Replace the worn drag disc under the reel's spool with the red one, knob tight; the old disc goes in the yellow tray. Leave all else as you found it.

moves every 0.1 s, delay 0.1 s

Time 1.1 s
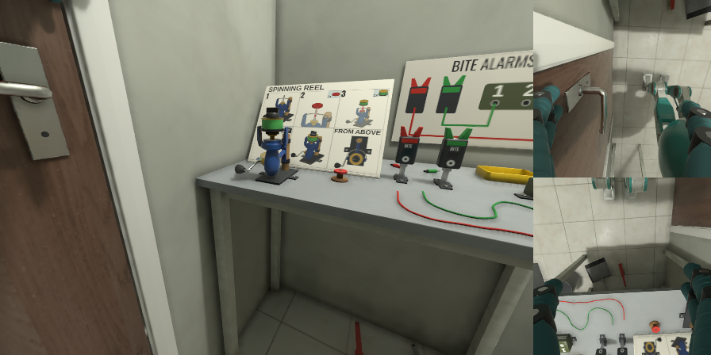C518 R534473287500600499413501549126t500425646i512574647m488574647e596426248 L444459324500600500588500453126t500575645i512426647m488426647e504415282 E529518

hold
B501499499
B504496497
B508491493
B512487490
B516482486
B519479484
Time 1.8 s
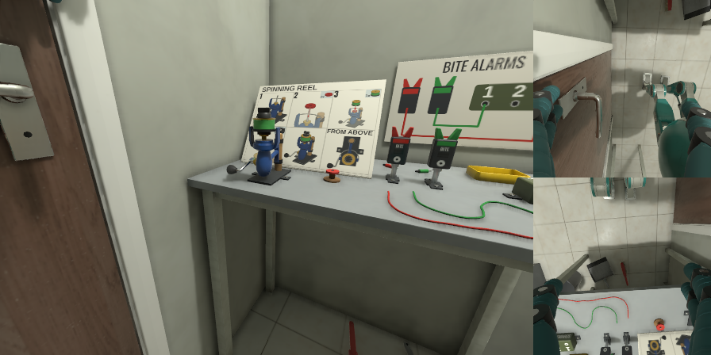C518 R534473287501600499413501549126t500425646i512574647m488574647e596426248 L444459324500600500588499453126t500575645i512426647m488426647e504415282 E529518

B522475481
B525472478
B528469476
B530466474
B532464472
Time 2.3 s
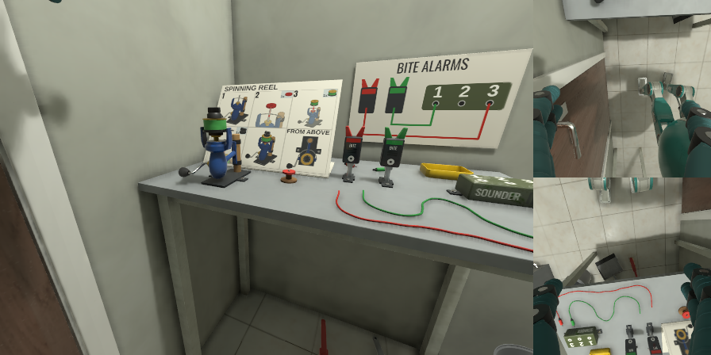C518 R534473287501600500413501549126t500425646i512574647m488574647e596426248 L444459324500600500588500453126t500575645i512426647m488426647e504415282 E529518

B533462470
B534461470
B534460470
B534461470
B534461470
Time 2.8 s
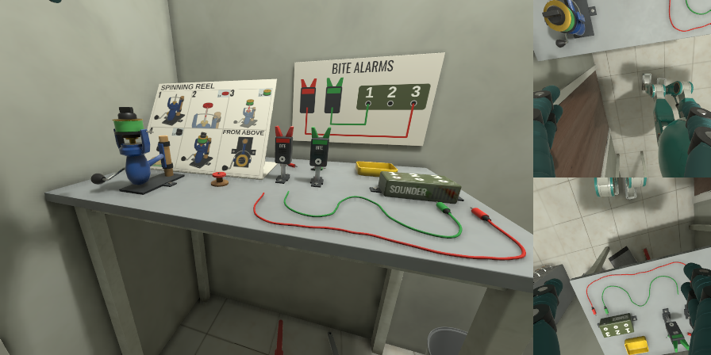C519 R534473287500600499413501549126t500425646i512574647m488574647e599426248 L444459324500600499588500453126t500575645i512426647m488426647e508415282 E529518

B533462471
B532463472
B531465473
B529468474
B526470476
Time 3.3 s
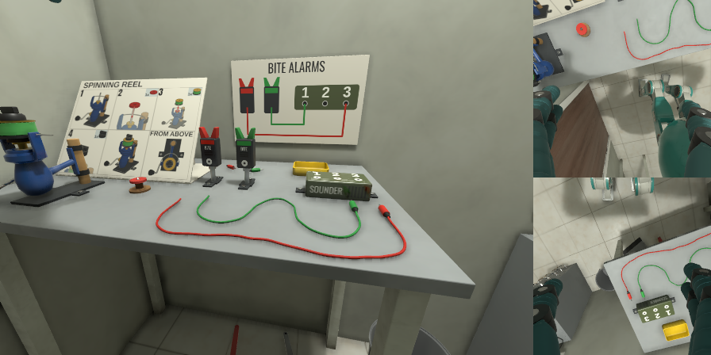C518 R534473287500600499413500549126t500425646i512574647m488574647e599426248 L444459324500600499588500453126t500575645i512426647m488426647e507415282 E529518

B523474480
B520477483
B517481486
B514485488
B510490491
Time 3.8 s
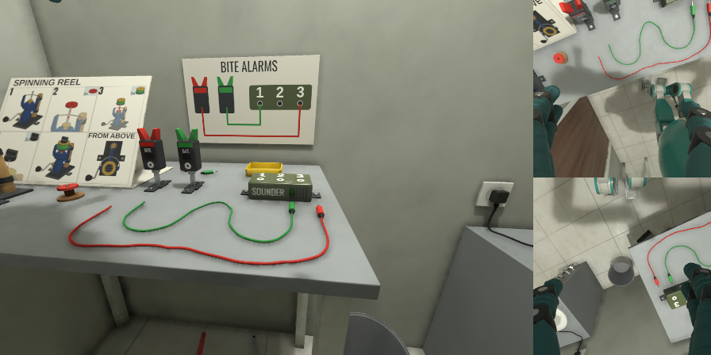C518 R534473287500600499413500549126t500425646i512574647m488574647e596426248 L444459324500600499588500453126t500575645i512426647m488426647e504415282 E529518

B506494495
hold
hold
hold
hold
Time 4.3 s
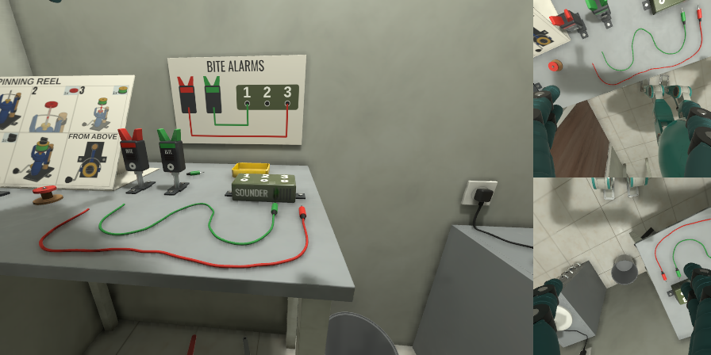C518 R534473287500600499413501549126t500425646i512574647m488574647e596426248 L444459324500600500588500453126t500575645i512426647m488426647e504415282 E529518

hold
hold
hold
hold
E512491
E535472
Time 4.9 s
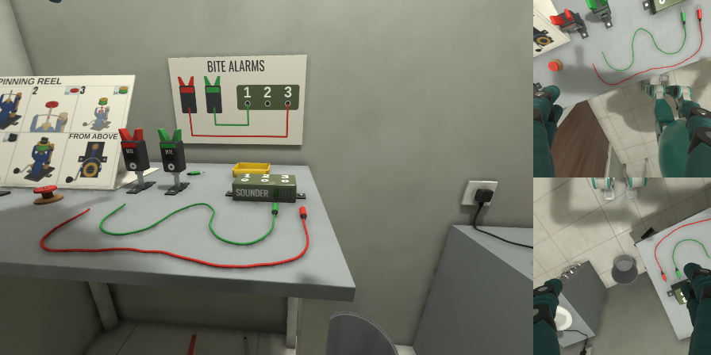C518 R534473287500600499413501549126t500425646i512574647m488574647e596426248 L444459324500600500588500453126t500575645i512426647m488426647e504415282 E529518

E559453
E568446
E554457
hold
hold
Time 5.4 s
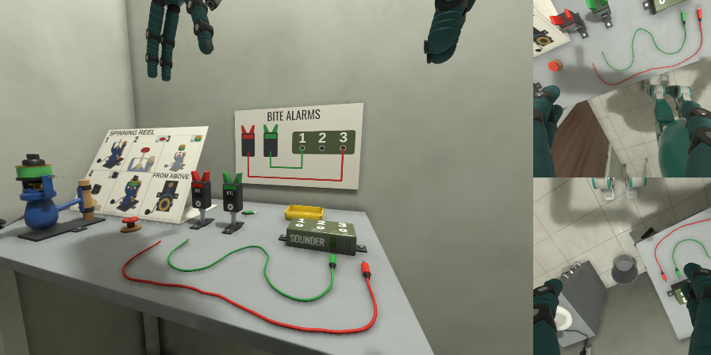C507 R548478277500600499428501569126t500425646i512574647m488574647e598431223 L470464335500600500573500432126t500575645i512426647m488426647e517420279 E543507

hold
hold
hold
hold
L493502503500496500500t500498500i500502500m500502500
L483504507500490500500t500490500i500510500m500510500
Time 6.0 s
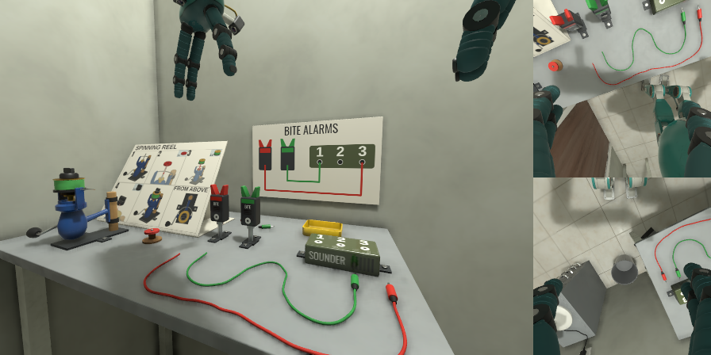C505 R550479274500600499431501572126t500425646i512574647m488574647e598432219 L475465336500600500570500429126t500575645i512426647m488426647e520420279 E546505

L469508512500481500500t500488500i500512500m500512500
L457511517500474500500t500489500i500511500m500511500
L451513519500471500500t500492500i500511500m500511500e480500545
L449514520500470500500t500494500i500511500m500511500e475501546
L448513520501469501500t500495500i500511500m500511500e472505547
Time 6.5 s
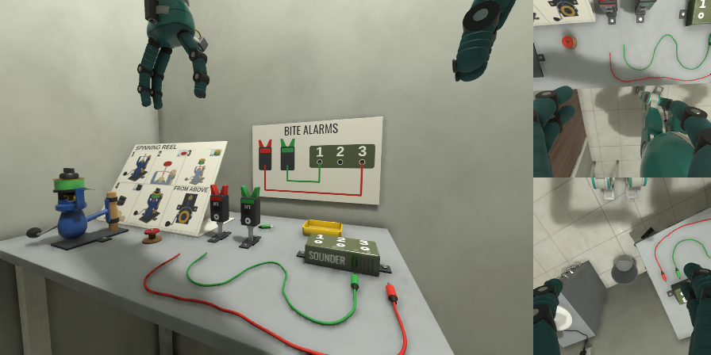C505 R550479274500600499431501572126t500425646i512574647m488574647e598432218 L455470344501600499593499464099t500560646i512443647m488443647e511421300 E546505

L449514520501469501500t500494500i500511500m500511500e470509546
L448513520500469501500t500493500i500511500m500511500e466509544
L448514520500469500500t500492500i500511500m500511500e462511542
L449513519501469500500t500491500i500512500m500512500e461512537
L449514519501469500500t500491500i500512500m500512500e459514534
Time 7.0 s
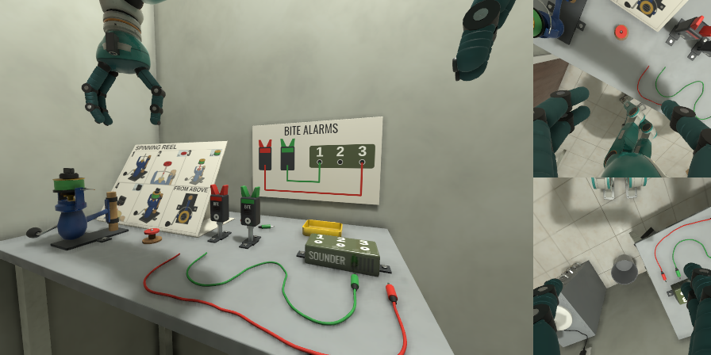C505 R550479274500600500431500572126t500425646i512574647m488574647e598432219 L430476354500600499599500515076t500551646i512458647m488458647e496424319 E546505

L450513519501470501500t500491500i500512500m500512500e457514530
L449513520500469501500t500491500i500506500m500506500e454516527
L449514520500469500500t500489500i500505500m500505500e450516523
L449514520501469500500t500488500e449515518
L450513519501470500500t500497499i500505499m500505499e449515513
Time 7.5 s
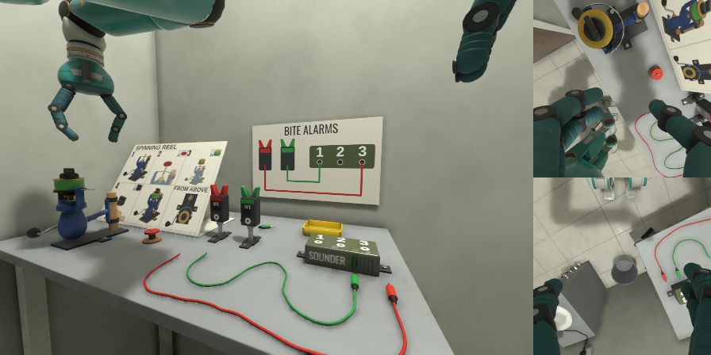C505 R550479274500600499431501572126t500425646i512574647m488574647e598432219 L400484365501600499570500571045t500535646i512473647m488473647e465434337 E546505

L455512518501472501500t500490497i500510498m500510498e452514509
L466509513501479501500t500496500i500500499m500500499
L478506509501486500500i500497500m500497500
L490503505501493500500t500501501i500495501m500495501
hold
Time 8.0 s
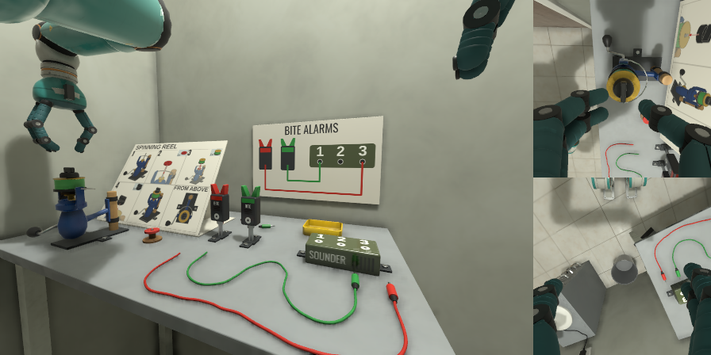C505 R550478274500600499431501572126t500425646i512574647m488574647e598432219 L381489372501600500537500593034t500527646i512475646m488475646e447439340 E546505

hold
hold
L503507499500501500500t500495500i500504500m500504500
L506514498500502500500i500505500m500505500
L507519498t500495500i500505500m500505500
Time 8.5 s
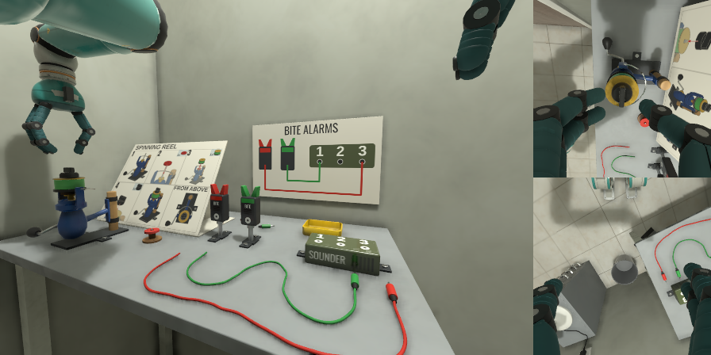C505 R550478274500600499431501572126t500425646i512574647m488574647e598432219 L382491372500600500538500593032t500525646i512476647m488476647e450440340 E546505

L506519499500501500500t500495500i500505500m500505500
L504516499t500499500i500501500m500501500
L501512500t500493498i500505499m500505499
L500507500t500498500i500503500m500503500
Lt500494498i500504499m500504499
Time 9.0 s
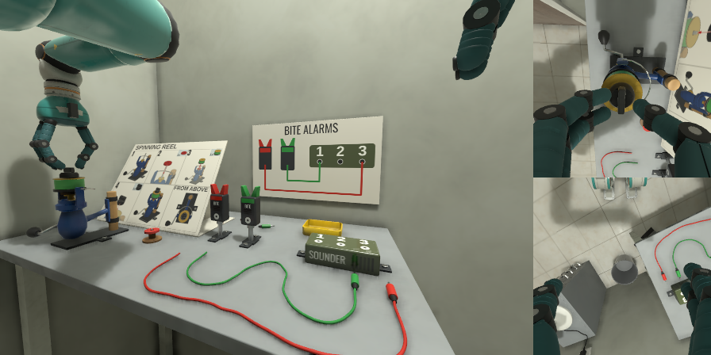C505 R550478274500600499431501572126t500425646i512574647m488574647e598432219 L384499372500600500539500592022t500519645i512481646m488481646e452442341 E546505

Lt500501500i500499500m500499500
Lt500501501i500500501m500500501
Lt500499502i500503501m500503501
Lt500497501i500504500m500504500
Lt500495500i500506500m500506500
Lt500494500i500506500m500506500
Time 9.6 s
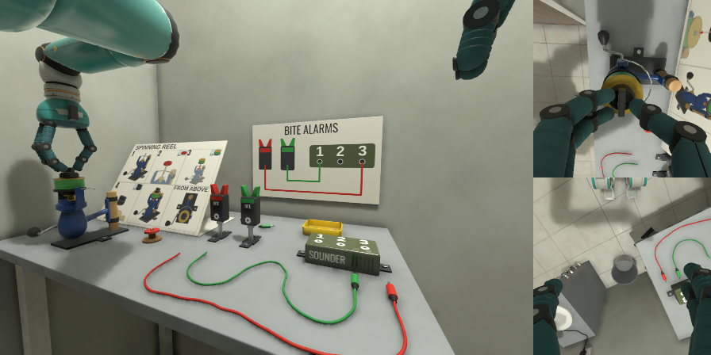C505 R550478274500600499431501572126t500425646i512574647m488574647e598432219 L384499372500600500539500592012t500515646i512486647m488486647e452443341 E546505

Lt500494500i500505500m500505500
Lt500495500i500501500m500506500
Lt500494497i500505498m500505498
Lt500485492i500513494m500513494
Lt500476485i500521489m500520489
Lt500475484i500522489m500521488
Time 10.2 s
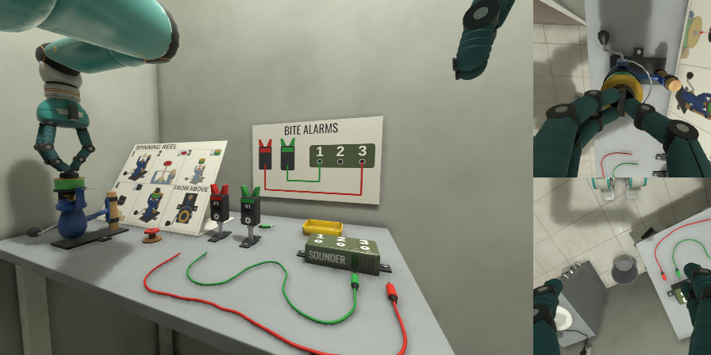C505 R550478274500600499431501572126t500425646i512574647m488574647e598432219 L384499372500600500539500592003t500510645i512490647m488490647e452443341 E546505

L500499500500497500500t500475485m500522489
L500499500500478500500e500500500
L500499500500458500500
L501499500500448500500
L501500500500449500500e502509503
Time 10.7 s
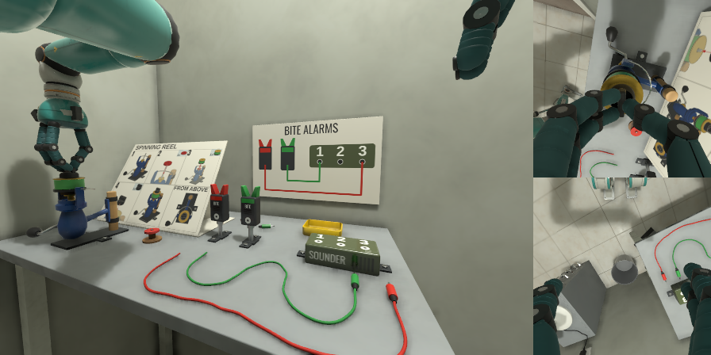C505 R550478274500600499431501572126t500425646i512574647m488574647e598432219 L384499372500600500499500600002t500509645i512490646m488490647e453445342 E546505

L501500500500468500500
L501499500500488500500
hold
hold
Lt500481490i500516493m500517492
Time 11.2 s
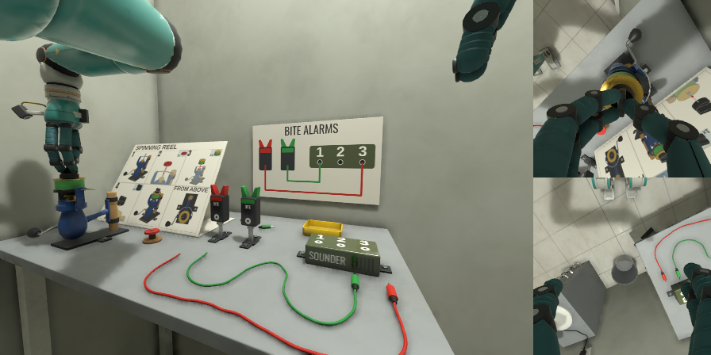C505 R550479274500600499431501572126t500425646i512574647m488574647e598432219 L384499372500600500461500592004t500511645i512489647m488489647e453447343 E546505

Lt500493497i500506498m500506498
Lt500501500i500499500m500499500
Lt500502500i500498500m500498500
Lt500502500i500497500m500497500
L500500500t500503500i500496500m500496500
Lt500512500i500489500m500489500
Lt500511500
hold
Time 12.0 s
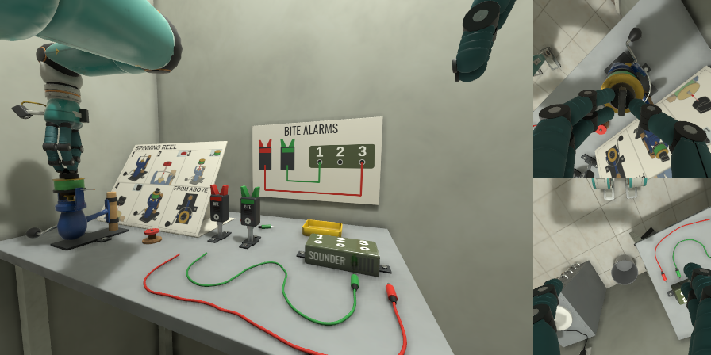C505 R550479274500600499431501572126t500425646i512574647m488574647e598432219 L384499372500600500461500592024t500521646i512480647m488480647e453446342 E546505

hold
hold
hold
L499500498
L495500490500502500500
L492499482500505500500
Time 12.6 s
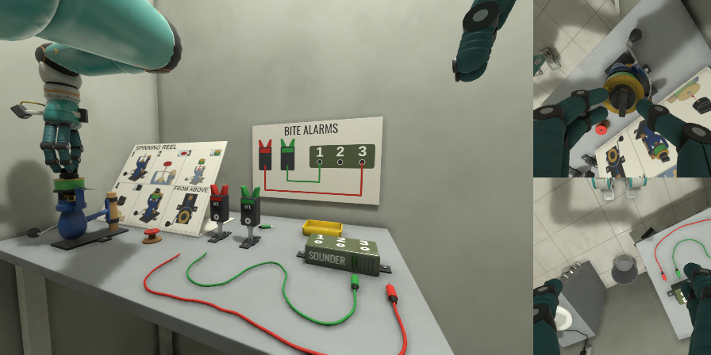C505 R550479274500600499431501572126t500425646i512574647m488574647e598432219 L383499370500600500462500593030t500524645i512477647m488477647e453446342 E546505

L495499478500507500500
L501500479500507500500
L508500484499506500500e513494498
L514500490499506500500
L518500498500507500500t500496499
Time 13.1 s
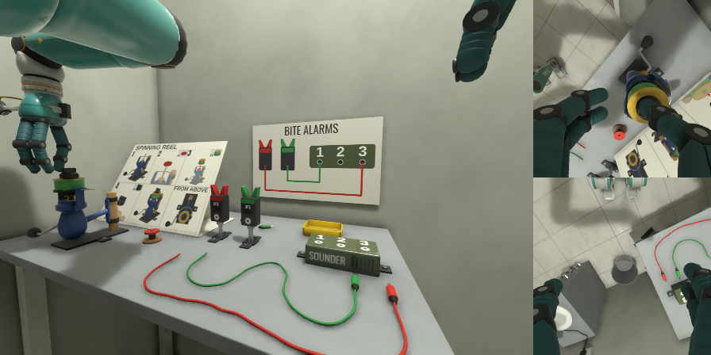C505 R550479274500600499431501572126t500425646i512574647m488574647e598432219 L385499361500600500474500596033t500526646i512477647m488477647e457444342 E546505

L518500507500507500500t500496499
L512500516499507500500
L504500519499507500500
L494501518500507499500
L486500515501507499500t500504502
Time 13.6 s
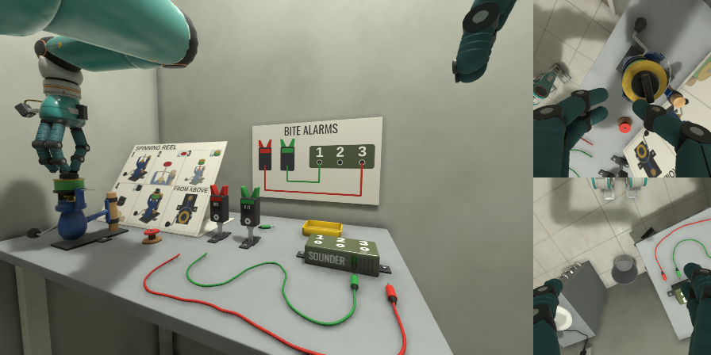C505 R550479274500600499431501572126t500425646i512574647m488574647e597432219 L388499368500600500486500599026t500520644i512477647m488477647e458445342 E546505

L481500508500506500500
L479501499500506501500t500506502
L481501490500506501500
L485501484500506500500
L494500480500506500500
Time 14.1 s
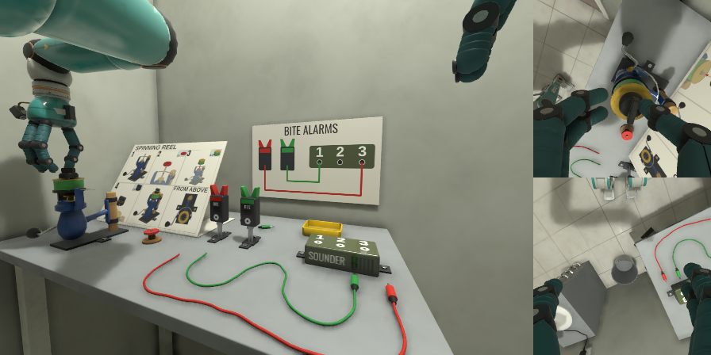C505 R550479274500600499431501572126t500425646i512574647m488574647e598432218 L380499367500600500498500600034t500528647i512477647m488477647e450445342 E546505

L504499480500507500500t500498499e510493498
L512499486500507500500t500496499
L517499494500507500500
L518500504500507500500t500495499
L516500512500507500500t500498499
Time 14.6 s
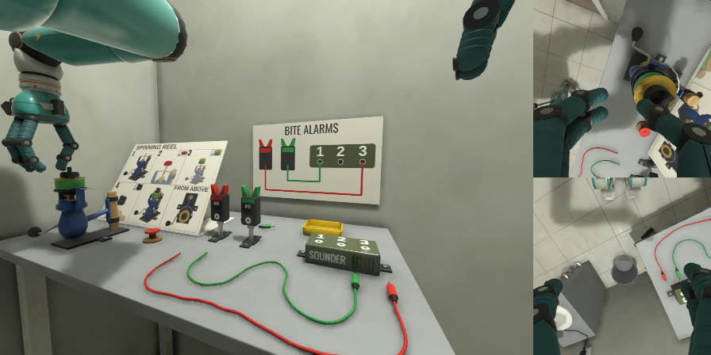C505 R550478274500600499431501572126t500425646i512574647m488574647e598432219 L385499362500600500511500599029t500523645i512477647m488477647e457442341 E546505

L508500517500507500500
L499501519500506500500t500502500
L489501517500506500500t500504501
L483500512500507500500t500505501
L479500503500507500500
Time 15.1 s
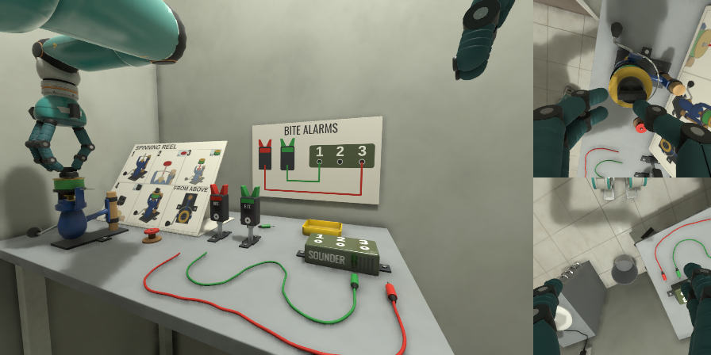C505 R550478274500600499431501572126t500425646i512574647m488574647e598432219 L385499369500600500522500598027t500521644i512477647m488477647e455443342 E546505

L479501494500506500500t500504502e482495497
L484501486500506500500t500502501e490494497
L491500482500506500500
L500500481500506501500
L508500483500506501500t500496500
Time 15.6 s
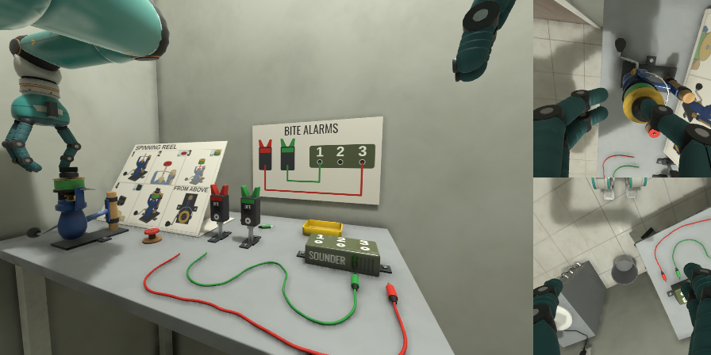C505 R550479274500600499431501572126t500425646i512574647m488574647e598432219 L378499364500600500534500594036t500529646i512477647m488477647e449441341 E546505

L515499490500507500500t500494499
L519499499500507499500t500495499
L517500509499507500500t500498499
L512500516499507500500
L503500519500507500500
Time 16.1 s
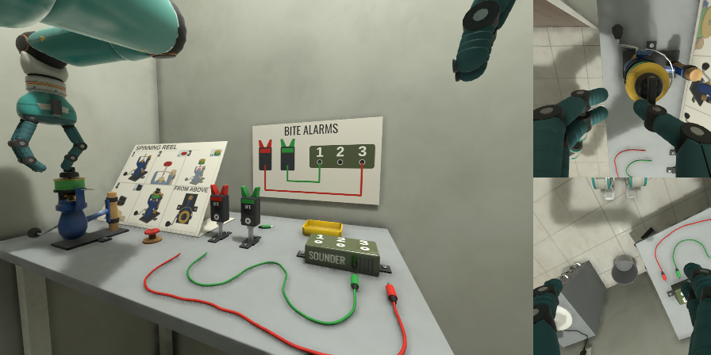C505 R550479274500600499431501572126t500425646i512574647m488574647e598432219 L385499365500600500546500589026t500520644i512477647m488477647e456441341 E546505

L495500519500507500500t500504502
L486501514500506500500t500505502
L480501509500506500500t500506502
L478501500500506500500t500505501
L480501490500506500500e485497497
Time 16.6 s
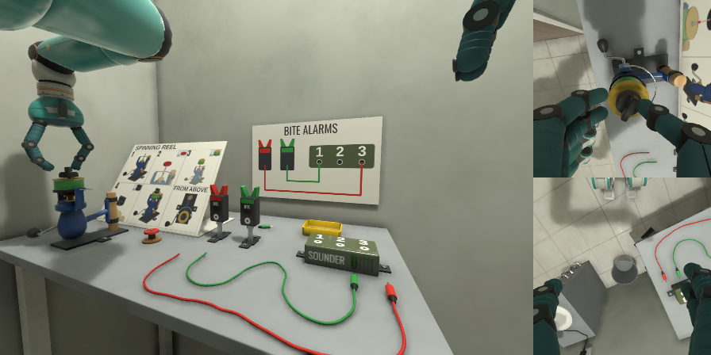C505 R550479274500600499431501572126t500425646i512574647m488574647e598432219 L379499371500600499556500583033t500527646i512477647m488477647e447442341 E546505

L487500483501506500500e493493497
L496499481501507501500t500497499
L505499483500507501500t500495499
L513500487499506500500t500494499
L518500496500506499500t500496499
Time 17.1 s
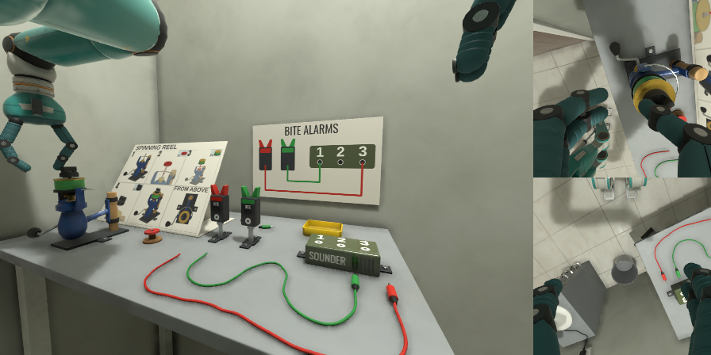C505 R550479274500600499431501572126t500425646i512574647m488574647e598432219 L377499363500600500565500576031t500525646i512477647m488477647e448440340 E546505

L519499505500507500500
L514500513500507500500
L508500519500507500500t500503501
L499500520500507500500
L490501519500507500500t500506502
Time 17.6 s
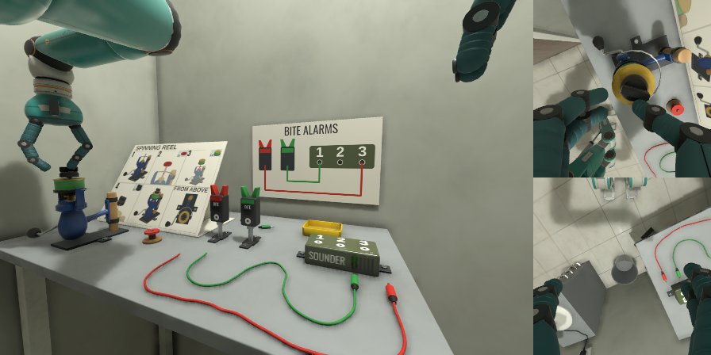C505 R550479274500600499431501572126t500425646i512574647m488574647e598432219 L383498369500600500575500566026t500520644i512477647m488477647e452440341 E546505

L482501512500506500500
L481501506500505500500t500505501
L500501500500503500500e500497499
L519500498t500499500e521493499
L520499499t500498500
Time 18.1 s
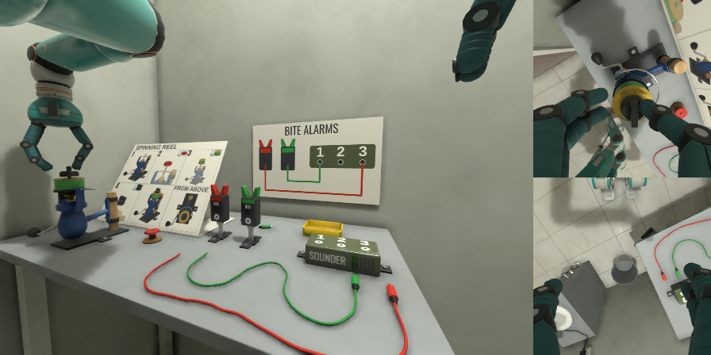C505 R550479274500600499431501572126t500425646i512574647m488574647e598432219 L382499372500600500580500560033t500527646i512477647m488477647e450440340 E546505

L509499500t500497500
L501501500500500500500
L499501500
Lt500495500i500505500m500505500
Lt500493500m500506500
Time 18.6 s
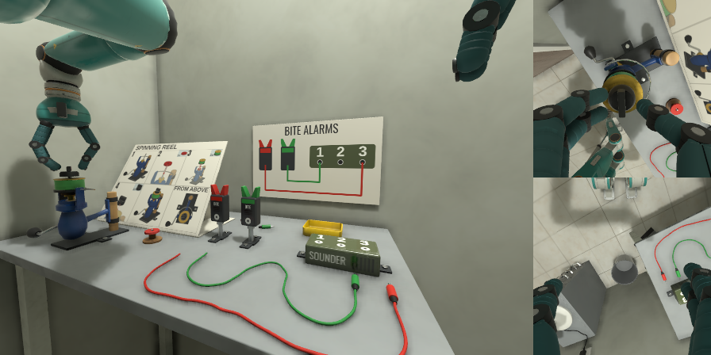C505 R550479274500600499431501572126t500425646i512574647m488574647e598432219 L384499372500600500580500560029t500523646i512478647m488478647e452439340 E546505

Li500505500m500506500
Lt500493500i500506500m500506500
Lt500493500i500506500m500506500
Lt500493500i500506500m500506500
Lt500493499i500506499m500507499
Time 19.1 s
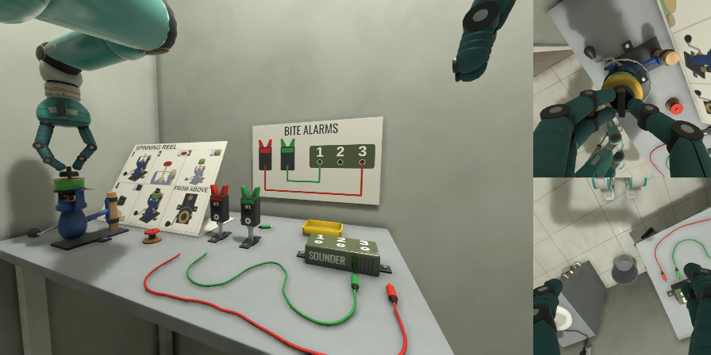C505 R550479274500600499431501572126t500425646i512574647m488574647e598432219 L384499372500600500580500560009t500512646i512486647m488487647e452439340 E546505

Lt500493499i500506499m500507499
Lt500498499i500501499m500501499
Lt500493497i500505498m500505498
Lt500488494i500509496m500509496
Lt500484492i500513495m500512495
L500500500500497500500
L500499500500478500500
L500499500500458500500m500512495
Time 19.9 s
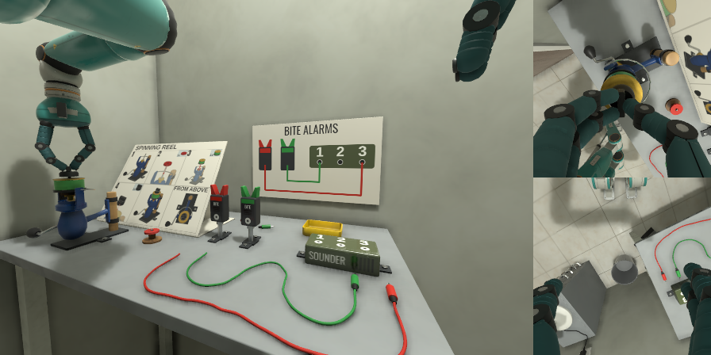C505 R550479274500600499431501572126t500425646i512574647m488574647e598432219 L384499372500600500579500562003t500509645i512489646m488490647e452440340 E546505

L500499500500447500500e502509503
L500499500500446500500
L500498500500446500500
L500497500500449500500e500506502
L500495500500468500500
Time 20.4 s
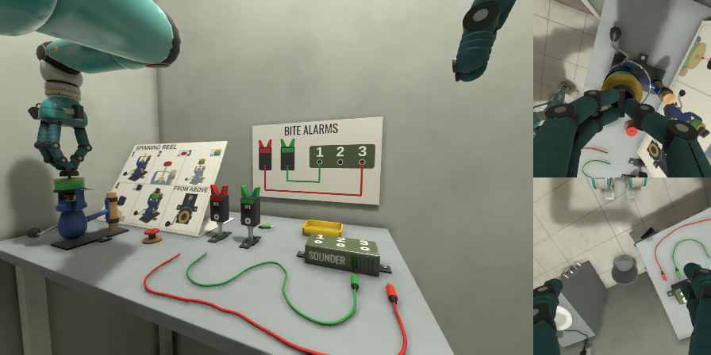C505 R550479274500600499431501572126t500425646i512574647m488574647e598432219 L384498372500600500501500600003t500509645i512489646m488490647e452445342 E546505

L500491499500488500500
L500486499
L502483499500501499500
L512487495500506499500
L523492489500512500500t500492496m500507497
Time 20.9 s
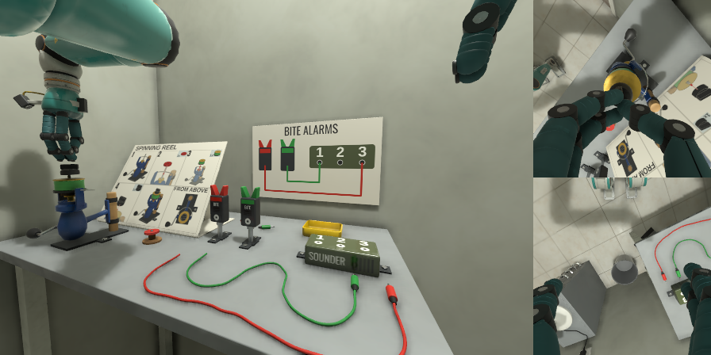C505 R550479274500600499431501572126t500425646i512574647m488574647e598432219 L385492371500600500474500596000t500502642i512495644m488496645e454443341 E546505

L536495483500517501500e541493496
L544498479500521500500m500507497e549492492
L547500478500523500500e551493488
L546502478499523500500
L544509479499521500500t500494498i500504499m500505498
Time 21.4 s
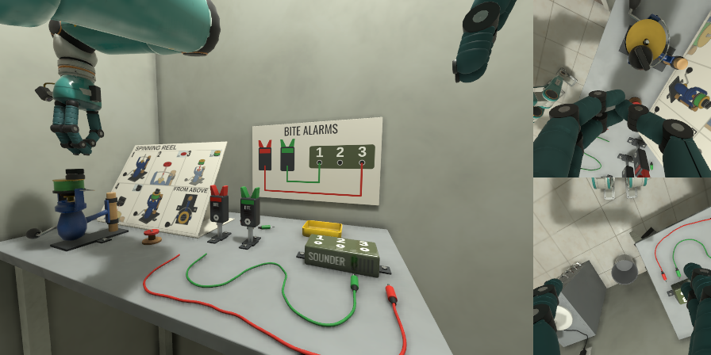C505 R550479274500600500431501572126t500425646i512574647m488574647e597432218 L403490363500600501504499600000t500502642i512495644m488496645e473440338 E546505

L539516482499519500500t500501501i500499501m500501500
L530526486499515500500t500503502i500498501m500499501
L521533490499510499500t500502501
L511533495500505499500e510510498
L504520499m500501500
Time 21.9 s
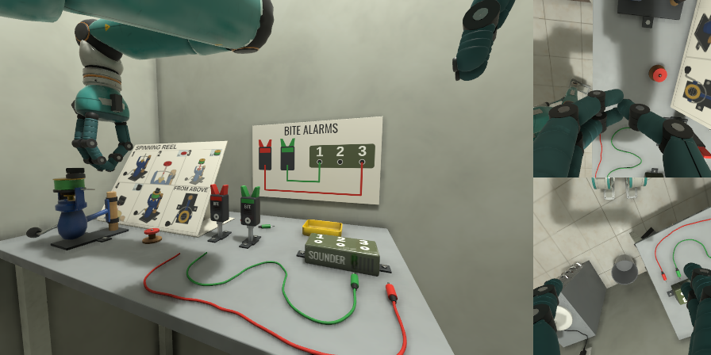C505 R550479274500600499431501572126t500425646i512574647m488574647e598432219 L422502354500600500535500594000t500504644i512493645m488494646e494445332 E546505

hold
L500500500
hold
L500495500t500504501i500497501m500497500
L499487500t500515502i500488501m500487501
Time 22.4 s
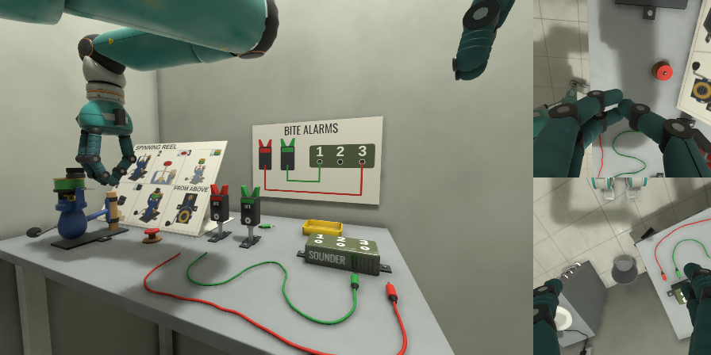C505 R550479274500600499431501572126t500425646i512574647m488574647e598432219 L423505353500600500536500593000t500505644i512492646m488494646e494445331 E546505

L495476503500497500500t500519501i500481501m500484500
L488467506500494500500t500520500i500483500m500481500
L476469512500488500500i500489500m500487500
L465479518500482500500
L458490521499479500500e456498516
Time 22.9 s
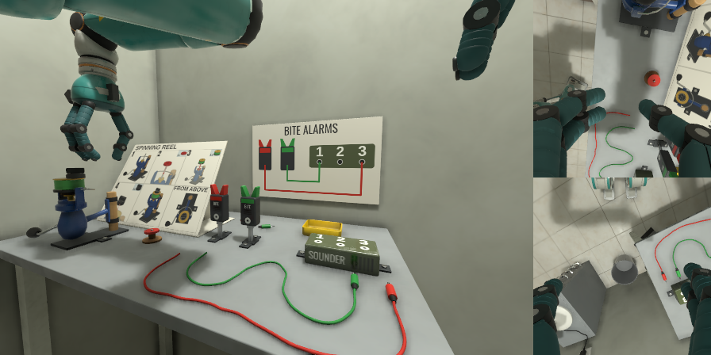C505 R550479274500600499431500572126t500425646i512574647m488574647e598432219 L413491359500600500519500598039t500528645i512473647m488473646e484441335 E546505

L456497522500478500500
L458500522501478500500
L460500520501480500500
L469500516501484500500
L479501511500489500500
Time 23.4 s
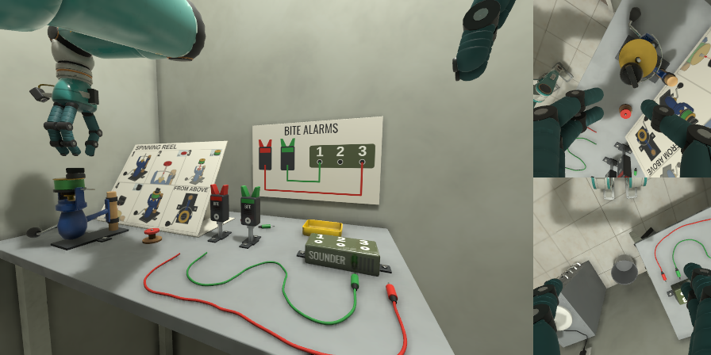C505 R550479274500600499431501572126t500425646i512574647m488574647e598432219 L392490369500600500482500598040t500529645i512472647m488472646e460443341 E546505

L490500506
hold
L501500500501500501500
hold
L500500500
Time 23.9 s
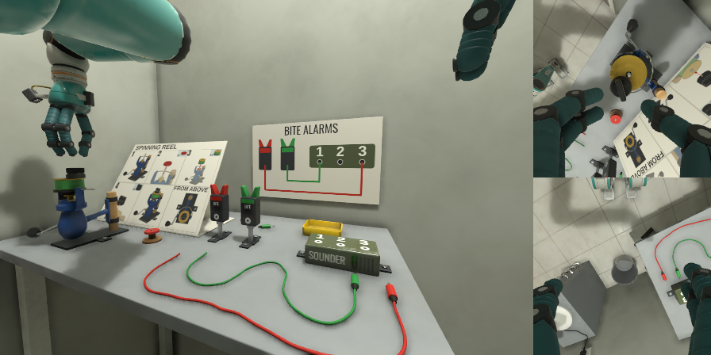C505 R550479274500600499431501572126t500425646i512574647m488574647e598432219 L389490371500600500478500598040t500529645i512472647m488472646e457443342 E546505

Lt500498500i500502500m500502500
L499503500500496500500t500490500i500510500m500510500
L500506500500490499500t500497500i500502500m500502500
L500509499500486499500i500501500m500501500e500503501
L500510499500485500500t500498500i500502500m500502500e502503501
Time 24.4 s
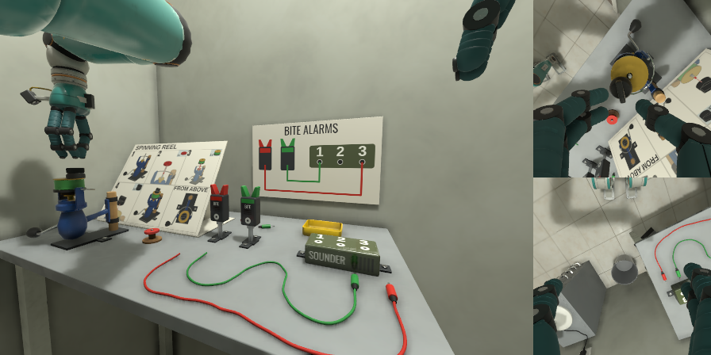C505 R550479274500600499431501572126t500425646i512574647m488574647e598432219 L389492371500600500469500595030t500524645i512477647m488477647e457444342 E546505

L500511500500485500500t500493499i500506499m500506499
L500513500500486500500t500499500i500502500m500501500
L499512500500491500500t500499500i500501500m500501500
L500511500t500494499i500505499m500505499
L500507500t500500501i500501500m500501500
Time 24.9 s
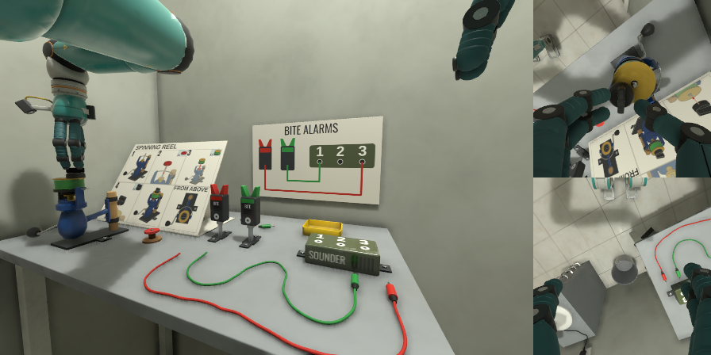C505 R550478274500600499431501572126t500425646i512574647m488574647e598432219 L389499371500600500449500586022t500520645i512481646m488480646e458447343 E546505

Lt500495499i500505499m500504499
Lt500500501i500500501m500499500
Lt500495498i500503499m500503499
Lt500499501i500501501m500500501
Lt500497501i500504501m500503501
Lt500498501i500503501
Lt500496500i500505500m500504500
Lt500495500i500506500m500505500
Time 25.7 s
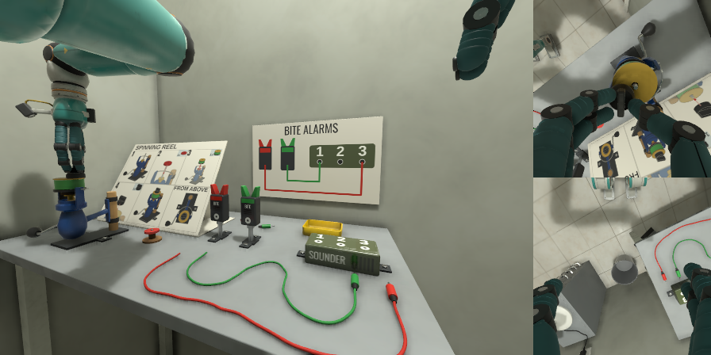C505 R550479274500600499431501572126t500425646i512574647m488574647e598432219 L389499371500600500449500586012t500514646i512486647m488484647e458448343 E546505

Lt500495500i500506500m500505500
Lt500498500i500506500m500505500
Lt500497498i500503498m500502499
Lt500491496i500507496m500505497
L500501500t500486493i500510495m500509496
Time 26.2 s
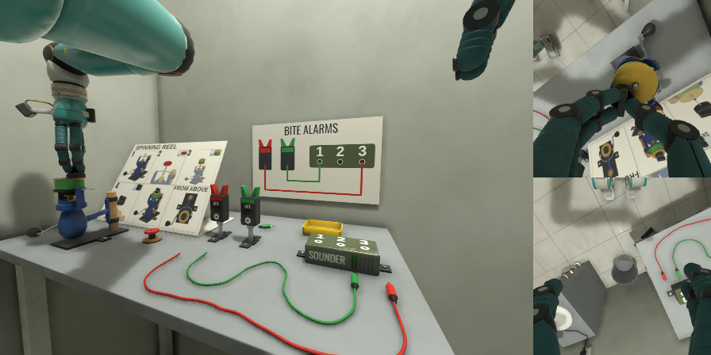C505 R550479274500600499431501572126t500425646i512574647m488574647e598432219 L389499371500600500449500586005t500511646i512491647m488488647e458448343 E546505

Lt500485493i500511495m500511496
L500498500i500512495m500511496
L500494500
L500490500
L500488499
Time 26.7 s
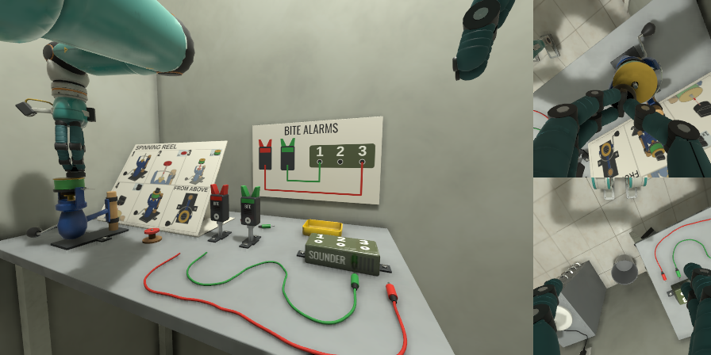C505 R550479274500600499431501572126t500425646i512574647m488574647e598432219 L389498371500600500449500586003t500510645i512491647m488489646e458447343 E546505

L500491499
hold
hold
hold
L507500497500505500500
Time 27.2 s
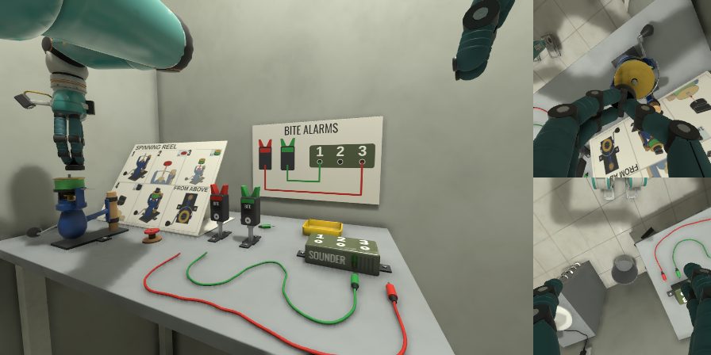C505 R550479274500600499431501572126t500425646i512574647m488574647e598432219 L389495370500600500449500586003t500510645i512491647m488489646e458446342 E546505

L516499493500512500500
L528498486500522500500e533493495
L538497480500530500500e544490490
L545498478500535500500e549489486
L545501477500535500500e548491483
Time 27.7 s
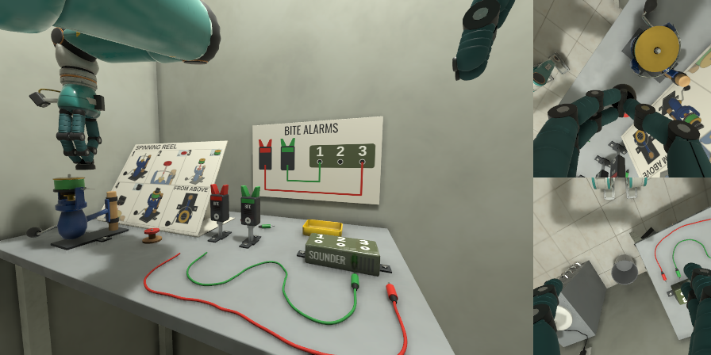C505 R550479274500600499431501572126t500425646i512574647m488574647e598432219 L405494362500600501490499599003t500510645i512491647m488489646e476442339 E546505

L542509479500533500500e544495482
L537519481499530500500
L527529487499522500500
L516536492499513500500
L507538496499506500500
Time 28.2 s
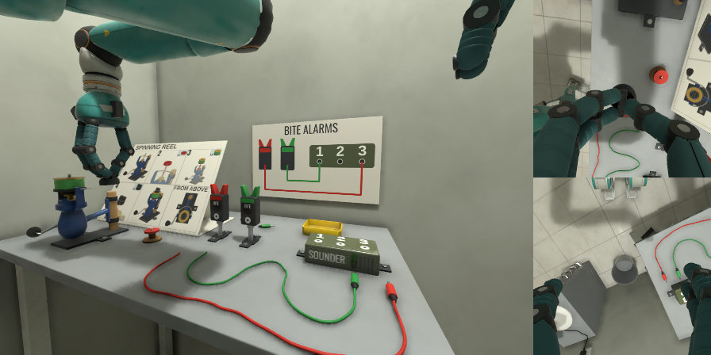C505 R550478274500600499431501572126t500425646i512574647m488574647e598431219 L422506354500600500535500594003t500510645i512491647m488489646e493444332 E546505

L503537499500503500500
L501536500e500514504
L500536500
L500536500
L500536500
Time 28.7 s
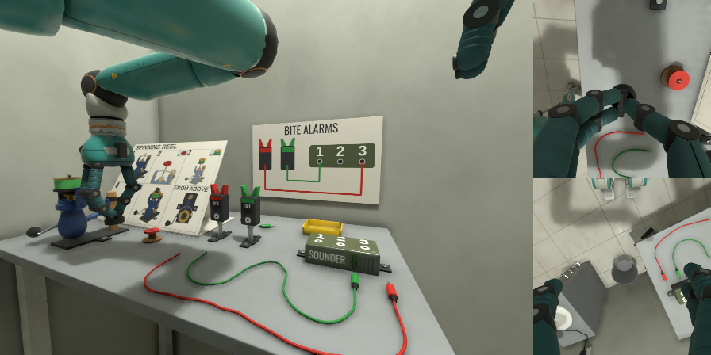C505 R550478274500600499431501572126t500425646i512574647m488574647e598432219 L423525353500600500537500593003t500510645i512491647m488489646e494454334 E546505

L500534500
L500531500
L500523500
L500514500
L500507500
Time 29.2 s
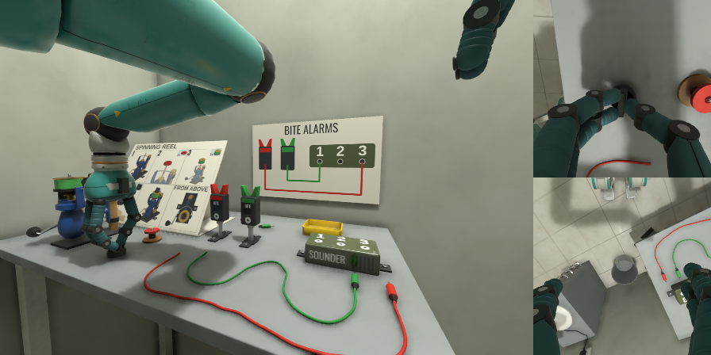C505 R550478274500600499431501572126t500425646i512574647m488574647e598432219 L423539353500600500537500593003t500510645i512491647m488489646e493461336 E546505

hold
hold
L500501500t500493497i500506498m500505498
L500500500t500501500i500501500m500501500
Lt500501500i500499500m500498500
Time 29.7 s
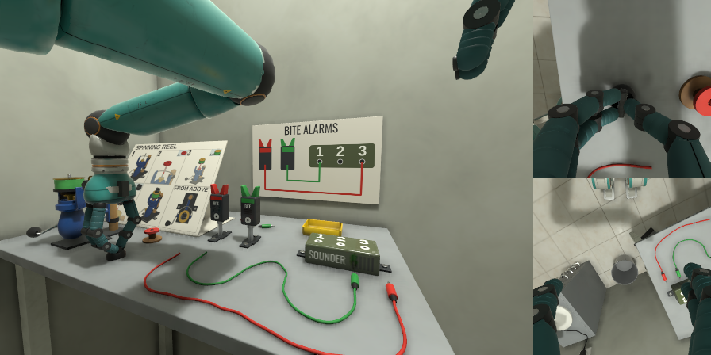C505 R550478274500600499431501572126t500425646i512574647m488574647e598432219 L422539353499600500537500593005t500512645i512490647m488489646e493462336 E546505

L501498500t500502500i500497500m500497500
L501492500t500503500i500496500m500496500
L500483500t500508500i500491500m500492500
L499468500t500516500i500484500m500485500e501479496
L500455500t500522500i500478500m500478500
L500449500t500521500i500479500m500480500
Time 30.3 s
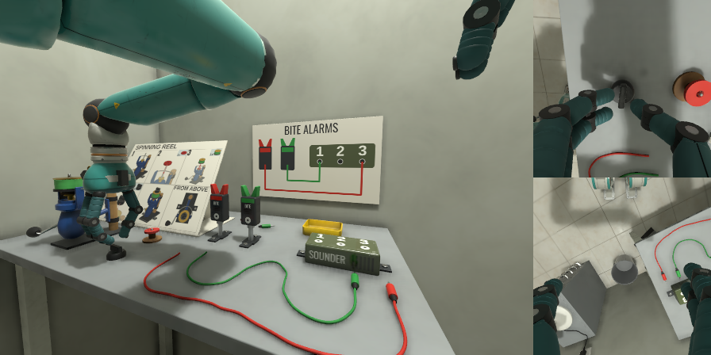C505 R550479274500600499431501572126t500425646i512574647m488574647e598431219 L423529353500600500537500593030t500524646i512478647m488477646e494454334 E546505

L499449500t500513500
L495448502
L488450505
L477457510e476478505
L467467516e465482511
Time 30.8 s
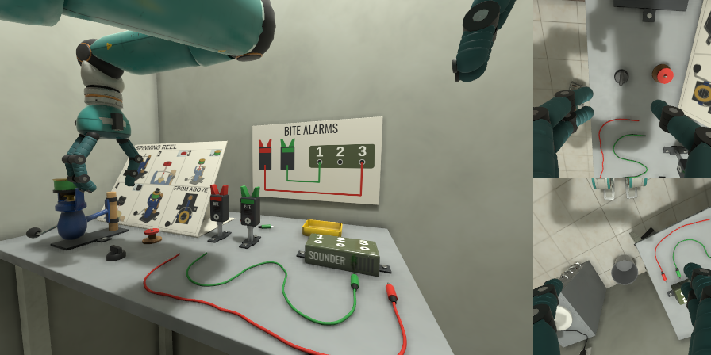C505 R550479274500600499431501572126t500425646i512574647m488574647e598432219 L419502355500600500537500593063t500540646i512461647m488461646e489442333 E546505

L458480520e457490513
L453490522e451495514
L452498522e449501513
L453501522e448503510
L458507521e453506507
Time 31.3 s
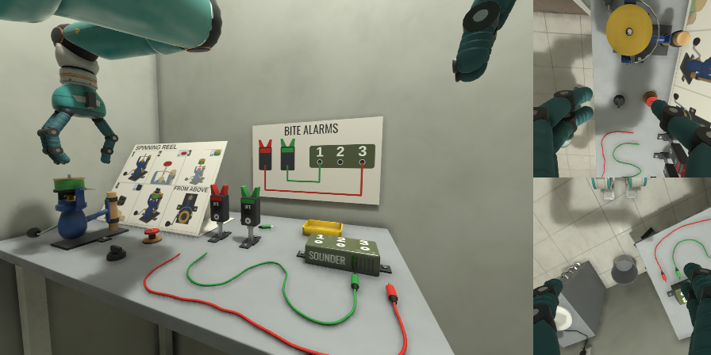C505 R550479274500600499431501572126t500425646i512574647m488574647e598432219 L399495365500600500537500593063t500541646i512460647m488460646e469439339 E546505

L465514518e461507504
L479522511
L493526504
L500522501
L501515500
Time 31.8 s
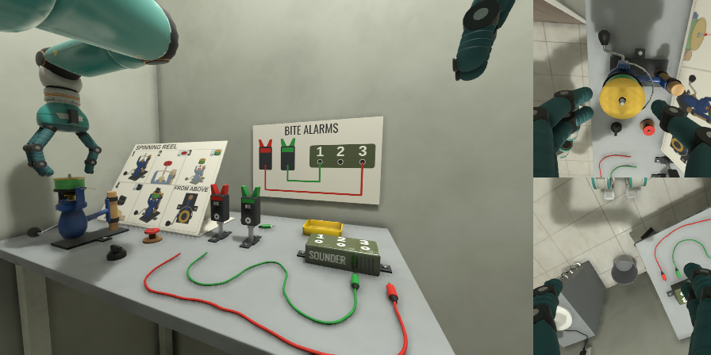C505 R550479274500600499431501572126t500425646i512574647m488574647e598432219 L384504372500600500537500593063t500541646i512460647m488460646e452444342 E546505

hold
L500502500
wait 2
Lt500496500i500504500m500504500
Lt500495500i500505500m500505500
Lt500495500i500505500m500505500
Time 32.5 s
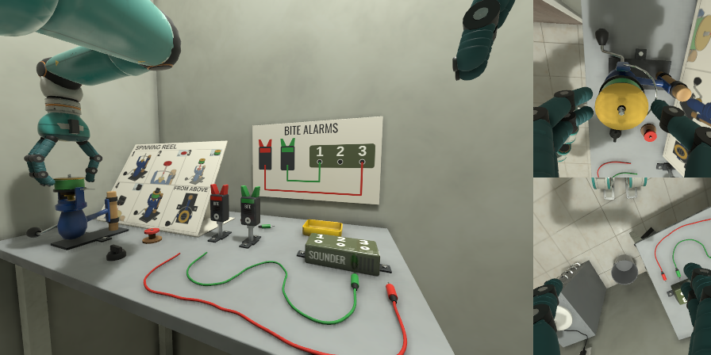C505 R550479274500600499431501572126t500425646i512574647m488574647e598432219 L384507372500600500537500593060t500539646i512462647m488462646e452445342 E546505

Lt500495500i500505500m500505500
Lt500495500i500505500m500505500
Lt500499500i500505500m500501500
Lt500496499i500503499m500502500
Lt500491498i500506498m500505499
L500499500t500487497i500508498m500508499
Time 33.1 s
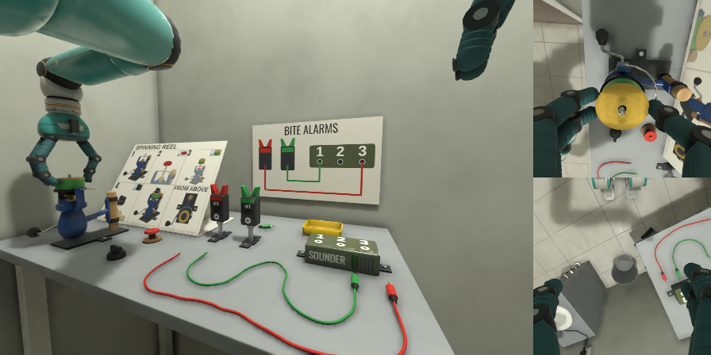C505 R550479274500600499431501572126t500425646i512574647m488574647e598432219 L384507372500600500537500593051t500534646i512467647m488466647e452445342 E546505

L500493500
L500486500i500509499m500509499
L500477500
L500471499
L500468499
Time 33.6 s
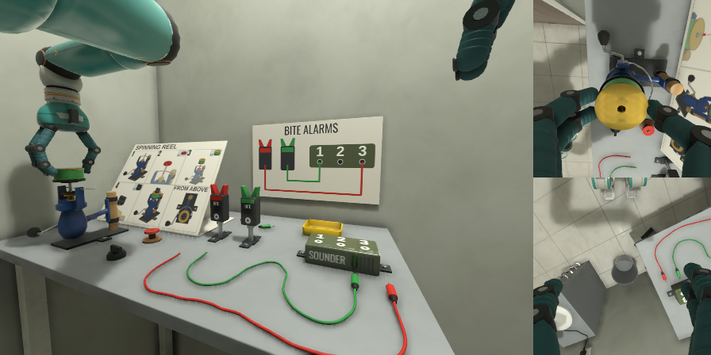C505 R550479274500600499431501572126t500425646i512574647m488574647e598432219 L384499372500600500537500593050t500533645i512467647m488467647e452444342 E546505

L502470499e499487495
L513478495e512488496
L526487490e528492497
L538494484e542495496
L547498481e551497493
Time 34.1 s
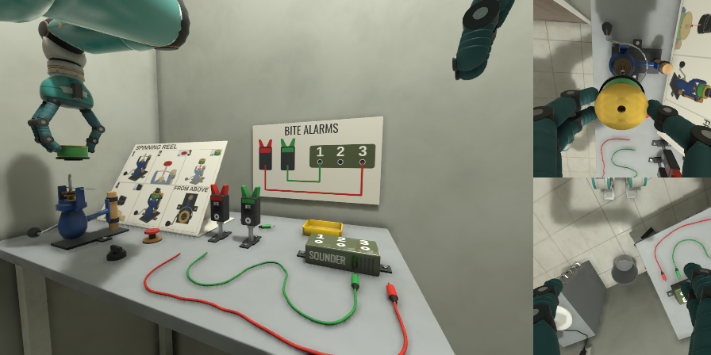C505 R550478274500600499431501572126t500425646i512574647m488574647e598432219 L394488368500600501537499593050t500533645i512467647m488467647e463437339 E546505

L550499479e553500490
L551500479e553501486
L551501479e550504484
L550502479e549504480
L548508479e547508479
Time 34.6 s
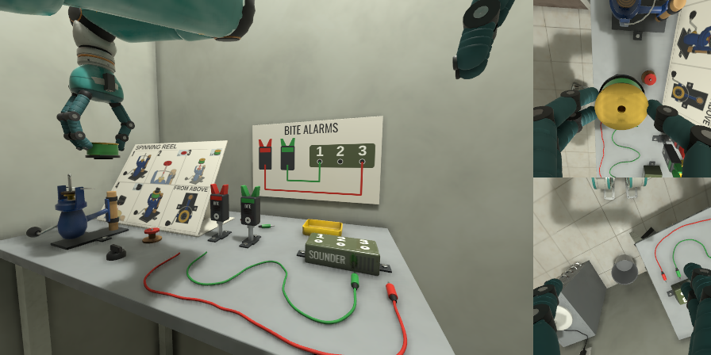C505 R550478274500600499431501572126t500425646i512574647m488574647e598432219 L420488356500600501537499593050t500533645i512467647m488467647e491438331 E546505

Re501502500 L545514481e543512478
L538522485
L530528488
L521535491
L514538495
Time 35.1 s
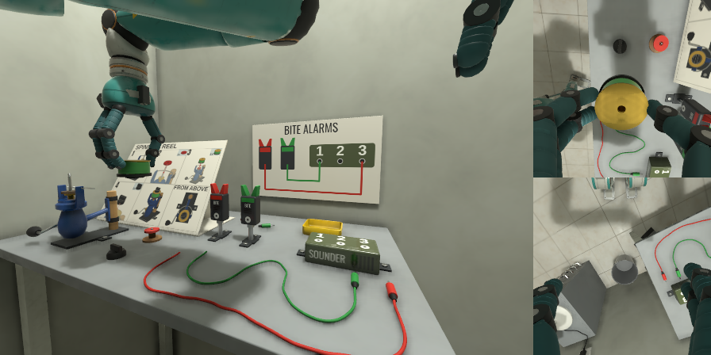C505 R550478274500600499431501572126t500425646i512574647m488574647e598432219 L439500348500600501537500593050t500533645i512467647m488467647e509448322 E546505

L507537498
L503537499e503518501
L501536499
L500535500
L500536500
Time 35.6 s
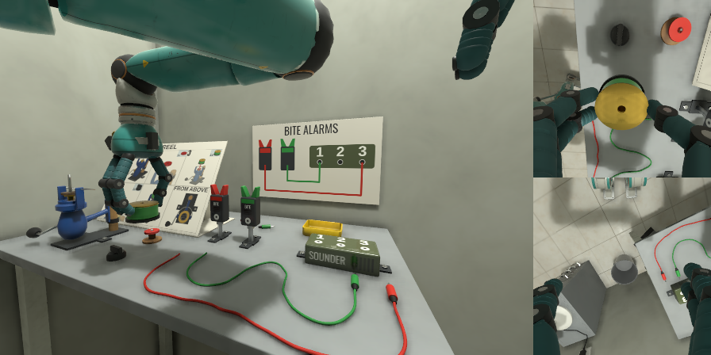C505 R550479274500600499431501572126t500425646i512574647m488574647e598432219 L441519348500600500537500593050t500533645i512467647m488467647e511457322 E546505

L501535500
L500533500
L500530500
L500523500
L500514500
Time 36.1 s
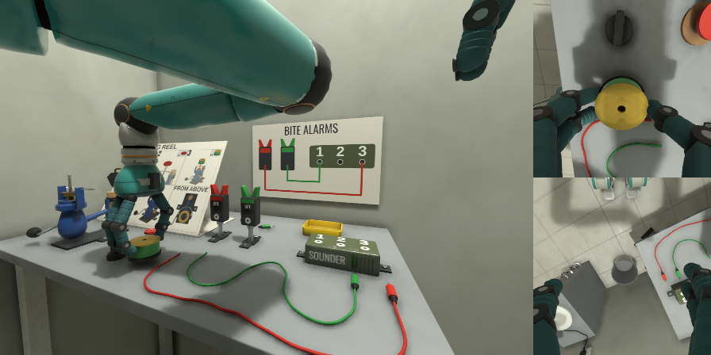C505 R550479274500600499431501572126t500425646i512574647m488574647e598432219 L441537348500600500537500593050t500533645i512467647m488467647e511468323 E546505

L500506500
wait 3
Lt500494499i500505499m500505499
L501501500t500501500i500500501m500501500
L501500500t500501500i500498500m500498500
L500498500t500502500i500497500m500497500
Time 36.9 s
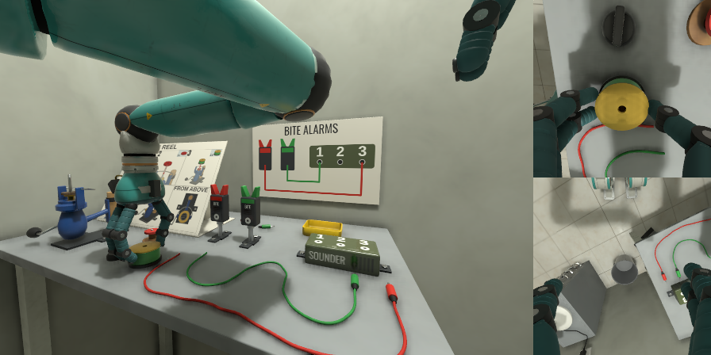C505 R550479274500600499431501572126t500425646i512574647m488574647e598432219 L441539348499600500537500593052t500535645i512466647m488466647e511471323 E546505

L500491500t500503500i500496500m500496500
L500482500t500503500i500497500
L500468500
L500455500
L499448500t500501500e498465497
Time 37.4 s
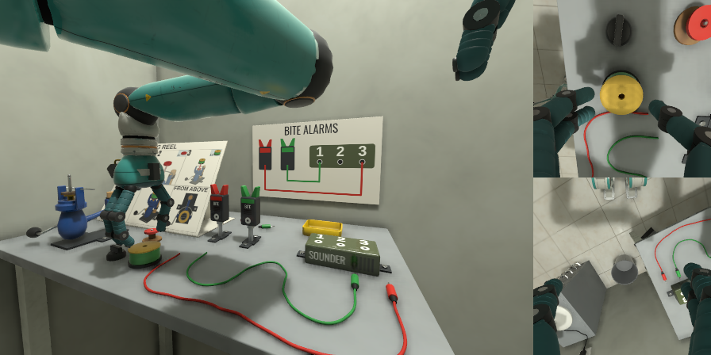C505 R550479274500600499431501572126t500425646i512574647m488574647e598432219 L441526348500600500537500593059t500538645i512462647m488462647e512463322 E546505

L497446501
L490447504
L482452507
L471461512
L461470516
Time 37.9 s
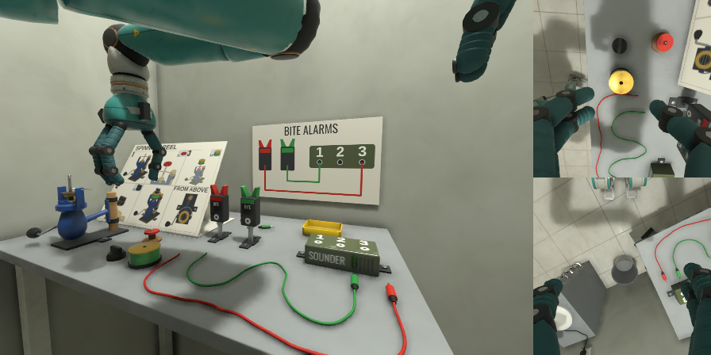C505 R550479274500600499431501572126t500425646i512574647m488574647e598432219 L436501350500600501537500593060t500539645i512462647m488462647e507449323 E546505

L454483519e456484524
L450492521e451489524
L449498521e450494522
L450500521
L450501521
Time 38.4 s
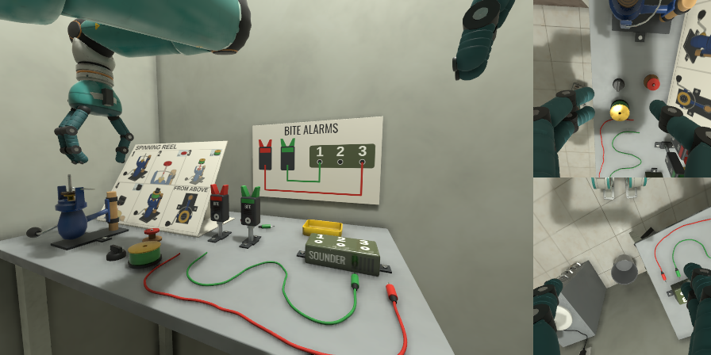C505 R550479274500600499431501572126t500425646i512574647m488574647e598432219 L408494362500600500537500593060t500539645i512462647m488462647e478442338 E546505

L451500521
L452502520
L455504518e452502504
L470509512e468501501
L486513506e487504501
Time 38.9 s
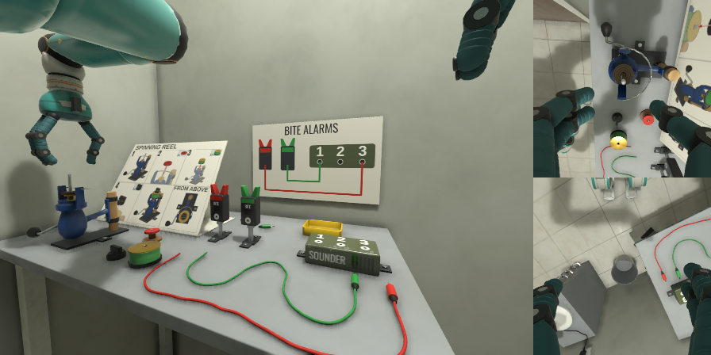C505 R550479274500600500431500572126t500425646i512574647m488574647e598432219 L385497371501600500537500593060t500539645i512462647m488462647e453443341 E546505

L498510503
L500503501
hold
hold
L501505500t500496500i500505499m500504500
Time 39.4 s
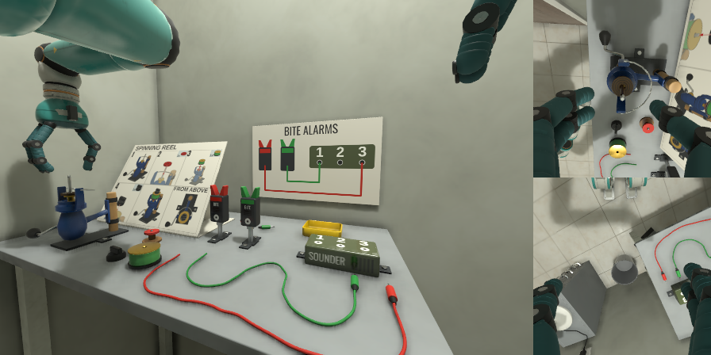C505 R550479274500600499431501572126t500425646i512574647m488574647e598432219 L384499372500600500537500593060t500539645i512462647m488462647e452445342 E546505

L501511501t500493500i500507499m500507500
L501519501t500496500i500503500m500503500
L500525501t500498500i500502500m500503500
L500525500t500495500i500505500m500505500
L500521500i500505500
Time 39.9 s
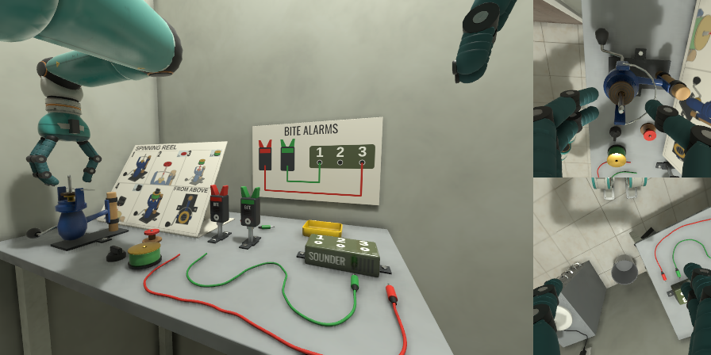C505 R550479274500600499431501572126t500425646i512574647m488574647e598432219 L384509372500600500537500593048t500533645i512468646m488468647e453449343 E546505

L501515500t500495500i500505500m500505500
L500510500t500496499
L500505500t500499500e499498500
hold
hold
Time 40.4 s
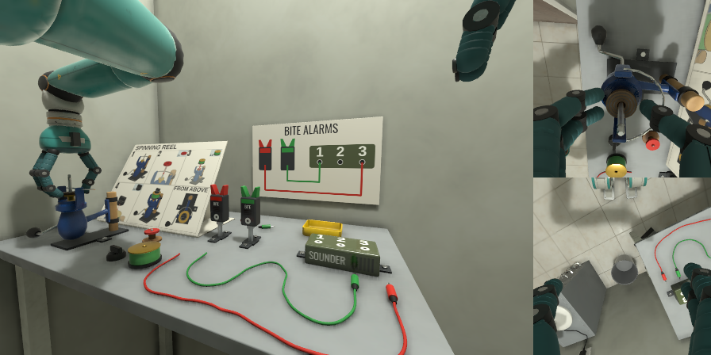C505 R550479274500600499431501572126t500425646i512574647m488574647e598432219 L384514372500600500537500593038t500528645i512473646m488473647e453449343 E546505

hold
Lt500496500i500504500m500504500
Lt500495500i500505500m500505500
Lt500495500m500505500
Lt500495500i500505500m500505500
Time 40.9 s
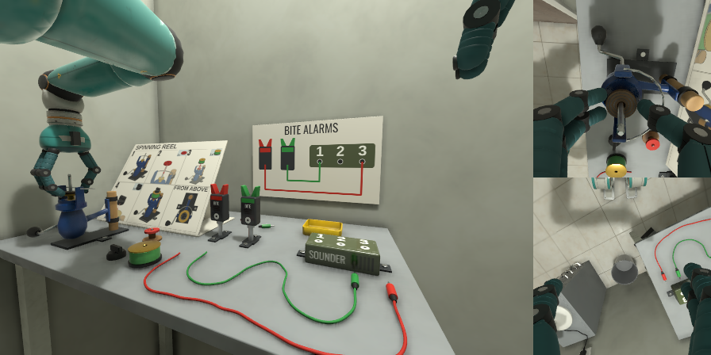C505 R550478274500600499431501572126t500425646i512574647m488574647e598432219 L384514372500600500537500593030t500524645i512477646m488477647e453449343 E546505

Lt500495500i500505500m500505500
Lt500499500i500501500m500501500
Lt500496499i500502499m500503499
Lt500493497i500505498m500505498
L500499500t500491497i500506498m500507498
L500493500m500506498
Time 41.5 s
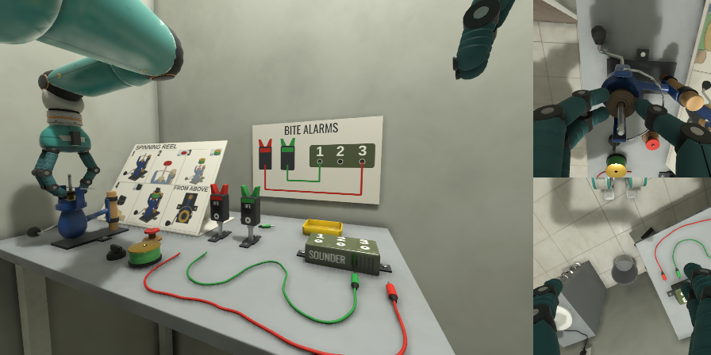C505 R550478274500600499431501572126t500425646i512574647m488574647e598432219 L384513372500600500537500593026t500522645i512478646m488479647e453449343 E546505

L500484500t500491497i500507498m500507498
L500475500
L500469500
L500467500
L502468500
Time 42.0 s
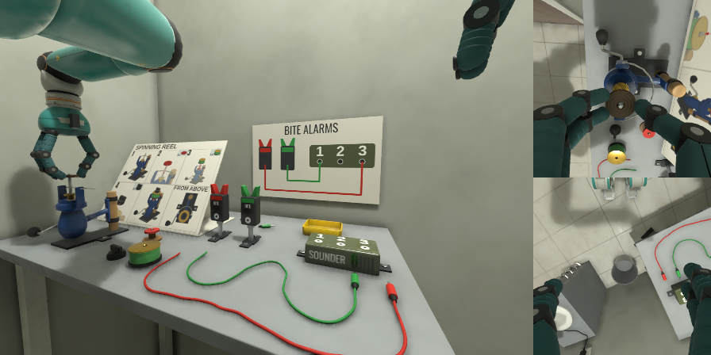C505 R550478274500600499431501572126t500425646i512574647m488574647e598432219 L384500372500600501537500593026t500522645i512479646m488479647e453445342 E546505

L514477501500504500500e511487496
L528487503500509500500e524491497
L542494506500513500500e537494496
L552498507500516499500
L556499507500517499500
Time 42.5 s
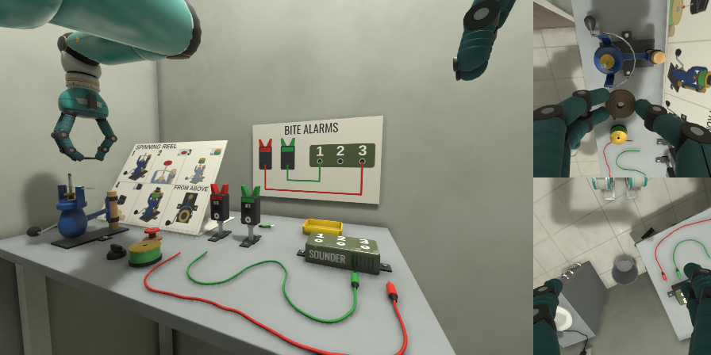C505 R550478274500600499431501572126t500425646i512574647m488574647e598432219 L401493374500600501553499585026t500522645i512479646m488479647e467441340 E546505

L555501507500517500500
L555500507501517500500
L556500507501517499500e540496484
L556500507500517499500e537497482
L555500507500517500500e533499483
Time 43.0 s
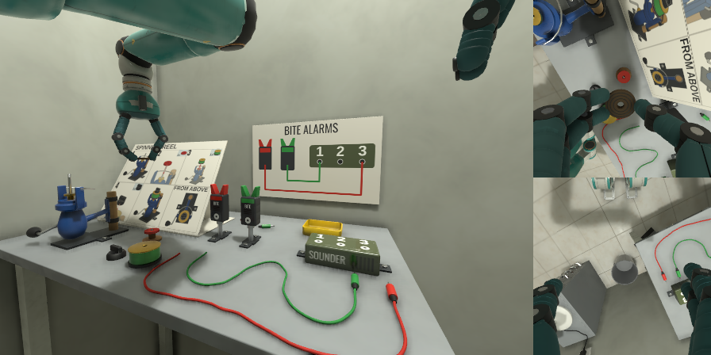C505 R550478274500600499431501572126t500425646i512574647m488574647e598432219 L430493378501600502577498564026t500522645i512479646m488479647e490440332 E546505

L555500507501517500500e532501482
L555500507501516499500e530500480
L555500507501516499500e526500481
L556500507501517500500e525502481
L555500507501517500500e522503482
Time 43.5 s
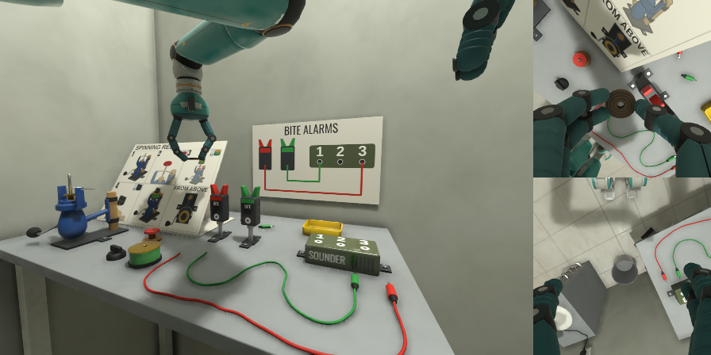C505 R550478274500600499431501572126t500425646i512574647m488574647e598432219 L460493382502600503593497537026t500522645i512479646m488479647e506441322 E546505

L556500507501517500500e519502483
L555500507501517500500
L556501506501517500500
L555499506501517499500
L555500507501517499500
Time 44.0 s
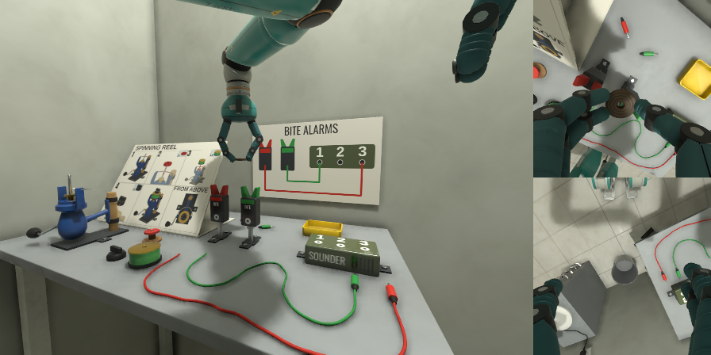C505 R550479274500600499431501572126t500425646i512574647m488574647e598432219 L487494385502600504600497510026t500522645i512479646m488479647e514443315 E546505

L555501507501517500500e506501494
L554501506501517500500
L554503506501516500500
L553508505501515500500
L551518502501514500500
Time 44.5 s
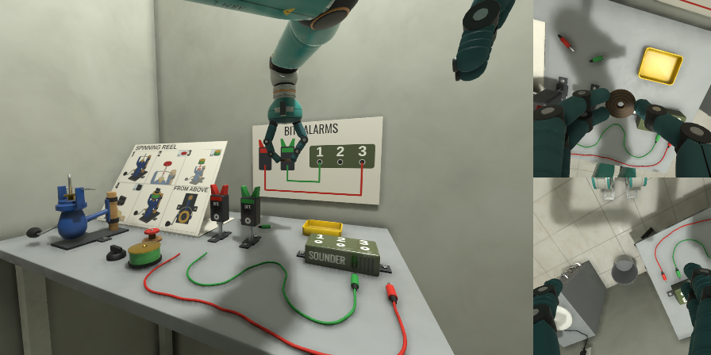C505 R550479274500600499431501572126t500425646i512574647m488574647e598432219 L519495389503600505597498476026t500522645i512479646m488479647e517447312 E546505

L547527499501512500500
L540537496501508499500
L531543494501505499500e509520494
L524548492
L519545492
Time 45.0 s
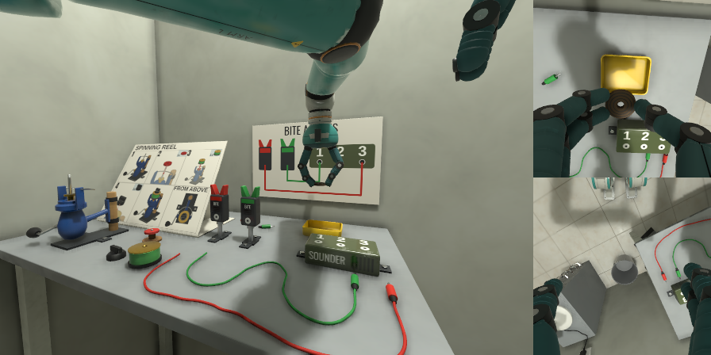C505 R550479274500600499431501572126t500425646i512574647m488574647e598432219 L539515387504600506593499462026t500522645i512479646m488479647e521458310 E546505

L512536494
L508524496
L504511498
L501503499
hold
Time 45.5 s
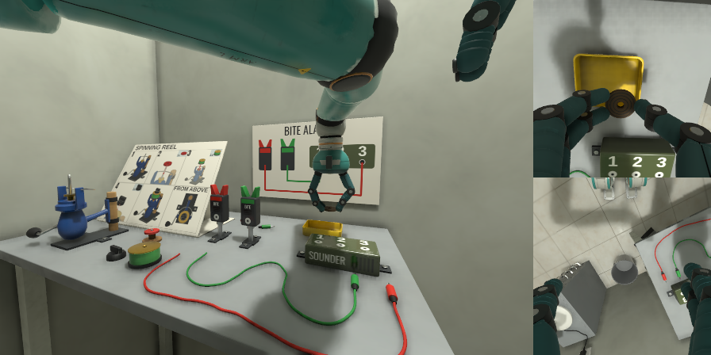C505 R550479274500600499431501572126t500425646i512574647m488574647e598432219 L543526385504600506593499463026t500522645i512479646m488479647e523465309 E546505

hold
L498505503500501500500
L495511506
L492520509
L492525510
L495524507
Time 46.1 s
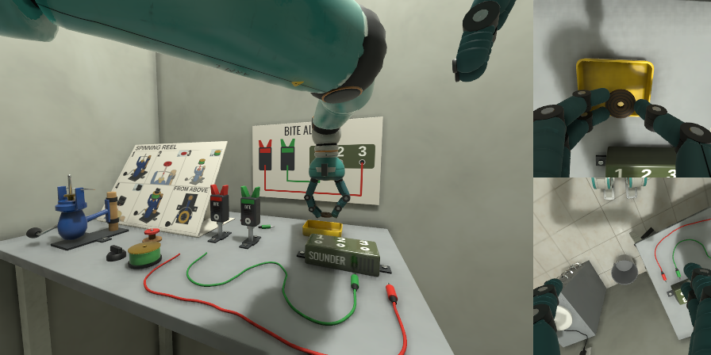C505 R550479274500600499431501572126t500425646i512574647m488574647e598432219 L540534388504600506592499462026t500522645i512479646m488479647e521470312 E546505

L498520503
L500516501e499505502
L501512500
L500506500
hold
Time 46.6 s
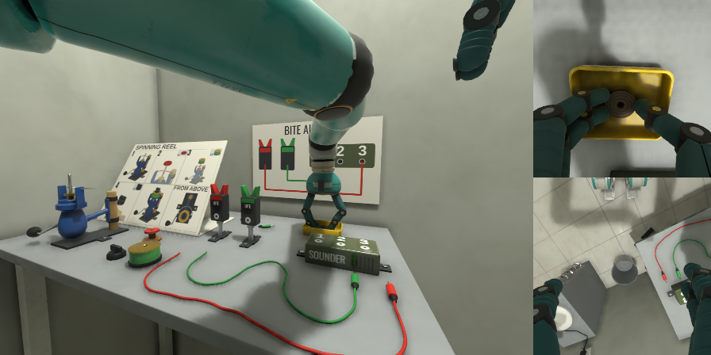C505 R550478274500600499431501572126t500425646i512574647m488574647e598432219 L540541389504600506592499462026t500522645i512479646m488479647e520472313 E546505

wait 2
Lt500496499i500503499m500504499
L500499500t500499500i500501500m500501500
Lt500501500i500498500m500498500
L500497500t500502500i500497500m500497500
L500491500t500503500i500496500m500496500
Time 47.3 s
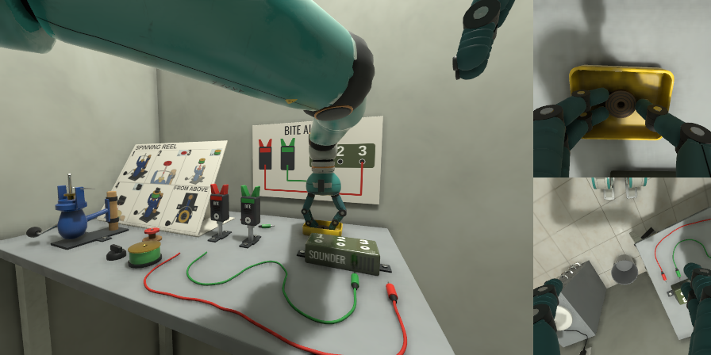C505 R550478274500600499431501572126t500425646i512574647m488574647e598432219 L539541389504600506592499462029t500523646i512477647m488478647e520472313 E546505

L500481500
L498466501t500502500i500499500
L495454502
L493447502t500501500
L491446503e494468502
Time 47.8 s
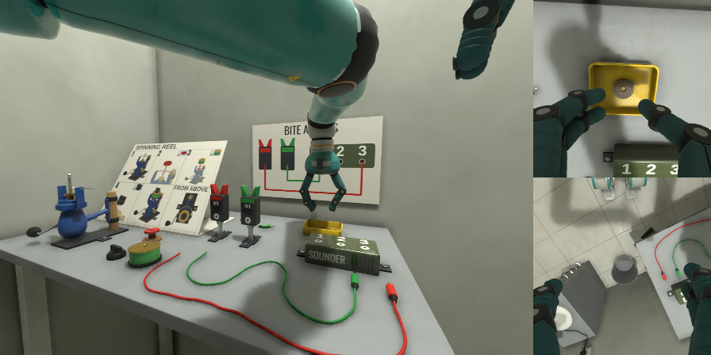C505 R550478274500600499431501572126t500425646i512574647m488574647e598432219 L538522389504600506592498462035t500526646i512474647m488474647e520463313 E546505

L488446503
L484448502499499500500
L474456500499495500500
L463464498499492500500
L453477495499489500500e499481495
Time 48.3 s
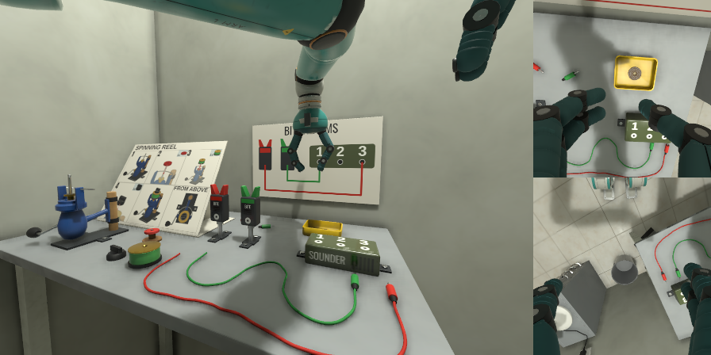C505 R550479274500600499431501572126t500425646i512574647m488574647e598432219 L526496390504600505595498468036t500527646i512474647m488474647e517449313 E546505

L448489494499488500500
L446497493498487501500
L446499493498486501500
L445500493499486501500e495496505
L445500492499487501500e493494506
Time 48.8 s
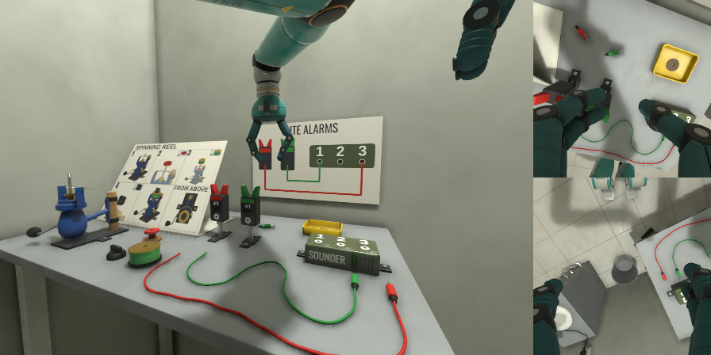C505 R550479274500600499431501572126t500425646i512574647m488574647e598432219 L497494386503600504600497492036t500527646i512474647m488474647e516444312 E546505

L445500492499487501500e490493509
L444501493498486501500
L444499493499486501500
L445501493499486501500
L445500493499487500500e480497518
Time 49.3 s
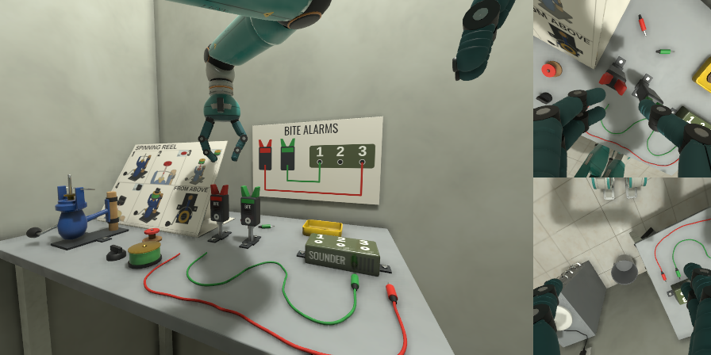C505 R550479274500600499431501572126t500425646i512574647m488574647e598432219 L468494382502600503598498517036t500527646i512474647m488474647e509442319 E546505

L445500492499487500500e477494518
L445501492499486501500e476496518
L447504493499487501500e474499519
L450515493499488501500
L457527494499489501500
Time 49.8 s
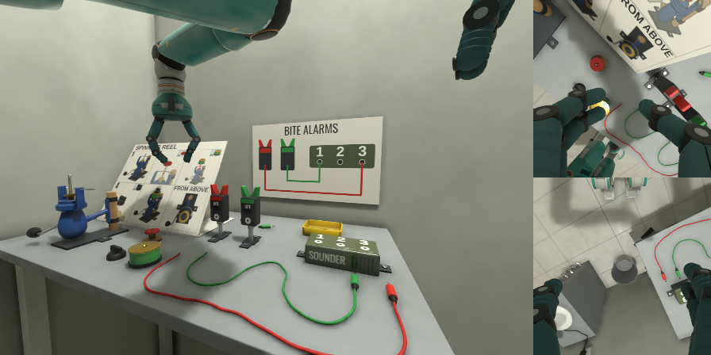C505 R550479274500600499431500572126t500425646i512574647m488574647e598432219 L441495378501600501592498538036t500527646i512474647m488474647e498440327 E546505

L470541496499492501500
L483550499500496501500e493525512
L494553500e498524508
L499550500e500524506
L501539500500500500500e501520504
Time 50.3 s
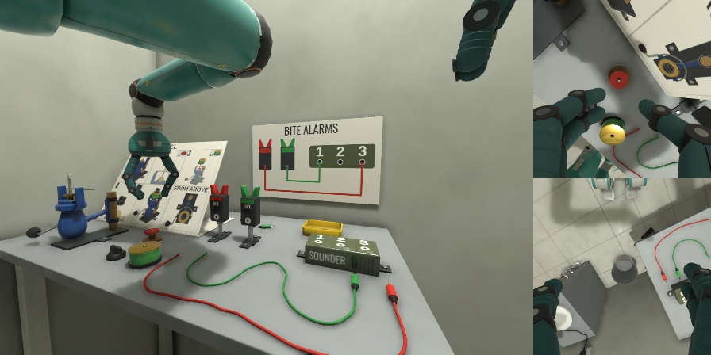C505 R550479274500600499431501572126t500425646i512574647m488574647e598432219 L430521376500600500588500547036t500527646i512474647m488474647e492454335 E546505

L501525500
L500511500
L500504499
hold
hold
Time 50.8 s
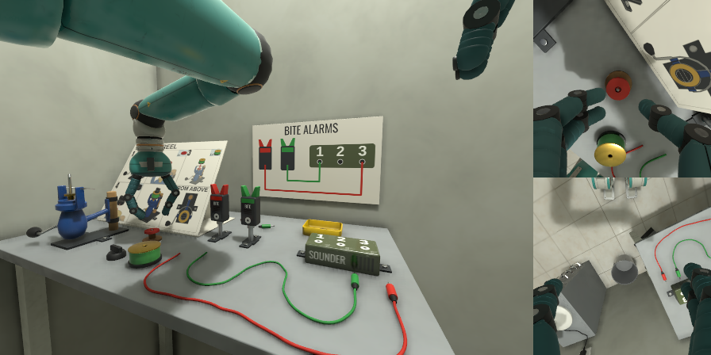C505 R550478274500600499431501572126t500425646i512574647m488574647e598432219 L430528376500600500588500547036t500527646i512474647m488474647e492457336 E546505

L499506500t500502500i500498500m500498500
L498514500
L497519500t500502500i500498500
L498520500
L498517499
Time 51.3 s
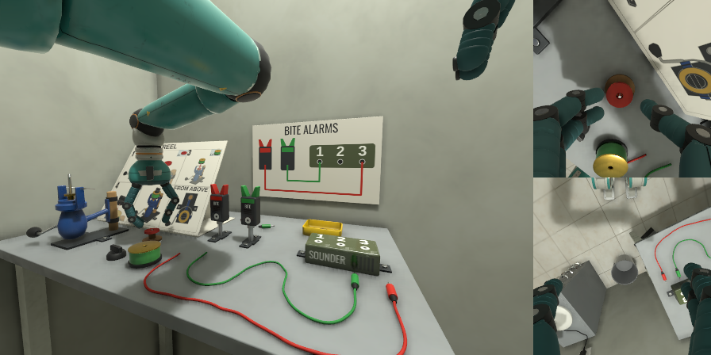C505 R550478274500600499431501572126t500425646i512574647m488574647e598432219 L429534376500600500588500547039t500529646i512472647m488473647e492460337 E546505

L500513500
L500507500
hold
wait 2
Lt500494500i500505500m500506500
hold
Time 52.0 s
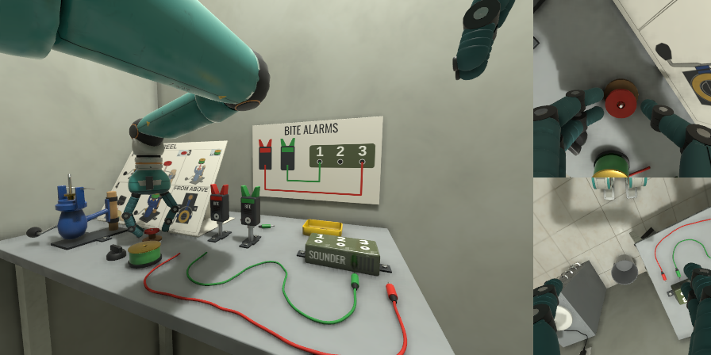C505 R550478274500600499431501572126t500425646i512574647m488574647e598432219 L429539376500600500588500547040t500529646i512472647m488473647e491464337 E546505

Lt500494500i500505500m500506500
Lt500494500i500505500m500506500
Lt500499500i500505500m500506500
Lt500497499i500502499m500502499
Lt500494498i500503499m500504498
Lt500490496i500505498m500505497
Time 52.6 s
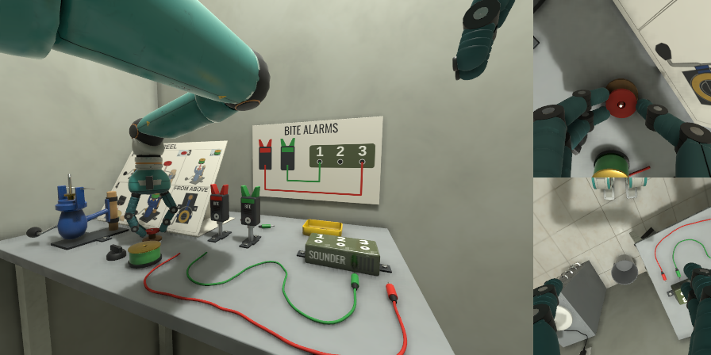C505 R550478274500600499431501572126t500425646i512574647m488574647e598432219 L429539376500600500588500547028t500523646i512478647m488479647e491464337 E546505

L500498500t500490497i500506498m500506498
L500493500i500507498m500507498
L500485500
L499476500e500484498
L500470500e500480497
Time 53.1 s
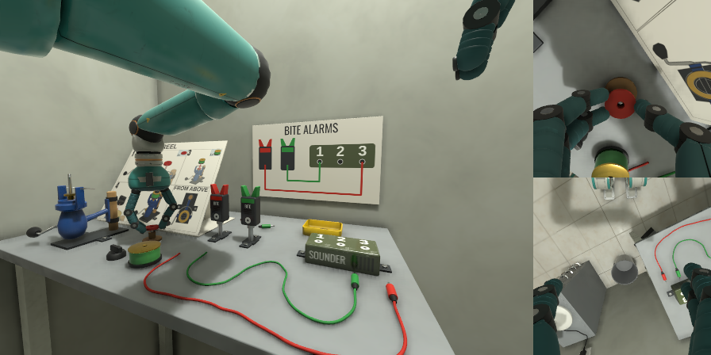C505 R550478274500600499431501572126t500425646i512574647m488574647e598432219 L429534376500600500588500547026t500522645i512478646m488479646e491460337 E546505

L500467500
L500464500
L499457500
L495451499500498500500
L489451498500495500500e490475498
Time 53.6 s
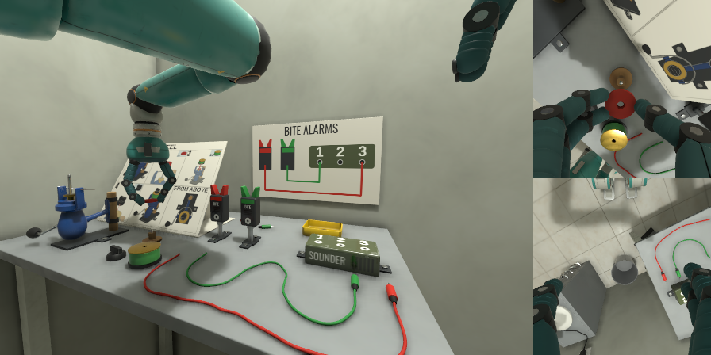C505 R550479274500600499431501572126t500425646i512574647m488574647e598432219 L429514376500600500588500547026t500522645i512478646m488479646e491450335 E546505

L479457498500491500500e482478502
L467466497499485500500e472484507
L458478496499481500500
L452488496500479500500
L450497496500478500500
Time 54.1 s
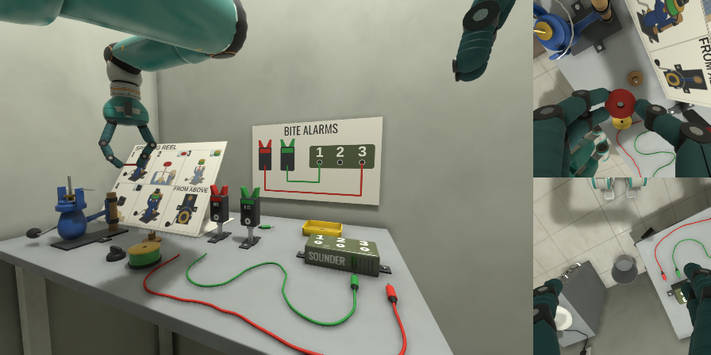C505 R550479274500600500431500572126t500425646i512574647m488574647e598432219 L413496374500600500574500568026t500522645i512478646m488479646e476443338 E546505

L449499496500478500500
L450501496500478500500
L453503496501479500500e457502504
L464507496501484500500e469502501
L481512498500491500500
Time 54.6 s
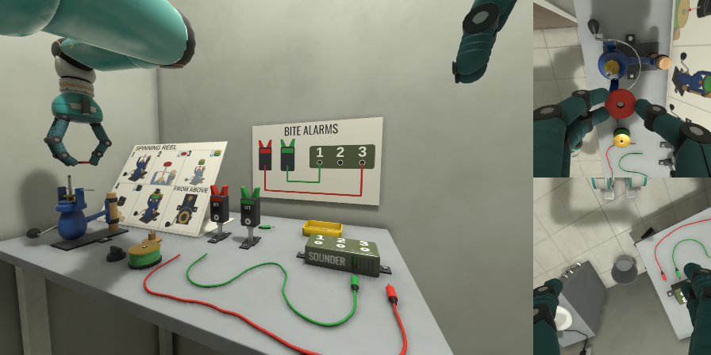C505 R550479274500600499431501572126t500425646i512574647m488574647e598432219 L387496372501600500542500591026t500522645i512478646m488479646e454444342 E546505

L494511500500497501500
L499506500
hold
L500500500
hold
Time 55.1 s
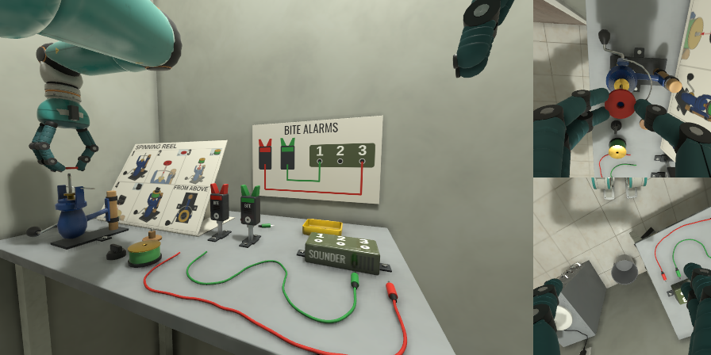C505 R550478274500600499431501572126t500425646i512574647m488574647e598432219 L384499372500600500537500593026t500522645i512478646m488479646e453445342 E546505

L500502501
L500506501
L500510501
L500514501
L500518501
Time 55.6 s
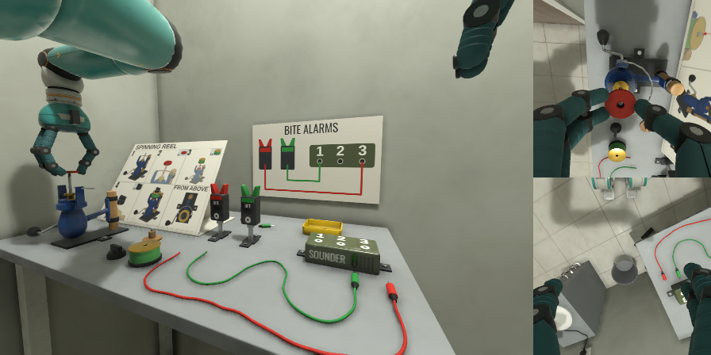C505 R550478274500600499431501572126t500425646i512574647m488574647e598432219 L384503372500600500537500593026t500522645i512478646m488479646e453447343 E546505

L500522500
L500523500
L500520501
L500513501e500501500
Le499499500
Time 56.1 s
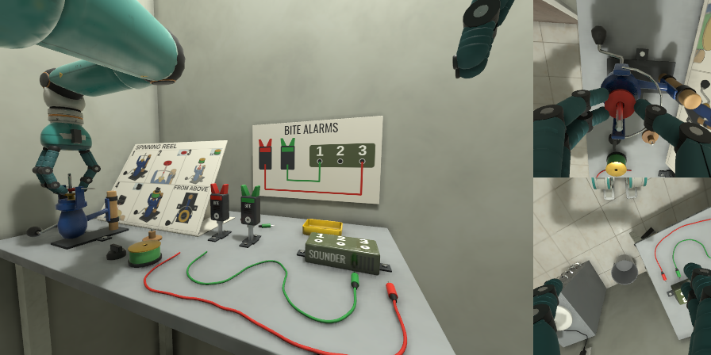C505 R550478274500600499431501572126t500425646i512574647m488574647e598432219 L384514372500600500537500593026t500521645i512478646m488479647e453451344 E546505

hold
hold
hold
Lt500496499i500504499m500504499
L500499500t500501500i500501500m500501500
Lt500502500i500499500m500499500
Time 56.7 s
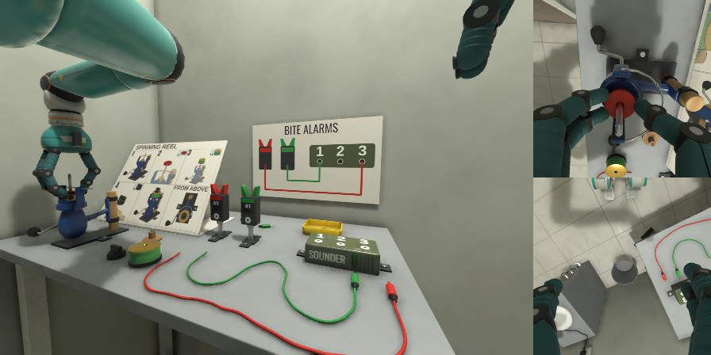C505 R550478274500600499431501572126t500425646i512574647m488574647e598432219 L384514372500600500537500593027t500522646i512478647m488479647e453451344 E546505

L500497501t500503500i500497500m500497500
L500491501t500503500i500496500m500496500
L500483500t500505500i500494500m500495500
L500475499i500496500
L500468499t500503500i500499500
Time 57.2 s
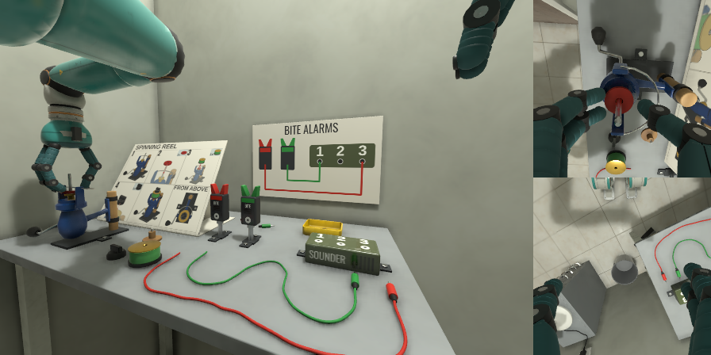C505 R550478274500600499431501572126t500425646i512574647m488574647e598432219 L384508372500600500537500593037t500527646i512472647m488474647e453449343 E546505

L502465499
L508467496e505485496
L524477490e524487496
L539489484e543494496
L548497480e553498493
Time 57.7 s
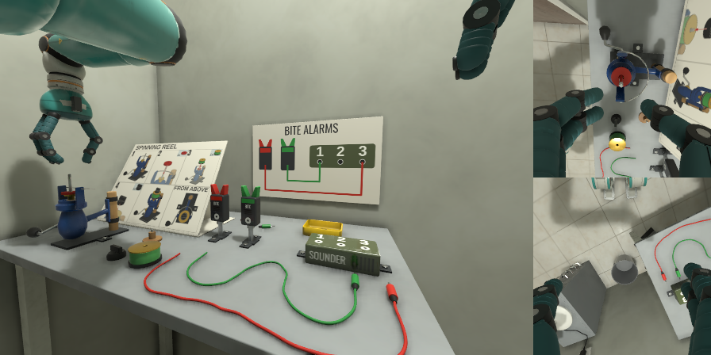C505 R550478274500600499431501572126t500425646i512574647m488574647e598432219 L391494369500600500537500593040t500529646i512472647m488472647e463443341 E546505

L550499479
L550501479
L549500479
L550502479e548503480
L549505479e548504476
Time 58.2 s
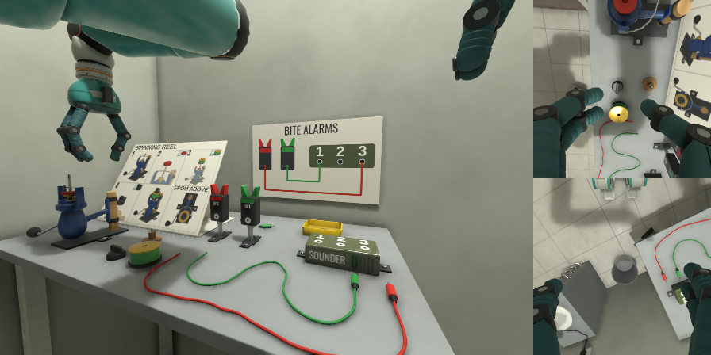C505 R550478274500600499431501572126t500425646i512574647m488574647e598432219 L417493358499600501537500593040t500529646i512472647m488472647e491444333 E546505

L547513480
L543523482
L533536487
L523545491
L512549495
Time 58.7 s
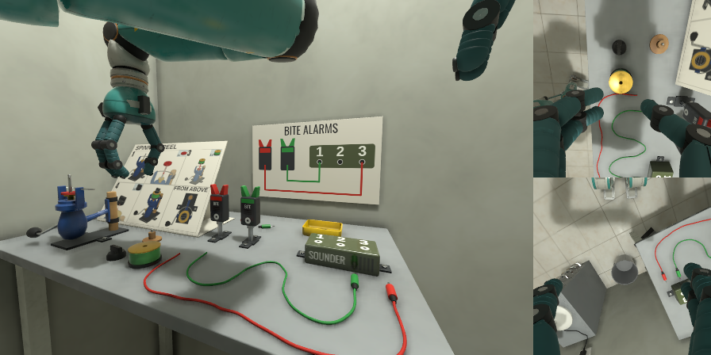C505 R550479274500600499431501572126t500425646i512574647m488574647e598432219 L439506349499600500537500593040t500529646i512472647m488472647e510455322 E546505

L504547498500500499500
L501538500e501518502
L500524500
L500511500
L500503500
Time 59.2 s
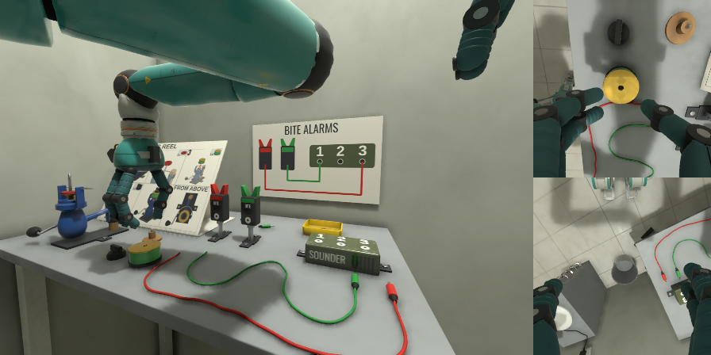C505 R550478274500600499431501572126t500425646i512574647m488574647e598432219 L441524348500600500537500593040t500529646i512472647m488472647e512464323 E546505

hold
hold
L500505500t500508500i500492500m500492500
L500510500t500512500i500488500m500488500
L500516500
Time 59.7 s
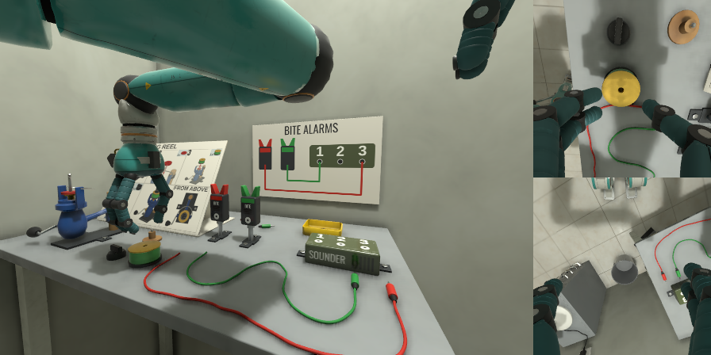C505 R550478274500600499431501572126t500425646i512574647m488574647e598432219 L441527348500600500537500593052t500535646i512466647m488466647e512465323 E546505

L500520500
L500521499
L500520500
L500515500
L500510500
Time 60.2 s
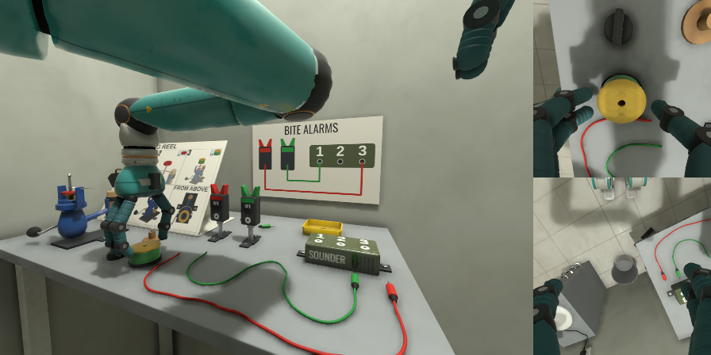C505 R550478274500600499431501572126t500425646i512574647m488574647e598432219 L441537348500600500537500593063t500541646i512460647m488460647e511472323 E546505

L500505499
hold
L500500500
hold
Lt500496500i500504500m500504500
Lt500495500i500505500m500505500
Lt500495500i500505500m500505500
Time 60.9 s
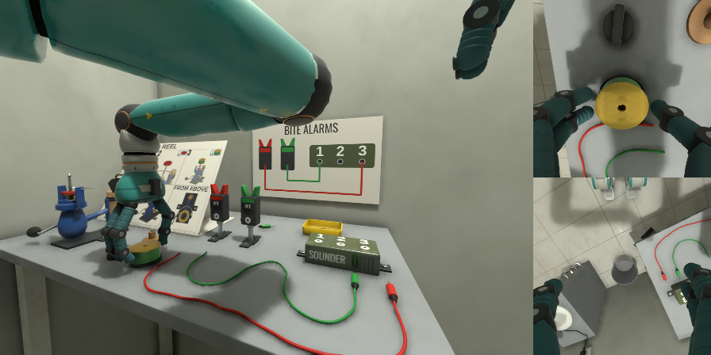C505 R550478274500600499431501572126t500425646i512574647m488574647e598432219 L441538348500600500537500593058t500538646i512463647m488463647e511472323 E546505

Lt500495500i500505500m500505500
Lt500495500i500505500m500506500
Lt500499500i500501500m500506500
Lt500497499i500502499m500502499
Lt500492498i500505498m500505498
Lt500487497i500509498m500508498
hold
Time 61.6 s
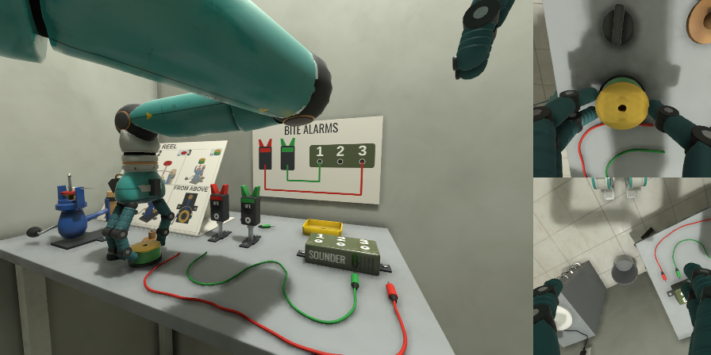C505 R550478274500600499431501572126t500425646i512574647m488574647e598432219 L441538348500600500537500593050t500534645i512467646m488467646e511472323 E546505

L500499500m500509499
L500494500
L500487500
L500477500
L500467500
L500457500
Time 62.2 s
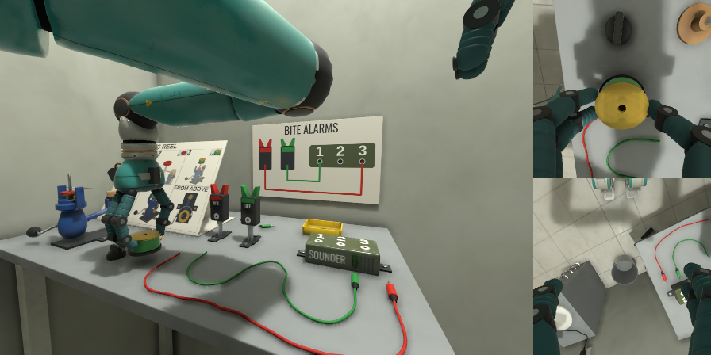C505 R550478274500600499431501572126t500425646i512574647m488574647e598432219 L441531348500600500537500593050t500534645i512467646m488467647e512469323 E546505

L500450500
L498447500
L496447501e494467499
L489450505e488467503
L480455508e478470510
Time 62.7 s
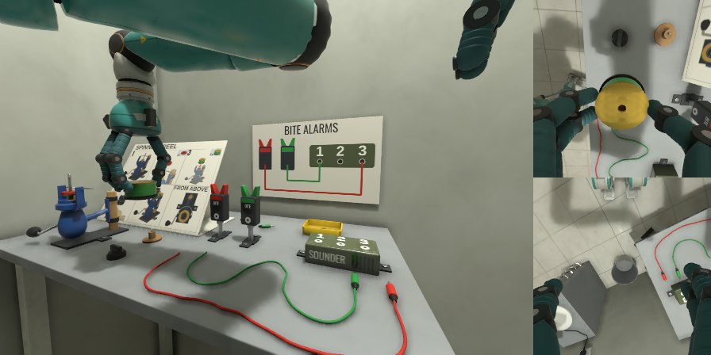C505 R550478274500600499431501572126t500425646i512574647m488574647e598432219 L439502349500600500537500593050t500534645i512467646m488467647e509450323 E546505

L468464513e469475517
L460475517e462483522
L454486519e457487523
L451494520e454491522
L451498521e452496521
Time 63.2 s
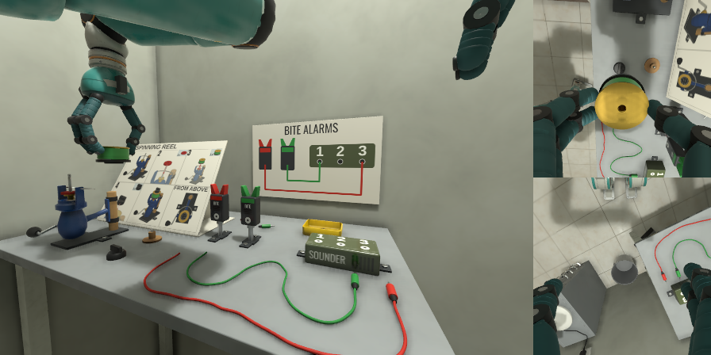C505 R550478274500600499431500572126t500425646i512574647m488574647e598432219 L418490357501600500537500593050t500534645i512467646m488467647e488441333 E546505

L451500521e453497516
L451500520e450497513
L452500520e449499510
L452502520e450502507
L457504518e453503504
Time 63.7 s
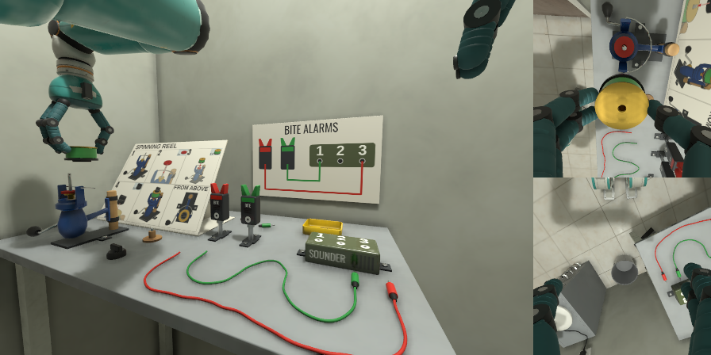C505 R550478274500600499431501572126t500425646i512574647m488574647e598432219 L394489367501600499537500593050t500534645i512467646m488467647e466440340 E546505

L472509512e470504502
L488513506
L497508502
hold
L500500500
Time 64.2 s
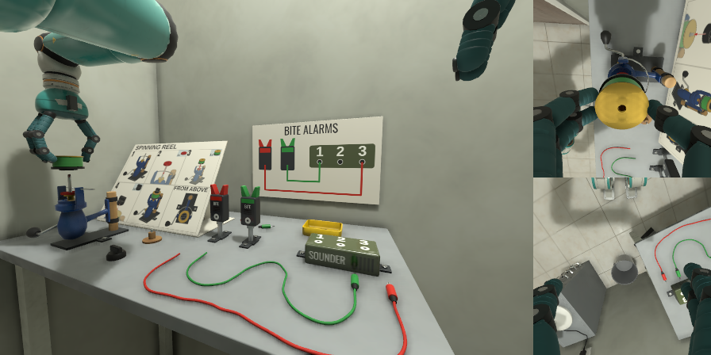C505 R550479274500600499431501572126t500425646i512574647m488574647e598432219 L384494372501600500537500593050t500534645i512467646m488467647e451442341 E546505

L500500500500500501500
hold
hold
L500503501
L500507501
L500511501
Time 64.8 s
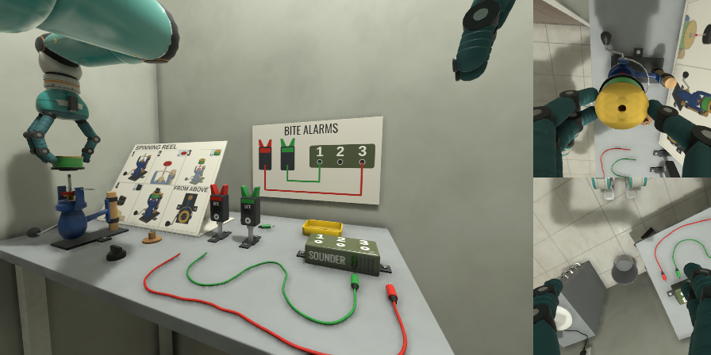C505 R550479274500600499431501572126t500425646i512574647m488574647e598432219 L384495372500600500537500593050t500534645i512467646m488467647e452443342 E546505

L500513500
L500518500
L500521500
L500519500
L500514500
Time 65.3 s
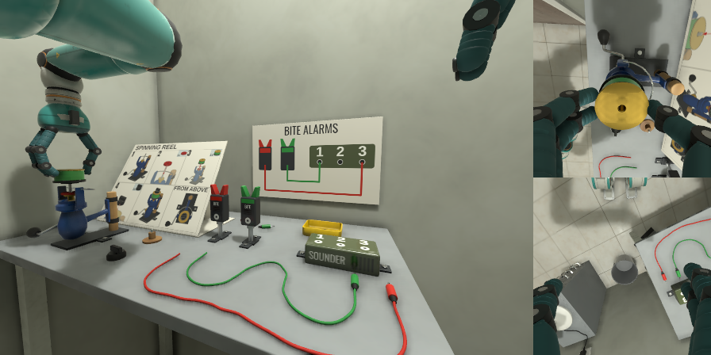C505 R550479274500600499431501572126t500425646i512574647m488574647e598432219 L384504372500600500537500593050t500534645i512467646m488467647e453447343 E546505

L500508500
hold
hold
hold
Lt500494499i500504500m500504499
L500499500t500499500i500501500m500501500
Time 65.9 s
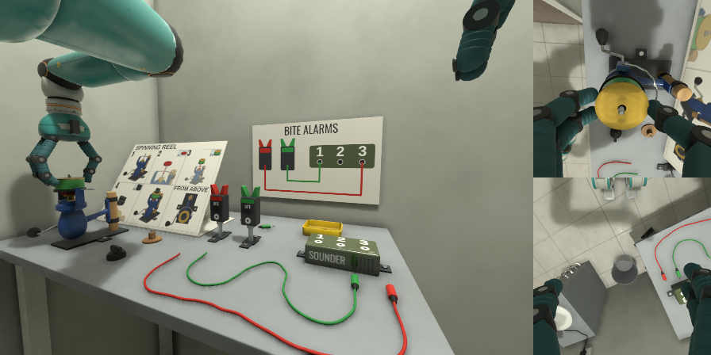C505 R550479274500600499431501572126t500425646i512574647m488574647e598432219 L384507372500600500537500593050t500534645i512467646m488467647e453448343 E546505

L500498500t500502500i500499500m500499500
L500497500t500503500i500497500m500497500
L500492500t500504500i500496500m500496500e499494498
L501485500t500503500e499492498
L504476498i500499500e502489497
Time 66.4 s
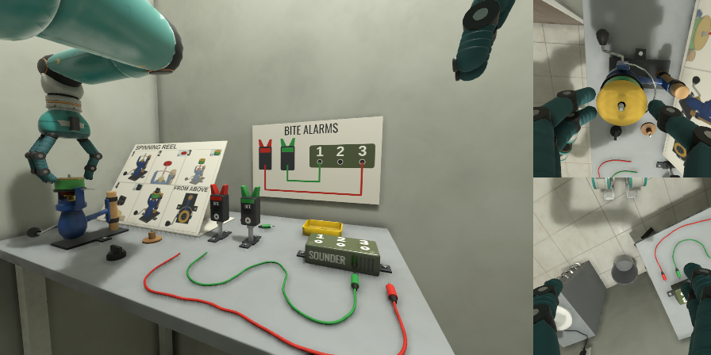C505 R550479274500600499431501572126t500425646i512574647m488574647e598432219 L384503372500600500537500593058t500538645i512463646m488463647e453446342 E546505

L510471495
L524479489
L538490483
L546497479
L547500478e549497490
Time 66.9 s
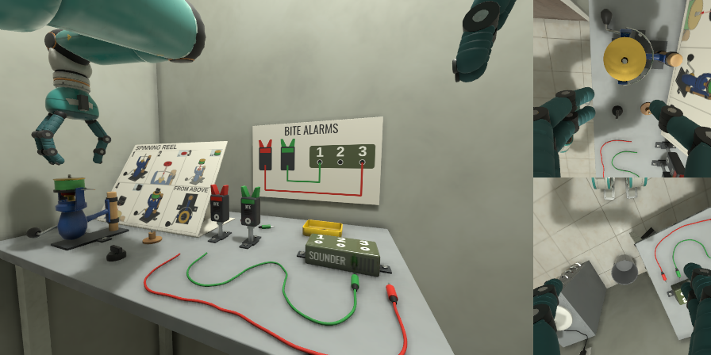C505 R550479274500600499431501572126t500425646i512574647m488574647e598432219 L399495365499600501537500593059t500539645i512462646m488463647e469443340 E546505

L546503478i500499500e548497486
L544508478
L539520481
L532532485
L520543491
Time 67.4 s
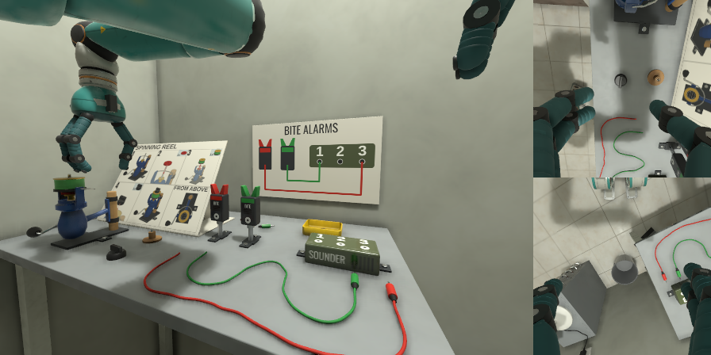C505 R550478274500600499431501572126t500425646i512574647m488574647e598432219 L420502355499600501537500593060t500539645i512462646m488463647e492446333 E546505

L510549496
L503550499500500499500e503522504
L501547500e498519505
L500535500
L500522500
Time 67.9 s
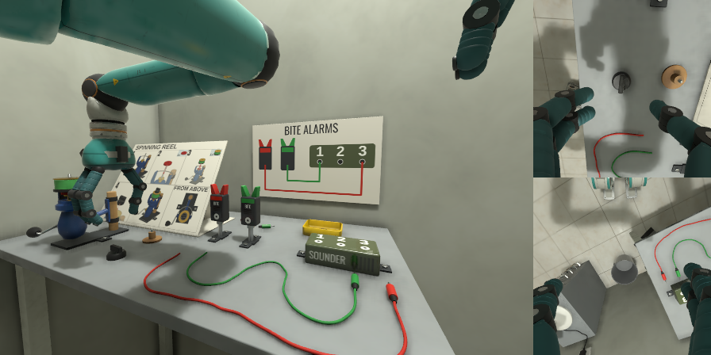C505 R550478274500600499431501572126t500425646i512574647m488574647e598432219 L423525353500600500537500593060t500539645i512462646m488463647e495456334 E546505

L500510500
hold
hold
hold
L500506500500501500500t500492500i500508500m500509500
L500513500500503500500t500488500i500512500m500512500
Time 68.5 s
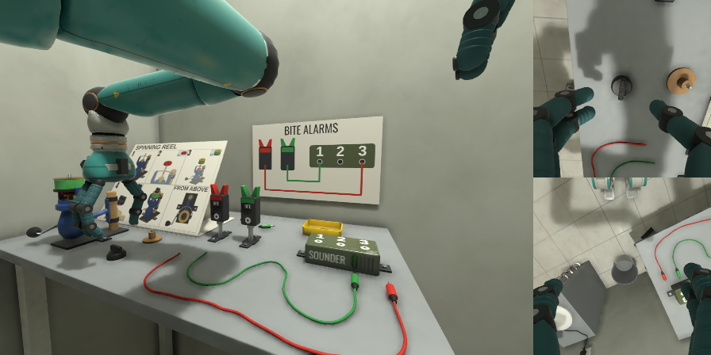C505 R550478274500600499431501572126t500425646i512574647m488574647e598432219 L423529353500600500537500593059t500539645i512462646m488463647e494459335 E546505

L500519500500505500500t500488500i500512500m500512500
L500521500500506500500t500488500i500512500m500513500
L500519500t500499500i500501500m500502500
L500513500t500495499i500504499m500505499
L500506500t500495500i500505500m500504500
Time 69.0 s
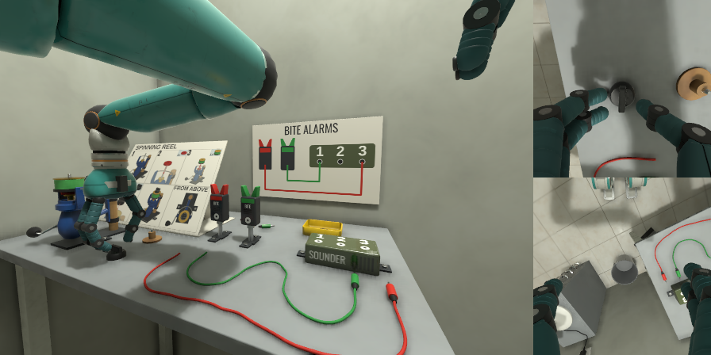C505 R550478274500600499431501572126t500425646i512574647m488574647e598432219 L423539353500600500544500590031t500525645i512476647m488477647e494465336 E546505

Lt500495500i500505500
Li500504500
Lt500497499m500503499
Lt500497500i500503500m500504499
Lt500496500i500504500m500506499
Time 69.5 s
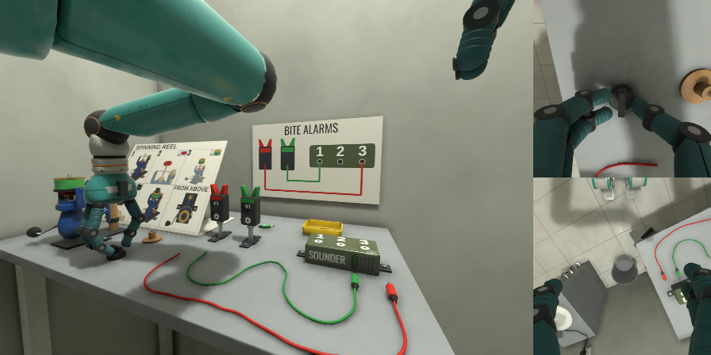C505 R550478274500600499431501572126t500425646i512574647m488574647e598432219 L423540353500600500544500590020t500518645i512481646m488483647e494465336 E546505

Li500504500m500504500
Lt500496500i500504500m500504500
Lt500496500i500504500m500504500
Lt500496500i500504500m500504500
Lt500496500i500504500m500504500
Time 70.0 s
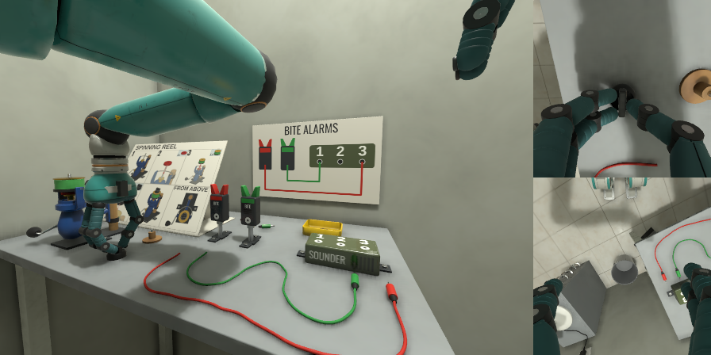C505 R550478274500600499431501572126t500425646i512574647m488574647e598432219 L423539353500600500544500590008t500513645i512487646m488489646e494465336 E546505

Lt500501500i500505500m500504500
Lt500498499i500502499m500502499
Lt500492496i500505497m500505497
Lt500485493i500508496m500508496
Lt500485493i500509496m500510496
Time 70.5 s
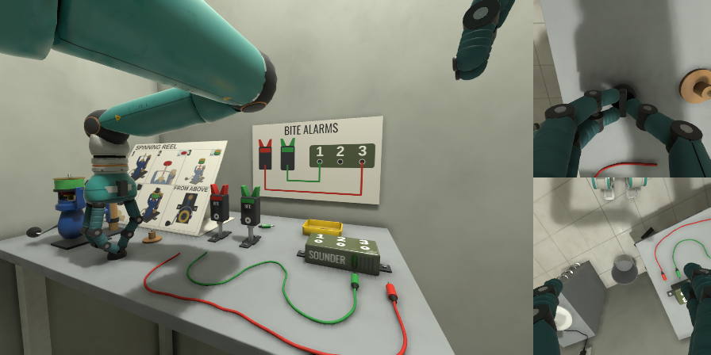C505 R550478274500600499431501572126t500425646i512574647m488574647e598432219 L423539353500600500544500590004t500511644i512490646m488491646e494465336 E546505

L500499500t500487494m500510496
L500494500
L500487500
L500476499
L500466499
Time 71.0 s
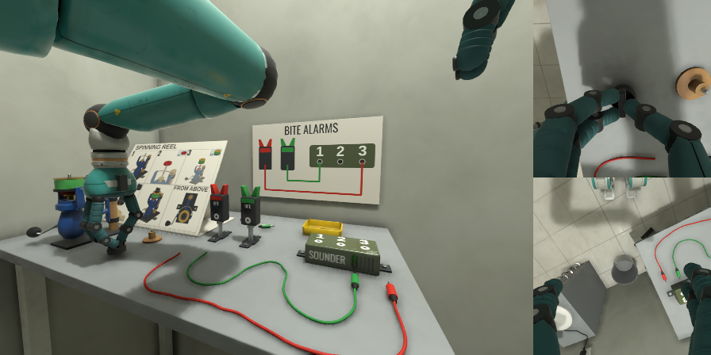C505 R550478274500600499431501572126t500425646i512574647m488574647e598432219 L423534353500600500544500590003t500510644i512490646m488491646e494462335 E546505

L500455500
L500448500e501471494
L499444500e500468493
L497444501
L489448505
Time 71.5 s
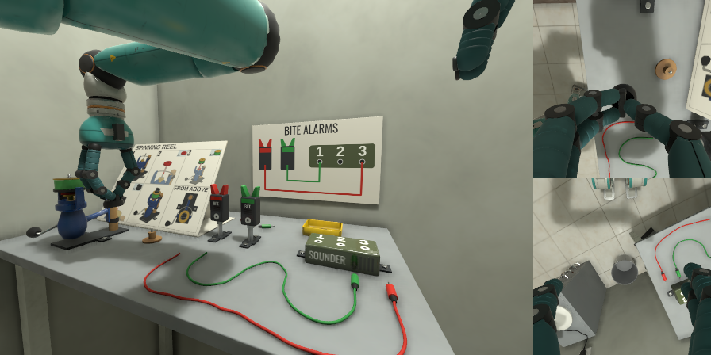C505 R550479274500600499431501572126t500425646i512574647m488574647e598432219 L422507353500600500544500590003t500510644i512490646m488491646e494447332 E546505

L478453510500499500500
L465468516499498500500
L455482521499497500500e453490516
L450492524500497500500e448494514
L450498524501497500500e446498512
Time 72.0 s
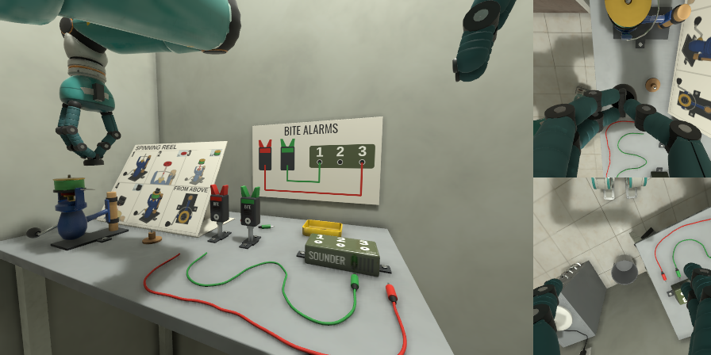C505 R550479274500600500431501572126t500425646i512574647m488574647e598432219 L406492361500600499541500591003t500510644i512490646m488491646e479441337 E546505

L451502524501497500500e446504510
L455503522501498500500e450503505
L468509515e466504502
L485514508501499501500
L496510504
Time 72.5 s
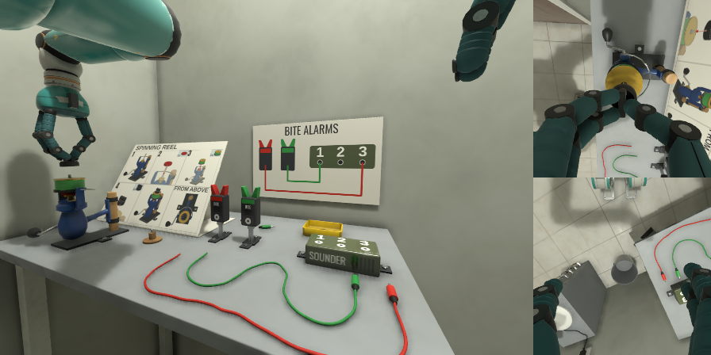C505 R550479274500600499431501572126t500425646i512574647m488574647e598432219 L385494371500600500537500593003t500510644i512490646m488491646e453442341 E546505

hold
Lt500488495m500511495
hold
L500501500
L499504500
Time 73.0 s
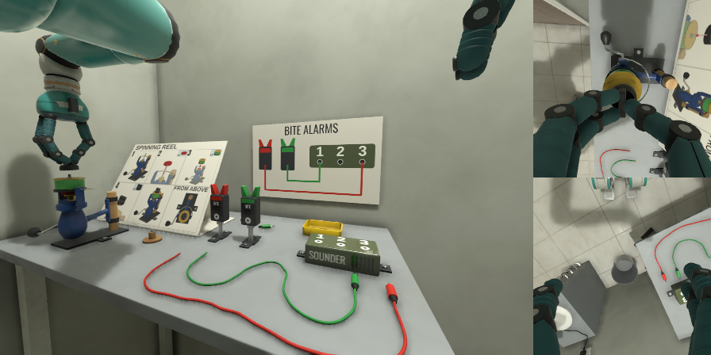C505 R550478274500600499431501572126t500425646i512574647m488574647e598432219 L384495372500600500537500593003t500510645i512490646m488491646e452443341 E546505

L499507499
L499508499
L499508500500504500500
L500505501500522500500
L500502500500542500500e498493498
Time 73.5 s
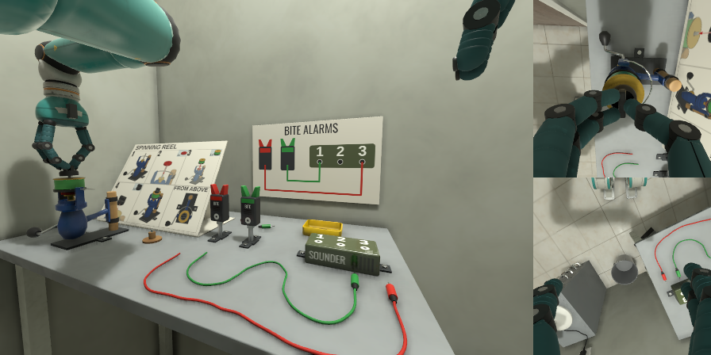C505 R550479274500600499431501572126t500425646i512574647m488574647e598432219 L384499372500600500549500587003t500511645i512490646m488492646e452444342 E546505

L499500500500553500500
L499500500500551500500e496488496
L499500500500532500500
L499500500500512500500
hold
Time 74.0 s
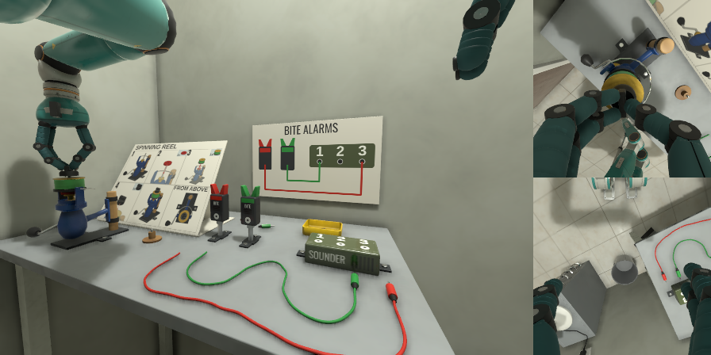C505 R550478274500600499431501572126t500425646i512574647m488574647e598432219 L384499372500600500593500538003t500511645i512490646m488492646e451439340 E546505

hold
Lt500490495i500507497m500507497
Lt500497499i500502499m500502499
Lt500501500i500499500m500499500
Lt500502500i500498500m500498500
Lt500503500i500497500m500497500
Lt500503500i500495500m500495500
Lt500511500i500490501m500488501
Lt500509500
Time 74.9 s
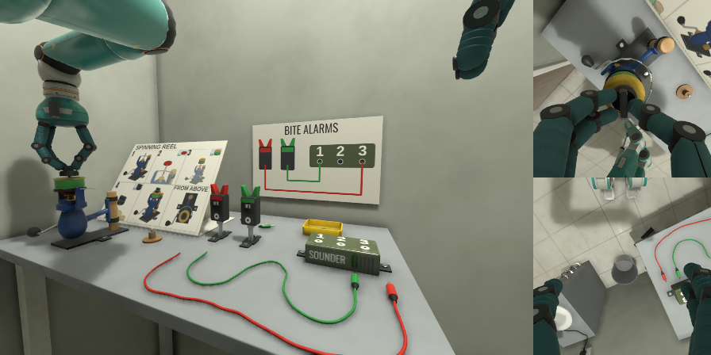C505 R550478274500600499431501572126t500425646i512574647m488574647e598432219 L383499372500600500593500538013t500516645i512485646m488487646e451439340 E546505

hold
Li500497500m500496500
L500500498
L498499490500497500500
L494498482500494500500
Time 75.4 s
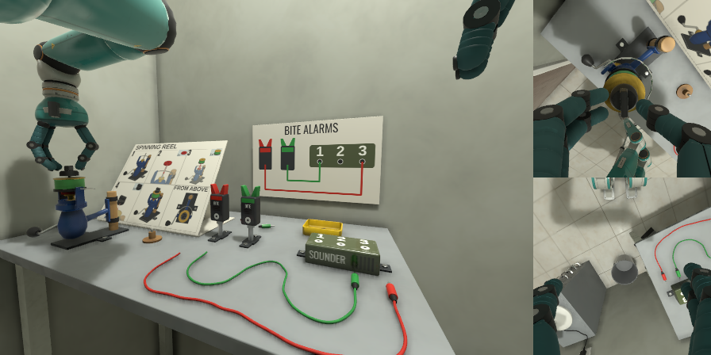C505 R550478274500600499431501572126t500425646i512574647m488574647e598432219 L383499370500600500592500539030t500524645i512477647m488477647e452439340 E546505

L489499482500493500500
L485500486500493500500
L482500493500492500500
L481500501500492500500
L485500510500493501500t500496499
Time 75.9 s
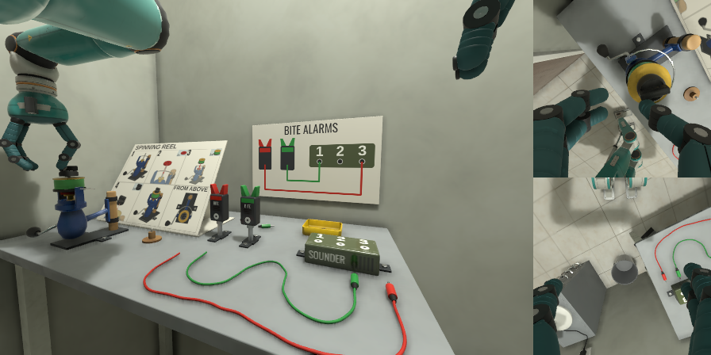C505 R550478274500600499431501572126t500425646i512574647m488574647e598432219 L377498364501600500586499550033t500527646i512477647m488477647e448439340 E546505

L492501516500493501500t500496499
L503501518500492500500t500498500
L511501516500492500500
L517501510500493500500t500502501
L520501502500493500500t500504501e519496501
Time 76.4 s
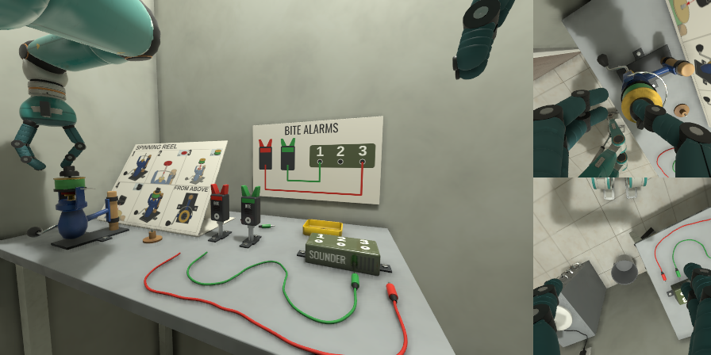C505 R550478274500600499431501572126t500425646i512574647m488574647e598432219 L378498372500600500578500563025t500519644i512477647m488477647e446442341 E546505

L520500493500493500500t500505502
L517500485500493499500t500507502
L508500480500493500500t500506501
L498500479500493500500
L489500483499493500500
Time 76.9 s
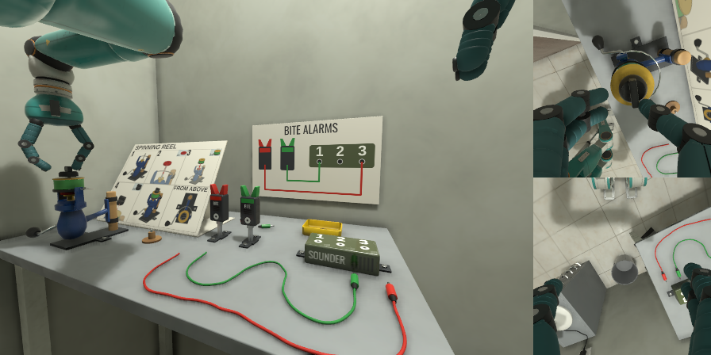C505 R550479274500600499431501572126t500425646i512574647m488574647e598432219 L383499365500600501569500572034t500528646i512477647m488477647e454441341 E546505

L484500489499492500500t500497499
L482500498500492500500t500495499
L483500505500493500500t500494499
L488501513500493500500t500494499
L497501519500492500500
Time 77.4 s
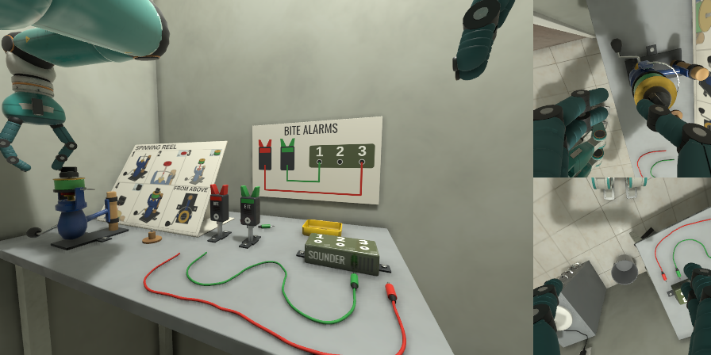C505 R550478274500600499431501572126t500425646i512574647m488574647e598432219 L376499365500600500559500581029t500523645i512477647m488477647e447442341 E546505

L507501518500492500500
L515501514500493500500
L520501507500493500500t500503501
L522501499500493500500t500505502e523496500
L519500490500493500500t500506502
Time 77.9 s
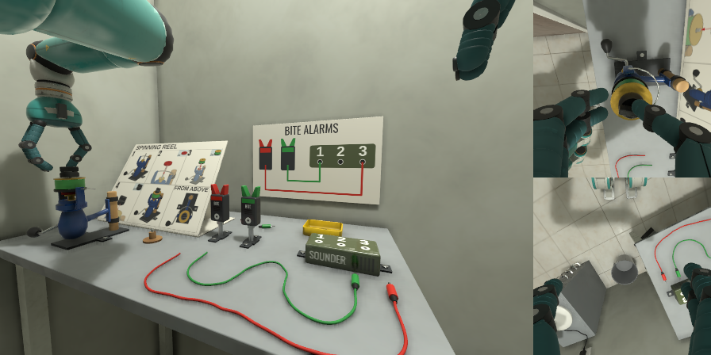C505 R550478274500600499431501572126t500425646i512574647m488574647e598432219 L382499370500600500547500588027t500521645i512477647m488477647e452443341 E546505

L514500482500493500500t500505501
L504500479500493500500
L495500481500493499500
L487500487500493500500t500497499
L482500494499493500500t500496499
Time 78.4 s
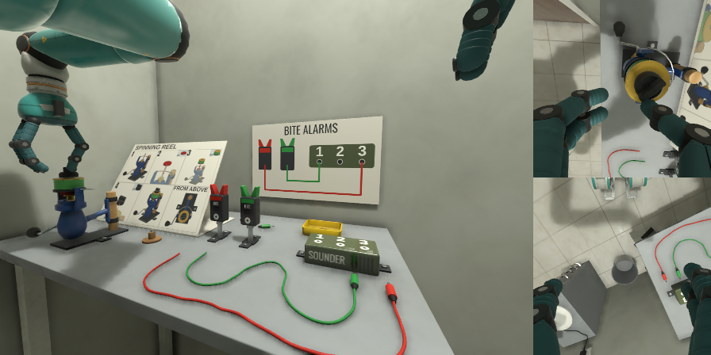C505 R550479274500600499431501572126t500425646i512574647m488574647e598432219 L384499362500600501535499594035t500529646i512477647m488477647e456442341 E546505

L482500502499493500500t500495499
L484500510500492500500t500495499
L493501517500492500500
L502501520500492500500
L511501517500493500500
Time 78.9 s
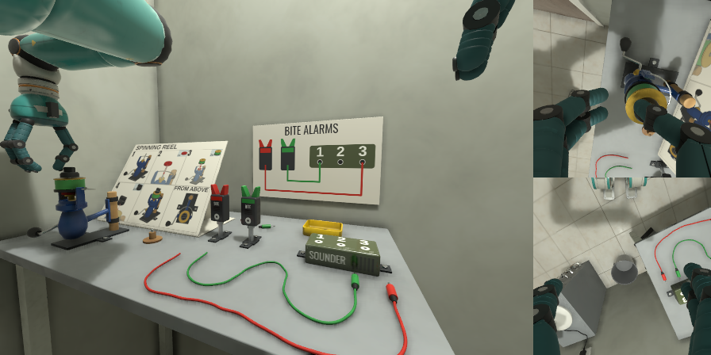C505 R550479274500600499431501572126t500425646i512574647m488574647e598432219 L378499366500600500523500597027t500521644i512477647m488477647e449444342 E546505

L518501512500493500500t500504501
L522501504501493500500
L522501496501493500500t500506502e524496499
L517500487500493500500
L509499481499493500500
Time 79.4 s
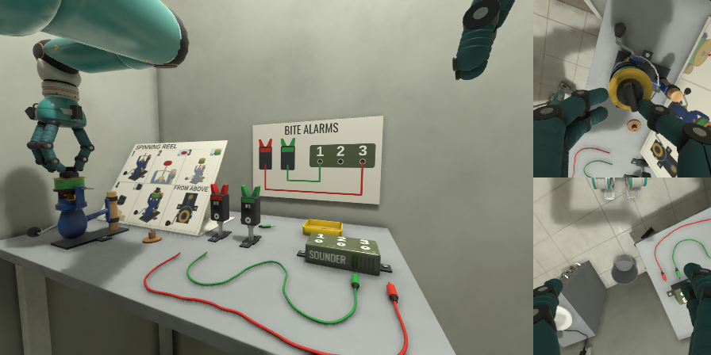C505 R550478274500600499431501572126t500425646i512574647m488574647e598432219 L387499367500600501508500600033t500527646i512477647m488477647e458444342 E546505

L499500480500493500500
L491500483500493500500t500497499
L485500490499493500500t500496499
L482500498499493500500t500495499
L483501507500492500500t500496499
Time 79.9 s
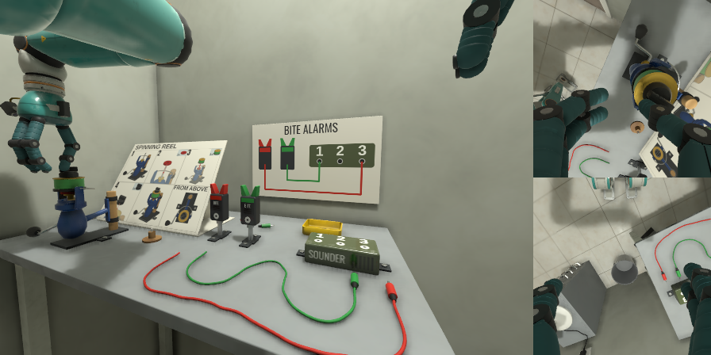C505 R550478274500600499431501572126t500425646i512574647m488574647e598432219 L384499361500600500496500600031t500525646i512477647m488477647e458444342 E546505

L488501515500492500500
L498501519500493500500
L506501519500493500500t500503501
L514501515500493500500t500504501
L520501510500493500500t500506501
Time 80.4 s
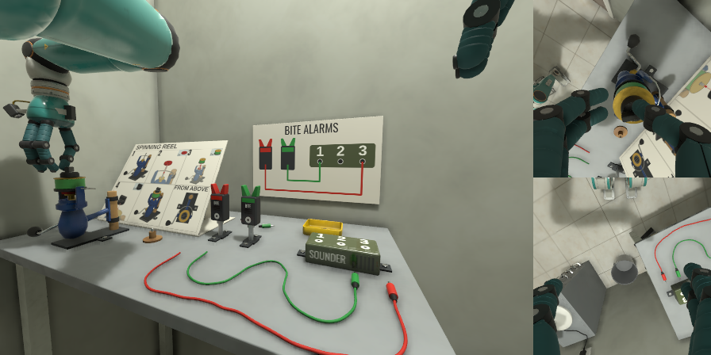C505 R550478274500600499431501572126t500425646i512574647m488574647e598432219 L382499369499600499481500598026t500520644i512477647m488477647e453446343 E546505

L523501502501493499500e522498499
L520500495500494499500t500503501e520497499
L501499500500496500500e500499500
L483500510e481501500
L483501510t500498500
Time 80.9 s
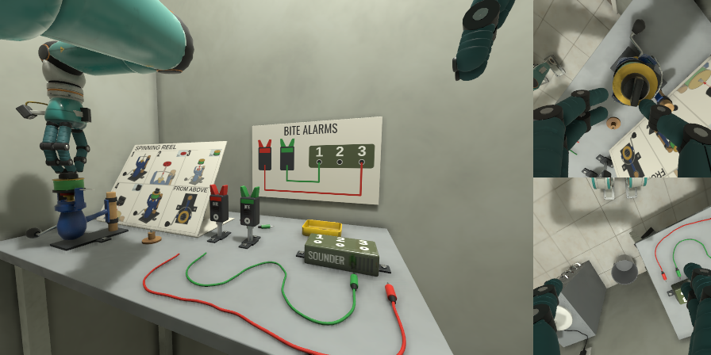C505 R550479274500600499431500572126t500425646i512574647m488574647e597432219 L385500371499600500472500596033t500527646i512477647m488477647e455447343 E546505

Lt500498499
hold
L501499500
Lt500496500i500504500m500504500
Lt500496500i500505500m500505500
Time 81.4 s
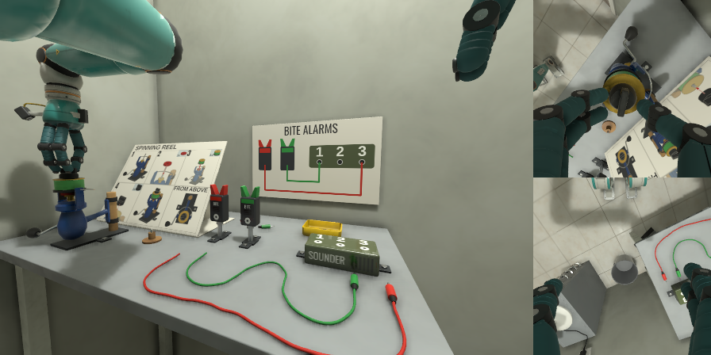C505 R550479274500600499431501572126t500425646i512574647m488574647e598432219 L384500372500600500472500596029t500524645i512478647m488478647e453447343 E546505

Lt500496500i500505500m500505500
Lt500496500i500505500m500505500
Lt500496500i500505500m500505500
Lt500496500i500505500m500505500
Lt500496500i500505500m500505500
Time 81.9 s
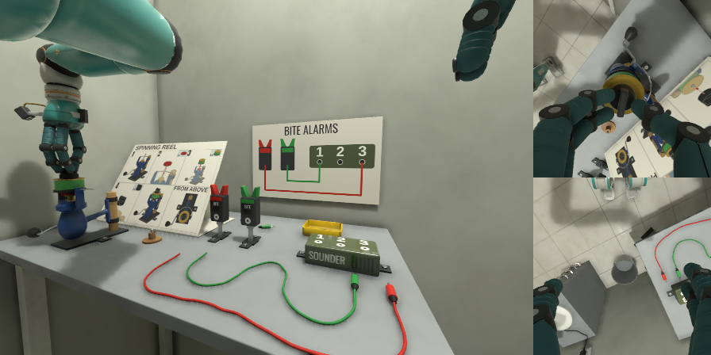C505 R550479274500600499431501572126t500425646i512574647m488574647e598432219 L384500372500600500472500596015t500517645i512486647m488485647e453447343 E546505

Lt500496500i500505500m500505500
Lt500496500i500505500m500505500
Lt500496500i500505500m500501500
Lt500496501i500505500
Lt500496498i500504498m500506498
Lt500486493i500511494m500514494
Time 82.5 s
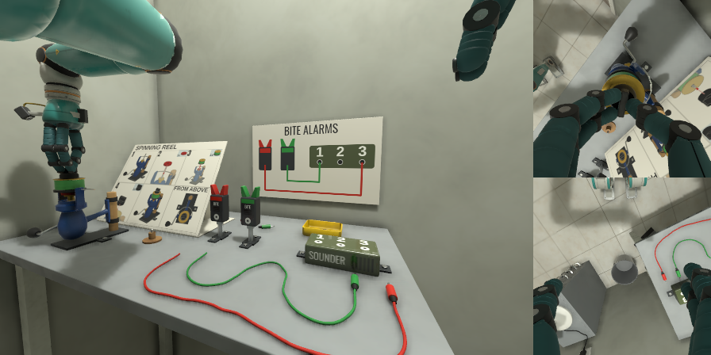C505 R550479274500600499431501572126t500425646i512574647m488574647e598432219 L384500372500600500472500596005t500512646i512491647m488488647e453447343 E546505

Lt500478487i500519490m500521490
L500500500500503500500t500476485i500520489m500522489
L500500500500519500500t500476486i500520489m500522489
L500500501500537500500
L500499501500546500500i500521489m500521490e499491497
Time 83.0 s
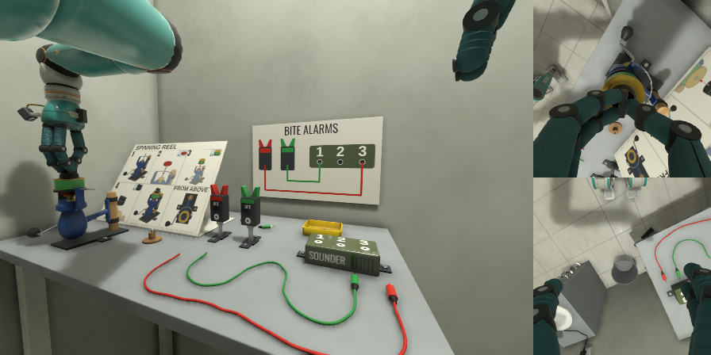C505 R550479274500600499431501572126t500425646i512574647m488574647e598432219 L384500372500600500491500600002t500510644i512492646m488491646e453447343 E546505

L500499501500547500500
L500499501500548500500
L500499501501548500500
L500499501501547500500e499489496
L500499501500547500500
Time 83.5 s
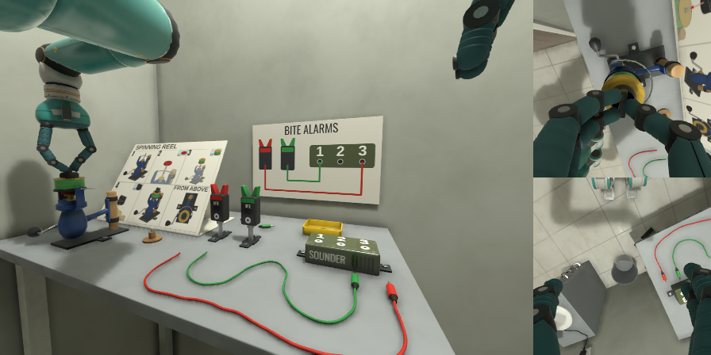C505 R550478274500600499431501572126t500425646i512574647m488574647e598432219 L384500372500600500576500565002t500510644i512492646m488492646e452441341 E546505

L501499501500547500500
L501499501500548500500e498489496
L501499501500549500500i500523488m500518491
L501499501501545500500
L501499501500528500500
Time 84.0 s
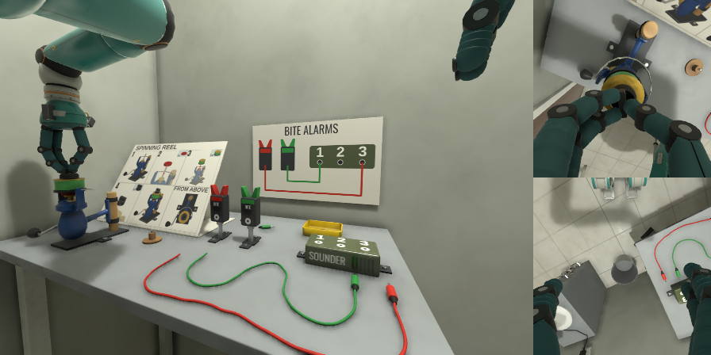C505 R550479274500600499431501572126t500425646i512574647m488574647e598432219 L384500372500600500599500486002t500510644i512490647m488493646e451437339 E546505

L501499501500511500500
Li500526487m500516492
hold
Lt500482491i500520491m500512495
L501498501t500494497i500507497m500504498
Lt500501500i500499500m500499500
L501498501t500502500i500498500m500498500
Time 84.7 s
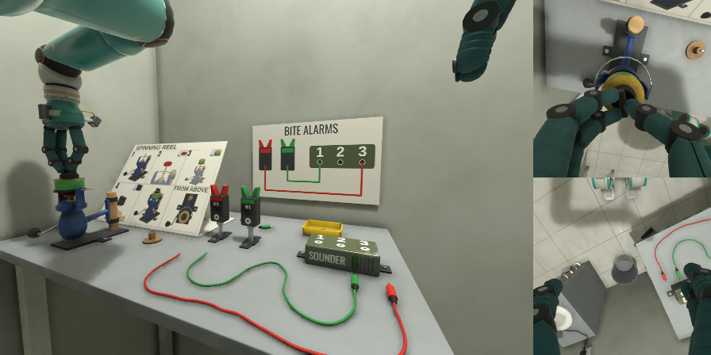C505 R550479274500600499431501572126t500425646i512574647m488574647e598432219 L384500372500600500597500477004t500512645i512488647m488493646e451437339 E546505

L501496500t500503500i500498500m500497500
L501490500t500504499i500497499m500496499e498493497
L501482499t500512500i500489499m500485500
L502469495t500520501i500481499m500478501
L505458491t500525501i500476500m500474501
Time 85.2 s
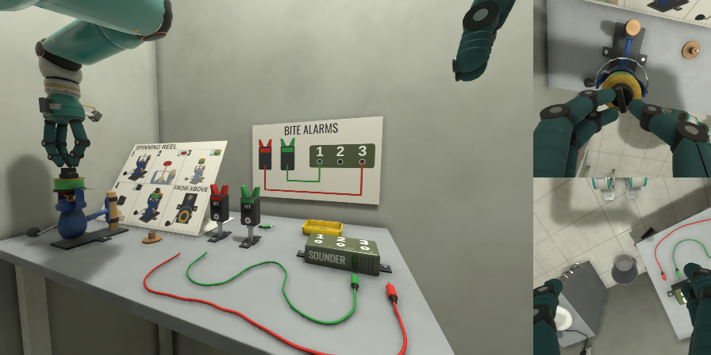C505 R550479274500600499431501572126t500425646i512574647m488574647e598432219 L384494372500600500597500476023t500521645i512480647m488483646e451433337 E546505

L511457483t500519500i500480500m500479500
L515462476i500488500e519481490
L514472479e517484491
L510483486t500502500m500497500
L504493494
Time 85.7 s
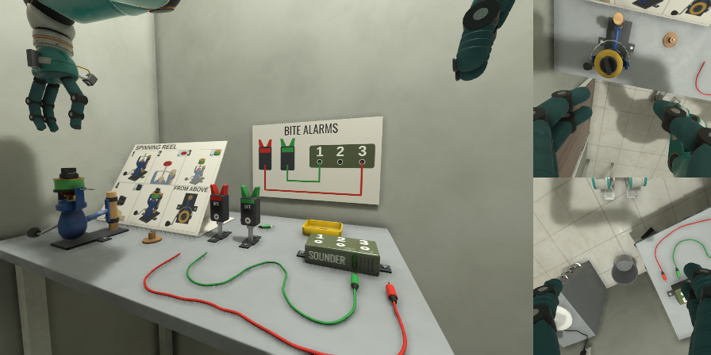C505 R550479274500600499431501572126t500425646i512574647m488574647e598432219 L390475362500600501597500476068t500543645i512457647m488458647e459425333 E546505

hold
L500500500
hold
hold
hold
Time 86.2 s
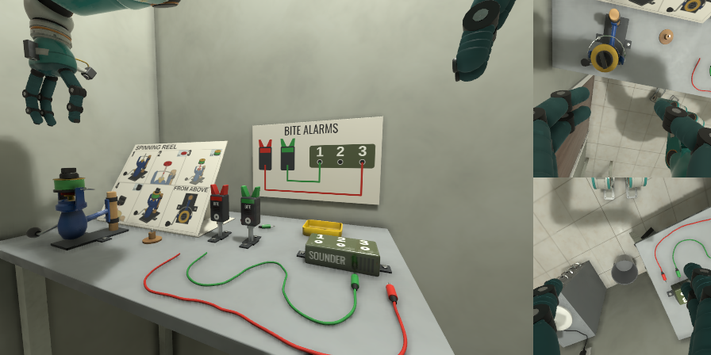C505 R550479274500600499431501572126t500425646i512574647m488574647e598432219 L391474361500600500597500477070t500544645i512457647m488458647e459425333 E546505

hold
hold
hold
hold
hold
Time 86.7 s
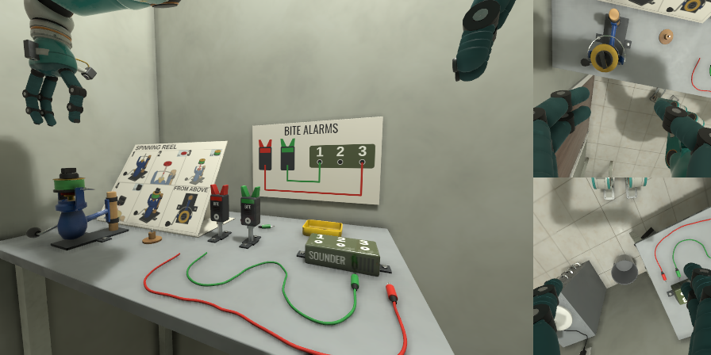C505 R550479274500600499431501572126t500425646i512574647m488574647e598432219 L391474361500600500597500477070t500544645i512457647m488458647e459425333 E546505

done
